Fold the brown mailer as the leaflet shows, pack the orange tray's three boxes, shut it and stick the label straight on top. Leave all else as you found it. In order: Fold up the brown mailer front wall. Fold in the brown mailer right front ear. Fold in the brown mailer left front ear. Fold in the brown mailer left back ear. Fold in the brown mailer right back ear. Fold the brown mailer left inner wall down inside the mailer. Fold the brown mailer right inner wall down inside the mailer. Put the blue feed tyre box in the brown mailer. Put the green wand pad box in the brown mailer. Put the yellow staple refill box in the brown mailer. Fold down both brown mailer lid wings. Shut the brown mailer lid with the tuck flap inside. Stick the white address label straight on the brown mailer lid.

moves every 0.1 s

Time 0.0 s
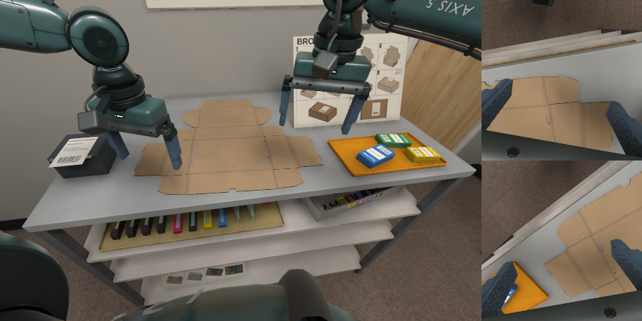C543 R535556338499600500403499524110e590514287 L453569326501600500403501523110e393495287 E514543

hold
E491498
E470494
E449490
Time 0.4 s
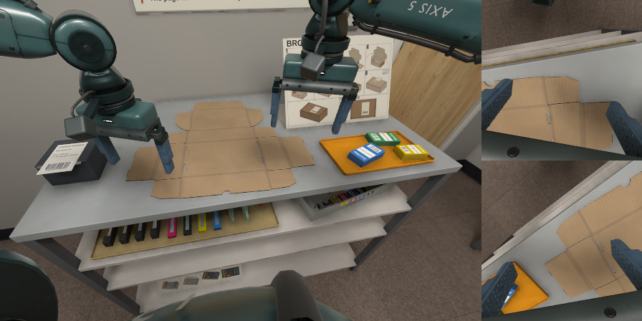C542 R527556340499600500402499517110e586514293 L447570323501600500401501517110e389495279 E510542

E443488
E457491
hold
hold
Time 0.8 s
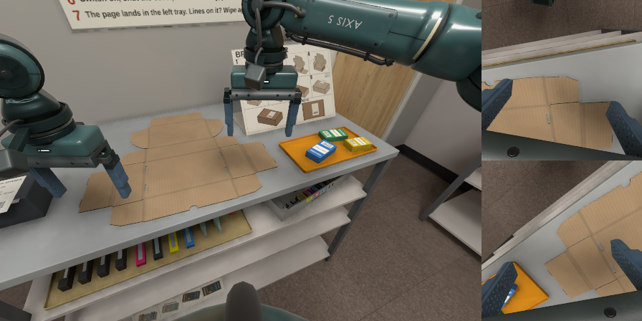C540 R508557343499600500400499500110e573515307 L432570312501600500400501499110e383496259 E500540

hold
hold
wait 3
B503498508
B507495522
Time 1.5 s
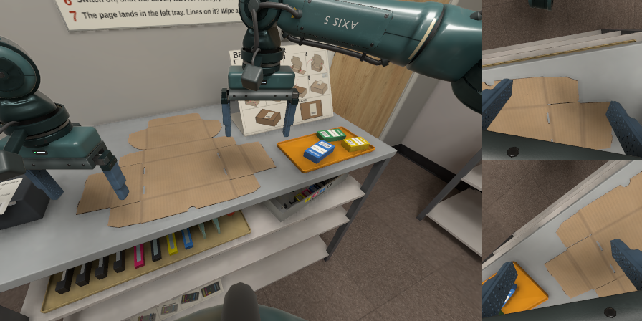C540 R507557343499600500400499499110e573515307 L431570312501600500400501499110e382496258 E500540

B513492538
B518489552
B522487562
B523485568
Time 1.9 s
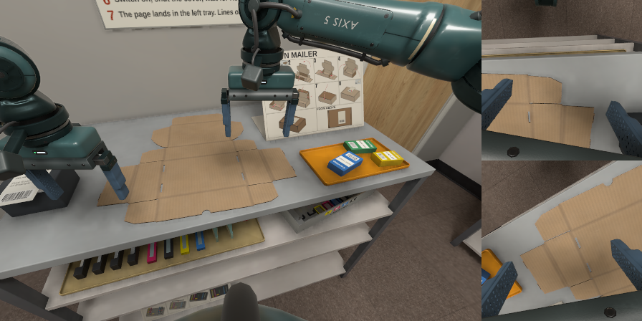C540 R507557343499600500400499499110e573515307 L431570311501600500400501499110e382496258 E500540

B523485569
B522487565
B520489556
B515491544
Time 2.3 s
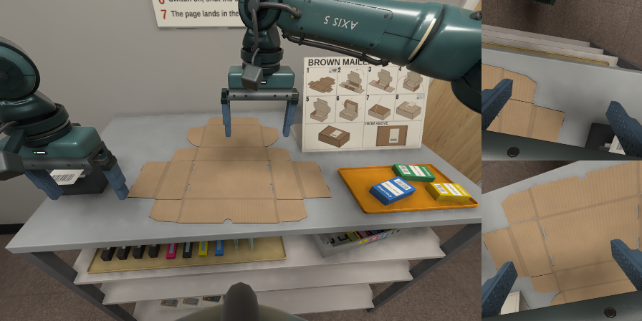C540 R507557343499600500400499499110e573515307 L431571311501600500400501499110e382496258 E500540

B509493529
B504497513
hold
hold
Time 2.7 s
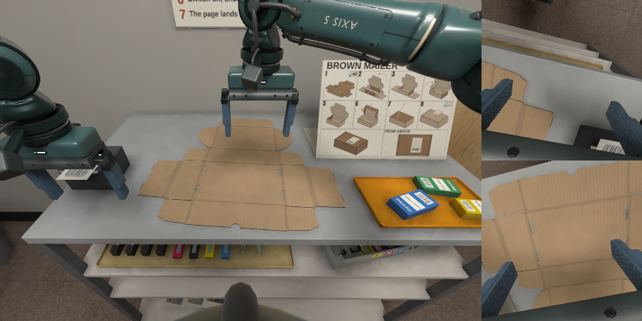C540 R507557343499600500400499499110e573515307 L431570311501600500400501499110e382496258 E500540

hold
hold
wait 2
L499500501
L498499504502500500500
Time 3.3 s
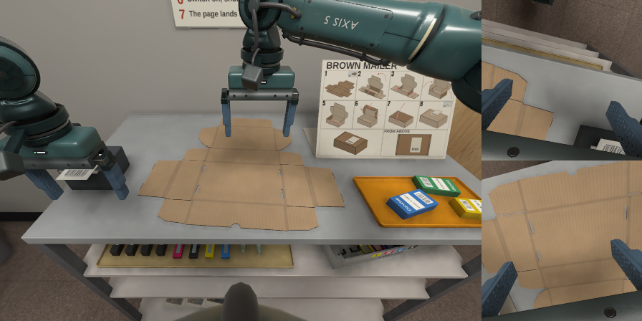C540 R507557343499600500400499499110e573515307 L431570312501600500400501499110e382496258 E500540

L495499508505501499500
L492498513508502498500e495503491
L489497517510502498500e495502489
L486496521512502499500e493504488
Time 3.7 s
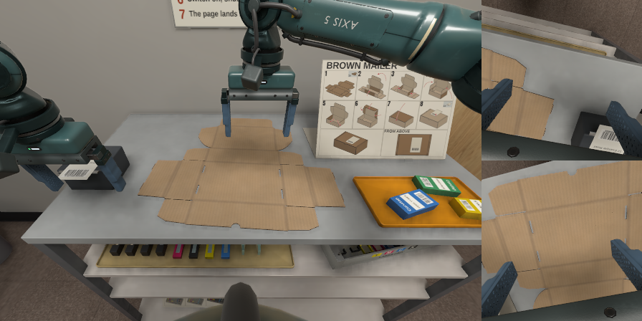C540 R507557343499600500400499499110e573515307 L428570317503599511400503501110e380497255 E500540

L483494525515503499500e491508486
L481492528518504499500e489510483
L478490530520506499500e488512481
L476487532522507500500e488515481
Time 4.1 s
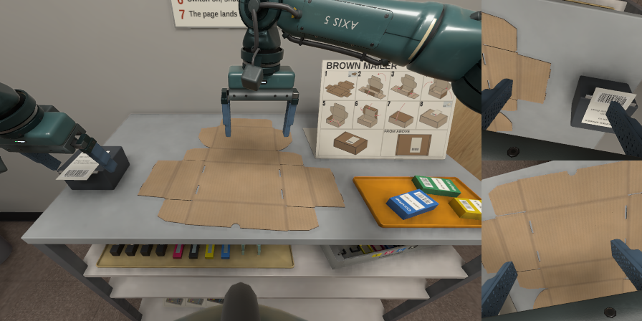C540 R507557343499600500400499499110e573515307 L419567329506593535400503508110e376502248 E500540

L476485533523508502500e488518482
L476483532525509503500e488521482
L477481531527510505500e488525483
L480479530528512507500e488528484
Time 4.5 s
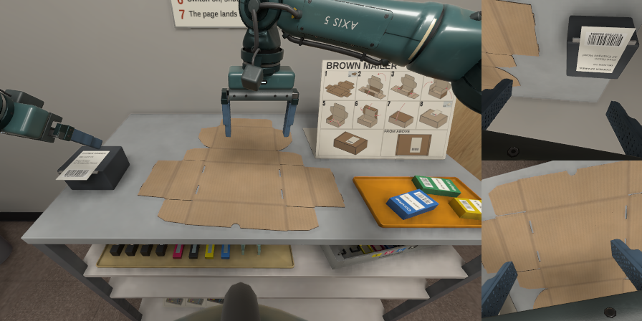C540 R507557343499600500400499499110e573515307 L409559343509574566403493521110e370511240 E500540

L484478528528513508500e489531487
L490477526529515510500e490533491
L499477523531516513500e491537495
L509477520532517515500e493538500
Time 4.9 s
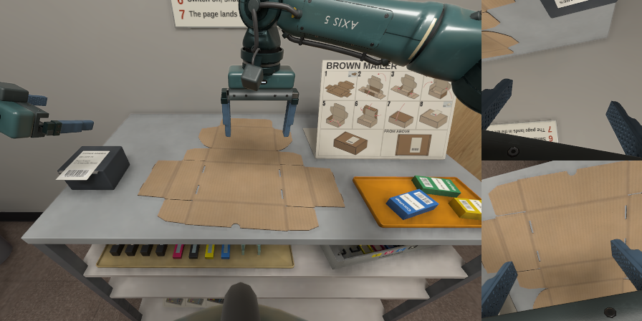C540 R507557343499600500400499499110e573515307 L405550354518542589412466534110e366525236 E500540

L519475517532519516500e495538506
L524472514533519519500e498535511
L526470510535517521500e499532514
L528471506534516522500e501526517
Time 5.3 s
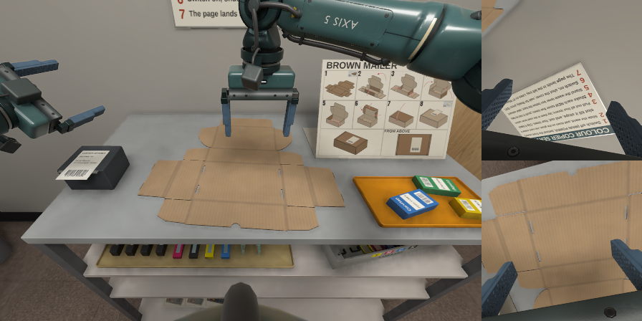C540 R507557343499600500400499499110e573515307 L415538360537503593437428528110e365540240 E500540

L533474502533516523500e503522520
L542477498536518527500e505521526
L548488493533519528500
L550497489531519529500
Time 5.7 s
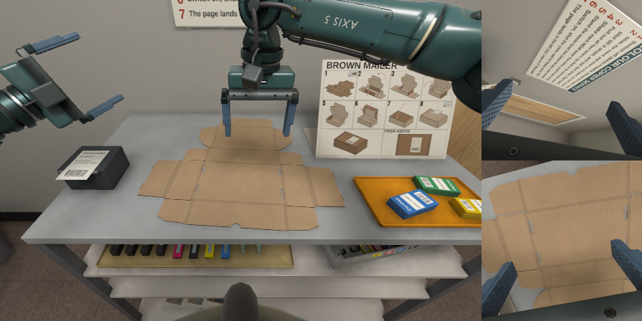C540 R507557343499600500400499499110e573515307 L432529359563480575473404497110e367548250 E500540

L553506485531520530500
L553516483529521531500
L551524481528521532500e511499531
L546531481527522533500e511493530
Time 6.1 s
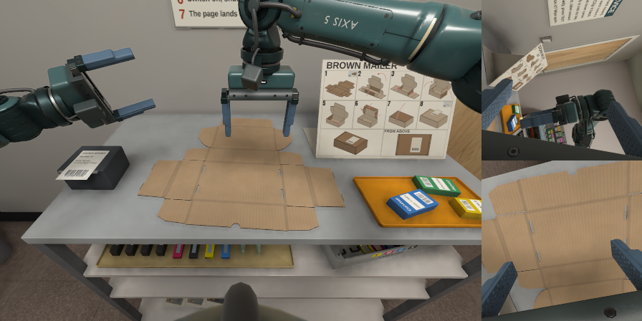C540 R507557343499600500400499499110e573515307 L455535352590490542511411455110e371551263 E500540

L539537482525522534500e512492529
L530543485523521535500e513491528
L520545489521521535500e513488526
L510544493519521535500e513485524
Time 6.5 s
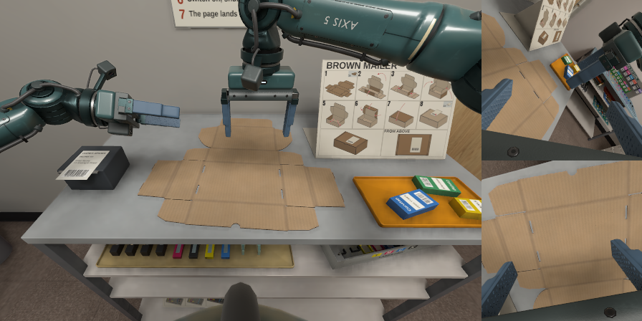C540 R507557343499600500400499499110e573515307 L469553346595529514529445422110e376547275 E500540

L500542497518519535500e514483523
L491538501516518534500e514481521
L484532505514516533500
L478526509512514532500
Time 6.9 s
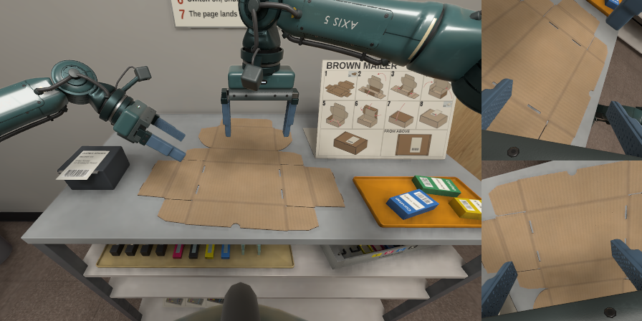C540 R507557343499600500400499499110e573515307 L466569346570571503523481405110e382540284 E500540

L474520511510512531500
L472513512509510529500e511480510
L471507513508508526500e510478508
L472502513507506524500
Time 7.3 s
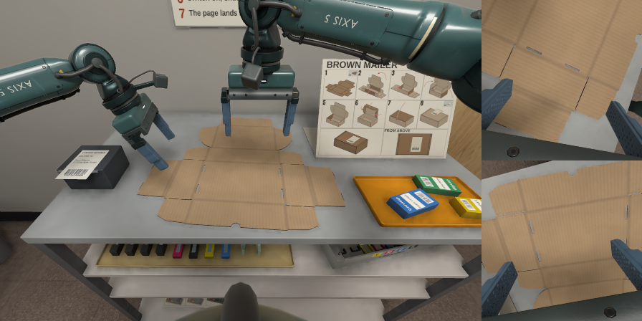C540 R507557343499600500400499499110e573514307 L454575351535594506511503401110e387531289 E500540

L474499512506505521500
L478497510505504518500
L481494508504503515500
L485495506502502512500
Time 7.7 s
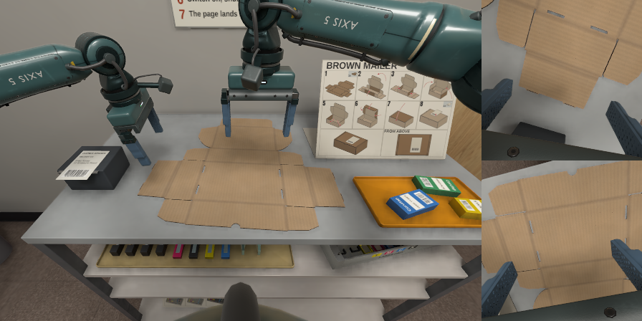C540 R507557343499600500400499499110e573515307 L444574356508599512503512401110e391527291 E500540

L490496505501501508500
L494498503501500504500
L497499501501500502500
hold
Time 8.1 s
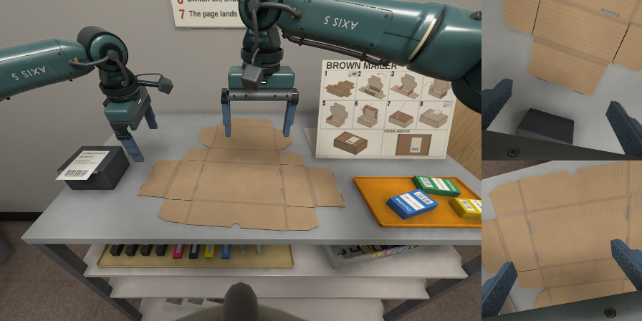C540 R507557343499600500400499499110e573515307 L441573357500599514501514401110e392525292 E500540

hold
R511504502501509501487 L501504500500500500489
R524508503501519501469 L501508499500500500472
R533512504502527502500 L501510499
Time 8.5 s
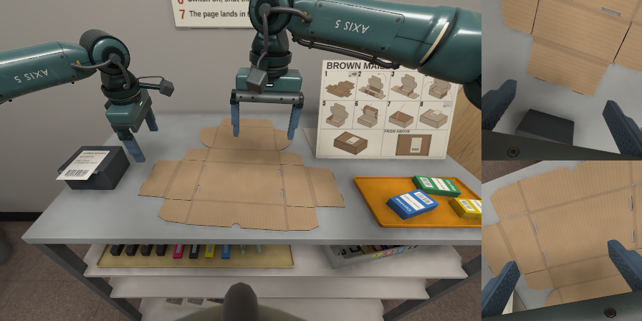C540 R512559343498600501401498513099e578515306 L441575357500599514500514401097e392526292 E500540

R537513505502530502463 L500511500500500500469
R539514505502531502500 L500513500
R539514505502532502463 L500513500500500499471
R538514505502532502500 L500513500
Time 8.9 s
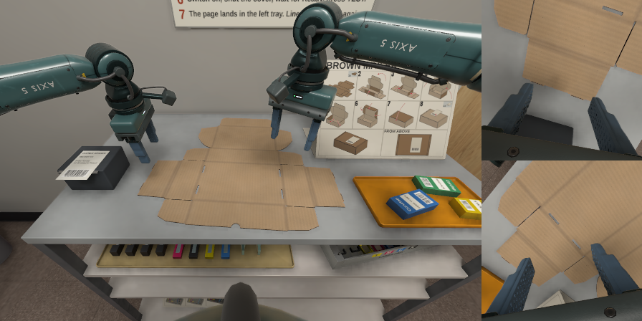C540 R528565346496600505418494556063e592518301 L441580357500599514500514401061e391528292 E500540

R538515505502532502463e527505485 L500512500500500500473
R537517505502532502500e526506484 L500513500
R536519505502532502464e523507485 L500513500500500500474
R532524504502531502500 L500512500
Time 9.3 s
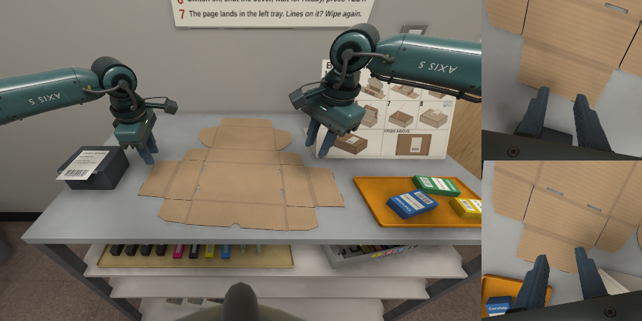C540 R544572348497599510454490588027e604521294 L441585357500599514501514401026e391530292 E500540

R528529503503531501473 L500512500500500500475
R522536502502529501500 L500513500
R516540502502525501500 L500513500
R509539502501515501500 L500516500
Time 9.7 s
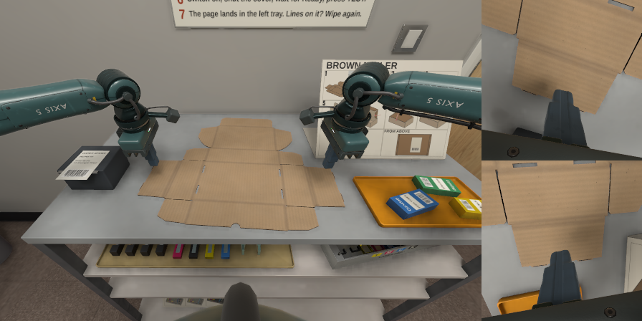C540 R554587350500599514495486599000e610528291 L441591357500599514500514401000e391533292 E500540

R504533500 L500519500e501503501
R501519500 L500513500e501501501
hold
hold
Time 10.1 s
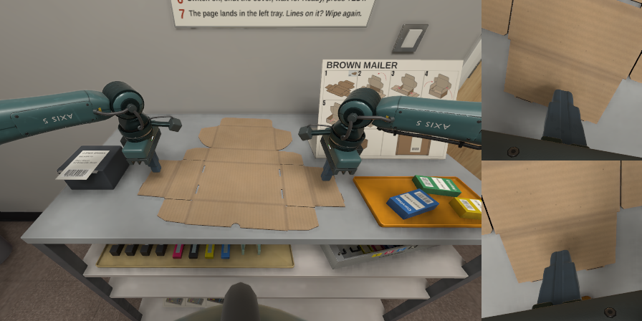C540 R556596350500599514499486599000e610531291 L441596357500599514500514401000e391534293 E500540

hold
R500507503 L502507504
R500515505 L504515507
R500520505 L503521507
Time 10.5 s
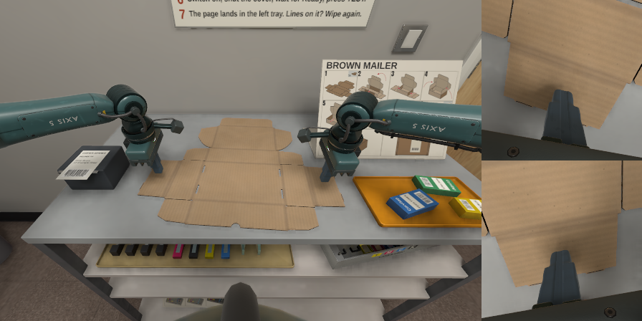C540 R556599351500599514499486599000e609533292 L442599358500599514501514401000e392535294 E500540

R500520503e496504504 L502522504
R500517501e498503502 L501518502
R500512500 L500513500
R500512498 L500511497
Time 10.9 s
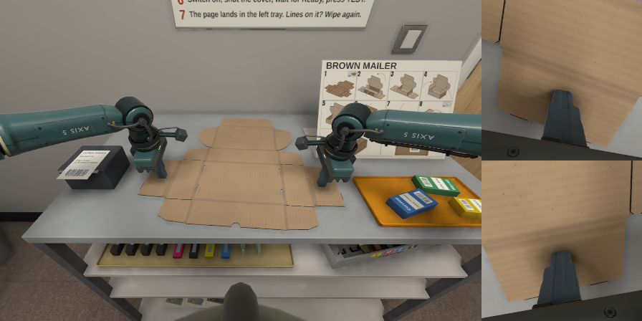C539 R555604353500599515499485599000e608534294 L442605360500599515501515401000e394538296 E500540

R500512494 L500511492
R500511489 L500510484
R501511482 L500510475
R501512477 L501511468
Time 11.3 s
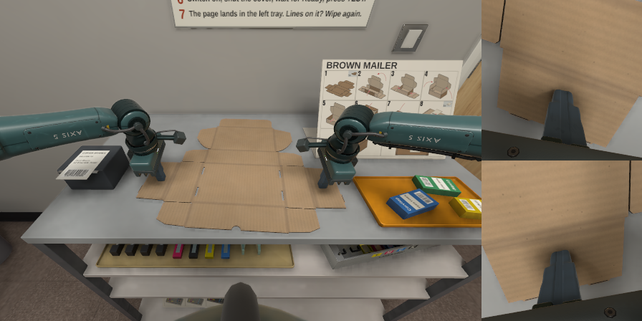C540 R556604350500599516499484599000e610534292 L442604356500599517501517401000e390537293 E500540

R501512475 L501511466
R501512474 L501511465
R501512475497501500500 L501511465
R501512478 L501511469
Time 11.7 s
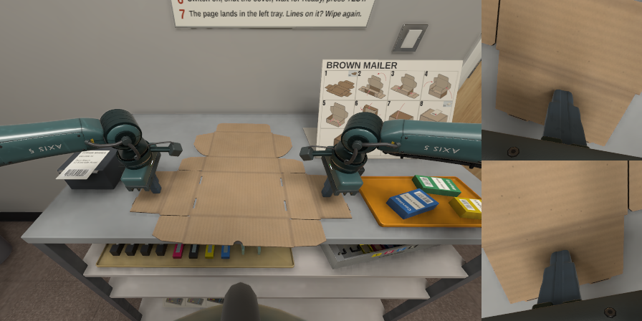C540 R556604342500599517499483599000e614534288 L443604344500599517501517401000e385537287 E500540

R501512481 L501511475
R501511486 L500511483
hold
hold
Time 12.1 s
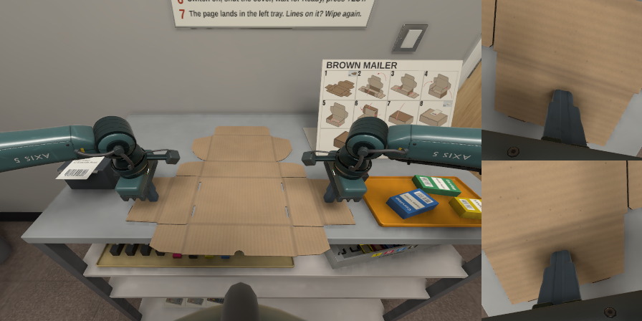C540 R556604338500599516499484599000e616534286 L443605338500599517501517401000e383537285 E500540

hold
R498493495497500502510 L503493493497500500510e499494499
R491478498496500505525 L508476490499501499522e498487497
R471472509496500511500 L522468485504502497500e498486497
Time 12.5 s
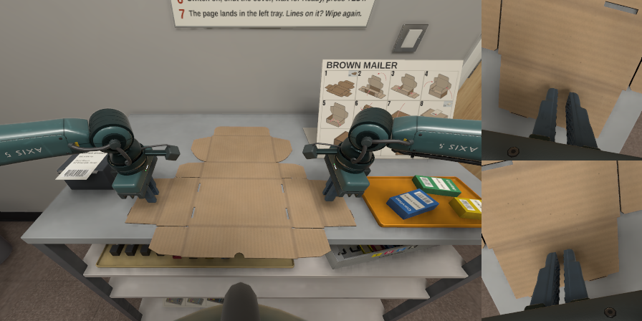C540 R553598338494599513500487599012e616532285 L445598335502599517500517401016e382535284 E500540

R452480516495500516538 L537473477507502495529
R441490520495499519500 L546483472508502494500
R438497521495499520540 L550491470508502494530
R437500521495500521500 L552495469508502494500
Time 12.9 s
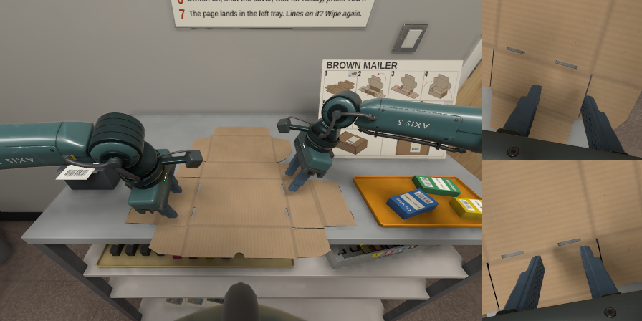C540 R527594346467594505501496600048e606535295 L466592323510595528499528404052e386532287 E500540

R440503520496500520527e471517522 L551496469508502494531e526497525
R455515515497500514500 L551497469508503493500e533498527
R472526509499500508500 L549500470508502494519e539502530
R487528504 L537509477506501495500e535507524
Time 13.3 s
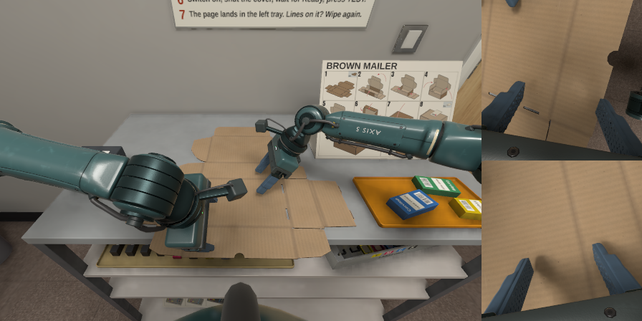C540 R510602351450587501502500600070e595543303 L487592309519590539498540408085e400532299 E500540

R497521501 L524517485504501497500
R500512500 L511514493
L503506499500500499500
hold
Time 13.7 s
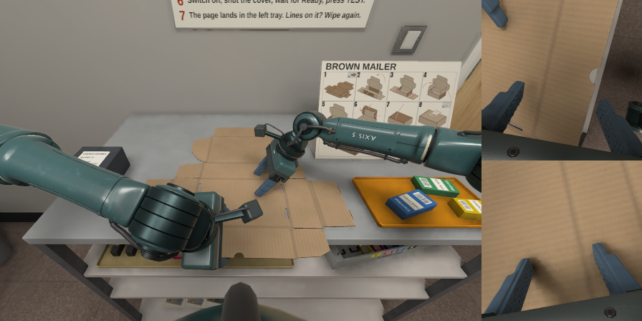C539 R510604352449586501502500600070e594545303 L491596307521589541499542409085e407536304 E500540

hold
hold
hold
L499500502
L499501503
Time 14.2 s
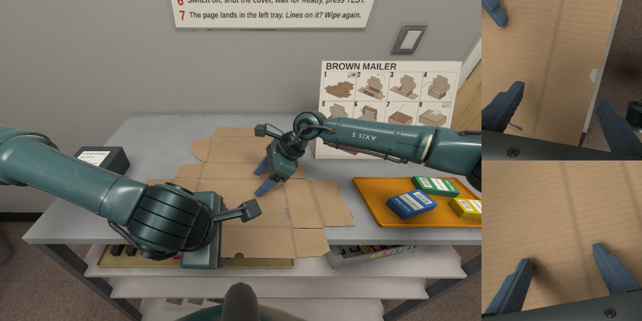C539 R510603352449586501502500600070e594545303 L491596307522589541499542409085e407536304 E500540

hold
hold
hold
L500510500
L500519499501500500500
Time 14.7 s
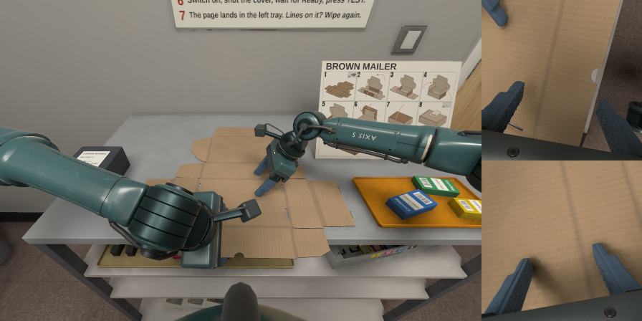C539 R510603352449586501502500600070e594545303 L491598307522589541499542409085e407537304 E500540

L501522502502500500500
L500521506502500500500
L500516512501501499500
L500509516501501498500
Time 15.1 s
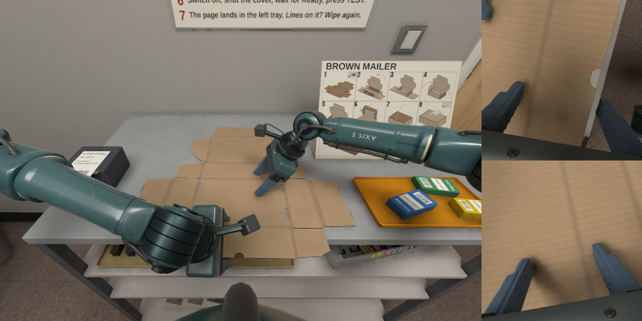C539 R510603352449586501502500600070e594545303 L491606310522587543499545411085e407543304 E500540

L500496513500501497500
L500483508500502497494
L500475508500502495500
Re499504500 L500474512500502494484e484483490
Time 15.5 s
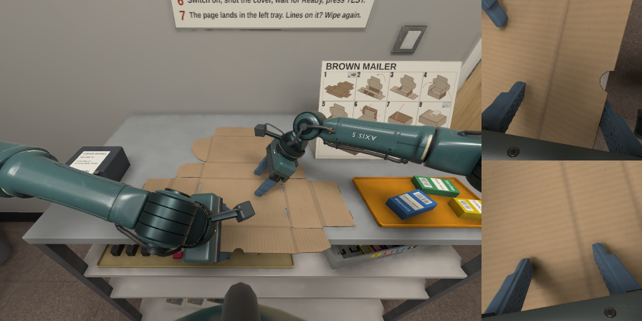C539 R510603352449586502502500600070e594545303 L491601313528586542498544410080e402540302 E500540

L500474518499503494500
L501477522498503494488
L501482524496502494500
L500488527495501494490
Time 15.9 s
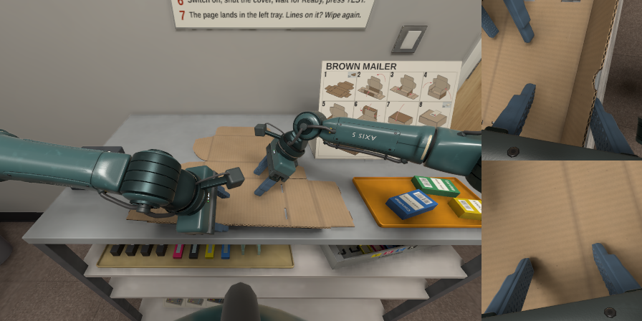C539 R510603353449586502503499600070e594545303 L491592320537585537498541409061e396535297 E500540

L500495528494501495500
L500501529493501496493
L500507526489501497500
L501510522487500499496
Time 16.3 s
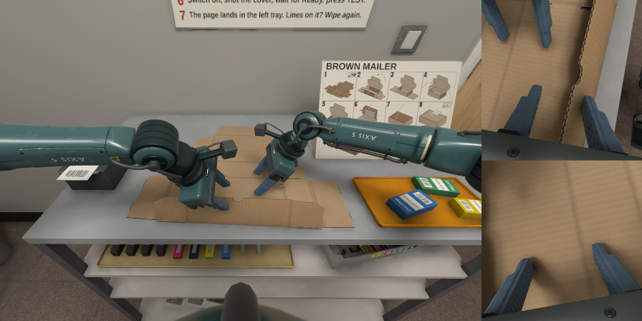C539 R510603353449586502503499600069e594546303 L491592330542587525498528404047e395536297 E500540

L500510516488500500500
L500508510490500500500
L500505506494500500500
L500502502498500500494
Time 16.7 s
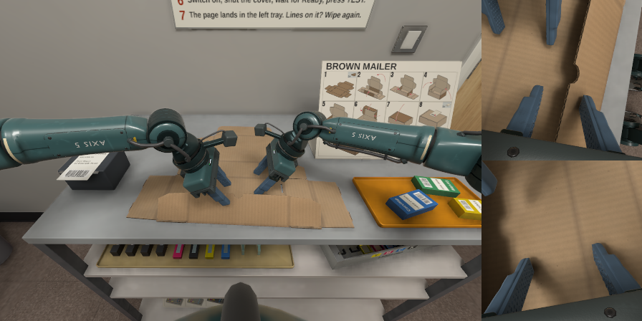C540 R510603353449586502503500600069e594546303 L491595334543590511498513401044e398538299 E500540

L500498493498500500500
L499494484497499500488e497492497
L499499477495500500500
L499506476494500500487
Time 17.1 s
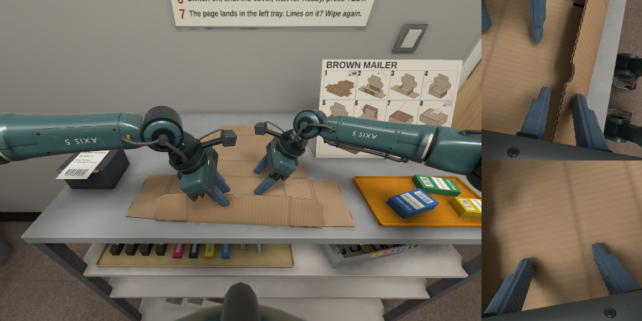C540 R510602353449586502503500600069e594545303 L491593328543590507498509400027e397536298 E500540

L499510476493500501500
L499510478493500501500
L499506487
hold
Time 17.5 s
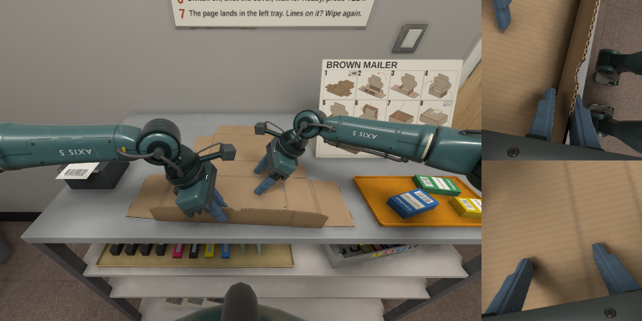C540 R510602353449586502503500600069e595545303 L491596319542591500499500400016e396537297 E500540

L500501500
L500501501499500500484
hold
hold
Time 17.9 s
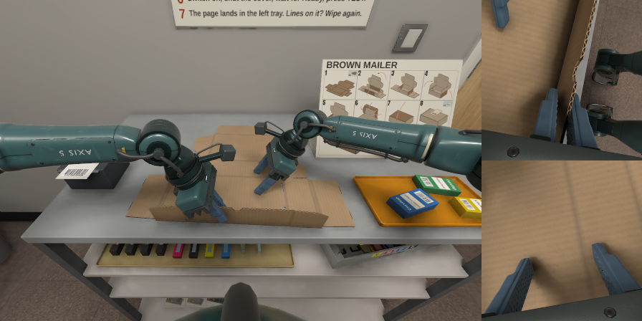C540 R510602353449586502503500600069e595545303 L491596319542591499499500400007e396538297 E500540

hold
hold
hold
hold
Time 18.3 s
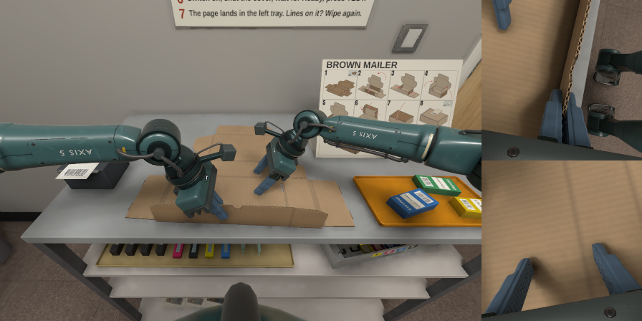C540 R510602352449586502502500600070e595545303 L491596319542591500497501400003e396537297 E500540

L500500499499499500500
hold
hold
R505496494
R511480489500499499484
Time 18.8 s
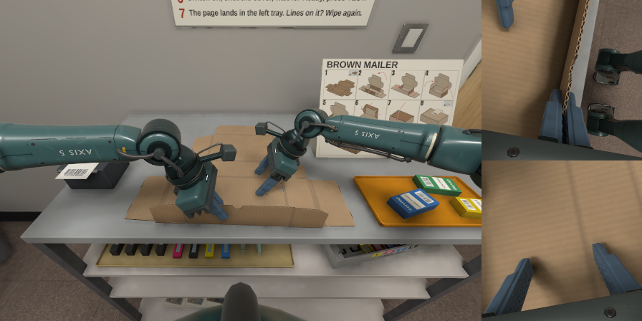C540 R511601350450586501502500600069e595544302 L491596319542591499498500400003e396537297 E500540

R521467483500500502500
R531466476500500503473e536484475
R538473471500500504500e541489467
R542481469500499504474e542496460 L500501500
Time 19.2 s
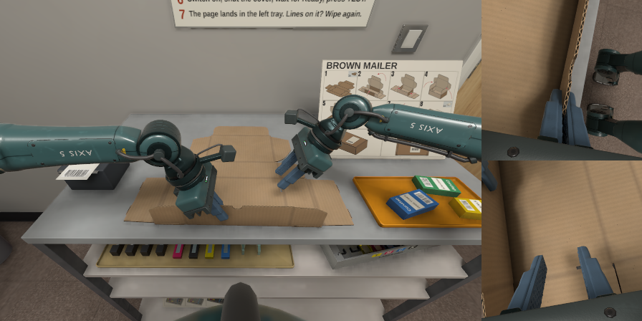C540 R525588340446584501502500600033e610539292 L491597319542591499498500400003e396538297 E500540

R543485467500499505500e540500455
R542485466499500505500e537500452
R536489460499500505500e532500449
R528494453499500505500
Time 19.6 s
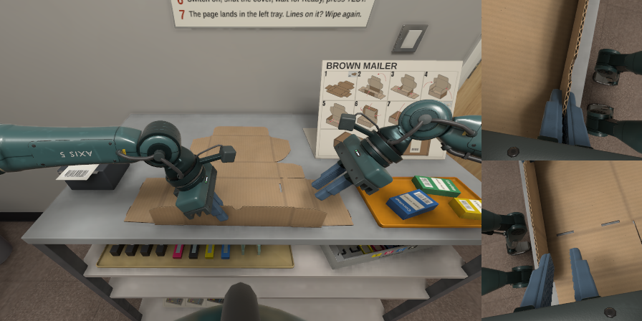C540 R542583324439580502502499600020e626540271 L491597319542591499498500400003e396538297 E500540

R519500447499499504500
R510505446500499504500
R500515451500500505500
R492526459499500505500
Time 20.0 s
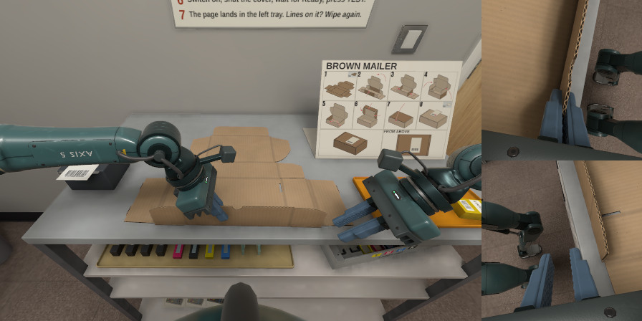C540 R545588302434575502502499600020e633541249 L491597319542591499498500400003e396538297 E500540

R485532476499499503500
R483532494500499501508
R489525511
R497517523500500500518
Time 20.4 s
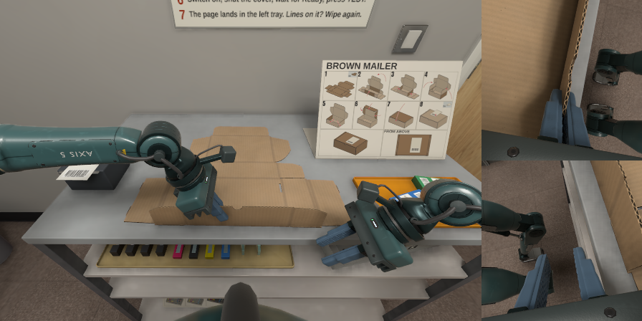C540 R539600302433574501501500600032e633543252 L491597319542591499498500400003e396538297 E500540

R501509528
R502504527500500499518
R500500524e494500519
R496498521500500500515e494499518
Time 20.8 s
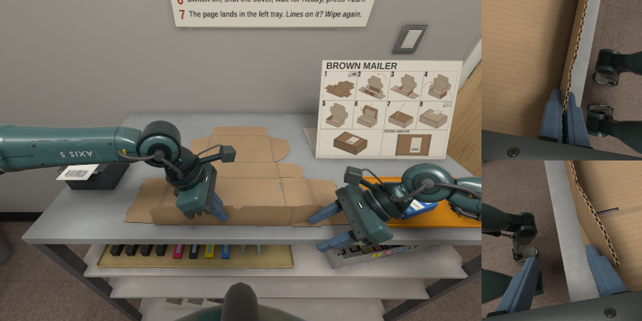C540 R539601313433575501501500600059e630545261 L491597319542591500499500400003e396538297 E500540

R488497519e492500521
R482497517e490499524
R475497514e488500526
R471498510501500500487
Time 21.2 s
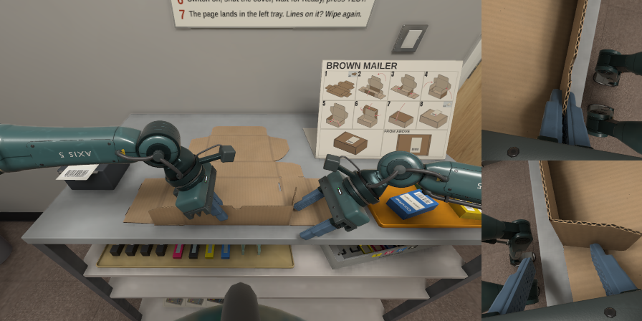C540 R531600320433574501501500600065e626545271 L490597319542591500499500400003e395538297 E500540

R471499505
R473499501500500500474
R477500497
R480500495500500500461
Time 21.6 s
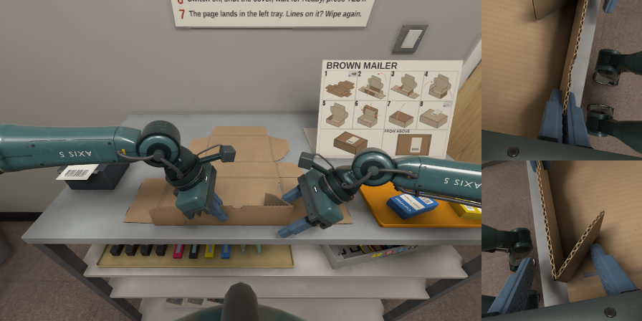C540 R520599320433575501501500600065e620545280 L491597319542591500499500400003e396538297 E500540

R485500496
R489501498500500501460
R494501501500500501460
R497501502500500500460
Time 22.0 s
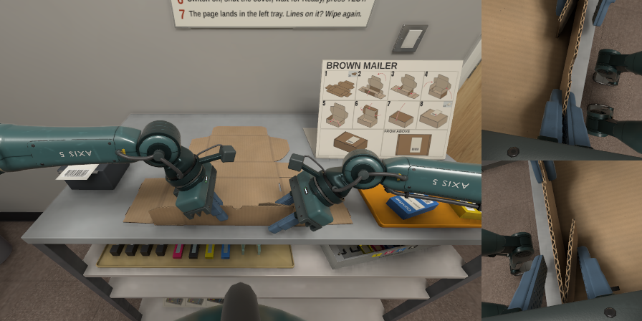C540 R515600319433574501501500600032e618546283 L491597319542591500499500400003e396538297 E500540

R498500501500500500463
hold
hold
hold
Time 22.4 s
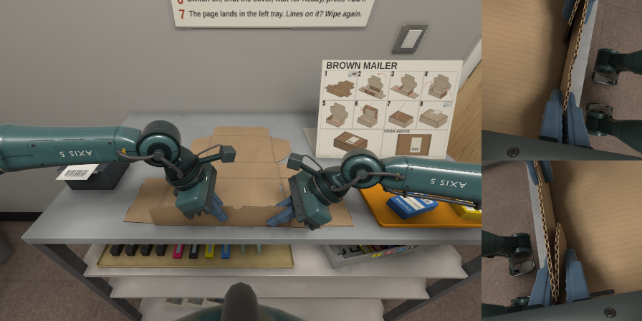C540 R515600320433574502502500600009e617546284 L491597319542591499498500400003e396538297 E500540

hold
R500500498
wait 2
L500500501500499500521
hold
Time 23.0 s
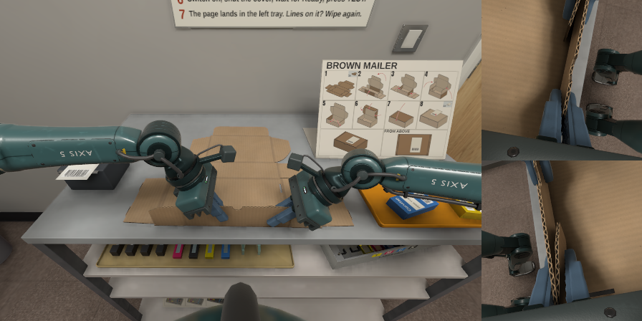C540 R515600319433574502502500600009e617546283 L491597319542591499498499400009e396538297 E500540

hold
hold
hold
hold
L495492500500500499500
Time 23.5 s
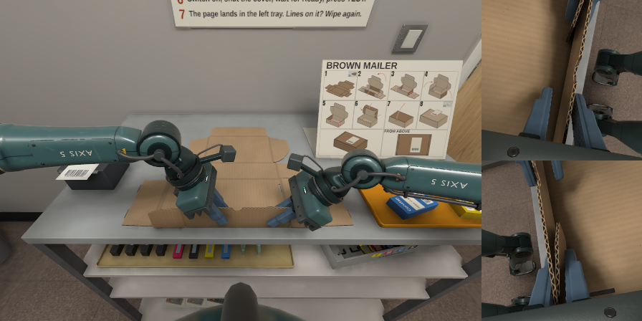C540 R515600319433574501502500600009e617546283 L491597319542591499499500400024e396538297 E500540

L486478500500500498500
L475468496500501495497
L464467487500501492500
L457477478500500490500
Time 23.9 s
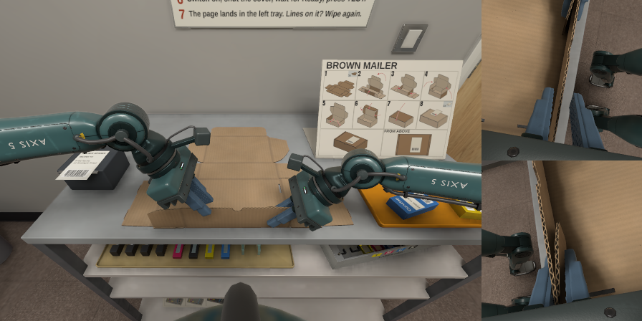C540 R515600319433574501502500600009e617546283 L480585316549587499498500400021e384536286 E500540

L455491470500500489500
L457508467499500489500
L460522469499500489500
L469532476500501491500
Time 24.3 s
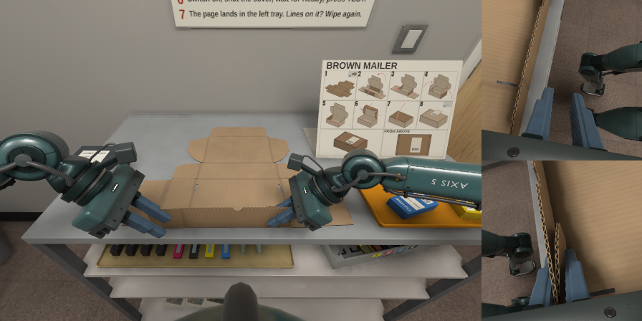C540 R515600319433574501502500600009e618546283 L462587303563578499499500400021e368541257 E500540

L480537487500501495500
L489533503499500498508
L495523519
L499512526500500500517
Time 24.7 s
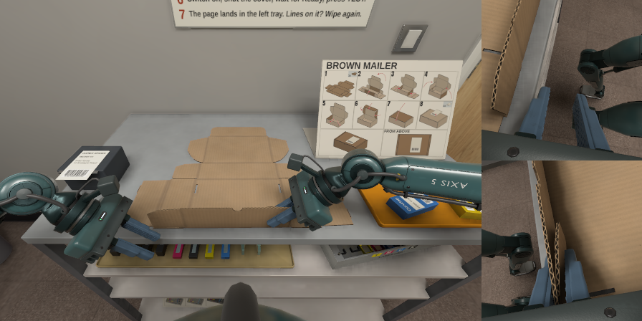C540 R515600319433574501501500600009e618546283 L456600304567574499498499400029e367544252 E500540

L500505528e506500523
L501502525500500500518e506500520
L504499523e507501520
L509498520500500500515
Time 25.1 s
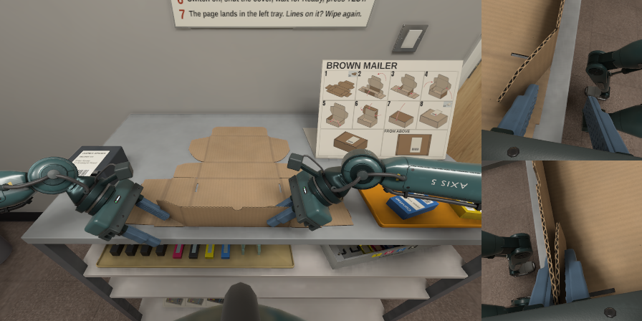C540 R515600320433574502503500600009e618546283 L457601314567574498498499400055e370544261 E500540

L515497518
L522497515
L527497511
L529498506501499500488
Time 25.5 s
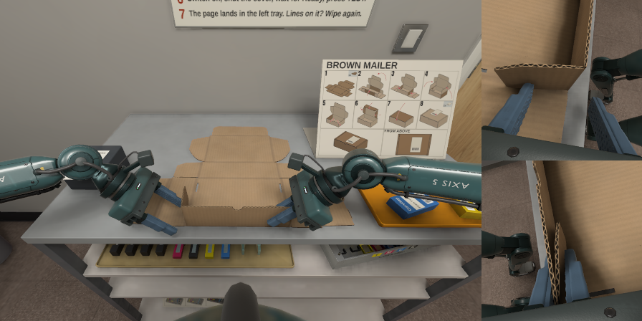C540 R515599319433574502502500600009e618546283 L466600321567574498498499400065e374545271 E500540

L529499502
L526499498500500500475
L522500495
L517501495500500499479
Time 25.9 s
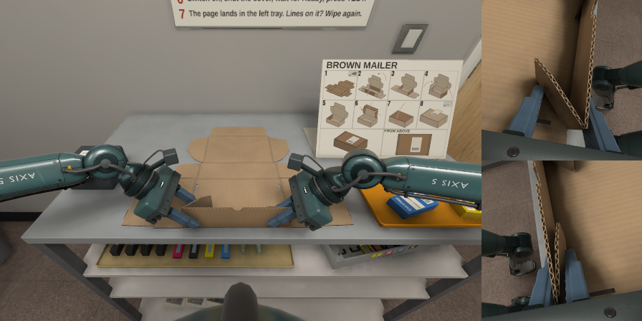C540 R515599319433574501501500600009e618546283 L477600321567574499498500400040e379545279 E500540

L512501496
L508501498500500500480
L505500501
L503500502
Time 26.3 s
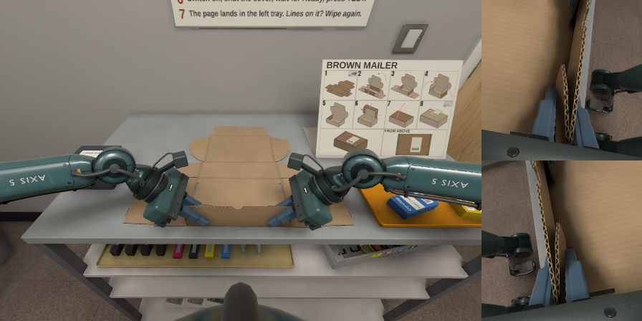C540 R515599320433574502503500600009e618546283 L481600320567574499498500400012e380546281 E500540

hold
hold
hold
L494495503500500500512
L486490504500500500522
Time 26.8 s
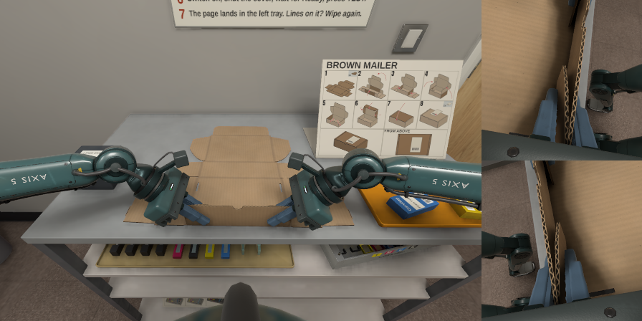C540 R515599320433574502503500600009e618545283 L480599320567574498498499400012e380545281 E500540

L477484507
L471480509500500500515
L466477511e487489481
L464478513499498500505
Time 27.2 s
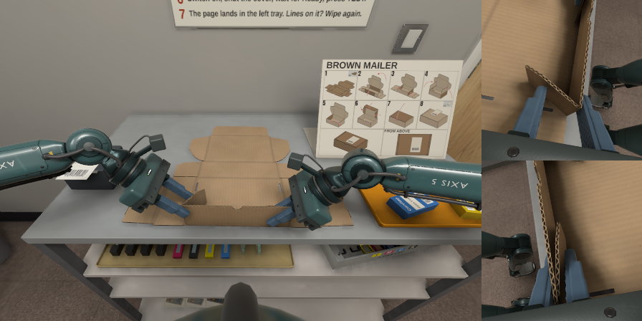C540 R515599320433574502503500600009e618546283 L469592323567574498498499400036e376542274 E500540

L468486521490488501500
L474495529480479503505
L479500534476474503500
L481500535475473504506
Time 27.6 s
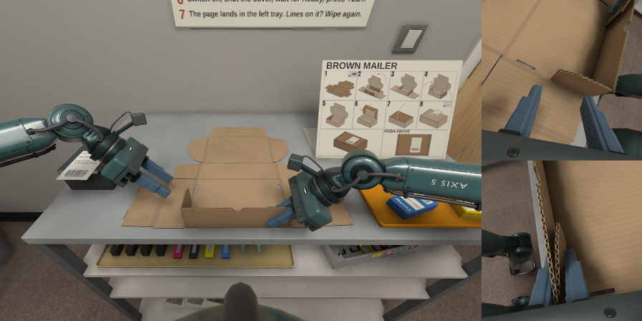C540 R515600319433574501501500600009e617546283 L457588335565576498525476406046e376540275 E500540

R500497500500500501500 L485496535475473505500
R500495500500500503500 L491491537476473506505
R501494500500500504500 L496489539477473507500e526485531
R501494500500500504500 L499490540477472507505
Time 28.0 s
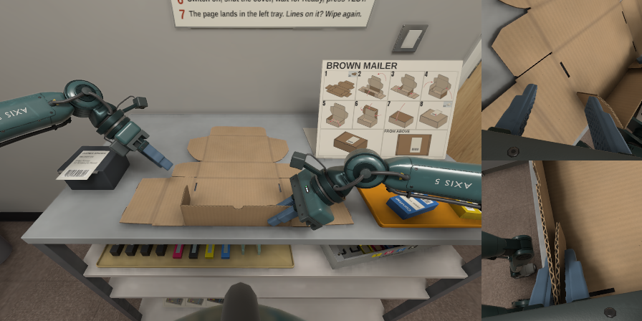C540 R516598319431572501501500600009e618546282 L452585351560580495561450438057e385536287 E500540

R501493500500500504500 L501491540477472507500
R501493500500500504500 L502495537478472507504
R501494500500500504500 L504500528481475507500
R501495500500500504500 L505507518484479505500
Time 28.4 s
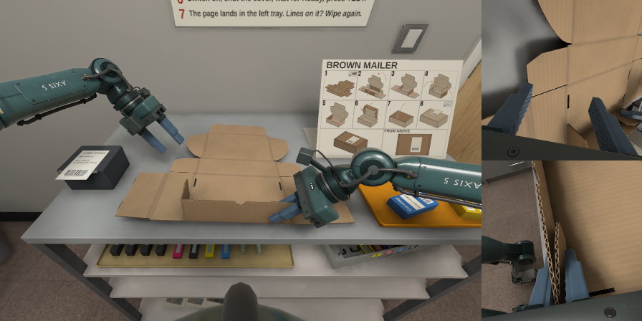C540 R516595319427569501502500600009e620546280 L453582366554584491582445485066e399533299 E500540

R500496500500500503500 L503515509491488502500
L501521503497496499500
L502523500
R500500500 L506522500501500498500
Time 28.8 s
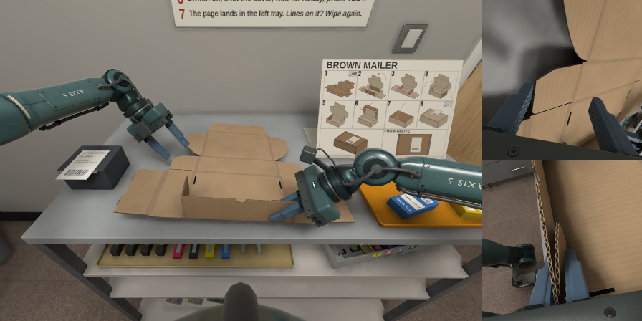C540 R516594319426567502502500600009e621547279 L455590368555583490583445499066e403536302 E500540

L512518500
L516511500
L516496500500500503500
L516482499500500505497
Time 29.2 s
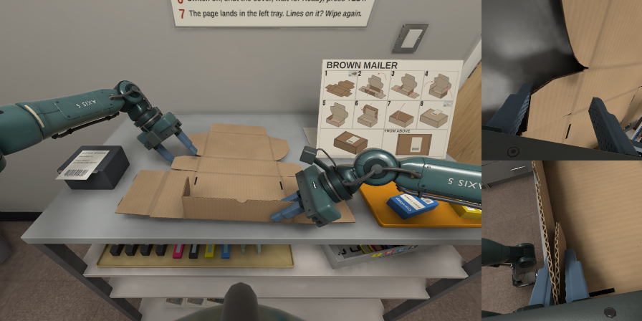C540 R517594319426567501502500600009e621546279 L460594368554583490584445499067e405538303 E500540

L517475499500500508500
L518475499500500511495
R498503500500498499500 L520482499500501513500
R498505499500499498500 L522491499500501514495
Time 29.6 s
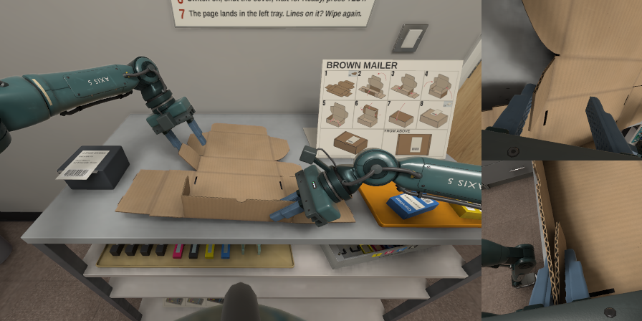C540 R516594320426567502502500600009e620547280 L468585368541591490591459499060e412530306 E500540

R499506499499499496500 L525500500500500514500e532485509
R499506500499499496500 L527507500500500514494
R499507500500499496500 L527515500501500514500
R499507500500499496500 L525522500500500513496
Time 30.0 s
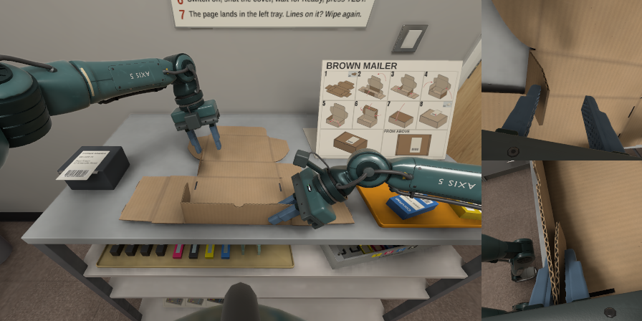C540 R516598319430571501502500600009e619546282 L479588368520597491598479499049e427526310 E500540

R499506499500499496500 L522529499500500510500
R499505500500499497500 L518534499500500508500
R499504500 L512531500501500506500
R499502499499499498500 L508522500500500504500
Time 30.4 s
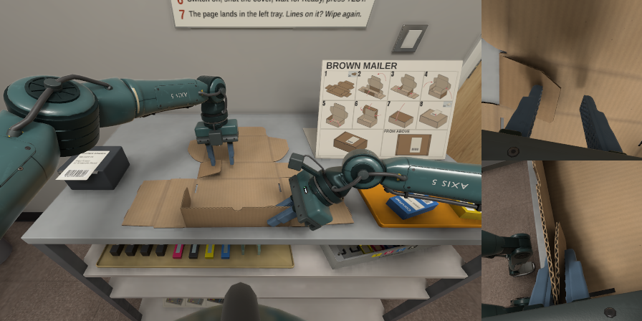C540 R515600319432574501501499600009e618546283 L487601368508599491600492499045e440532312 E500540

L503512500500500503500
L500503500500500501497
R500501500 L495492500500500500500
L489480500500500501493
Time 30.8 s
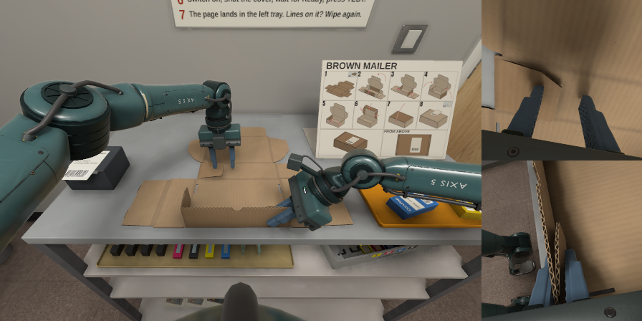C540 R515600319433574501501500600009e617546283 L486602368504600491600496499042e442532312 E500540

L480475501500500502500
L473481500500501503490
L469491501
L469499501500500501486
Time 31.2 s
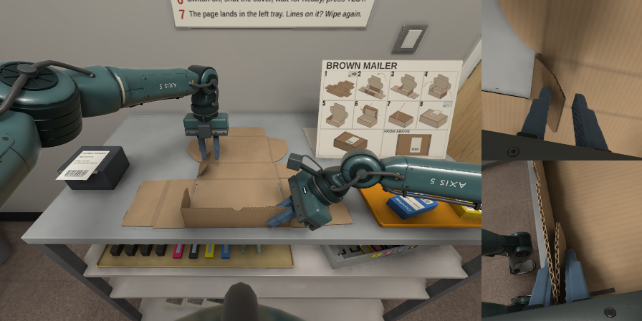C540 R515600319433575501501500600009e617546284 L476594368501600491600499498026e434527311 E500540

L478505500
L488506500500500500482
L496504500
L500503500
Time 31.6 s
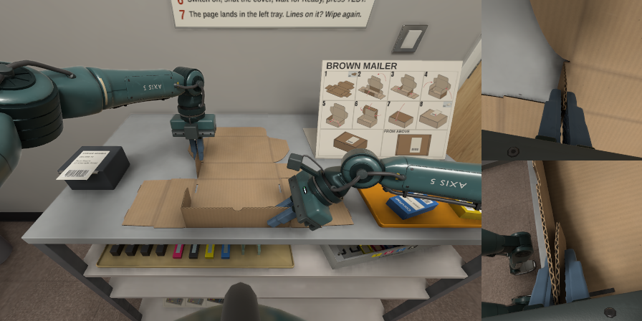C540 R516600319433575501502500600009e618546284 L468595368500600492600500499003e429527310 E500540

hold
hold
hold
R499500501501500501510
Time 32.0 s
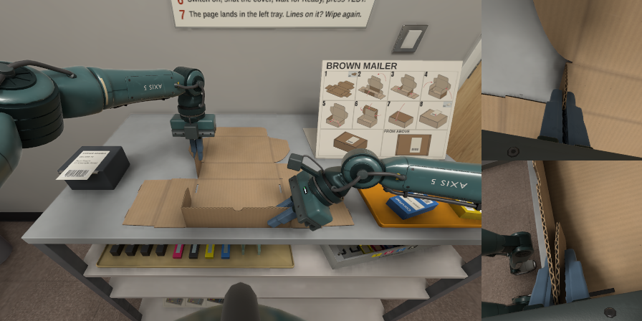C540 R516600319433575501502500600009e617546284 L468595368499600492600501499002e429527310 E500540

R499500501501500501509
hold
hold
R504496501499499499510
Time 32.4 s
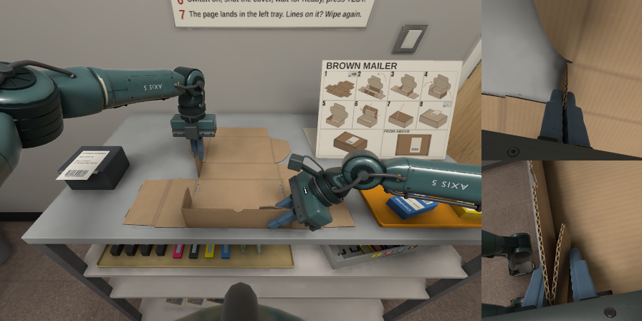C540 R515600319433574501502500600018e618546283 L469595368500600492600500499002e429527310 E500540

R513489503
R521483506500499500516 L502502498503500500500
R526481507 L501500496508501500500
R528481508 L501498494514501500500e477478490
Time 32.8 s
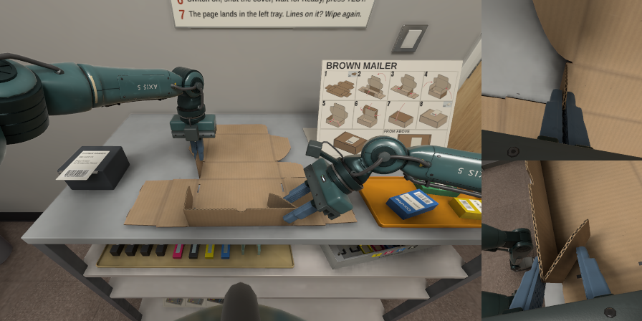C540 R525592322433574500500500600035e621544278 L469594367500600500600500500002e426524309 E500540

R528481508 L500497493519501500500
R529485515496508501509 L501497491521501500500
R529492528489522501500e505494491 L501497490521502501500
R526497539484532502509e501493498 L500499490520502501500e483484487
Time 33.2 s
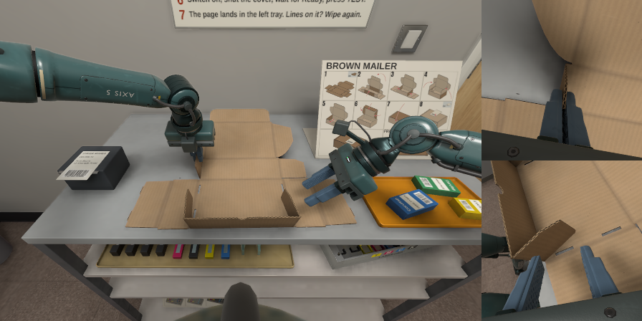C540 R537587331433574507521511597048e625542272 L469592364500596530600501499003e416513303 E500540

R523498543483535502500 L499499490520501500500e482493489
R518499545483536502508 L499501489520500500500e482500492
R513500547483536502500 L499502489521500501500e483507495
R506505542484533502506 L500503490519501501500
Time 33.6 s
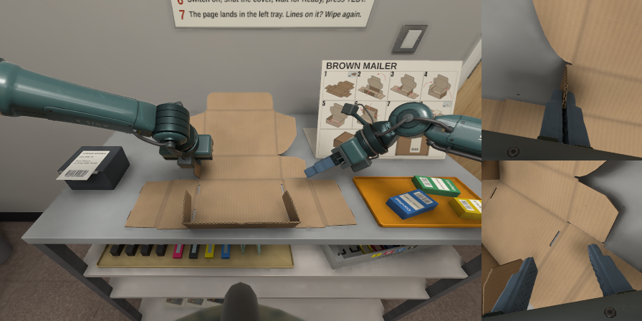C540 R544586350438575522565535567064e623539276 L469590359500581558600500500002e408512299 E500540

R499512533487529501500 L500504492514501501500
R496517525491520501500 L500505495509500500500
R496516519496508502500 L500505497
R495515515499501502500
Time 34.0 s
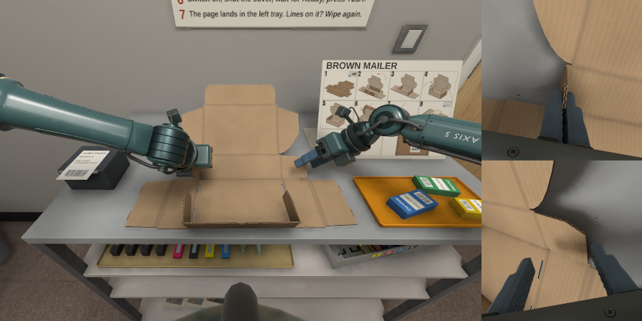C540 R543593360441577527578543546066e618539284 L469590358500574567600500500002e406514299 E500540

R493513513500499501500
R489511511 L500505500499501501500
R484507508
R484501501
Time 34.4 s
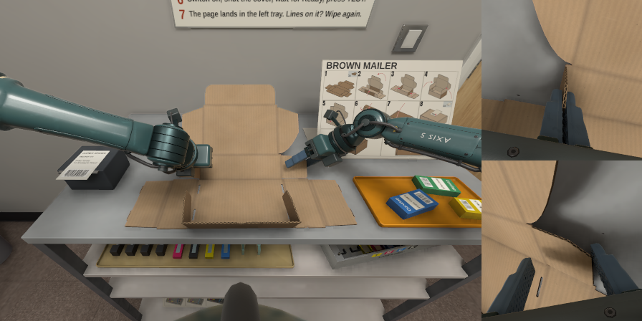C540 R538597364441576526577544546067e613542289 L469590358500574567600500499002e406514299 E500540

R487492491501502498500
R486485484501505495495
R481483482500508493500
R479485484499510491495
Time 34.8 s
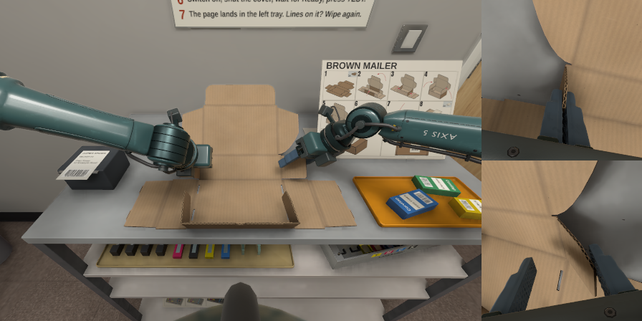C540 R532591358450581532585537539059e613535289 L469590358500574567600501499002e407514299 E500540

R477487487500511489500e483471513
R476490491500512488495e476470517
R474494495500513488500
R472499500500513489494
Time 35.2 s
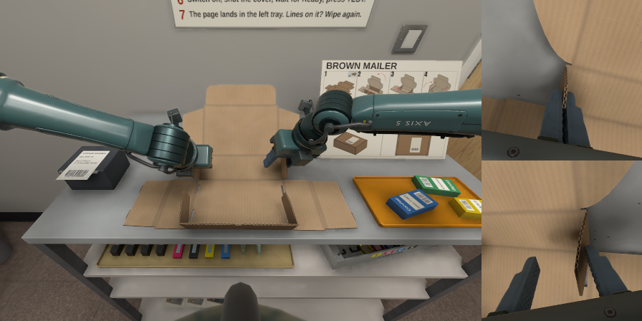C540 R521587355472588539595520523050e603524296 L469590358500574567600501499002e406514299 E500540

R472504506500512489500
R475509511500511490497
R479513515500510491500
R484516516500507494500
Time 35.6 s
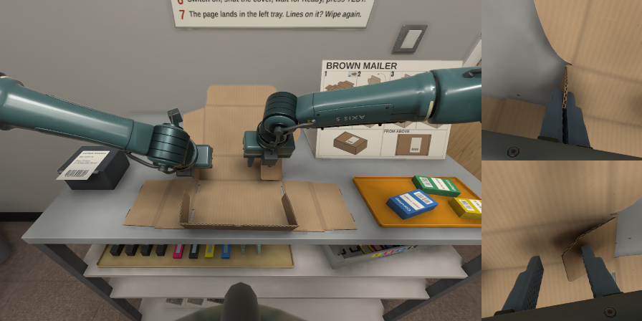C540 R510592359491590542600506507046e583521306 L469590358500574567600501499002e407514299 E500540

R490515516500504496500
R495511512500502498500
hold
R503500497497500500495
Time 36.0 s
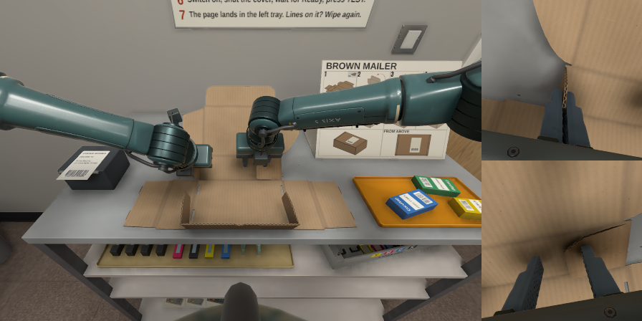C540 R509595363496591542600503504045e576523309 L469590358500574567600501499002e407514299 E500540

R511491488491501499500
R520486483485502498493
R527489483481503497500
R529497489479502498491
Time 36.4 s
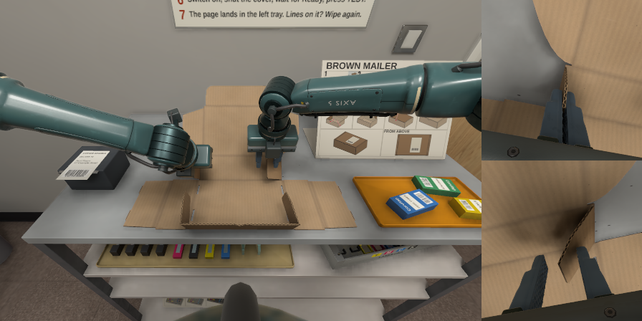C540 R518590356500598520600500500031e580521307 L469590358500574567600501499002e407514299 E500540

R529506498479501499500
R524510504483500500487
R516509505488500500500
R508505504493500500482
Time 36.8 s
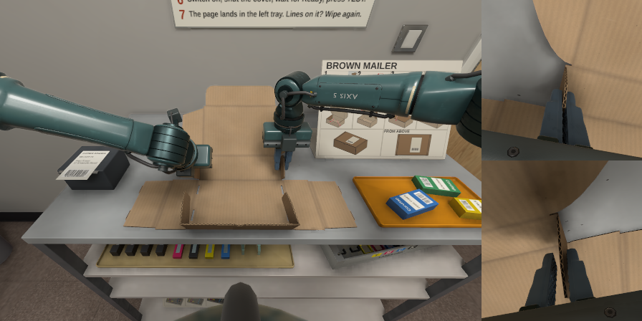C540 R527593357500600497600500500010e581526308 L469590358500574567600501499002e406514299 E500540

hold
hold
hold
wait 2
L500501501500500500500
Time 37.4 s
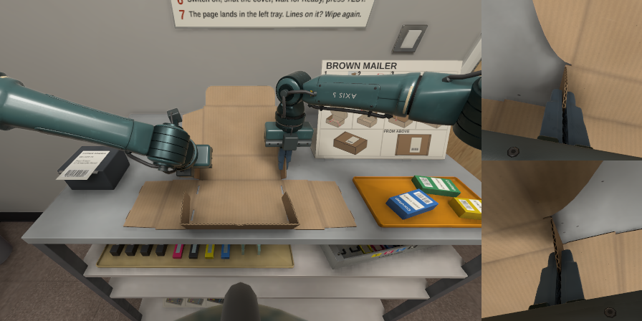C540 R527593357501600496600499499002e581527308 L469590358500574567600501499002e406514299 E500540

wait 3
L500500500500500500500
R497501500
hold
hold
L500500500500500500500
hold
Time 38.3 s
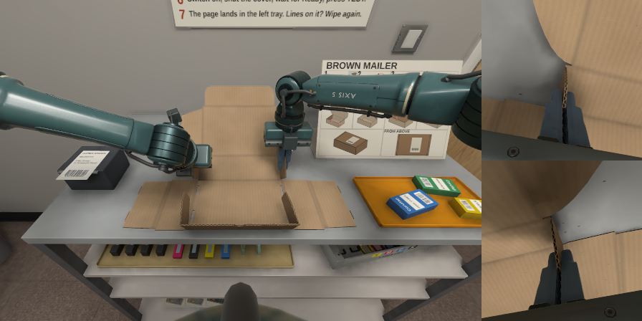C540 R527593357500600495600500500002e581527308 L469590357498575567600501501002e407514299 E500540

hold
hold
L500500500500500500524
hold
hold
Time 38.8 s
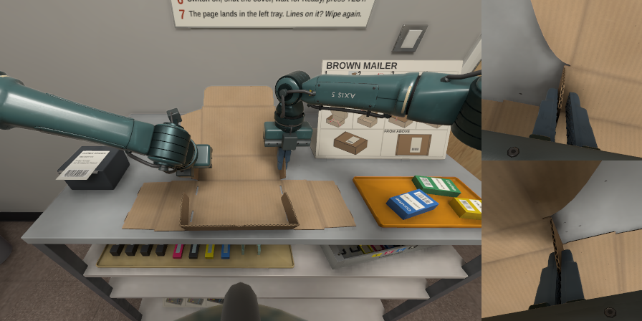C540 R527593357500600495600500500002e581527308 L469590357498575567600502501016e407513299 E500540

hold
hold
hold
L500499499
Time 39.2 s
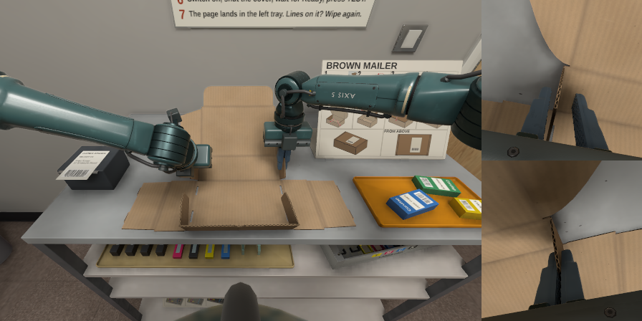C540 R527593357500600496600500500002e580527308 L469590357498575567600501501026e407513299 E500540

L501494487500502499500
L502488473499502499500
L502489459498500499503e493489490
L502495451e494489492
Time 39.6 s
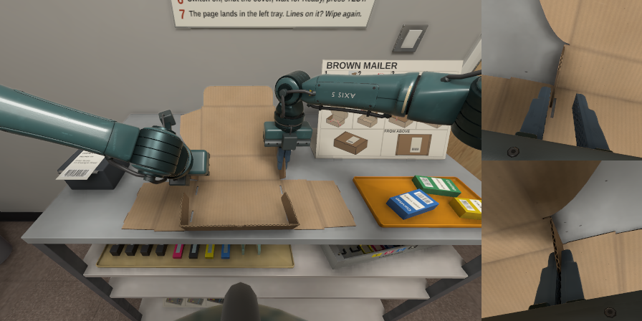C540 R527593357500600496600500500002e581527308 L469586344500576565600500499029e404510295 E500540

L501502448498500500500e498495496
L500507449498500500500e501499500
L500514458498499500500e505505506
L500518471498499500480e507509509
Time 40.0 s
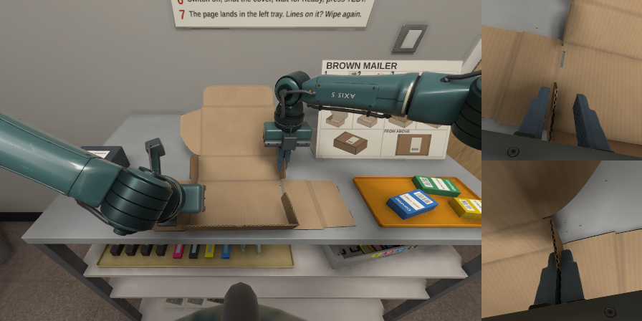C540 R527593357500600496600500500002e581527308 L470590324500577564600500500029e404510295 E500540

L500513485
L500505495499500500500
L500501499
hold
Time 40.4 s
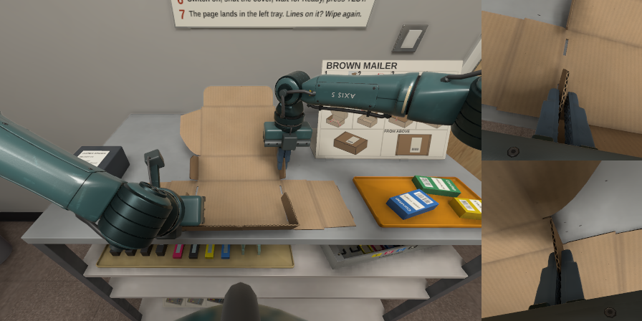C540 R527593357500600496600500500002e581527308 L470592321500578563600500500009e405512297 E500540

hold
R500501501502500500500 L500500501500500500492
R500501499506500500500
R500501496512500500500 L500500501499500500500
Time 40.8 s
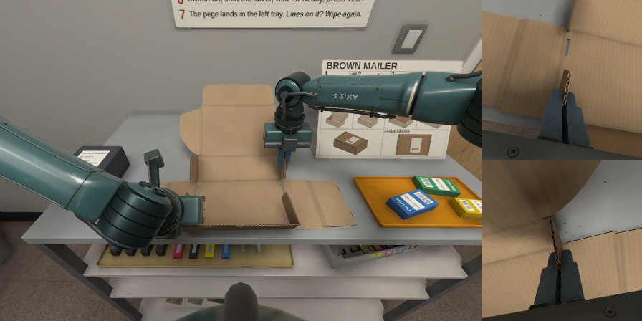C540 R527593357501600502600499500002e582526308 L469592321500578563600500500003e405512297 E500540

R500502494516500501500 L502502503494500500500
R500502493518500501500 L501503506488500500500
R499503492519500500500 L501504508483500499500
R499503492520500500500 L501505510481500499500
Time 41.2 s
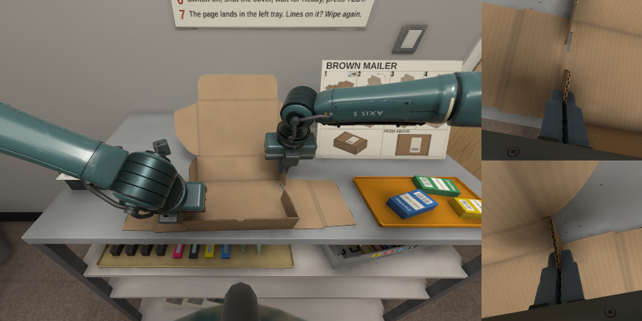C540 R527594354501596529600499499002e590522304 L469594324499589545600501500002e403511295 E500540

R499504492519499501500 L501505510481500499500e499499499
R499505492518499501500 L501505509481500499500
R499505492519499500500 L501505508482500499500
R499505492518499500500 L501505507485500499500
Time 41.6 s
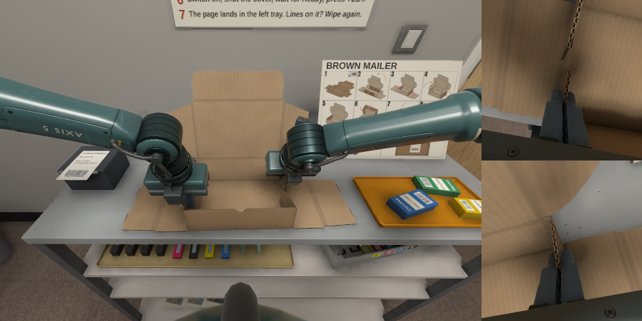C540 R527595351501582557600499499002e594522301 L469596327500598519600500500003e403512296 E500540

R499505493515499500500 L501503505491500499500
R497504494512499500500e497505503
R496503496506498500500
R496502497501498500500
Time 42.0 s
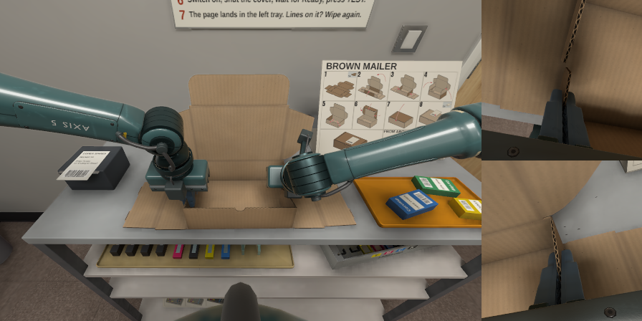C540 R528596350502573569600500498002e594524302 L469596328500599514600500499002e403513297 E500540

hold
hold
L502503501498499500518
hold
hold
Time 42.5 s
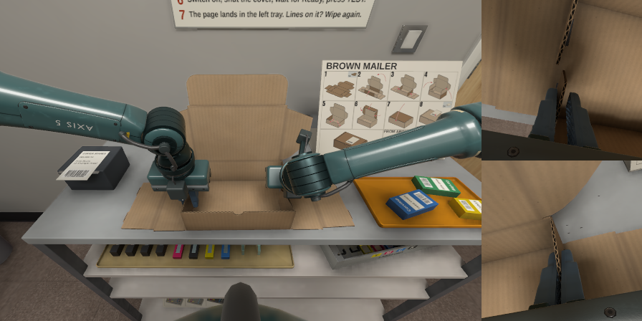C540 R527596349500573568600500499002e594524302 L470597328500599513600500500017e404514297 E500540

L499500500
L498494500
L496482499
L490472498502500496500
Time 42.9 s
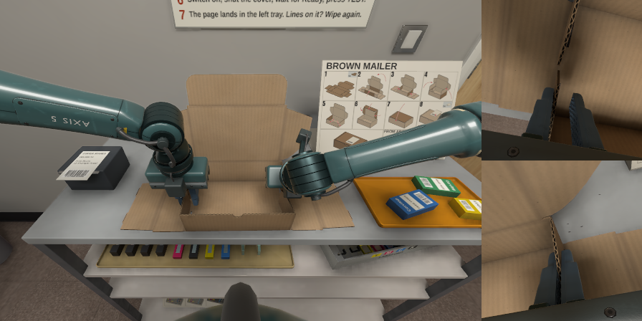C540 R527596349500574568600500500002e594524302 L469593328500599513600500500020e403513296 E500540

L480469499506500489500
L470474501509500483497
L464484503509500481500
L460493505509500482497e450530442
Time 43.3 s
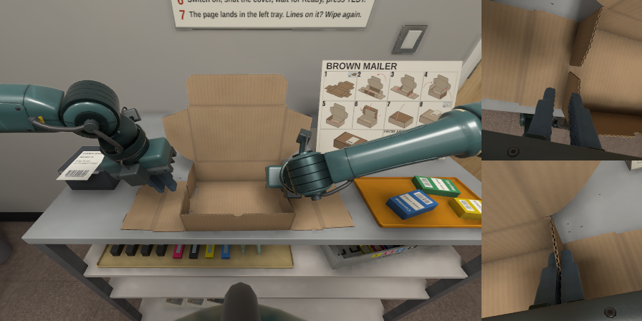C540 R527596349500574568600500500002e594524302 L457582328522595523598478499017e381517277 E500540

L458496506509499482500
R501502501501500501500 L459497506509499482496
R502502501501500503500 L458500507509500482500
R502501501501500505500 L458504509509500482500
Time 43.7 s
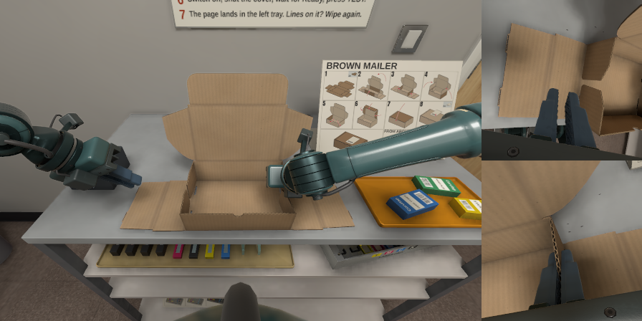C540 R527596349499574568600502500002e595524301 L440581330546581536588453494010e367533252 E500540

R502501501501500505500 L460509510509500482500
R502501501501500505500 L467516509509500483496
R503501501501500505500 L476526508509500483500
R503501500501500506500 L486533506508500486495
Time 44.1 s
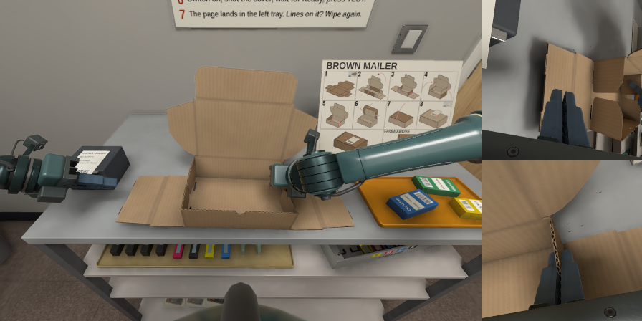C540 R528596349493574567600509500002e599525299 L425588334566560545572432487002e365541239 E500540

R502501500501501506500 L496534504505499493500
R502501500501501505500 L509526501
L524512500
R501501501501500501500 L534503500
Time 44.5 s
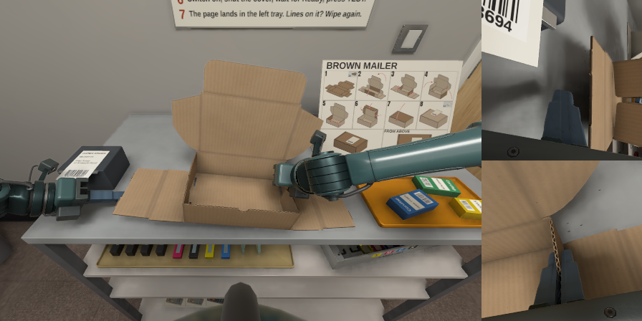C540 R528596349489573567599515500002e602527297 L428599335569554548568428484000e365541243 E500540

L537500500
R500501501501500500500 L533497503498500501500
R499501501501500497500 L528489508496498502500e503495521
R499502501501500495500 L524482512495496504510e505491521
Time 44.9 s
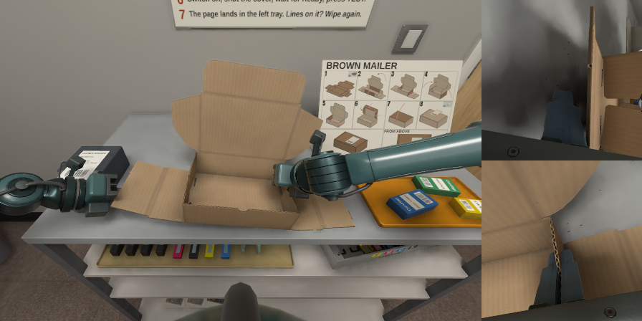C540 R528596349490573567599513500002e601526298 L442597337567557548569429487000e367538251 E500540

R498502501501500495500 L521481513494495507508e508486526
R496503500501499497500 L522482514494494510519e509483528
R495504500501498498500e491499505 L523483513496495513500e513483532
R495504500501498498500 L522485510497496516526
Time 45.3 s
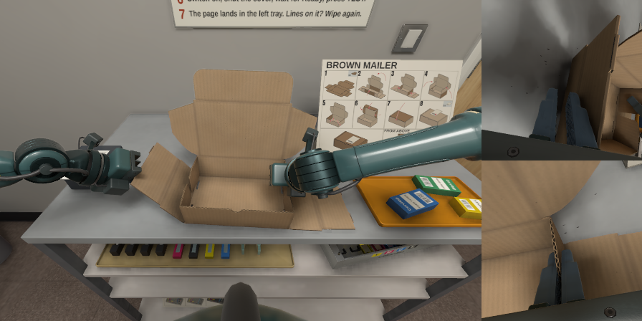C540 R528596349498574567600504498002e597524300 L451589341555569547579439498016e370532263 E500540

R495505500501498497500 L521487507499497518500
R496505500501499497500 L520489504500498519521
R498505500501499498500 L521490503500499520500
L522492502500499520519
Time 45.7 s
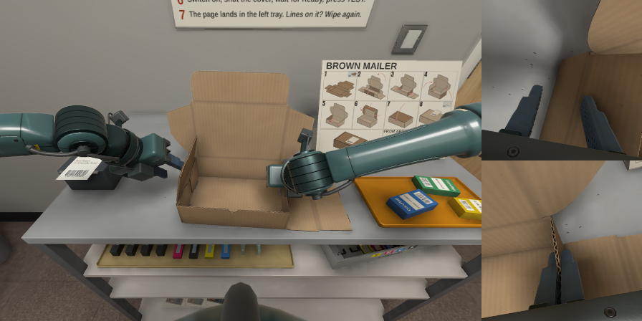C540 R527596349500574568600501499002e595524302 L460584343532582547593464501045e381522278 E500540

L524491501500500520500
L526495501499500520514e548470534
R498505500501499499500 L524502501499500520500
R499505500 L520512500499500516493
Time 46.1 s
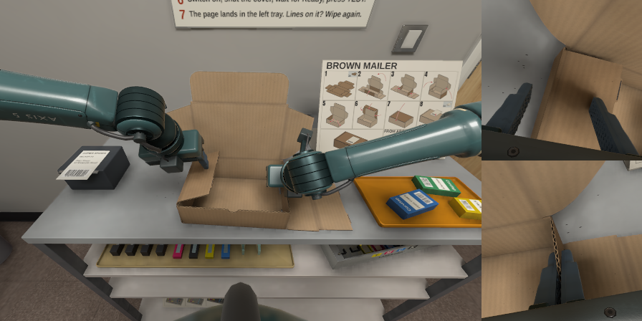C540 R527596349501574568600500499002e594524302 L470582344505588547600493501068e400510293 E500540

L515523500
L509530500499500502479
L501530500
L496529499500500499464
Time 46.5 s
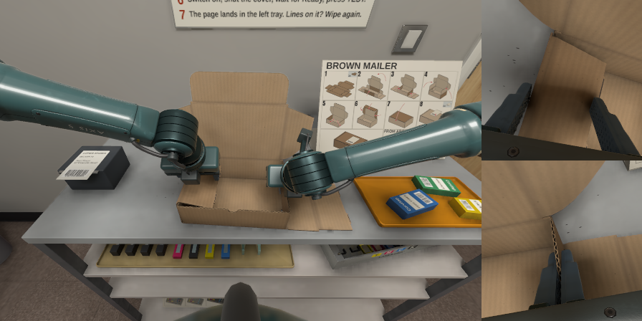C540 R527596349501574568600500499002e594524302 L474592344499588547600501502069e408513300 E500540

L493527499e497512503
L492521499499501500460
L492511499499500500490
L493503499499500499490
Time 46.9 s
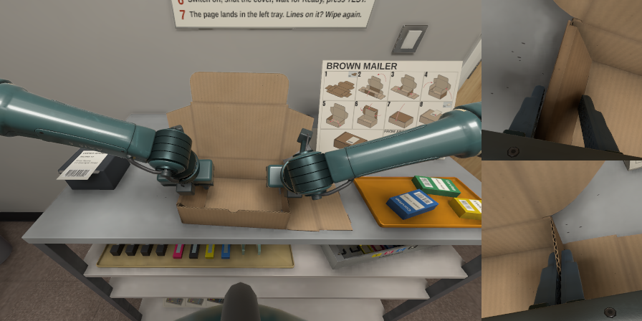C540 R527596349500574568600500499002e594524302 L470599344500588547600500501043e406516299 E500540

L495497500499500500460
L496495501500499500460
L499496501500499500490
L501498501500500500490
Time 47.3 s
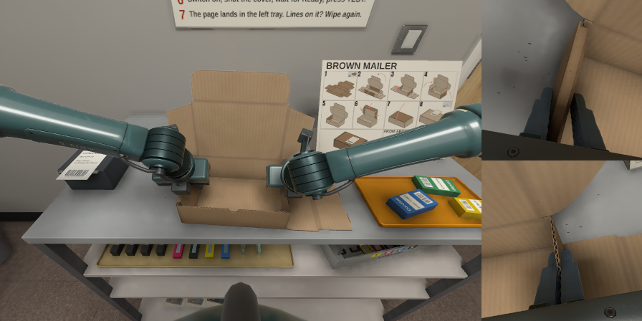C540 R527596349500574568600501499002e595524302 L469598343500588547600499501024e404516298 E500540

L502499501500500501490
L503499501500500500490
L503500501500500500490
L503500501500500501490
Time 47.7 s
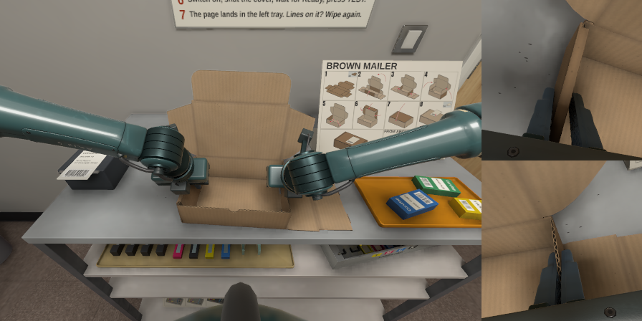C540 R527596349500574568600501499002e595524302 L468597343500588547600499501019e403516298 E500540

L503500501500500501491
hold
hold
hold
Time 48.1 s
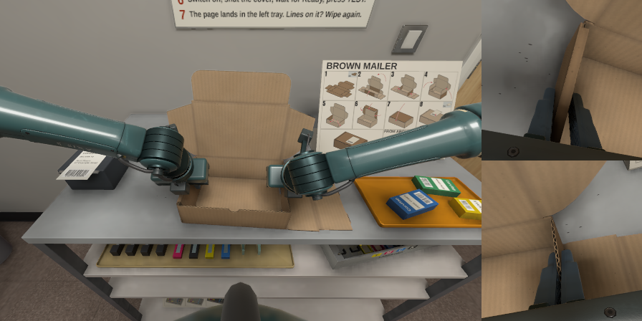C540 R527596349500574568600501499002e595524302 L468597343500588547600499501018e403516298 E500540

L504499501
L504498501
L504498501
hold
hold
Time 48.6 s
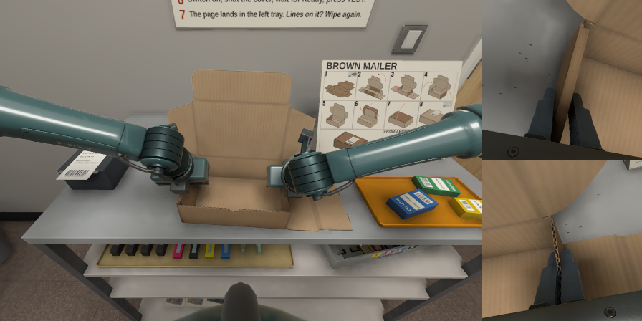C540 R527596349500573568600501499002e595524302 L468597343500588547600500501017e403516298 E500540

hold
L504499501499500500510
L504499501499500500509
hold
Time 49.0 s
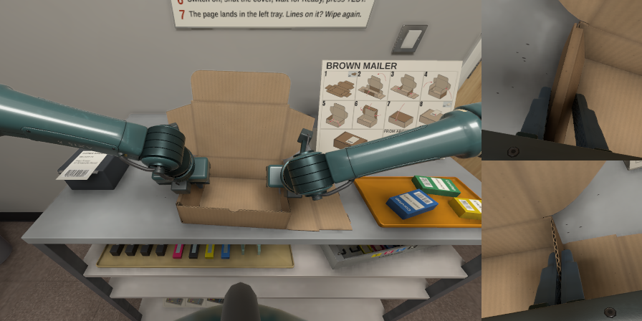C540 R527596349500574568600501499002e594524302 L469597343500588547600499501027e403516298 E500540

hold
L503503501500499500506
L509509501
L509511501500500501500
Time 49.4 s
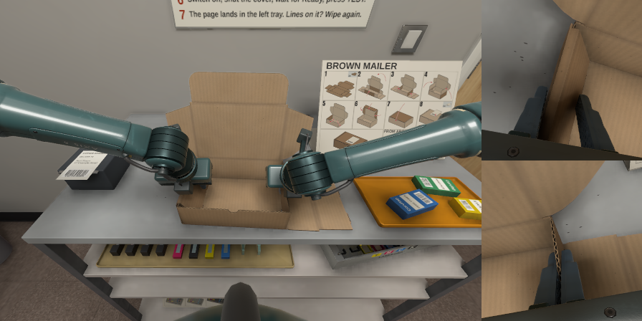C540 R527596349501574568600500499002e594524302 L470598344499588547600500502036e405516299 E500540

L508508500
L503505500499500500490
L497503500499500500490
L495500500500500500490
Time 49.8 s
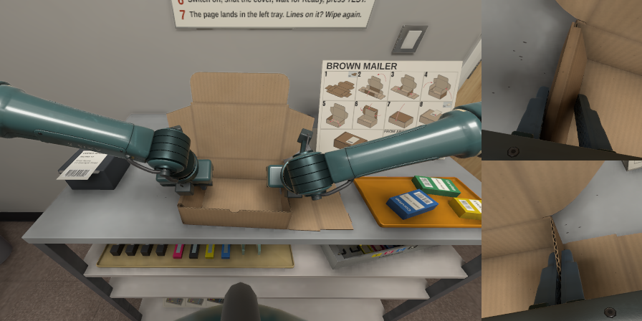C540 R527596349501573568600500498002e594524302 L470599344500588547600500501028e405517299 E500540

L498497500500500500472
L499496500
hold
L503499501
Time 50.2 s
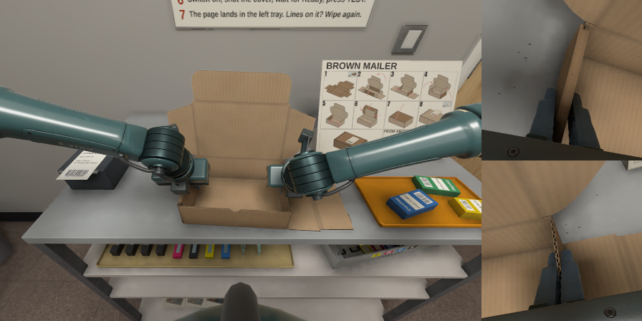C540 R527596349501573568600501498002e595524302 L468597343500588547600500500014e403517298 E500540

Le506496502
hold
hold
hold
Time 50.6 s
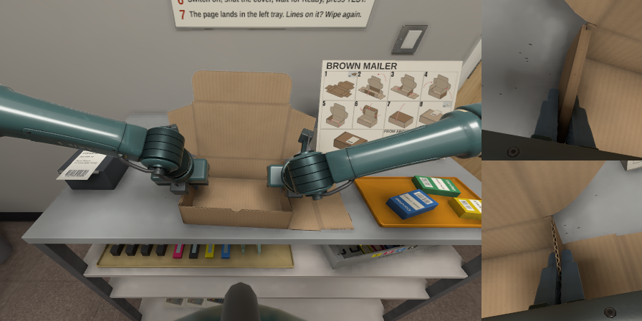C540 R528596350501573568600501498002e595524302 L468598343500588547600500500010e404516298 E500540

L504501501500502499500
L504503501500505499507
L504506501500504499500
L504508501
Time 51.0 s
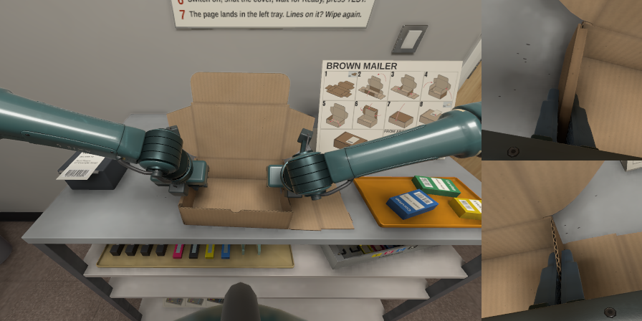C540 R528596350502573568600500498002e594524302 L468599343502588547600500496010e403516298 E500540

L504513501
L504519501499501499500
L504520500
L504519499
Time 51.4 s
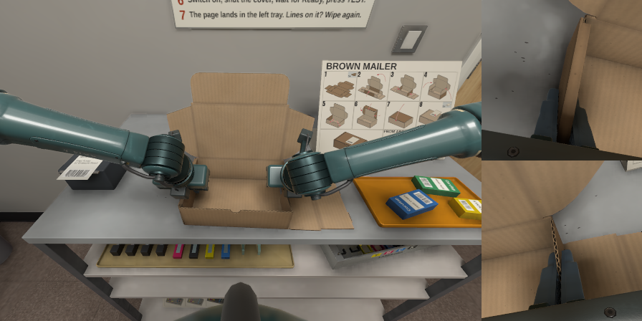C539 R528596350502573568600500498002e594524302 L468602344501588547600501495010e403519299 E500540

hold
L504516500
hold
hold
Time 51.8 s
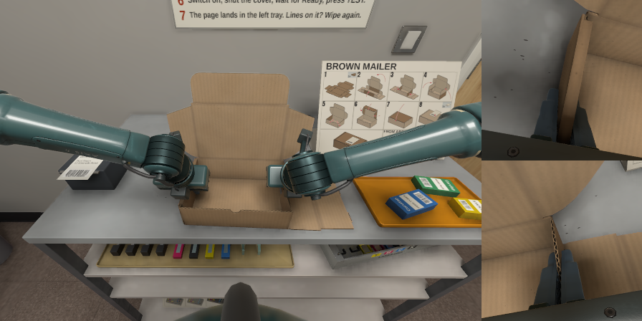C539 R528596350502573568600500498002e594524302 L468603344501589545600501495010e403519299 E500540

hold
R497505499500497500528 L504509501502501499510
R497504499 L504504501502500499505e504500502
R500495496501499500500 L503498501
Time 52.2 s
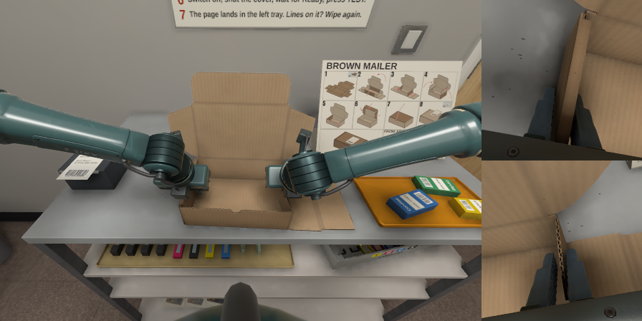C540 R527596349500574567600500500017e594524302 L469602343503590544600500494015e404518299 E500540

R501484492501500501500 L502494502503499500485
R501473489500501508500 L500494501
R503469487497501515500e531490476
R511472488495501519500e540495467 L500499500
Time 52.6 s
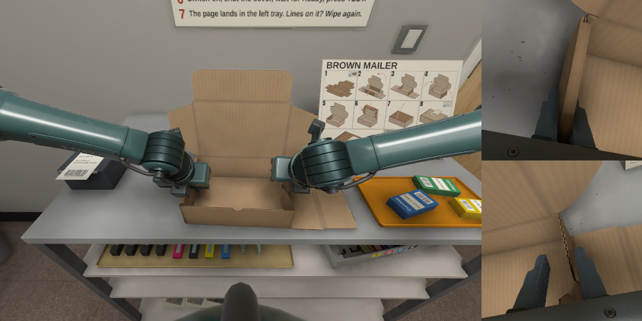C540 R527587344492575566599512499030e602520296 L469600343502589546600500495009e403517298 E500540

R518476491494502520493 L499500501
R525484496494502520500 L494501501
R530492499494501520488 L487501500
R531497501494501520500 L484500500
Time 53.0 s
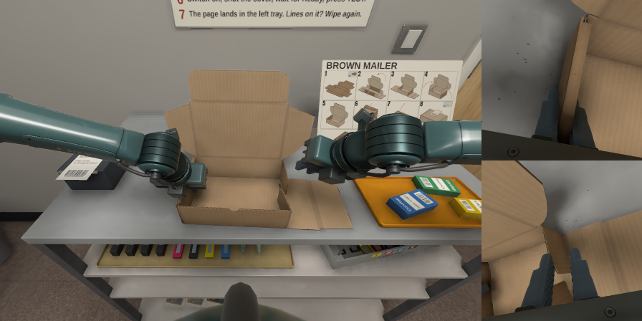C540 R538579342470575559591541494018e621525277 L466601343502589546600500495009e401518297 E500540

R531501501494502519495 L484500501
R532505501494502519500 L484501501500500498500
R531509500494501519496 L484501501500500496500e477513486
R528513499495501519500 L483501501500500495500e476515484
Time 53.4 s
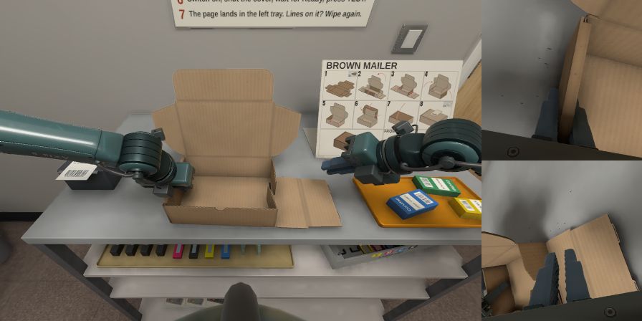C540 R551581342450568554575565488008e630534259 L459601344505588546600497495009e393520292 E500540

R524518498495502519500 L484501501500499495500
R516525498494502519500 L490500500500499495500
R508530499495501517491 L497500500500500495500
R501530500497501510500 L499500501500500495500
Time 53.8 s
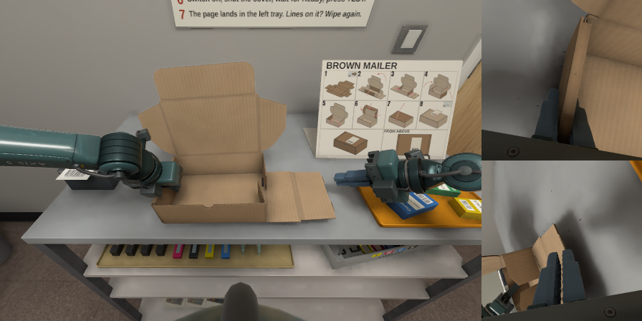C540 R559591342434556550554582480000e633539252 L455601344511588546599490495009e387523287 E500540

R495525500499500504500 L499500501500500495500
R482514500
R470505501e493492523 Le499501499
R464500502e491487528
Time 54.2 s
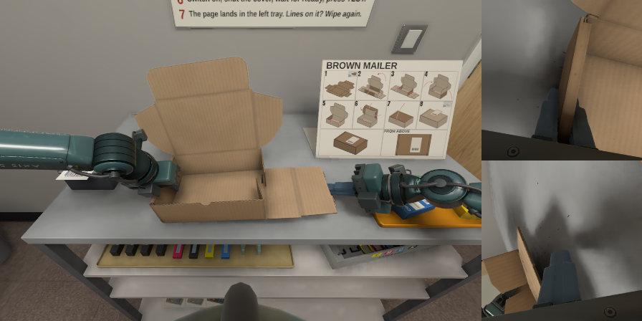C540 R552598342432554550551583479000e631540259 L454601344514588546599486495009e385524285 E500540

R466499502500500499500e489484529
R471494500502498495500e487479527 L501500500500500501500
R478487500504496491500e489477520 L501500499500500502500
R481484501505495488510e490487516 L503499499500500503500
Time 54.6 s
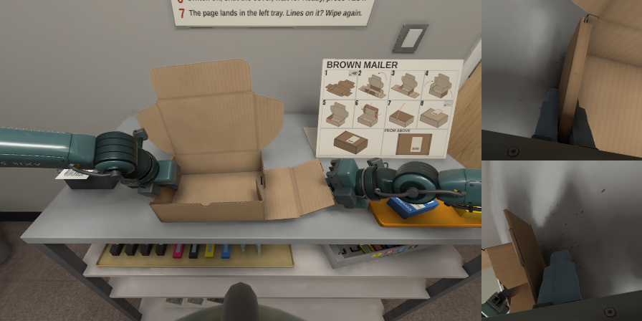C540 R540594342435557549558580483000e626531269 L454601344511588546599490496009e386524286 E500540

R481483503506495484509e492494515 L504500499500500502500
R480482503506495481520 L505500499500501501500
R478483504505495479500 L506500499499501500500
R478486504503496478528 L506500499499501500500
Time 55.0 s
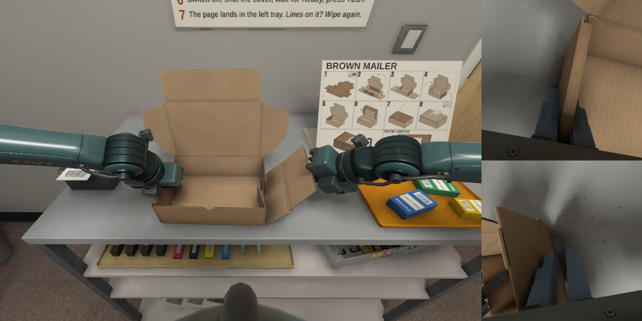C540 R531588343448570549578563494016e620526278 L454601344505588547600496496009e389523288 E500540

R480488503501498479500 L504500499500501502500
R480489502501499479524e461471531 L503500499500501502500
R479491502500500480500e457470529 L501500499500500502500
R478492502499501480519e452471527
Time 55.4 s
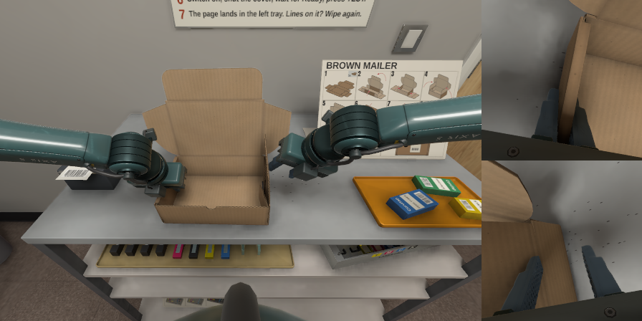C540 R522583344471583548593535496047e605514291 L455601344503588547600499496009e390522290 E500540

R476491502499500479500e447472524
R472493501499499480514
R474502500499499482500
R480513500499499487493
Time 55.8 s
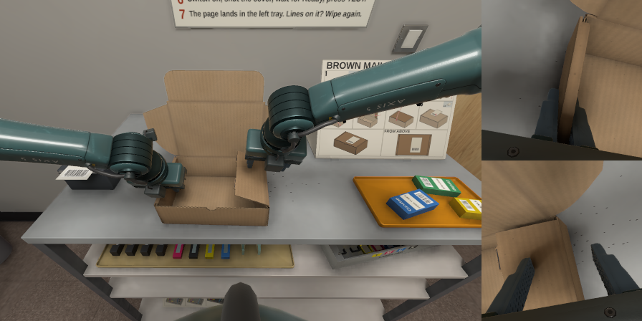C540 R513581344498588547600506495067e581504300 L455601344501589546600500496009e391522290 E500540

R484523500499499494500
R491529500499500499485
R500530499500500500500
R506531498499500500479e497513506
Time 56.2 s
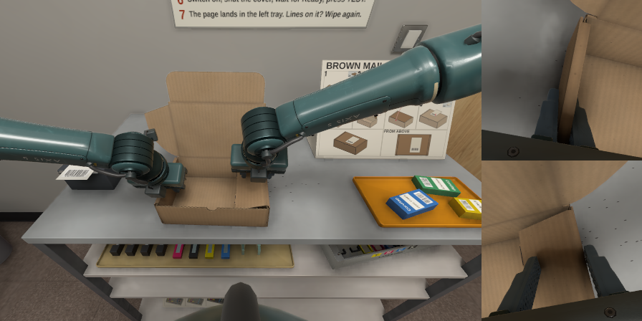C540 R509589345502587548600500495050e573508305 L455601344501589546600501497009e391522291 E500540

R507533498
R506523499499499500490
R508511498499500501484
R509501499500500501490
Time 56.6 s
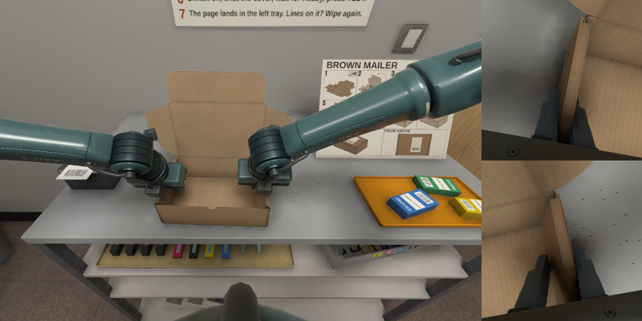C540 R512598344502588547600500496024e575511305 L455601344502589546600500496009e391522290 E500540

R506496499500500500490
R503495500500501499490
R501497500499501499490
R501500500499500499491
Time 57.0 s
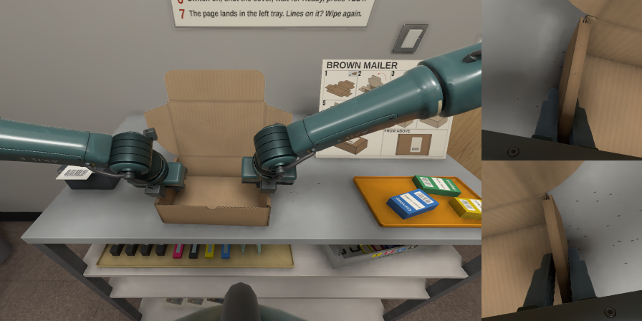C540 R514596344502588547600500495016e577511305 L455601344503588547600499496009e391522290 E500540

R501500500500500499492
R500500500500500500494
R499499500500500500495
R499500500500500500495
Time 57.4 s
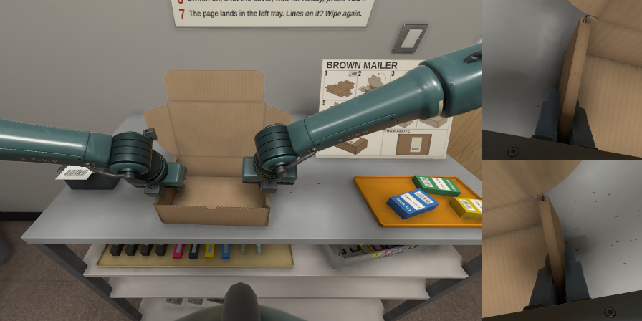C540 R514597344502588547600500495009e577511305 L455601344502588547600500496009e391522290 E500540

hold
hold
hold
R499505500500500500507
R499511500
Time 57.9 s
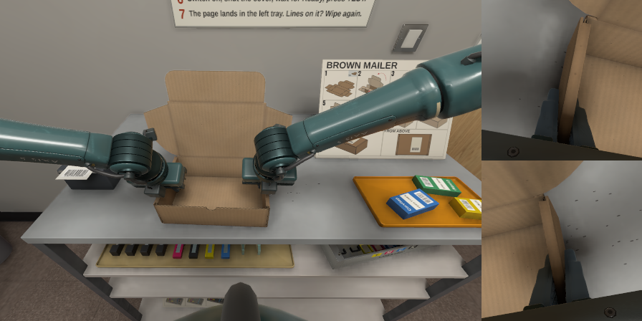C540 R514598344502588547600500496009e577511305 L455601344501589546600501496009e391522290 E500540

R499515500
R500519499
R500521499
R500519499e493508505 L502499501501501499500
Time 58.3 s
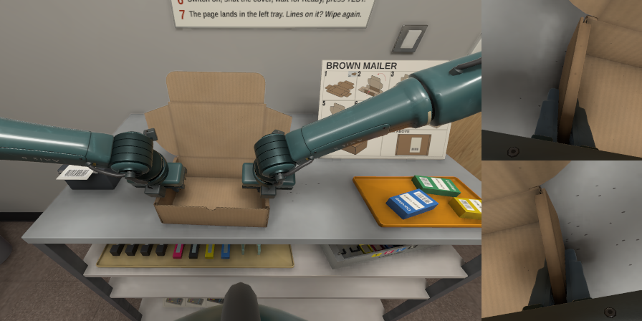C539 R514601344501589546600501496010e577514306 L455601344501589546600501496009e391522291 E500540

R500517500e493505504
hold
hold
hold
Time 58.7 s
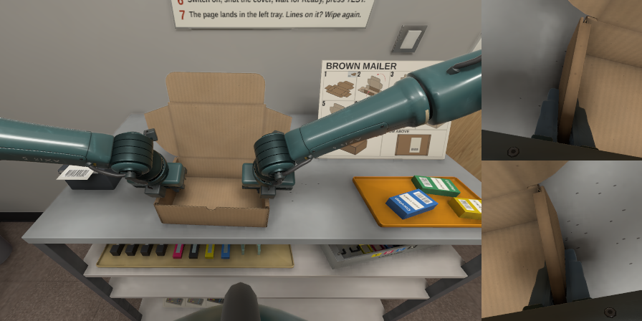C539 R514602344501589545600500496009e576514307 L455601344501589546600501496009e391522291 E500540

R500509501503500499510
R500503501503500499505
R500498501
R500493502504500500483
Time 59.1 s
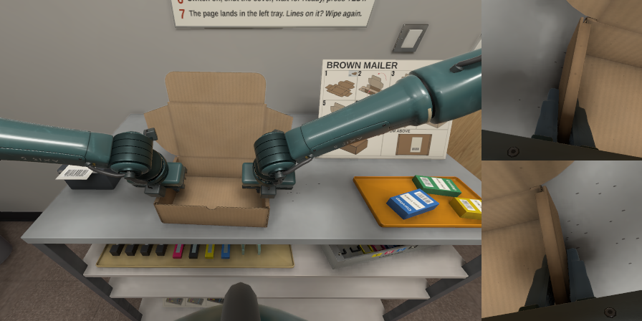C540 R514601344502589545600500497011e576513306 L455601344502588547600500495009e391522290 E500540

R500494502503500500500 L502499499
R499496501
hold
R499499502 L502501500
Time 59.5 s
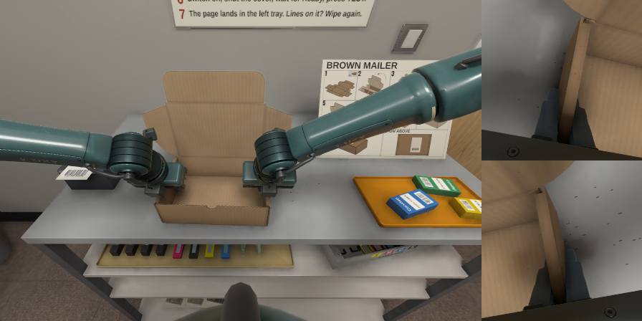C540 R514600344502589546600500496009e577512305 L455601344502588548600500496009e391522290 E500540

R506499509 L509501506499500500500
R515499517501499500500 L518501512499499500500
R523499523501498500500 L525500517499498500500
R525499525501498501500 L528500520e530497521
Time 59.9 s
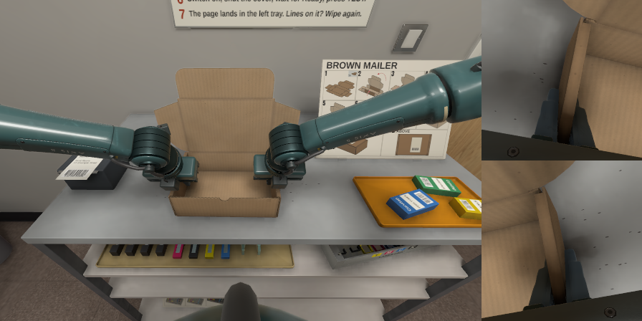C540 R522600351501589546600500499009e581513304 L463601350501588548600500498009e397522295 E500540

R523499524501498500500e523512495 L526500519499499499500
R519498520501498500515 L522500515499499499515
R511499512 L514500508
L504500503500500500500
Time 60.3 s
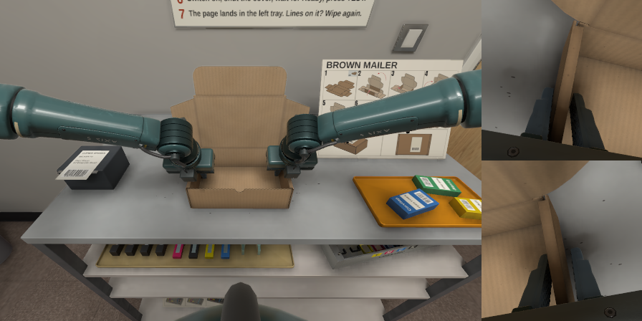C540 R528599358500589546600500501024e588517302 L470600356501588547600500499024e406521301 E500540

hold
R500497500 L500497500500500500503
R500480498 L500481500
R502461496 L499464500500501500503
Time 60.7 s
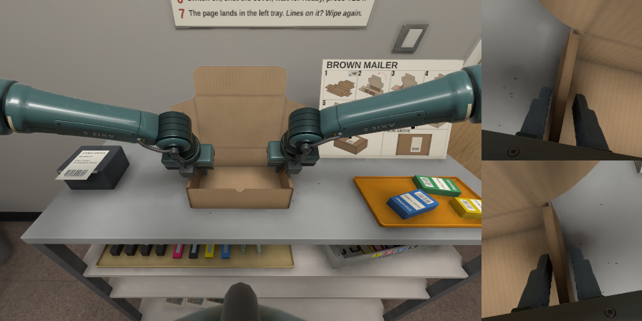C540 R528593358500588547600500501024e589515301 L470595356501588547600500499030e406520300 E500540

R513451493 L498454500500507500500
R526452493500502500503 L496454500500515500500e484481483
R545470493499508500500 L492461499500524500500
R560490493498516501513e535498471 L487470498500531500503
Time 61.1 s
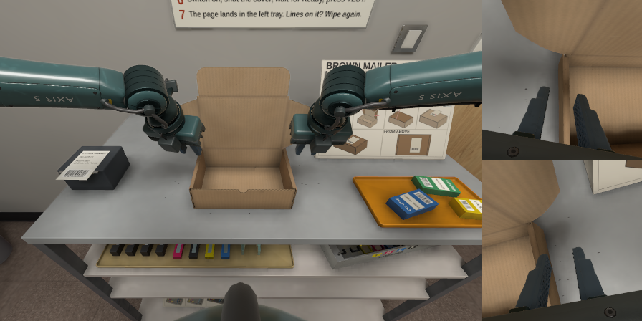C540 R543577355503589546600500492031e600508292 L467577355513588545596500472033e399513293 E500540

R567500493497525502500 L482477498500534500500
R567501491497532502517e530513477 L478479498501535500500
R566502484497536502500e528516478 L477481498501535500500
R565504477497537502518e527517475 L477481498500535500504
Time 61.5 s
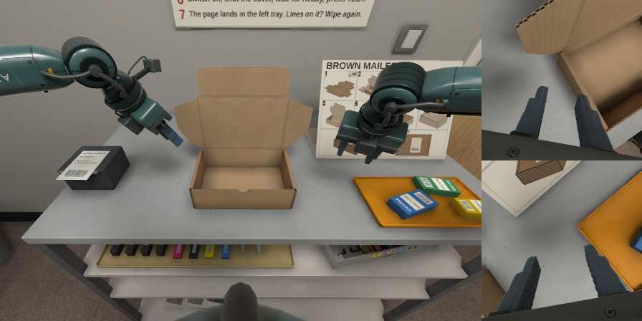C540 R572578349519591537585503447057e614513280 L458568354534588533570499429037e386518284 E500540

R564504473496537502500e525517473 L478480500500535500500
R563505471496537502506e524522473 L479479502501535500500
R562506471496536501500e521522473 L481478504501535500500
R558510472497534501500e517519474 L483477506501535500503
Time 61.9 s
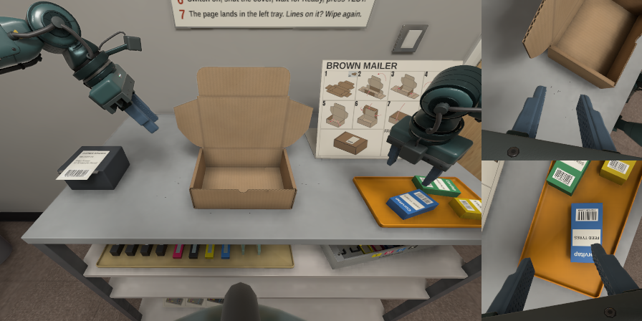C540 R599580337531594517546501411067e625521268 L449558355546588512526499403040e385521284 E500540

R540518480498524501500 L488481506500529500500
R521524490499512500500 L492486505500520501500
R508517496 L496494503501510501500
R502506499 L499499501501503500500
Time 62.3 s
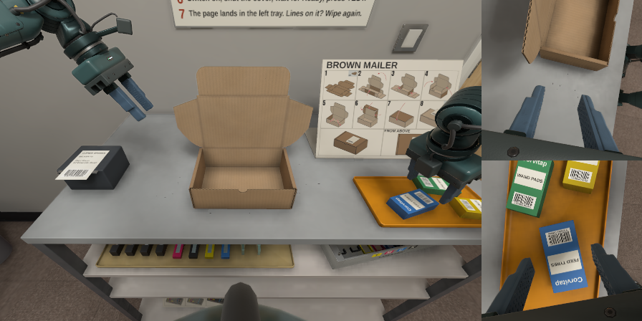C540 R607587333533594511531500405067e628526263 L446553357547588500500500400040e390520289 E500540

hold
L499500500500500500500
hold
R500501500 L500500500
R498509501
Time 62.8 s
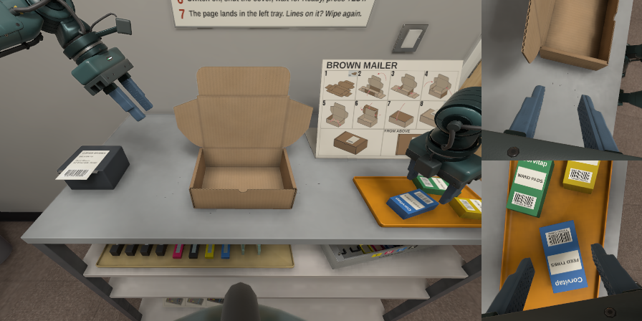C540 R608587333533594511531500405067e628526263 L446553357547588500500500400040e390520289 E500540

R496519501
R496525501
R497526500e500513505
R499522500
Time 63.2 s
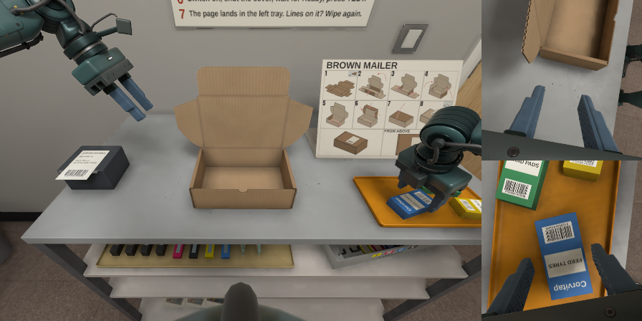C540 R606597333533594511531500405067e628529265 L446553357547588500500500400040e390520289 E500540

R501517499
R500508500
hold
R500500500
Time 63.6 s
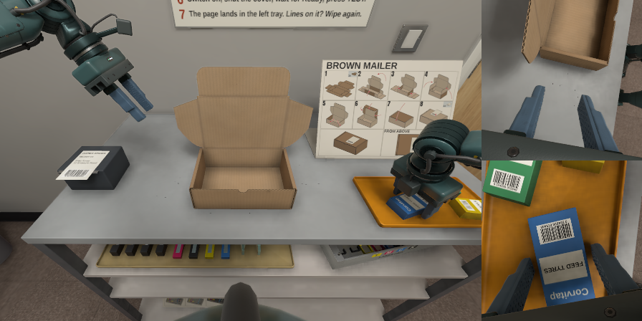C540 R606602333533594511531500405067e628531266 L446553357547588500500500400040e390520289 E500540

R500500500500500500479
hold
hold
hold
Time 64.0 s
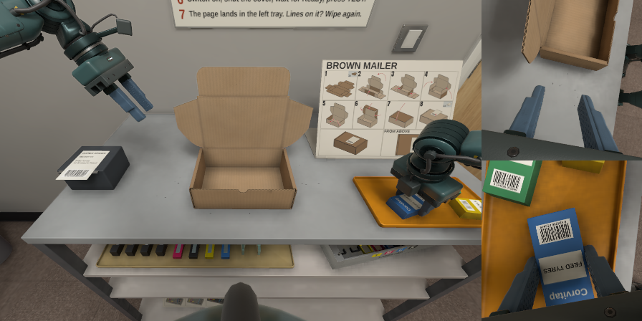C540 R606602333533594511531500405051e628531266 L446553357547588500500500400040e390520289 E500540

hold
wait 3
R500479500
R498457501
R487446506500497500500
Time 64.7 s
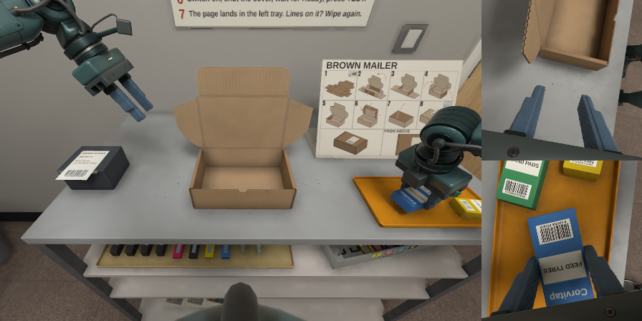C540 R606593333533594511531501405051e628530264 L446553357547588500500500400040e390520289 E500540

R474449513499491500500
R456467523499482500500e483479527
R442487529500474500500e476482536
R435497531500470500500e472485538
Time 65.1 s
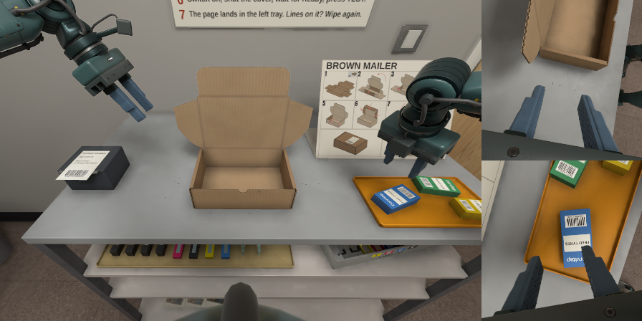C540 R588578342529594518554500416046e621522275 L446553357547588500500500400040e390520289 E500540

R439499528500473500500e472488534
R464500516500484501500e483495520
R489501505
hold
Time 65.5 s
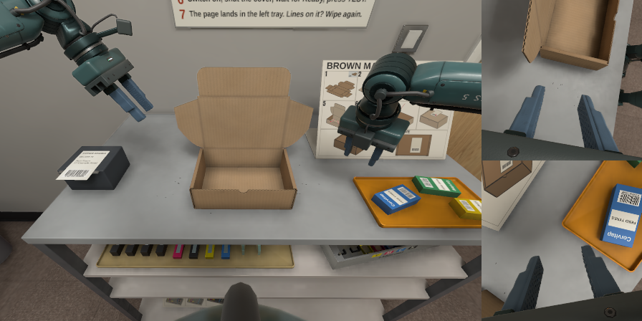C540 R572578349523594524573499432046e614519284 L446553357547588500500500400040e390520289 E500540

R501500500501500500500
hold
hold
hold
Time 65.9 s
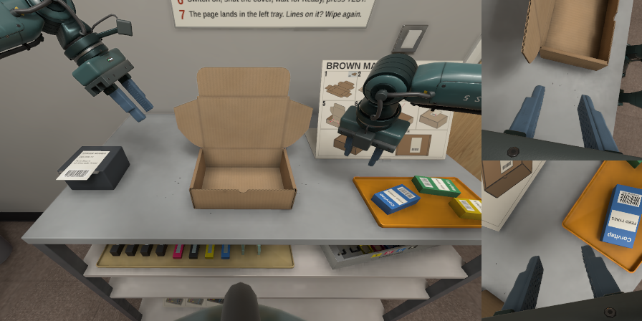C540 R572578349523594525573500432046e614519284 L446553357547588500500500400040e390520289 E500540

R518503491500509500510
R538506482500519500521
R552510476500525500500
R555513474500527500500
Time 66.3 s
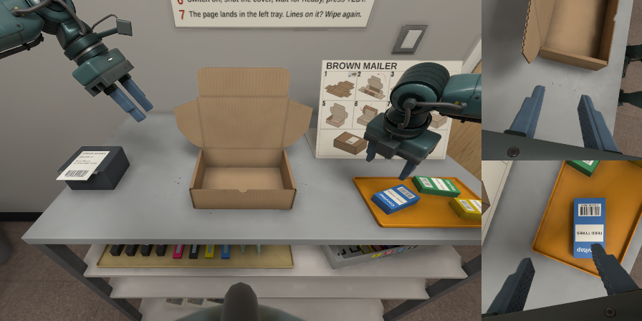C540 R589581341529594518551500414067e620522277 L446553357547588500500500400040e390520289 E500540

R541518481500521500500
R523522489500513500500
R510515495
hold
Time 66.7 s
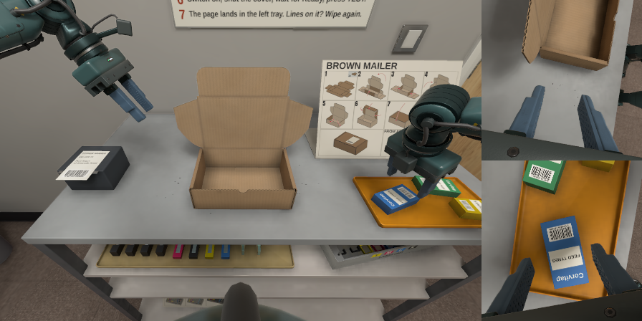C540 R598588337532594513536500407067e625527270 L446553357547588500500500400040e390520289 E500540

hold
hold
hold
hold
R500510501e498499503
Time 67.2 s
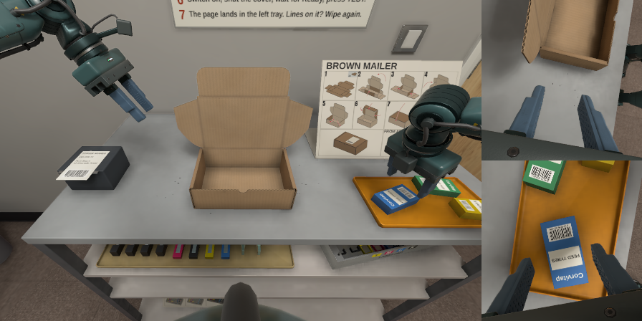C540 R598588337532594513536500407067e625527270 L446553357547588500500500400040e390520289 E500540

R500520501
R500525500
R500527499
R500523500
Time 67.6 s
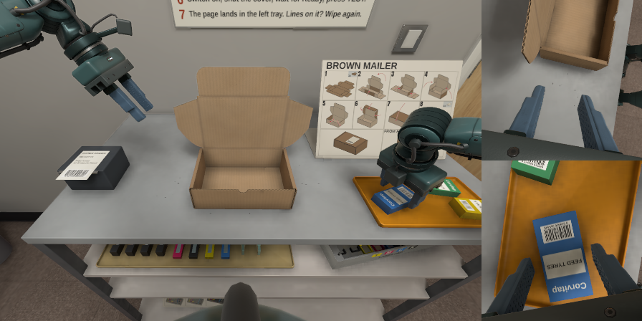C540 R598599337532594512536500407067e625529272 L446553357547588500500500400040e390520289 E500540

R500516500
R500507500
hold
R500500500
R500500500500501500479
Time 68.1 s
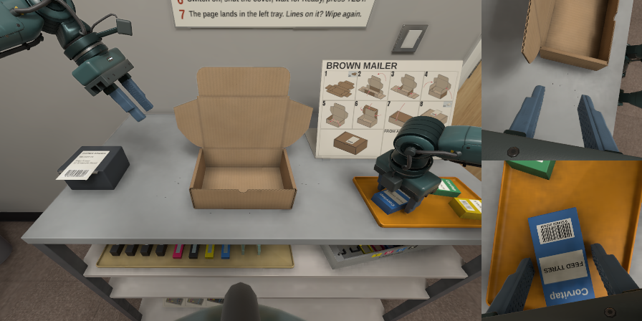C540 R598602337532594513536500407067e625530272 L446553357547588500500500400040e390520289 E500540

hold
hold
hold
hold
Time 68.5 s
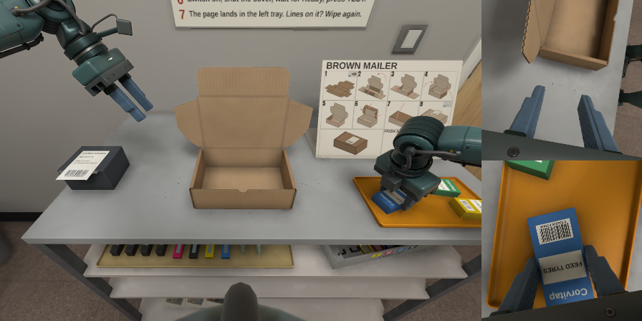C540 R598602337532594512535500406051e624530272 L446553357547588500500500400040e390520289 E500540

hold
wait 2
R500480501
R499460501500499500500
R491448505500496500500e497480499
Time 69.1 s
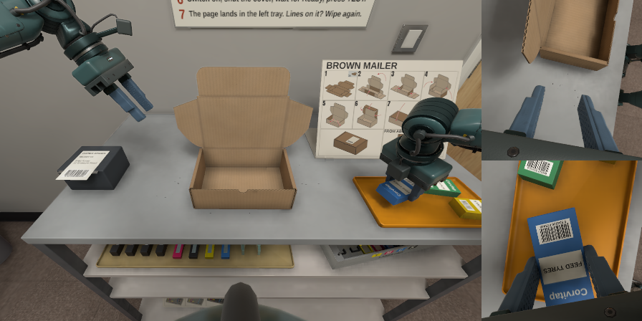C540 R598591337532594513536501407051e625528271 L446553357547588500500500400040e390520289 E500540

R479449510499492500500e491478509
R461465519499484500500e483482522
R446485526500476500500e476486531
R438496527500471500500e472490534
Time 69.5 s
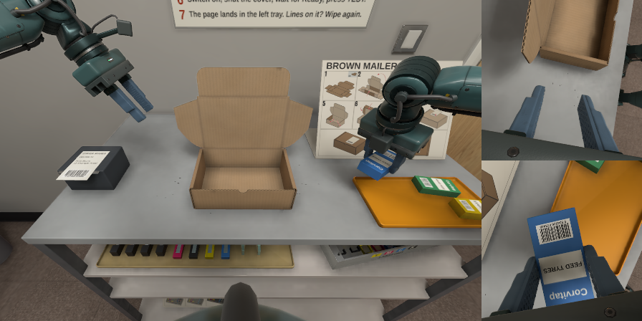C540 R579578346527594521561500421051e618520279 L446553357547588500500500400040e390520289 E500540

R435498524500470500500e471492532
R434499516500471500500e471493528
R432500508501471501500e471494525
R431501503500471501500
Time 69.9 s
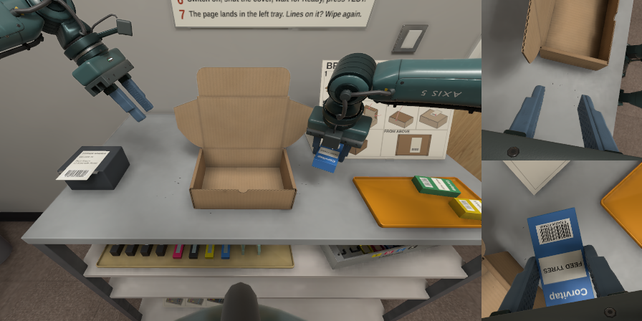C540 R549578352516594530589500455051e605517292 L446553357547588500500500400040e390520289 E500540

R431500502500471500500
R432500503500471500500
R431500503500472501500
R432500502500481501500e455499520
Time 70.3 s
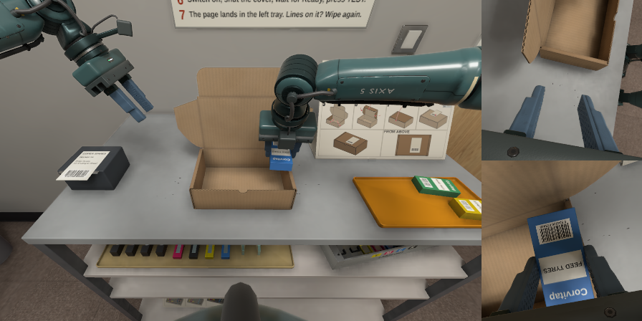C540 R519578352502594534600500494051e589517302 L446553357547588500500500400040e390520289 E500540

R432500502501490501500e447498519
R433500502e443500516
R436502502e441503512
R447505501
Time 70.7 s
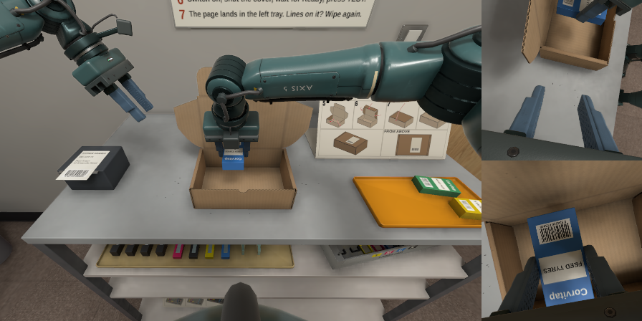C540 R491578353500594534600500500051e564517309 L446553357547588500500500400040e390520289 E500540

R462506501
R480504501
R494501501500500500500
hold
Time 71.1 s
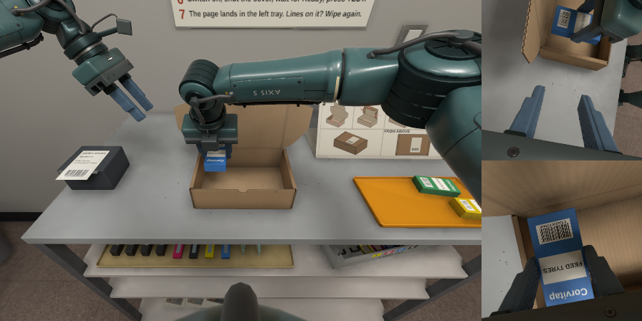C540 R483580353500594534600500500051e554519310 L446553357547588500500500400040e390520289 E500540

R501500500
hold
hold
R501513495
R501527491
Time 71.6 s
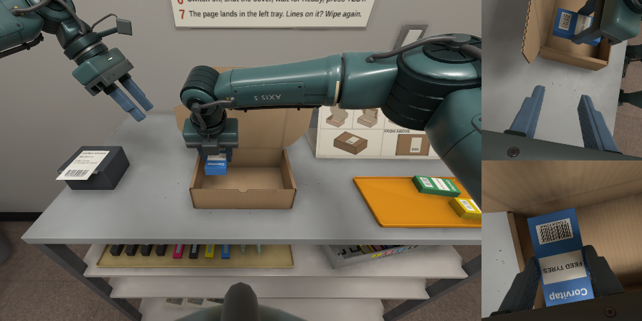C540 R484584352500594534600500500051e554520310 L446553357547588500500500400040e390520289 E500540

R500538493
R500542496
R499536498
R500525500500500500510
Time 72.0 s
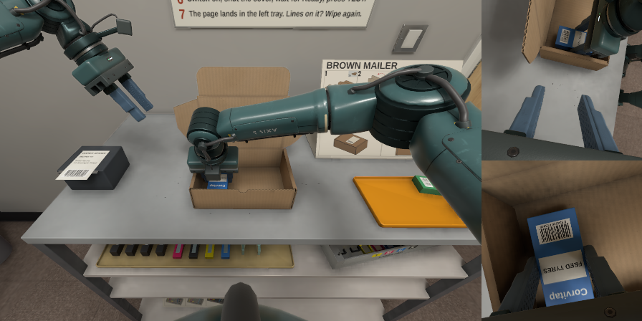C540 R483600350500594534600500500051e554528312 L446553357547588500500500400040e390520289 E500540

R500512500500500500509
R500504500
R500500500
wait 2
R500478501
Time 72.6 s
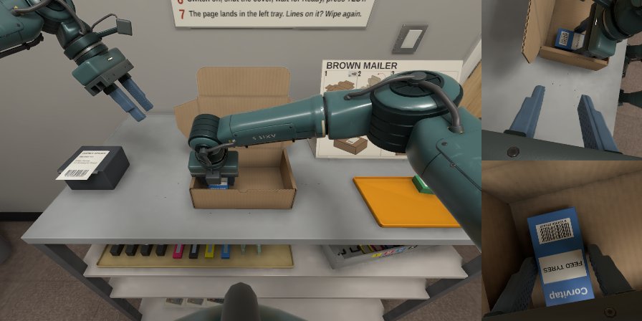C540 R483602350500594534600500499060e553530312 L446553357547588500500500400040e390520289 E500540

R502457501
R511445500
R524447499
R545465500e543477491
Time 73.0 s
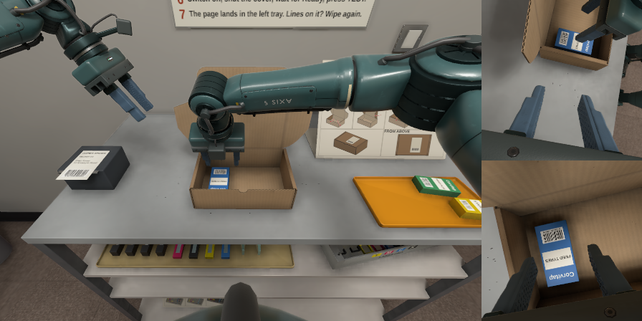C540 R489581350500594534600500500060e560519310 L446553357548588500500500400040e390520289 E500540

R562487500500501500500
R571499500500504500500
R573501500500509500500
R573500500500519500500
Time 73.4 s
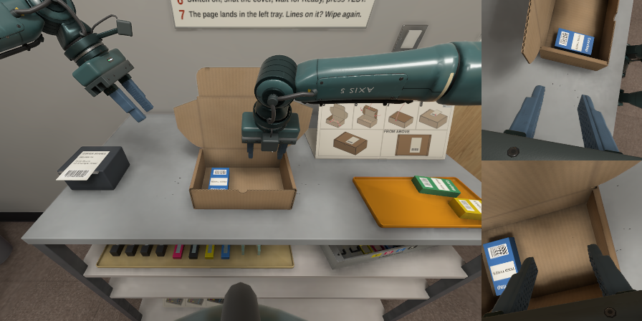C540 R517577351502594535600501493060e586516303 L446553357547588500500500400040e390520289 E500540

R573501499499529499503e541498478
R574501500499533499500e536499477
R574500500500533499500e534502476
R574501500500533500500e531503476
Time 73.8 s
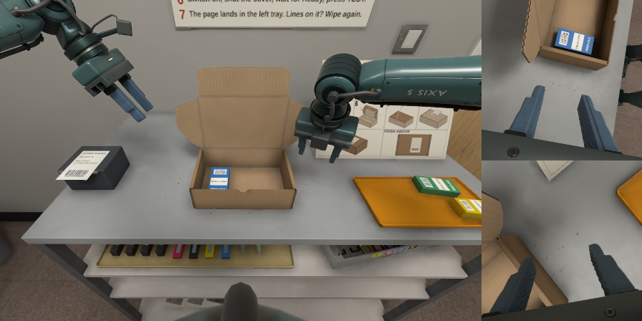C540 R550577351517594530587500450063e603517293 L446553357547588500500500400040e390520289 E500540

R574500500500533500500
R573501499500533499500
R573502498500533499503
R572503497500532499500
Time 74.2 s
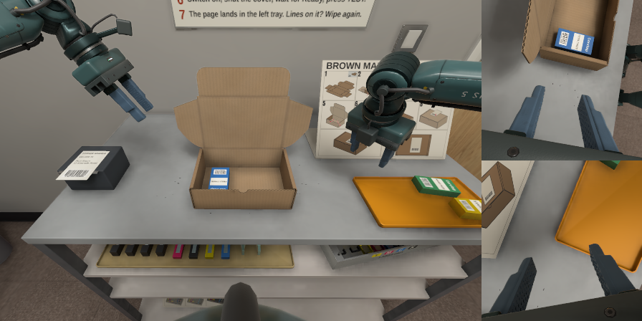C540 R582578351529594518552501415066e615520283 L446553357547588500500500400040e390520289 E500540

R572503496500532499500
R572503497500532499500e511505487
R572503497500532500500e507504492
R570504497500531499500e504505496
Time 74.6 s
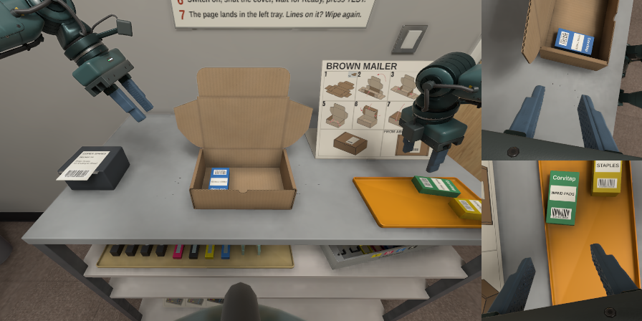C540 R613579349534594502506500400066e620523277 L446553357547588500500500400040e390520289 E500540

R566508497500527499500
R546517499500516499500
R524523500
R508517501
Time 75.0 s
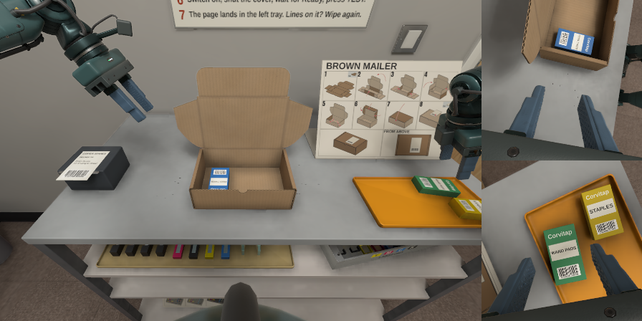C540 R634586348533594493480500402066e621527278 L446553357547588500500500400040e390520289 E500540

R502506500500500500500
hold
hold
R499500501
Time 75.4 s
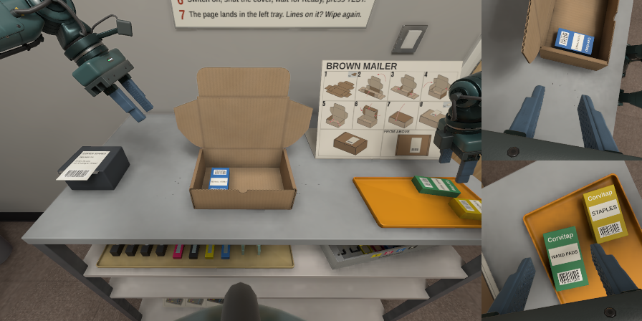C540 R634588348533594493479500402066e621528278 L446553357547588500500500400040e390520289 E500540

hold
R499500501
hold
hold
hold
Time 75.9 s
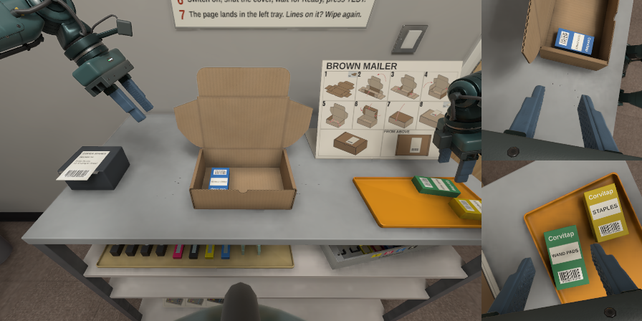C540 R634588349533594493480500402066e621528278 L446553357547588500500500400040e390520289 E500540

R497509501
R494518501500499500500
R495525501
R497525500
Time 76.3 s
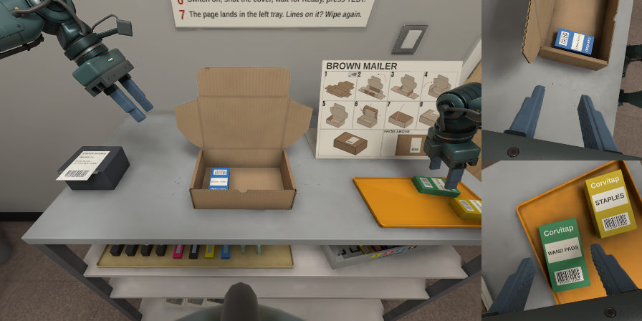C540 R632596349533594493480500402066e620530279 L446553357547588500500500400040e390520289 E500540

R499522500
R500516500
R500508500
hold
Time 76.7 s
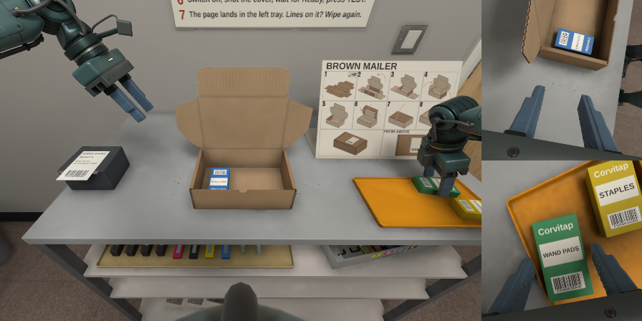C540 R632601349534594493480500402066e620532280 L446553357547588500500500400040e390520289 E500540

hold
R500501500500499500479
hold
R500500500
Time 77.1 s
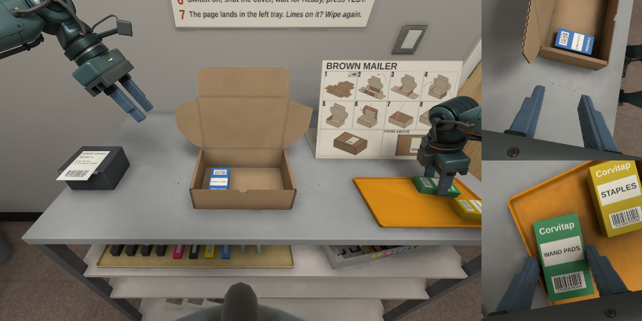C540 R632601349534594494481500402050e620532280 L446553357547588500500500400040e390520289 E500540

hold
hold
hold
R500500500500500500496
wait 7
R501500499
hold
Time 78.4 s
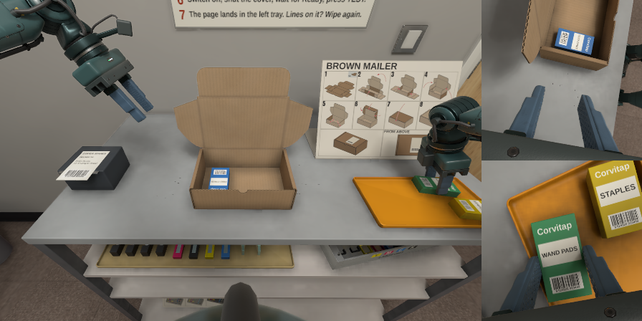C540 R632601349534594494481500402049e620532280 L446553357547588500500500400040e390520289 E500540

R500500500
hold
R500496500
R500479500
R498461500
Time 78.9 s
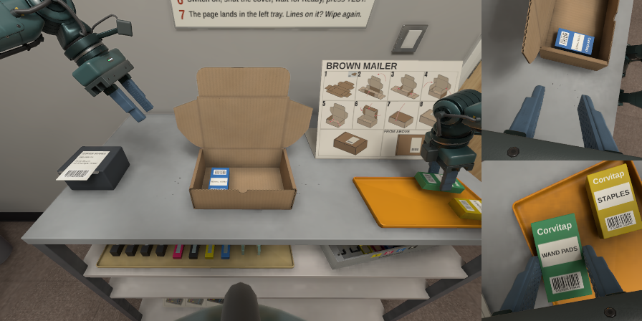C540 R632595349534594494481500402049e620531279 L446553357547588500500500400040e390520289 E500540

R486450501500497500500e499480496
R472451502500492500500e498479496
R455468502500480500500e499485497
R441488502499469500500e499491498
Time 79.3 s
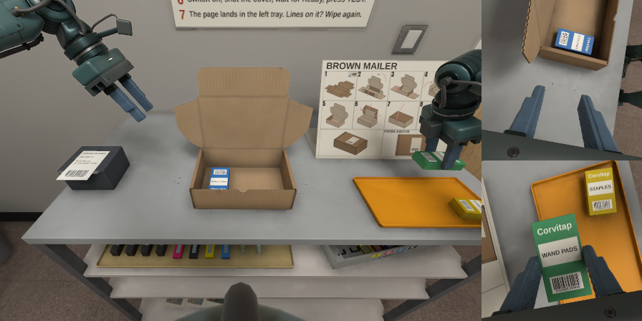C540 R617578349535594501503500400049e620523277 L446553357547588500500500400040e390520289 E500540

R435498503499464500500e497495502
R433499503500463501500e495494505
R433499503500463501500
R433499503500463501500
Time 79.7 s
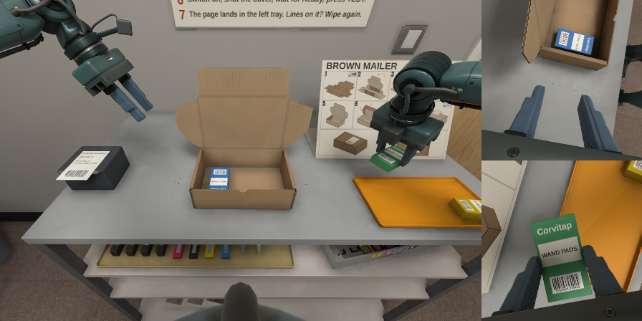C540 R589578350529594519555500417049e618521279 L446553357547588500500500400040e390520289 E500540

R434500503499463501500
R434500503499463501500
R434500503500463501500e482494518
R434500502500463501500e479495520
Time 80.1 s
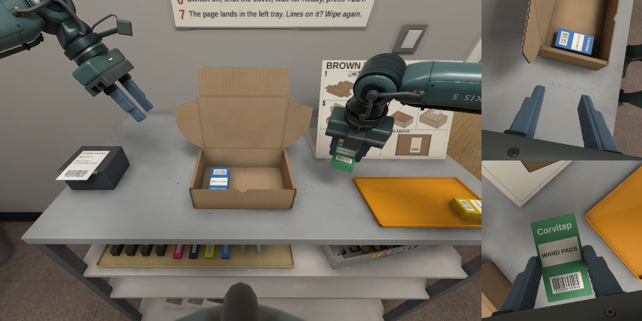C540 R560577351514594531591500459049e612519286 L446553357547588500500500400040e390520289 E500540

R434500502500463500500e477496521
R434501503500465500500e473497523
R433501503500478501500e464496526
R432500503500491501500
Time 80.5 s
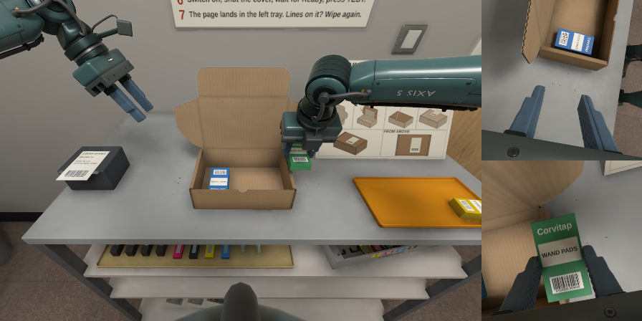C540 R530578352501594534600500499049e599517297 L446553357547588500500500400040e390520289 E500540

R431501503
R433501503
R444504502
R459506501
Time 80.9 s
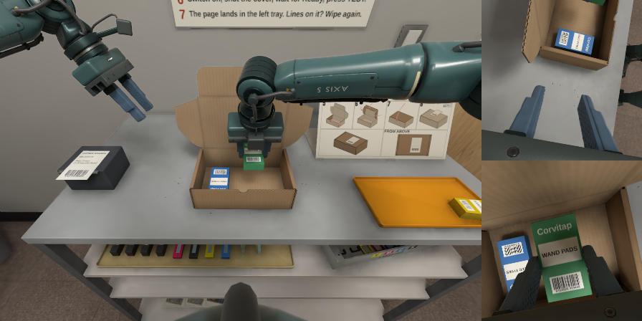C540 R504579353500594534600500500049e576517307 L446553357547588500500500400040e390520289 E500540

R479505501
hold
hold
hold
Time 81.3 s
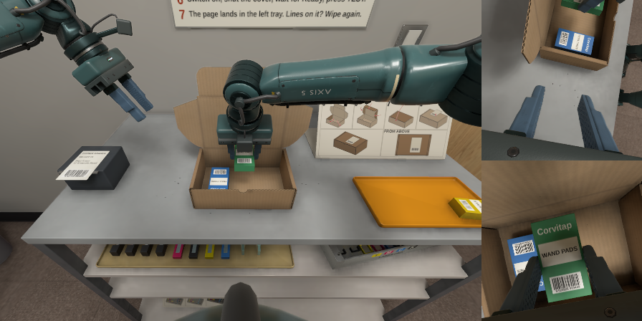C540 R501580353500594534600500499049e571518308 L446553357547588500500500400040e390520289 E500540

R500513500
R500527499e498509503
R500538499
R501541500
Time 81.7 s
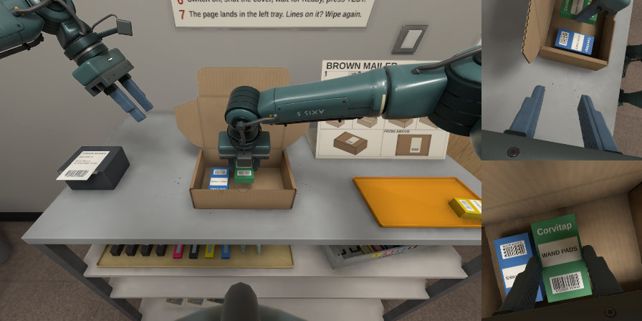C540 R501592353500594534600500499049e570522310 L446553357547588500500500400040e390520289 E500540

R501534500
R500523500500500500510
R500512499500500500509
hold
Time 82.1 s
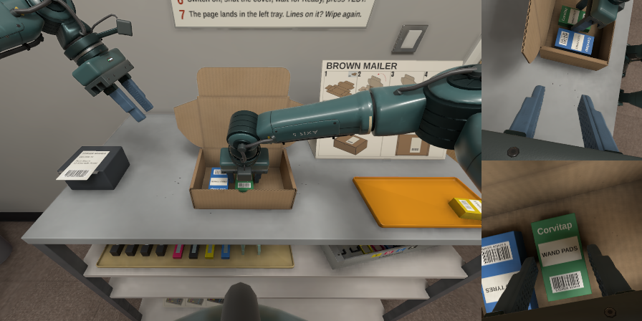C540 R501601353500594534600500499058e569527311 L446553357547588500500500400040e390520289 E500540

R500500500
hold
hold
R500479500
R502457500
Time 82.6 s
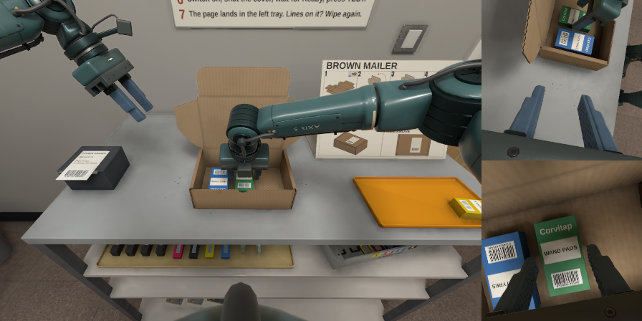C540 R501595353500594534600500499058e569526311 L446553357547588500500500400040e390520289 E500540

R511445500
R525448499
R545467499e540482483
R562488498500499500500e555493477
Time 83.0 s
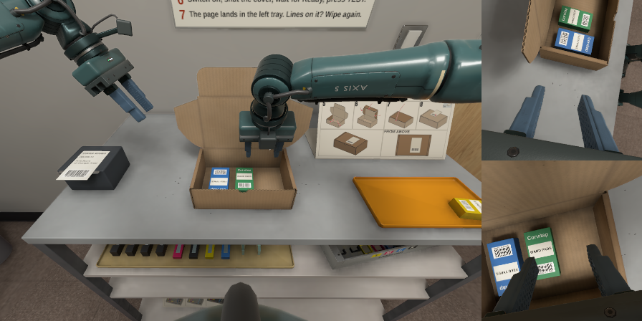C540 R515577352500594534600500500058e581516305 L446553357548588500500500400040e390520289 E500540

R569499498500496500500e560503472
R570501497500491500500e559509467
R569501497499484499500e558513461
R568501497499478500500e553517457
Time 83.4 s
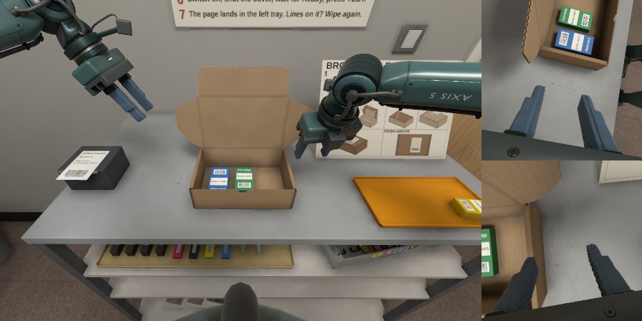C540 R546577352494594534598500518058e607519291 L446553357548588500500500400040e390520289 E500540

R568501496499475500500e546519455
R568501495500474499500e538520456
R567502490500474499500e532519455
R567502485499474500503e525515457
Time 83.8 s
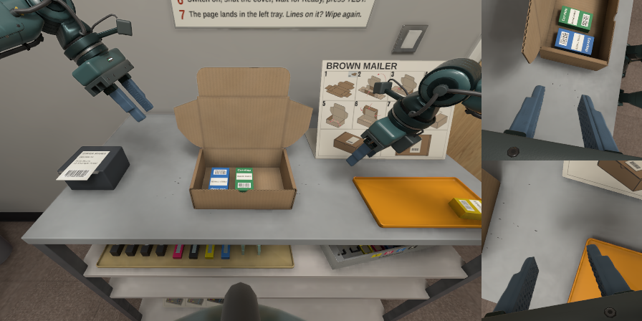C540 R575578348481594529585500553058e625527271 L446553357547588500500500400040e390520289 E500540

R566502482499474500500
R566502481500474499500
R566503480500473499500
R567503480500473500500
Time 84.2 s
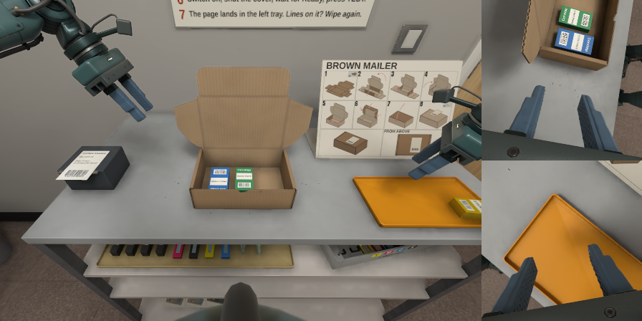C540 R604578340472594520558500581061e631533256 L446553357547588500500500400040e390520289 E500540

R567503480499473500500
R566503479499473499500
R566504479500474499500
R563508481500476499500
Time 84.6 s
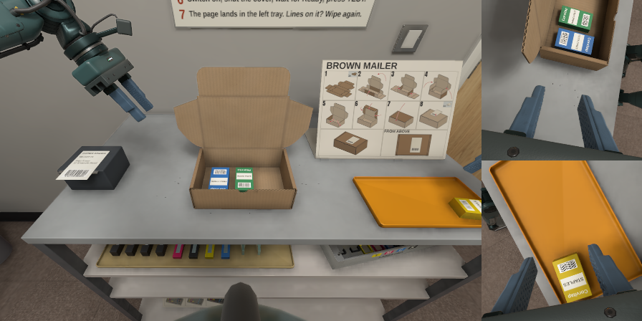C540 R633580331466594508523500597061e632535254 L446553357547588500500500400040e390520289 E500540

R544517487500485499500
R522523494499494499500
R509517498
hold
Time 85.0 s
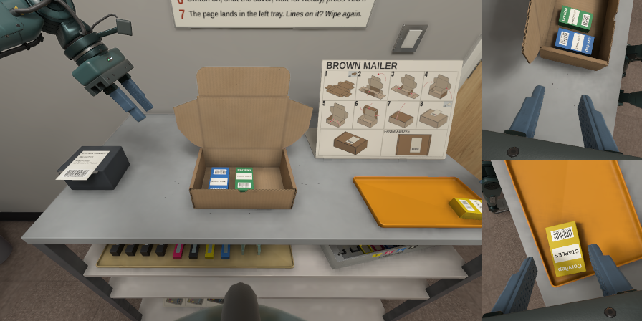C540 R643587328466594505514500599061e631536257 L446553357547588500500500400040e390520289 E500540

hold
hold
hold
R497509502e499498500
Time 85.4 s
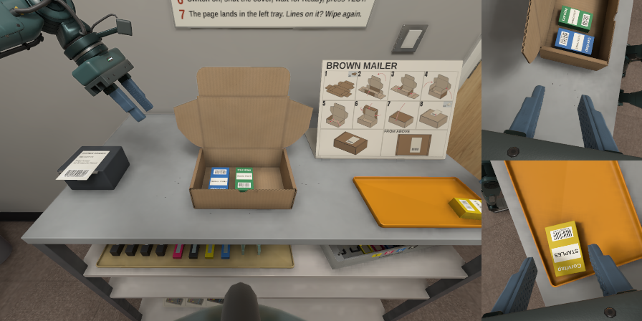C540 R643588329466594505514500599061e631536257 L446553357547588500500500400040e390520289 E500540

R495519503
R496524502
R498525501
R499521500
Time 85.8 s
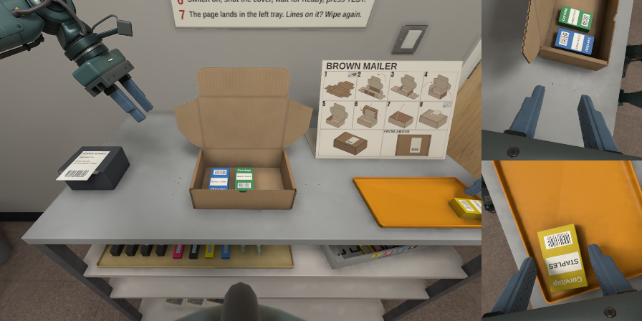C540 R641598329466594504514501599061e631538258 L446553357547588500500500400040e390520289 E500540

R499516500
R500508500501499500500
hold
R501500500500500500500
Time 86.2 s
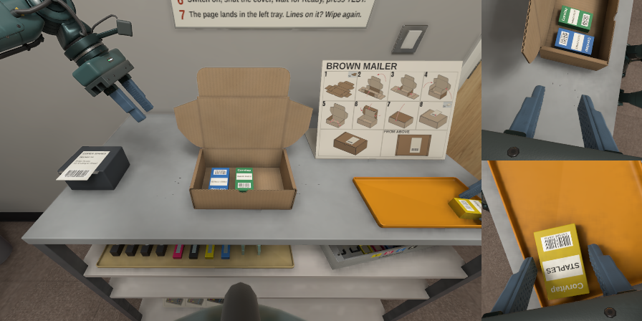C540 R641601330466594505513500599061e631539258 L446553357547588500500500400040e390520289 E500540

R500500500500500500479
R500500500
hold
hold
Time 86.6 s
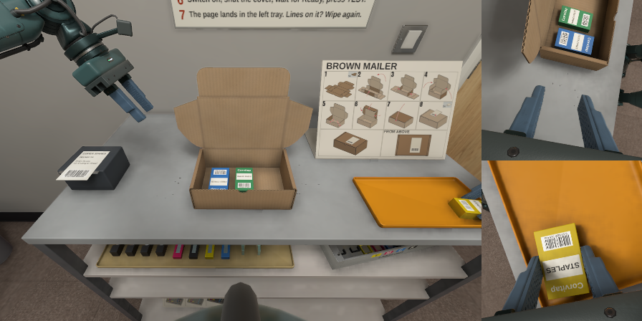C540 R641601330466594505513500599045e631539258 L446553357547588500500500400040e390520289 E500540

hold
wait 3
R500478500
R497457501500501500500
R484447505500505500500
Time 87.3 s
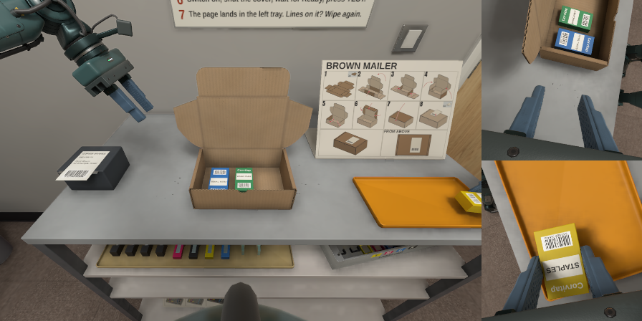C540 R641592330466594505514500599044e631537257 L446553357547588500500500400040e390520289 E500540

R468451510500511500500
R450469516500521500500
R436489520500530500500
R430498521501534500500e500497496
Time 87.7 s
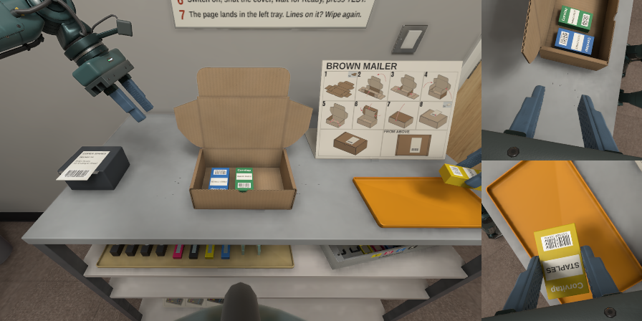C540 R621579336470594514542500591044e632535253 L446553357547588500500500400040e390520289 E500540

R430499521501535501500
R430498521501535501500
R431499521501534501500
R431499521501534501500e485485538
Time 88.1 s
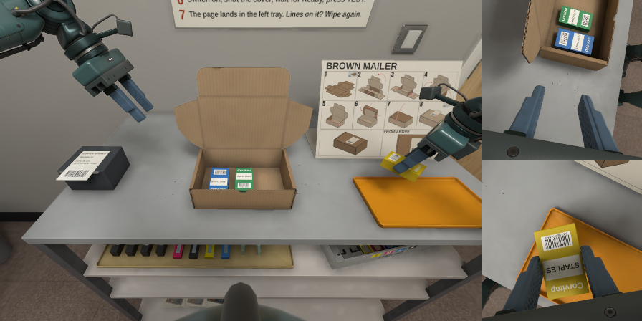C540 R591578344481594528581499558044e630532260 L446553357547588500500500400040e390520289 E500540

R431499520500534501500e477479547
R430498516500534500500e469477552
R430499511501533500500e462478552
R430500507501524501500e457482549
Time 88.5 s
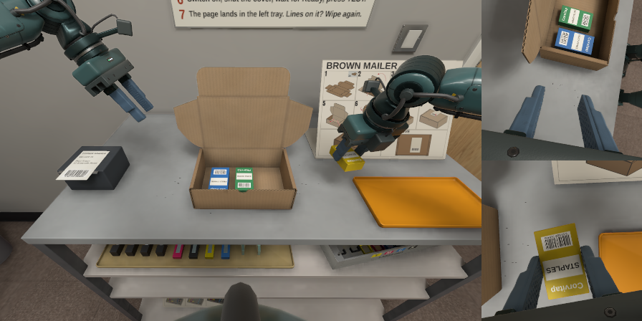C540 R560578351497594534599499512044e617523281 L446553357547588500500500400040e390520289 E500540

R429500505501514501500e453486545
R428500503500507501500e449489541
R429501503e447493536
R441504502e455496526
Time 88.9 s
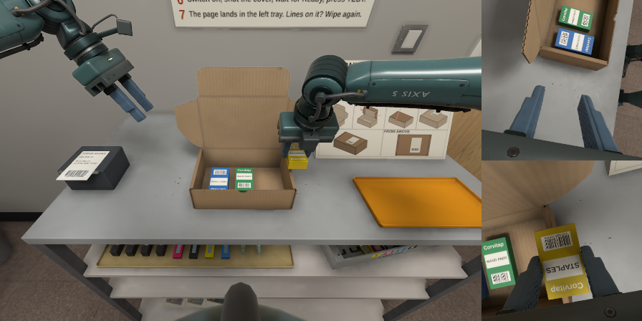C540 R529578353501594534600500499044e595518299 L446553357547588500500500400040e390520289 E500540

R457506501
R478504500
R493501500
hold
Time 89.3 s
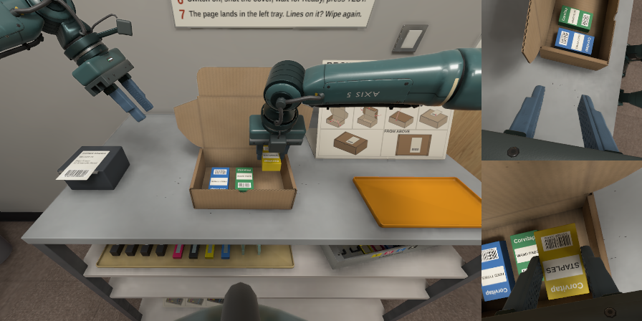C540 R517580353500594534600500499044e585518304 L446553357547588500500500400040e390520289 E500540

hold
R500513500
R500527500
R500538500
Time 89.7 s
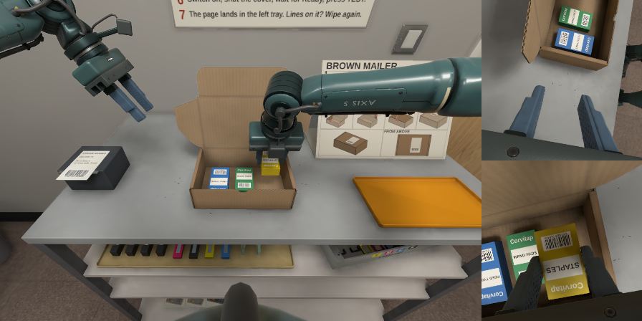C540 R517586353500594534600500499044e585520305 L446553357547588500500500400040e390520289 E500540

R500540499
R500534499
R500523500501499500510
R500511500500499500509
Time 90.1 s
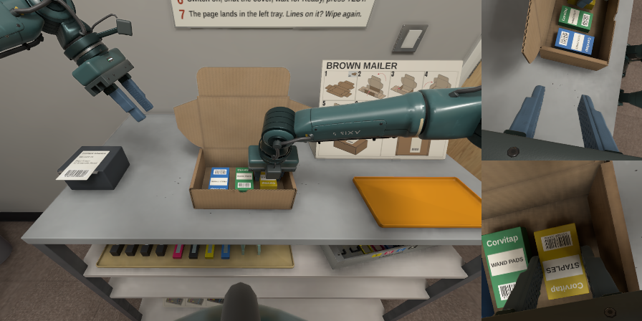C540 R517600353500594534600500500045e584528307 L446553357547588500500500400040e390520289 E500540

R501504499500500500500
hold
hold
hold
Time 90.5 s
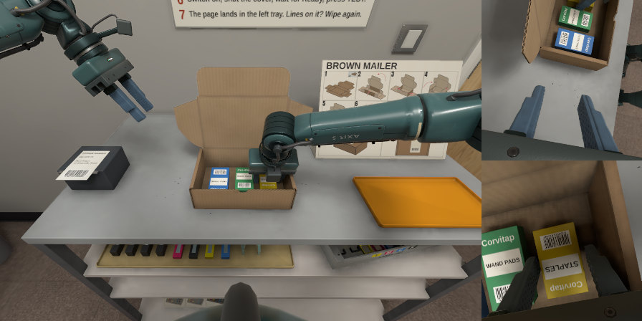C540 R517601353500594535600500500053e584528307 L446553357547588500500500400040e390520289 E500540

R500479498
R500458495500500500492e503476494
R502444494500498500500e509469489
R506442494500494500496
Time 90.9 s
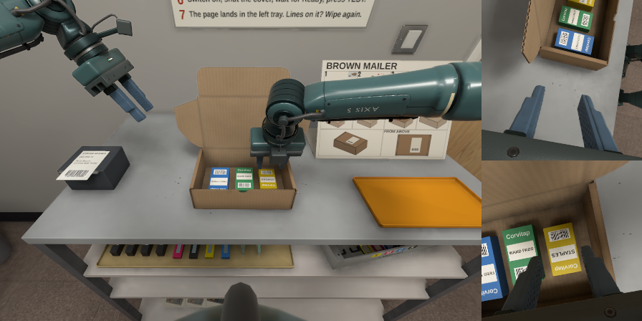C540 R518583351499594535600500502042e587520304 L446553357547588500500500400040e390520289 E500540

R516452497500482501500
R526465501500468503495
R534474504501462504500
R537478506502461504495 L501500502
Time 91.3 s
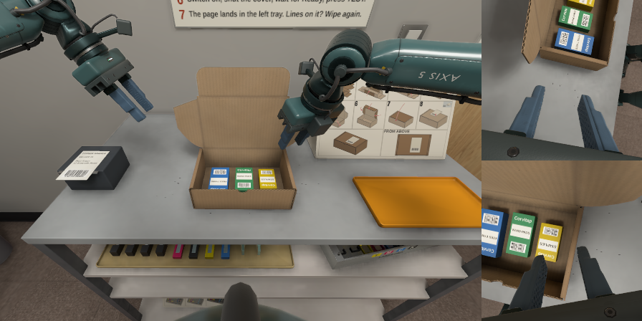C540 R530567351479593531588504546032e602518295 L446553357547588500500500400040e390520289 E500540

R538480506501461503500 L503500509
R538480507501461503500 L506500519500500500494
R537479510502461503500 L510500526499500500500
R534480513502461503500 L511502528498500500495
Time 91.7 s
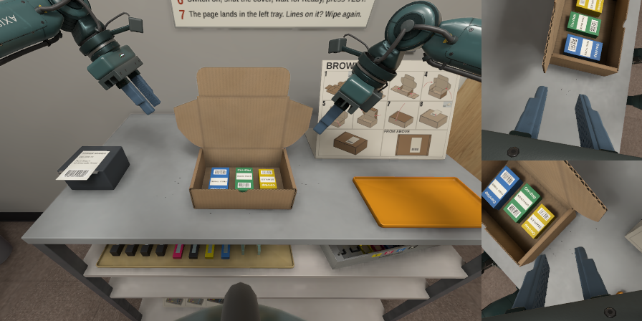C540 R546558355460590516548506587031e612524287 L449553366548588499500499400031e397520295 E500540

R522484521501464503500 L513509524498500500500
R510489529501467503500 L513515517498500500500
R497500532501473502500 L514520511498500500500
R486517533501482501500 L516525505498501500500
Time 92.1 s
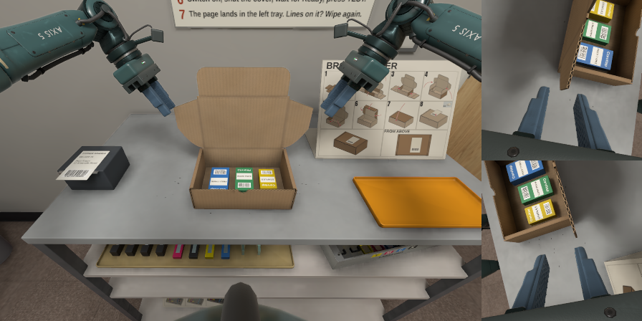C540 R549555367452588497506506600031e601525297 L455560372548588496500495400030e408523302 E500540

R480529526501490500500 L515525501
R480532513 L511520500
R486524503 L507512500
R494512500
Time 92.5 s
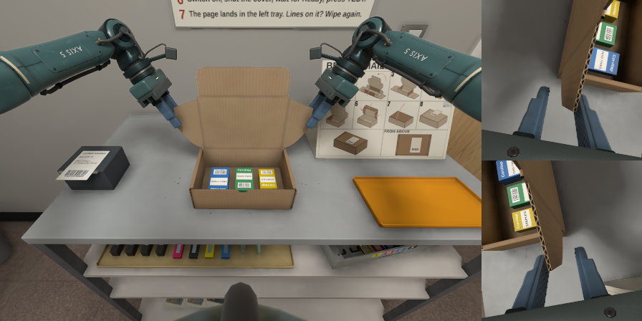C540 R542567372453588495500506600031e592530304 L460568372548588495499495400030e409527304 E500540

hold
hold
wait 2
L500500499
L501500498
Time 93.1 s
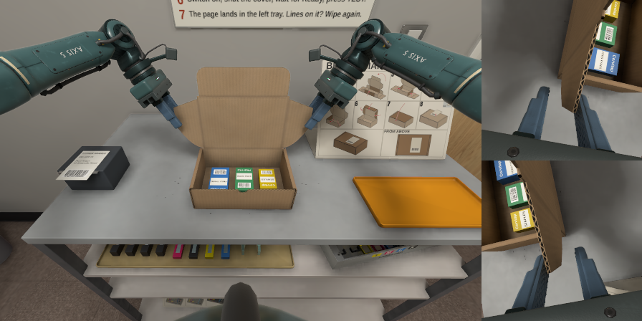C540 R542567372453588496500505600031e592531304 L460568372548588495499495400030e409527304 E500540

hold
L500499500
hold
hold
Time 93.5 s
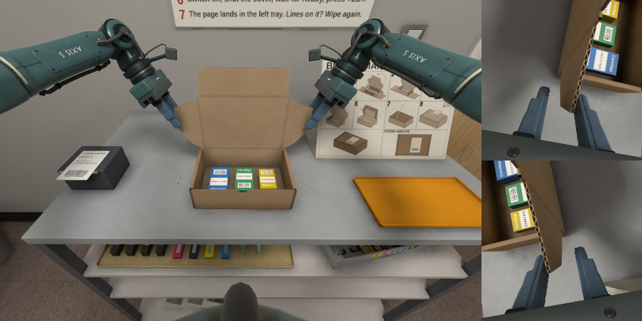C540 R542567372453588496500505600031e592531304 L460567372548588495499495400030e409527304 E500540

R500500500500500500469 L500500500500500500470
hold
hold
hold
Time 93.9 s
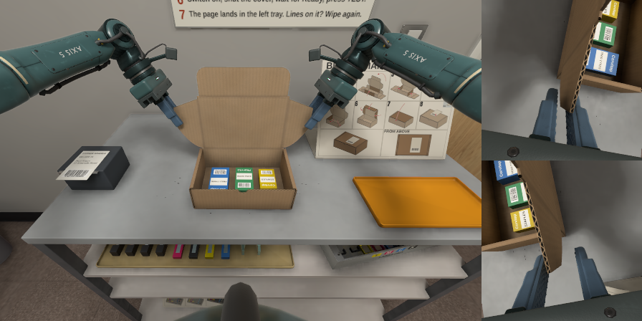C540 R542567372453588496500505600031e592531304 L460567372548588495499495400007e409527304 E500540

hold
hold
hold
hold
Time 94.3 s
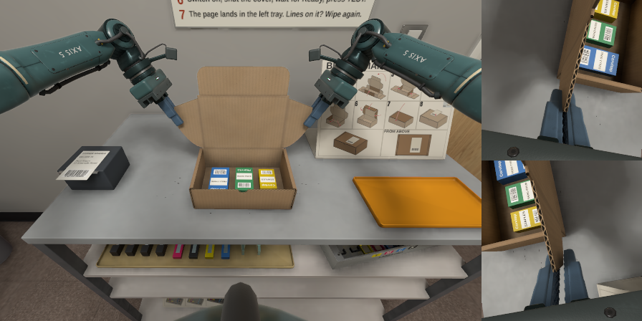C540 R542567372453588496500505600003e592531304 L460567372548588495499495400002e409527304 E500540

hold
hold
hold
hold
R500500499500501500500 L500500499500498500500
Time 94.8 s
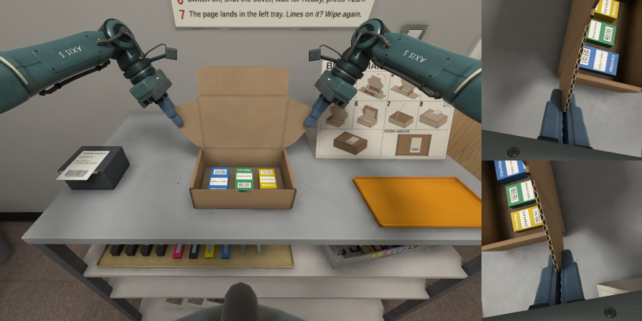C540 R542567372453588495500505600002e592531304 L460567372548588495499495400002e409527304 E500540

R499500496501507500500 L500500496501493501500
R499500493502514499500e522495487 L501500493502487501500
R498500489502520499500 L502500489501480501500
R497500487502524499500 L503500487500476501500e475488481
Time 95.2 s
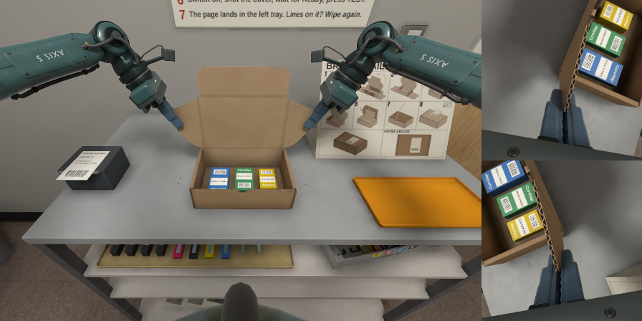C540 R541567368455589509524503597002e600529299 L460567368546588509523498403002e400525298 E500540

R495500487501526499500 L505500487500474501500e480486482
R494500488500526500500 L506499488499474501500e486487485
R493499489500526500500 L508499488498474501500e492485488
R492499490500526499500 L509500489498474501500
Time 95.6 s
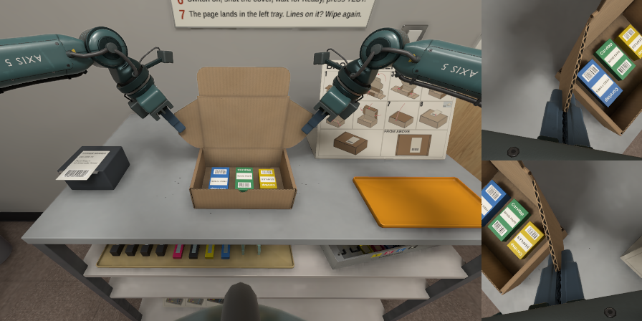C540 R539567363462589526560502580002e608526292 L462567363538589526559498419002e393519291 E500540

R490499491500527499500 L510500490499473501500
R490499492501527499500 L511499491499474501500
R489499494501526499500 L512499492498474500500
R488499495501526499500e489485505 L512500493498474500500
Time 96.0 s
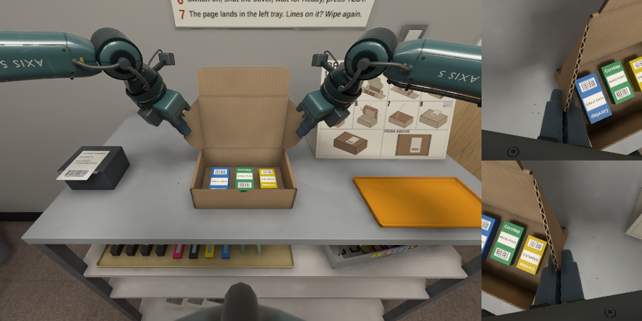C540 R535567359476589538586502550002e608522291 L466567360524589539586499449002e395512289 E500540

R488500495502526500500e486485507 L513500494499474500500
R487500495503526500500e484486508 L513501494501474500500
R487501495505525500500e482487509 L514502493503475499500
R488503494508524500500 L513504492506476499500
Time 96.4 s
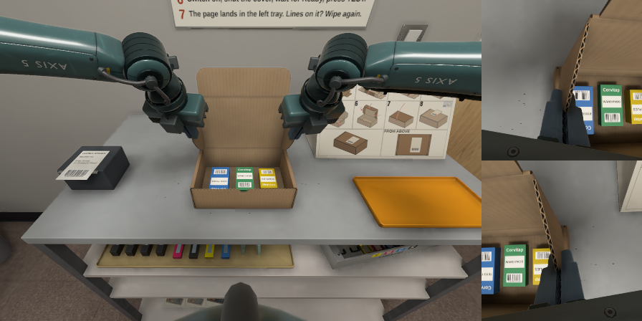C540 R530567357493587549599500513002e601515294 L471568357507586550599500485002e403503291 E500540

R489506492513522501500 L512507490510478498500e523484504
R491509490517518501500 L510510489515482497500
R494513489521510501500 L506515488520489497500
R497516488525503500500 L503518488523496499500
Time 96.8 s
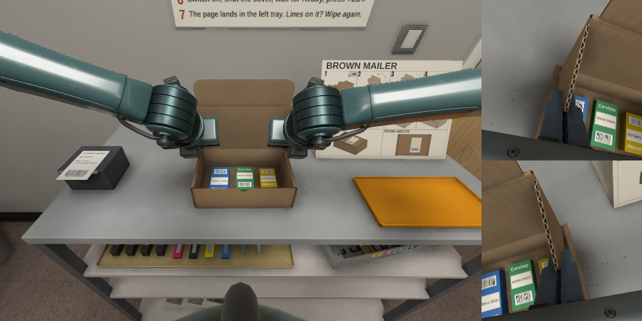C540 R527572352504570571600503492002e596515297 L474572352496569572600498507002e412498293 E500540

R499519488526499499500 L500521489524501500500
R500519490524496497500e493519511 L499522491524503501500e513522519
R501517493520495496500e492516510 L498519493520505502500e514522518
R501513495515495496500e489506508 L499515496514505503500e511519514
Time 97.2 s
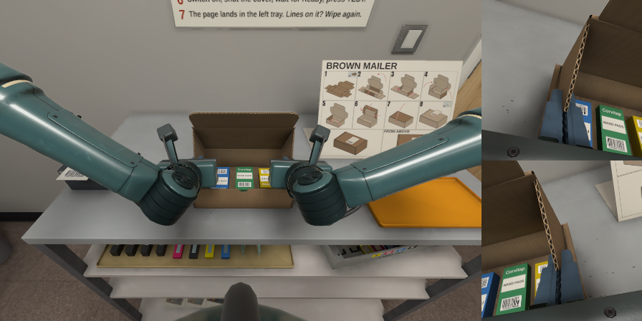C540 R528580348502542591600502497002e594523301 L473580348499541591600499501002e417507300 E500540

R500507498508497497500e491499505 L500509498507503501500
hold
hold
R499500501499499500512
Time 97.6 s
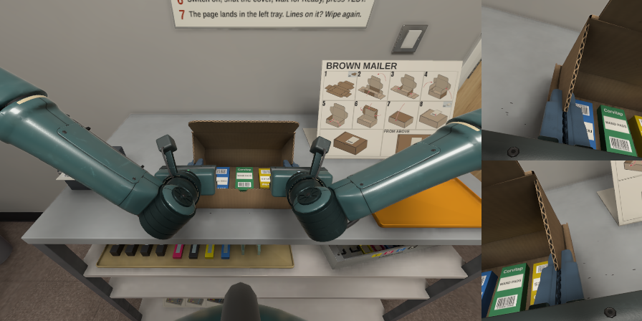C540 R528581347501537593600500499002e592523303 L473581347500536593600499500002e418509302 E500540

hold
hold
R500499502500500499500
R500499500
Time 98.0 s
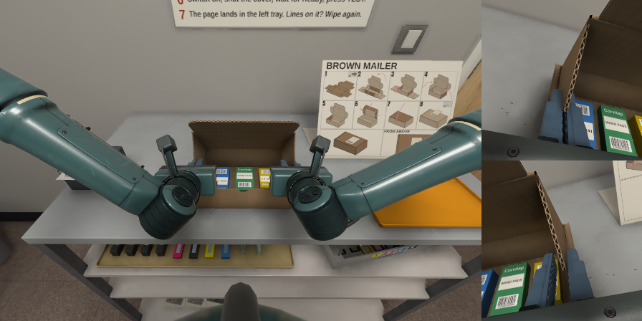C540 R528581347500537593600500500014e592522302 L473581347500536593600499500002e419509302 E500540

R500499495496500500500
R501499489492500500500
R501499484490500500500
R501499481488500500500
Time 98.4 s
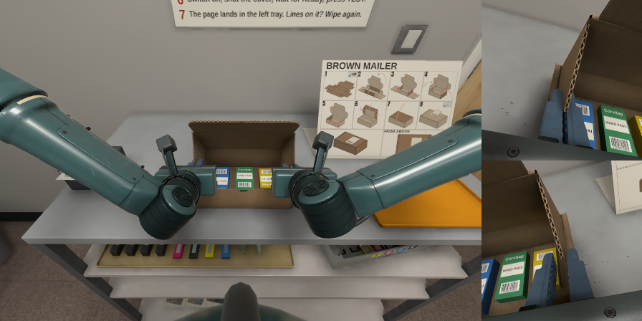C540 R528581342500548588600500500014e594520301 L473581347500536593600499500002e419509302 E500540

R501499480487500500500e505488493
R503496481487499499500e509484489
R517487484487491494500e533481469
R530477488487481490500e554481445
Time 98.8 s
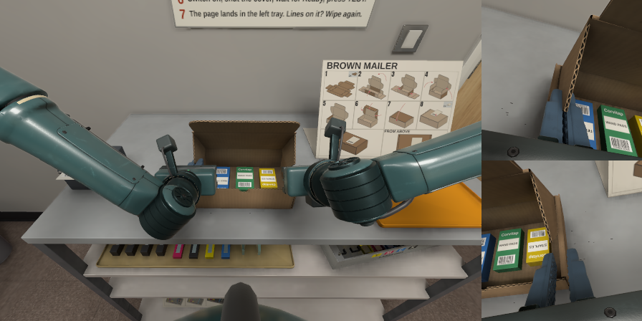C540 R533576334496565576599494509014e602514293 L473581347500536593600499500002e419509302 E500540

R528470493487476488500e550482440
R519468498487475488512e531482449
R511466503487475487500e514482465 L500502501
R505464507487473486500e502483482
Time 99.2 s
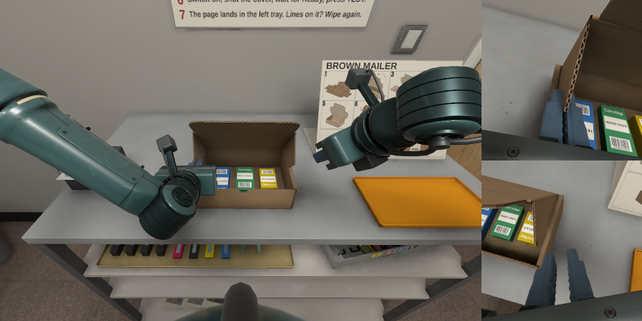C540 R541562334484579559587483547014e617506272 L473581347500536593600499500002e418509302 E500540

R500462509486472486522
R497461510485471485500
R490463510484470485533
R479469512484469485500
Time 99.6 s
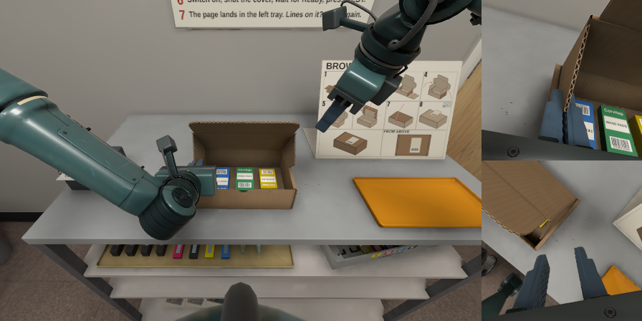C540 R537545338483593532554482582035e610499275 L473581347500536593600499500002e418510302 E500540

R469478513484469485527
R462488513484469484500
R457496512486472486515
R453500513489478489500
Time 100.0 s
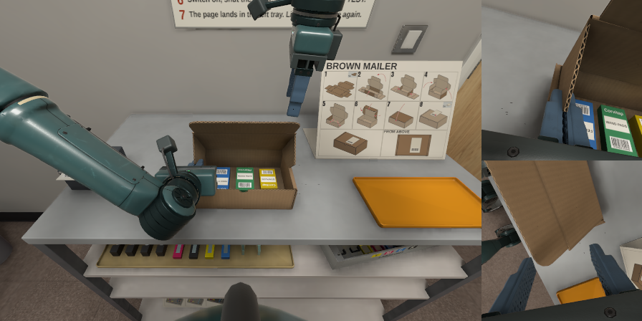C540 R520540343496600505510496599064e585494292 L473581347500536593600499500002e419510302 E500540

R452505512493485493500
R456513510497493497500e452506515
R468520505
R485523498
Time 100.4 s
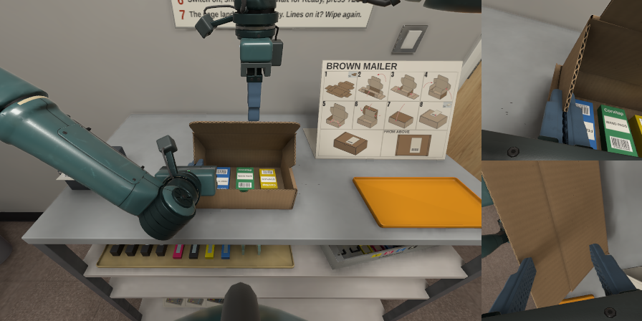C540 R504547346500600499500501600064e563497300 L474581347501536593600499500002e419510302 E500540

R497524493
R501524492
R501526496
R501529502
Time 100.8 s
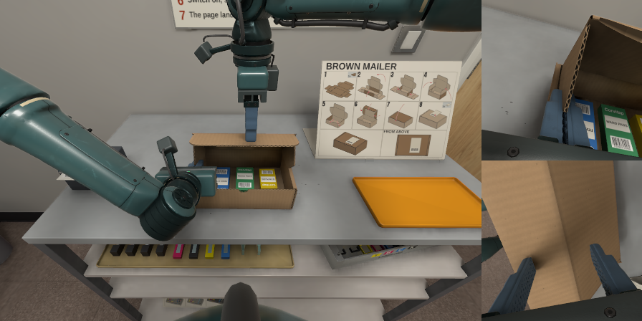C540 R503556343500600499500501600065e566500302 L473581347500536593600499500002e419510303 E500540

R502528508501500500495
R502524513
R502519516502501500483
R501513514
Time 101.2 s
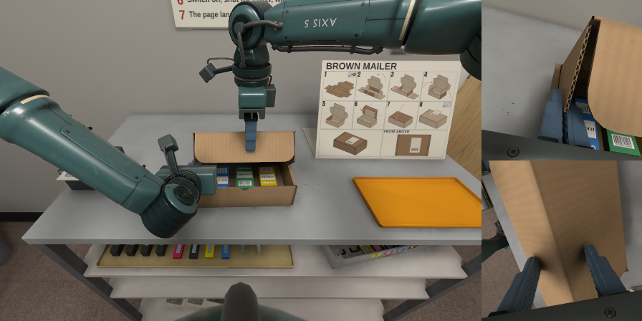C540 R503564347499600499500501600049e565504304 L473581348499537593600501501002e419510303 E500540

R500507511502501500488
R501504507
R501503504
hold
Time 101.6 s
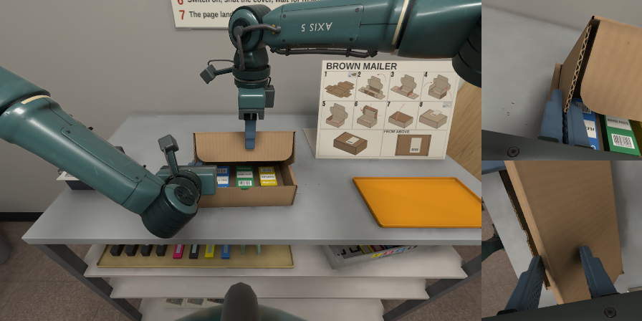C540 R503565348500600499500501600042e564506305 L473581348499537593600501501002e419510303 E500540

hold
L501501499499502499512
hold
hold
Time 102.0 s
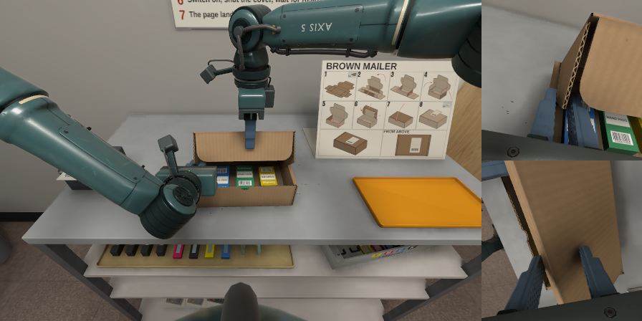C540 R503565349500600500500500600042e564506305 L473582347500538593600500500014e419509302 E500540

hold
L500500500500500499500
L500500495497500499500
L500499489493500500500
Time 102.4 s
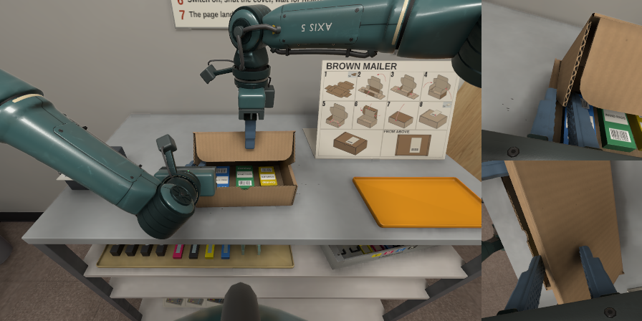C540 R503565349500600500500500600042e564506305 L473581346501541591600499499014e418509302 E500540

L500498484490500500500
L500499482488500499500e492486490
L500499480487501499500
L498498482487500500503
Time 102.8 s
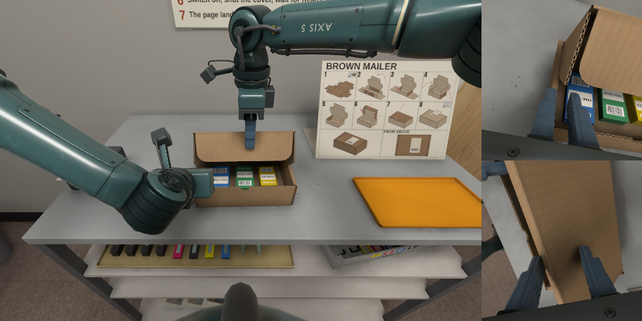C540 R503565349500600500500500600042e564506305 L473581338502556583600498499015e414504298 E500540

R501505499505500500500 L481493495485498501500e464497479
R501510495509500500500 L461488511483497501504e440510467
R501513493513501500500e512488491 L451487521483498500500e436519463
R501515493515501500500 L451488524484500500500e451519465
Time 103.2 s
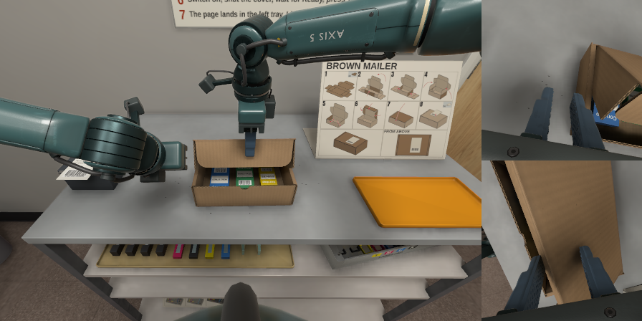C540 R503569346500599514501486599042e568502303 L457576342499575567600499503022e394507286 E500540

R502516493516500500500 L459491522487500500500e469511474
R502517493516500500500 L469493517491500500500e484505484
R502517494515500501500 L482497510495500500500e493501492
R502517494515500501500 L493499504498500500503
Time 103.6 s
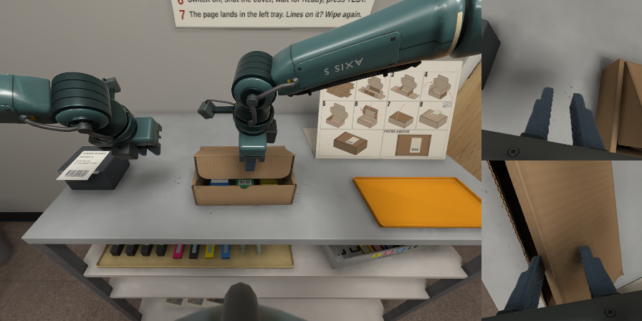C540 R504576343499593537501463593042e570497299 L446573348499582557600499503022e385510277 E500540

R501516495514500500500
R501515496511500500511
R502510496498499500500
R504506495484498499522
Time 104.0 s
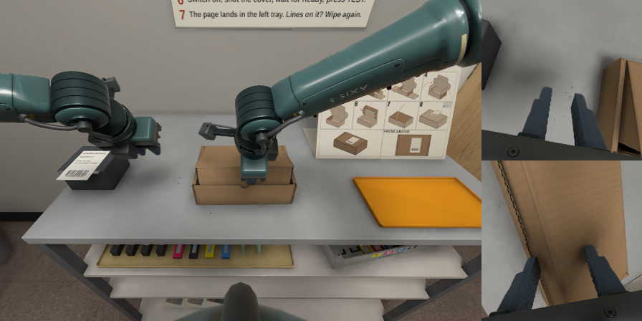C540 R504581341499590543499457590056e569496298 L446573348499582557600499503025e385510277 E500540

R504504494478498498500
R502506491476499498509
R501513490476499499500
R501519492477500500500
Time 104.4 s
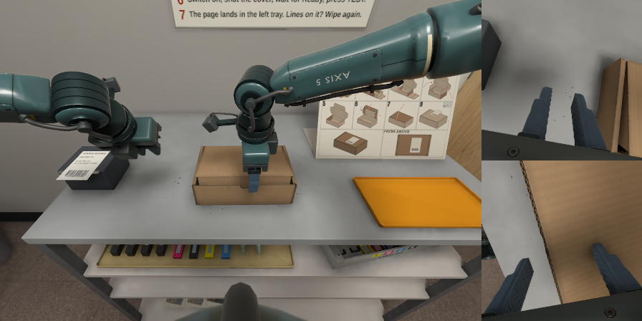C540 R505584338500600510497490599070e571504303 L446573348499582557600499503025e385510277 E500540

R501518495484500500500
R500513497
R500507498
hold
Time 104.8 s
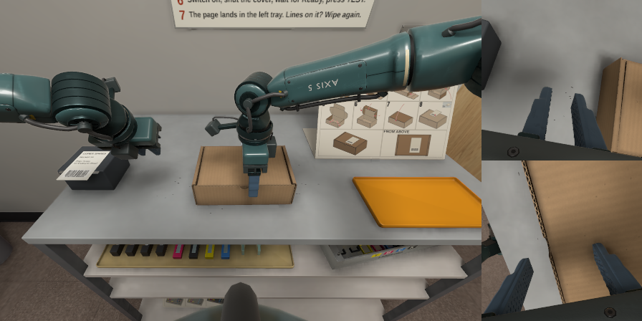C540 R505588337499600502497498600070e570509306 L446573348499582557600499503025e384510277 E500540

hold
hold
hold
L500501501
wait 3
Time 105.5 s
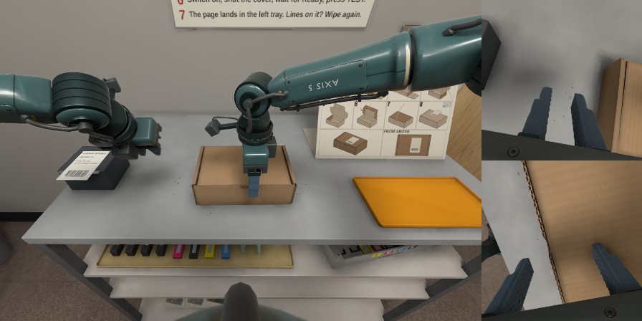C540 R505587337499600502497498600070e570509306 L446573348499582557600499503025e385510277 E500540

L494501498502499486500e478523482
L488501496504497471500e459544460
L482501495506495465500
L482500495507494466500
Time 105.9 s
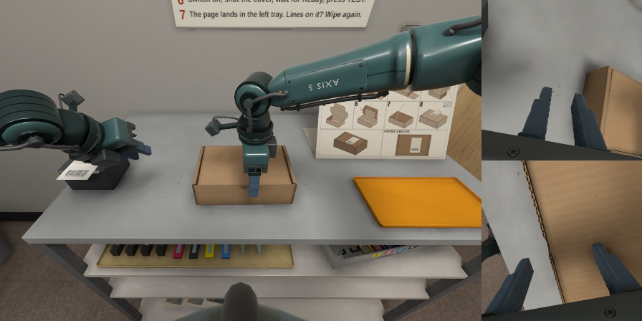C540 R505587337500600502497498600070e570509306 L441574347528572563591459507025e372524264 E500540

L480500496509494467500
L477500496510493467503
L474500497512491468500
L472500498513490470500
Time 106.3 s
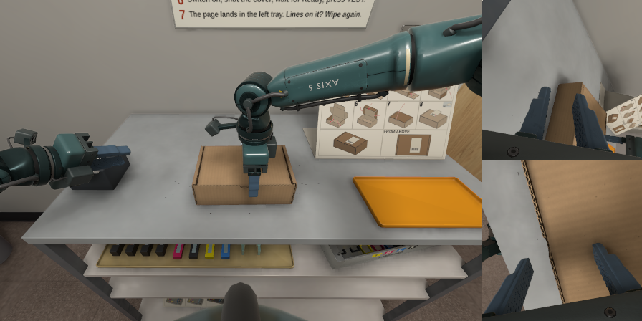C540 R505587337499600502497498600070e570509306 L430574345548542577560420506028e365540241 E500540

L473500497512491477500
L477500497510493483500e502514476
Re497500501 L481500497509494486500e503516481
L481501497508493487504e503517483
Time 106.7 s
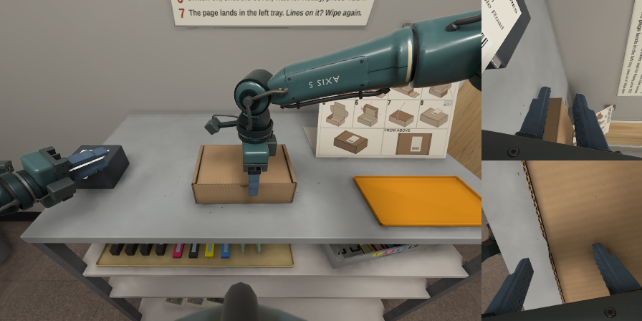C540 R505587337499600502497498600070e570508305 L420573343546517587537407498028e365546229 E500540

L473504492510488484500e505518477
L460511484511481479506e506513473
L454516478508475479500e505504474
L457520476501473481500e503495482
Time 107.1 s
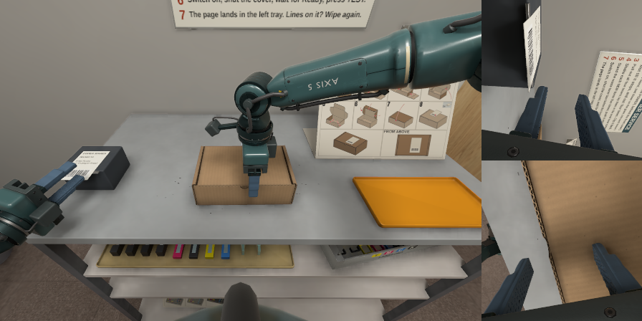C540 R505587337499600502497498600070e569508305 L404579336519495598511401493034e368551218 E500540

L469523486497477486500e498490501
L483526499495485491500e493485524
L494519505496493496500e494488527
hold
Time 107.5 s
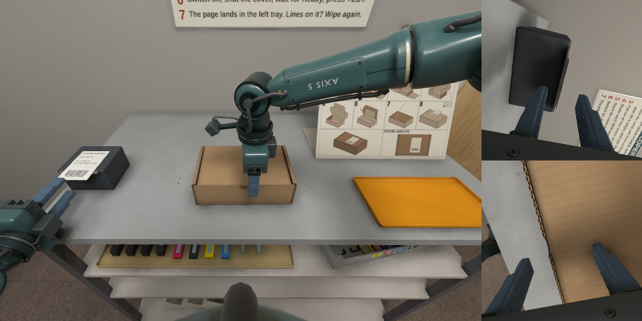C540 R505587337499600502497498600070e569508305 L397588334500500600500400500034e366547224 E500540

hold
hold
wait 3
L501500500
hold
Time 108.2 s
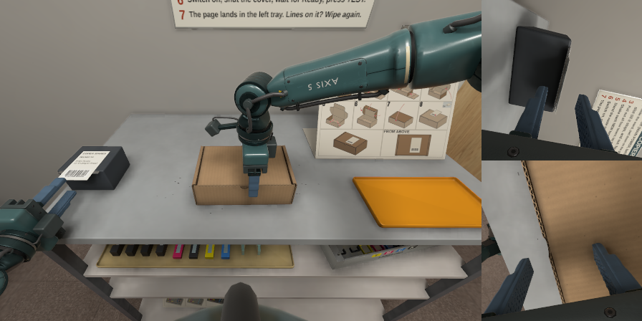C540 R505588337499600502497498600070e569508305 L397588334500500600500400500034e366547224 E500540

hold
R501493501 L500500511499500500494
R502481505498500500487 L500500521500500500490
R504474516500500502500 L500500521
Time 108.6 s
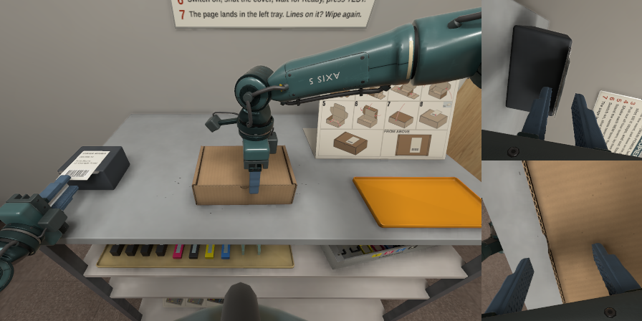C540 R505584338500600501497499600065e570507305 L397587338500500600500400500024e365545230 E500540

R506476525502500503469 L499500516500500499476
R508483532503500504500 L499500509
R508489535504500505463 L500500503
R508492536504501506500
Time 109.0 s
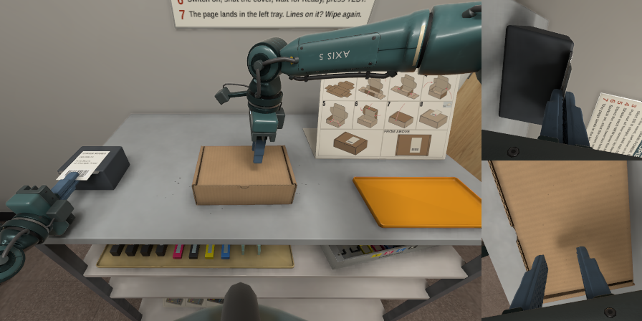C540 R508576351493600505497495600030e572508305 L397587343500500600499400500001e365544235 E500540

R508493534504501506469 L500500500
R507495528504500504500 L500495500
R505496520503500503500 L500489499e499500491
R502498510 L500485499e499499490
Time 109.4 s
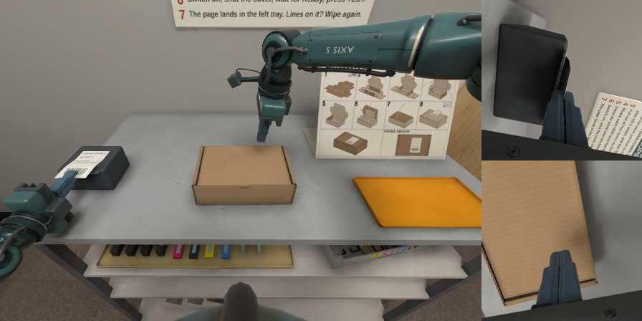C540 R511573363487599510498490599000e573512306 L397585343500500600499400500000e365544233 E500540

L500487499e500499491
L500492500
hold
hold
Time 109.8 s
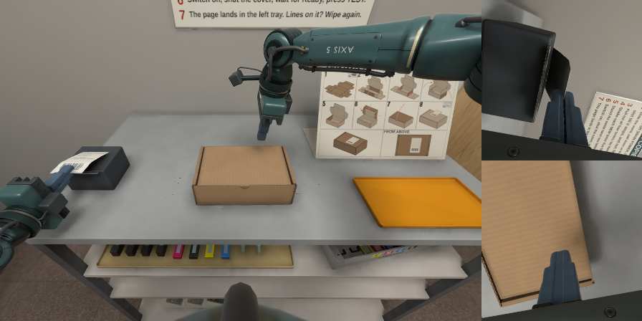C540 R511573364486599510499490599000e573512306 L397582342500500600499400500000e365543231 E500540

hold
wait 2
L499501500
hold
hold
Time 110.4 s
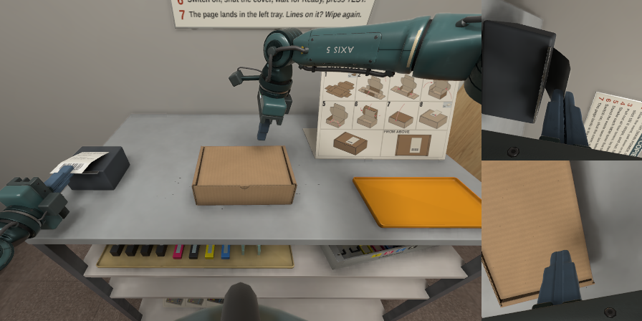C540 R511573364486599510499490599000e573512306 L397582342500500600499400500000e365543231 E500540

hold
L514495503
L531491505500499501500
L547491504
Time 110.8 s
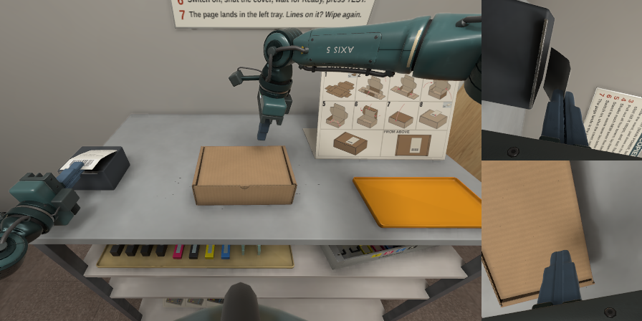C540 R511573364486599510499490599000e573512306 L406579344499500600500400500000e365543235 E500540

L558494503500499500500e505501549
Re500499499 L562496506e511506561
L562499509e519507569
L562500511
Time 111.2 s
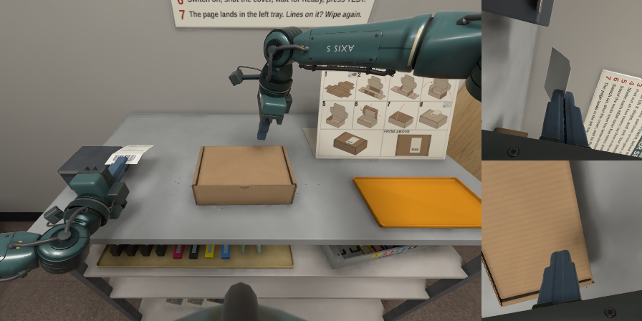C540 R511573364486599510499490599000e573511306 L433578347499500600500400500000e369544261 E500540

L562500510500500500500
L562500506e542513562
L563500500e549514557
L564500497e554517550
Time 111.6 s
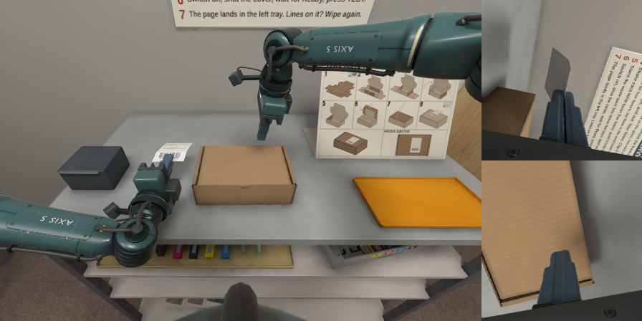C540 R511573364486599510499490599000e573511306 L460578348499500600500400500000e387550288 E500540

L563500495e557518542
L563500494e559518535
L563500494e562517528
L563500495e563516521
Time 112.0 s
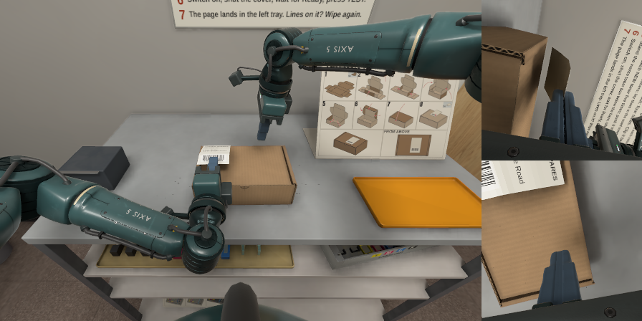C540 R511573364486599510499490599000e573511306 L487578346499500600500400500000e413558304 E500540

L561500495e561513515
L551500495499500500500
L536500496
L518500498
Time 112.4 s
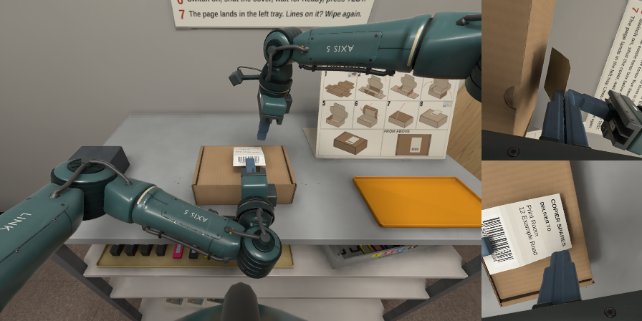C540 R511573364486599510499490599000e573511306 L507578344498500600500400500000e435562309 E500540

L506500499
hold
hold
L500503501498501500500
R499501500 L500506501495501500500
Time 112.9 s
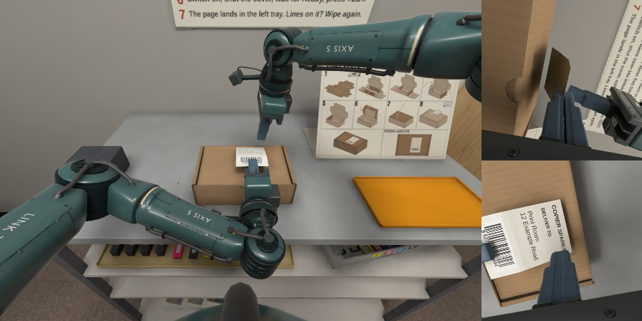C540 R511573364486599510499490599000e573511306 L507578344499501600500400501000e436563309 E500540

R495509501 L500508501493501500500
R490518501 L500508501493501499500
R486525501 L500508501494501499500
R485527500 L500506500495500500500
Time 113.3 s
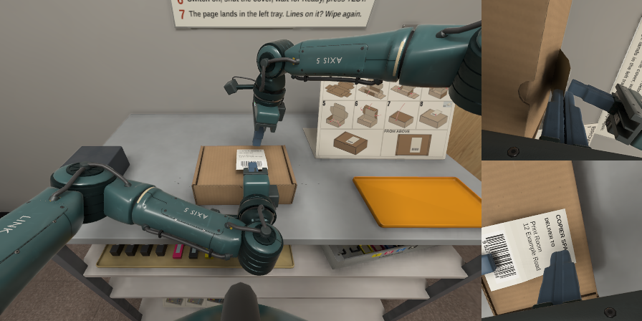C540 R508580364486599510499490599000e570515308 L507581344500511599499401511000e435564308 E500540

R490521500
R497514500 L500501500499500500500
R500510500 L500500500
R501508500 L500500500500500500511
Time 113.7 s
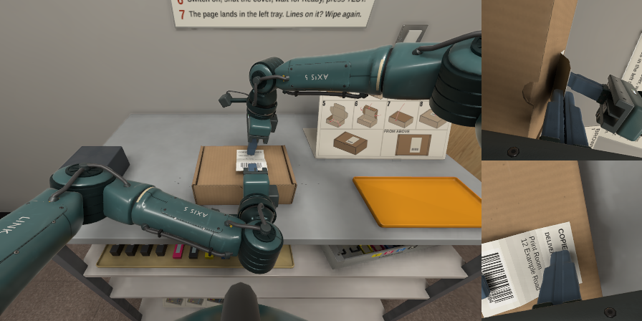C540 R505586364486598510499489599000e568518309 L507582345500514599499401514000e434564308 E500540

R501509500500500500500
hold
hold
L500500500
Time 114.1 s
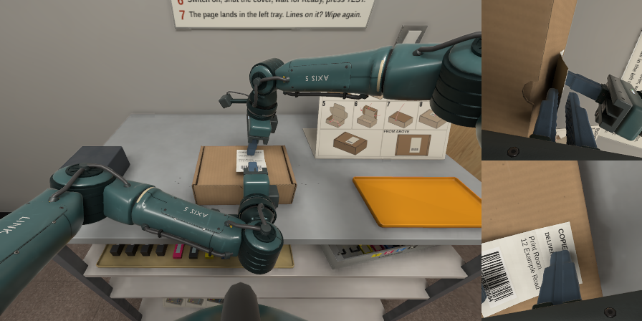C540 R505586365486598511499489599000e568518309 L507582345500514599499401514011e434564308 E500540

L500500495500503500500
L500499488500505500500
L500499481500507500500e494496500
R501507500 L499498481500508500500
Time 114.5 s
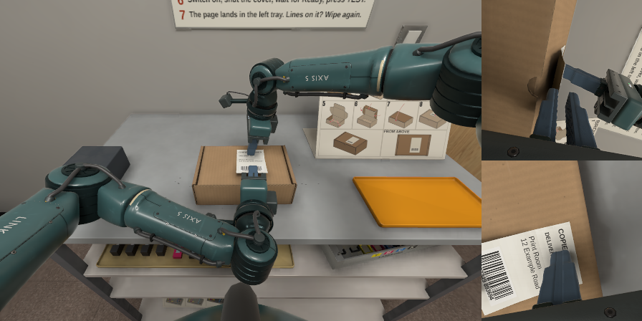C540 R505586365486598511499489599000e568518309 L507582340506514599500401514011e432564308 E500540

R501500498 L493493481502512499500
R501493494 L485489483505516498515
R500492481 L478487487507517498500
R500497471 L474488491507517498526e444476485
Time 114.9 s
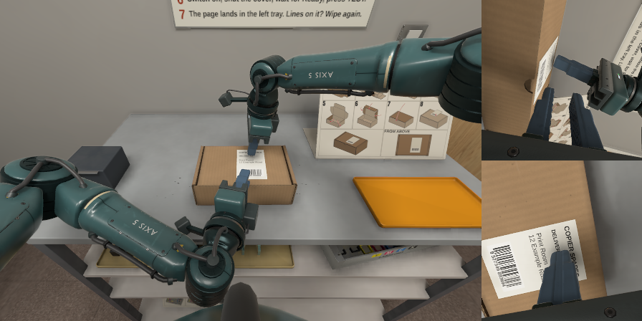C540 R505584360486598510499489599000e570516308 L501578332528507596501400507024e417558306 E500540

R500507478 L472489493506516498500e442473479
R500513491 L472490495505514499517e445475473
R500511498 L476492496503508499500e460484476
R500505499 L483495497e476492484
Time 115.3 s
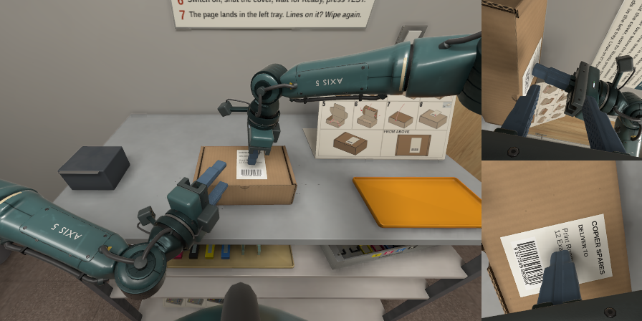C540 R505586355486598511499488599000e573514307 L490574329546500589499400500050e395549296 E500540

R500499498 L491498500e490495493
R500492494 L497499501
R500491481e507487493
R500497471e511485491
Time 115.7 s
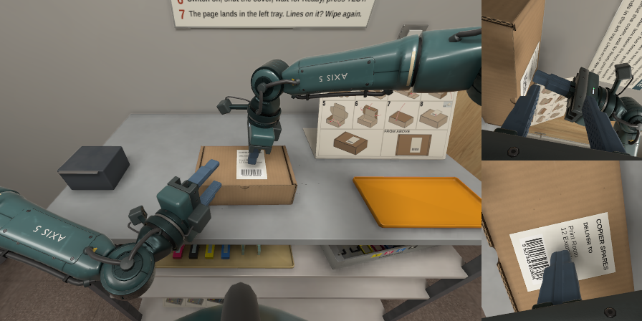C540 R505584351486598511499489599000e574511305 L487573329546500589499400500050e392547294 E500540

R500507478
R501513492
R500511499
hold
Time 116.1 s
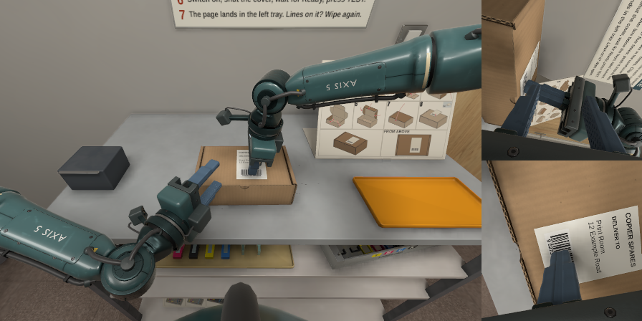C540 R505587345486598511499489599000e576510305 L487573329546500589499400500050e393547294 E500540

hold
hold
R503489500499500502500
R508472500499500503525
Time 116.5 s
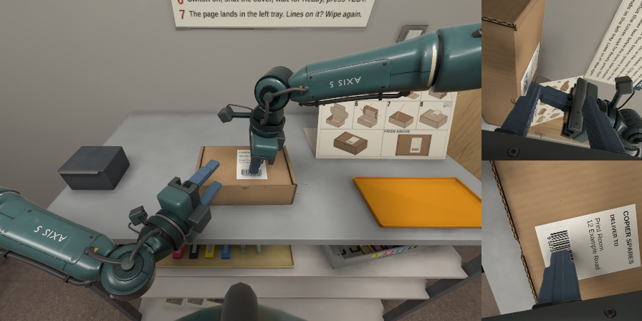C540 R506583345485598510499490599000e577510304 L487573329546500589499400500050e393547294 E500540

R522461502500500504500
R536463503500499505540
R546468504500499505537
R548474503500499505540e540499476
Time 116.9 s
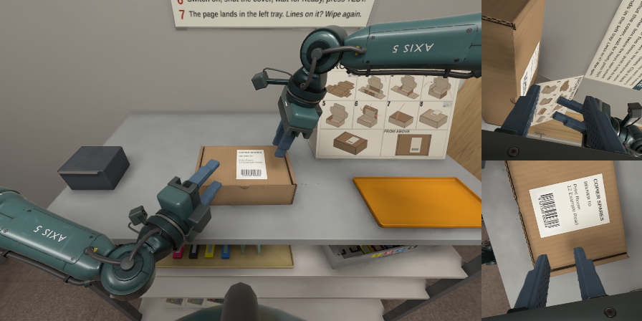C540 R522568346477597510499489599033e592507296 L487573329546500589499400500050e392547294 E500540

R540480503500500504500
R529486502499500503500
R515493502
hold
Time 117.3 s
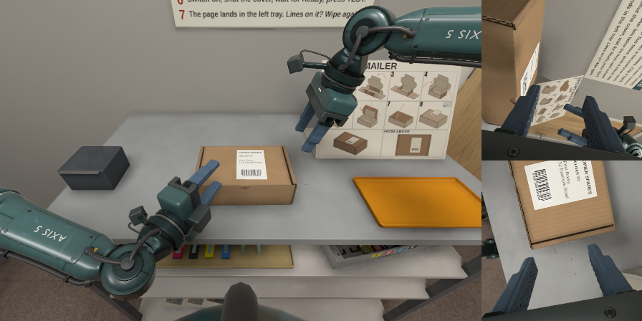C540 R533563347473596510499490599060e602508290 L487573329546500589499400500050e392547294 E500540

hold
hold
R500500500
hold
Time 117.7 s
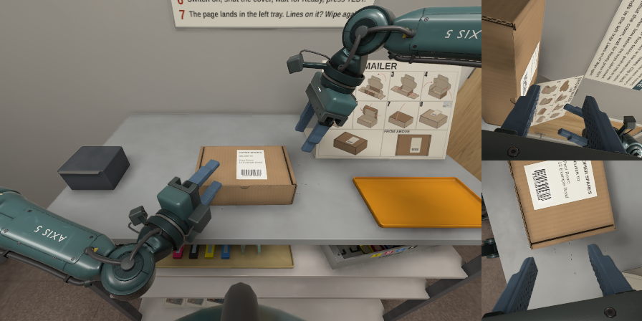C540 R533563347474596510499490599060e602508290 L487573329546500589499400500050e393547294 E500540

hold
hold
hold
hold
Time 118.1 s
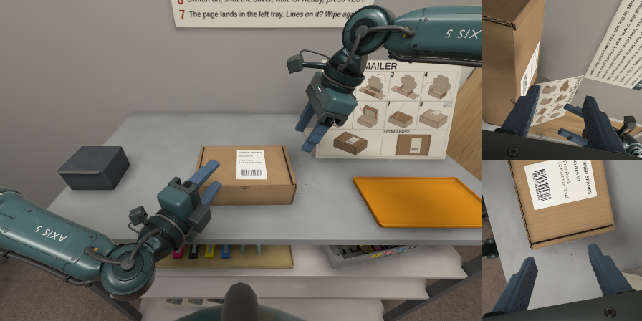C540 R533563347474596510499490599060e602508290 L487573329546500589499400500050e393547294 E500540

done
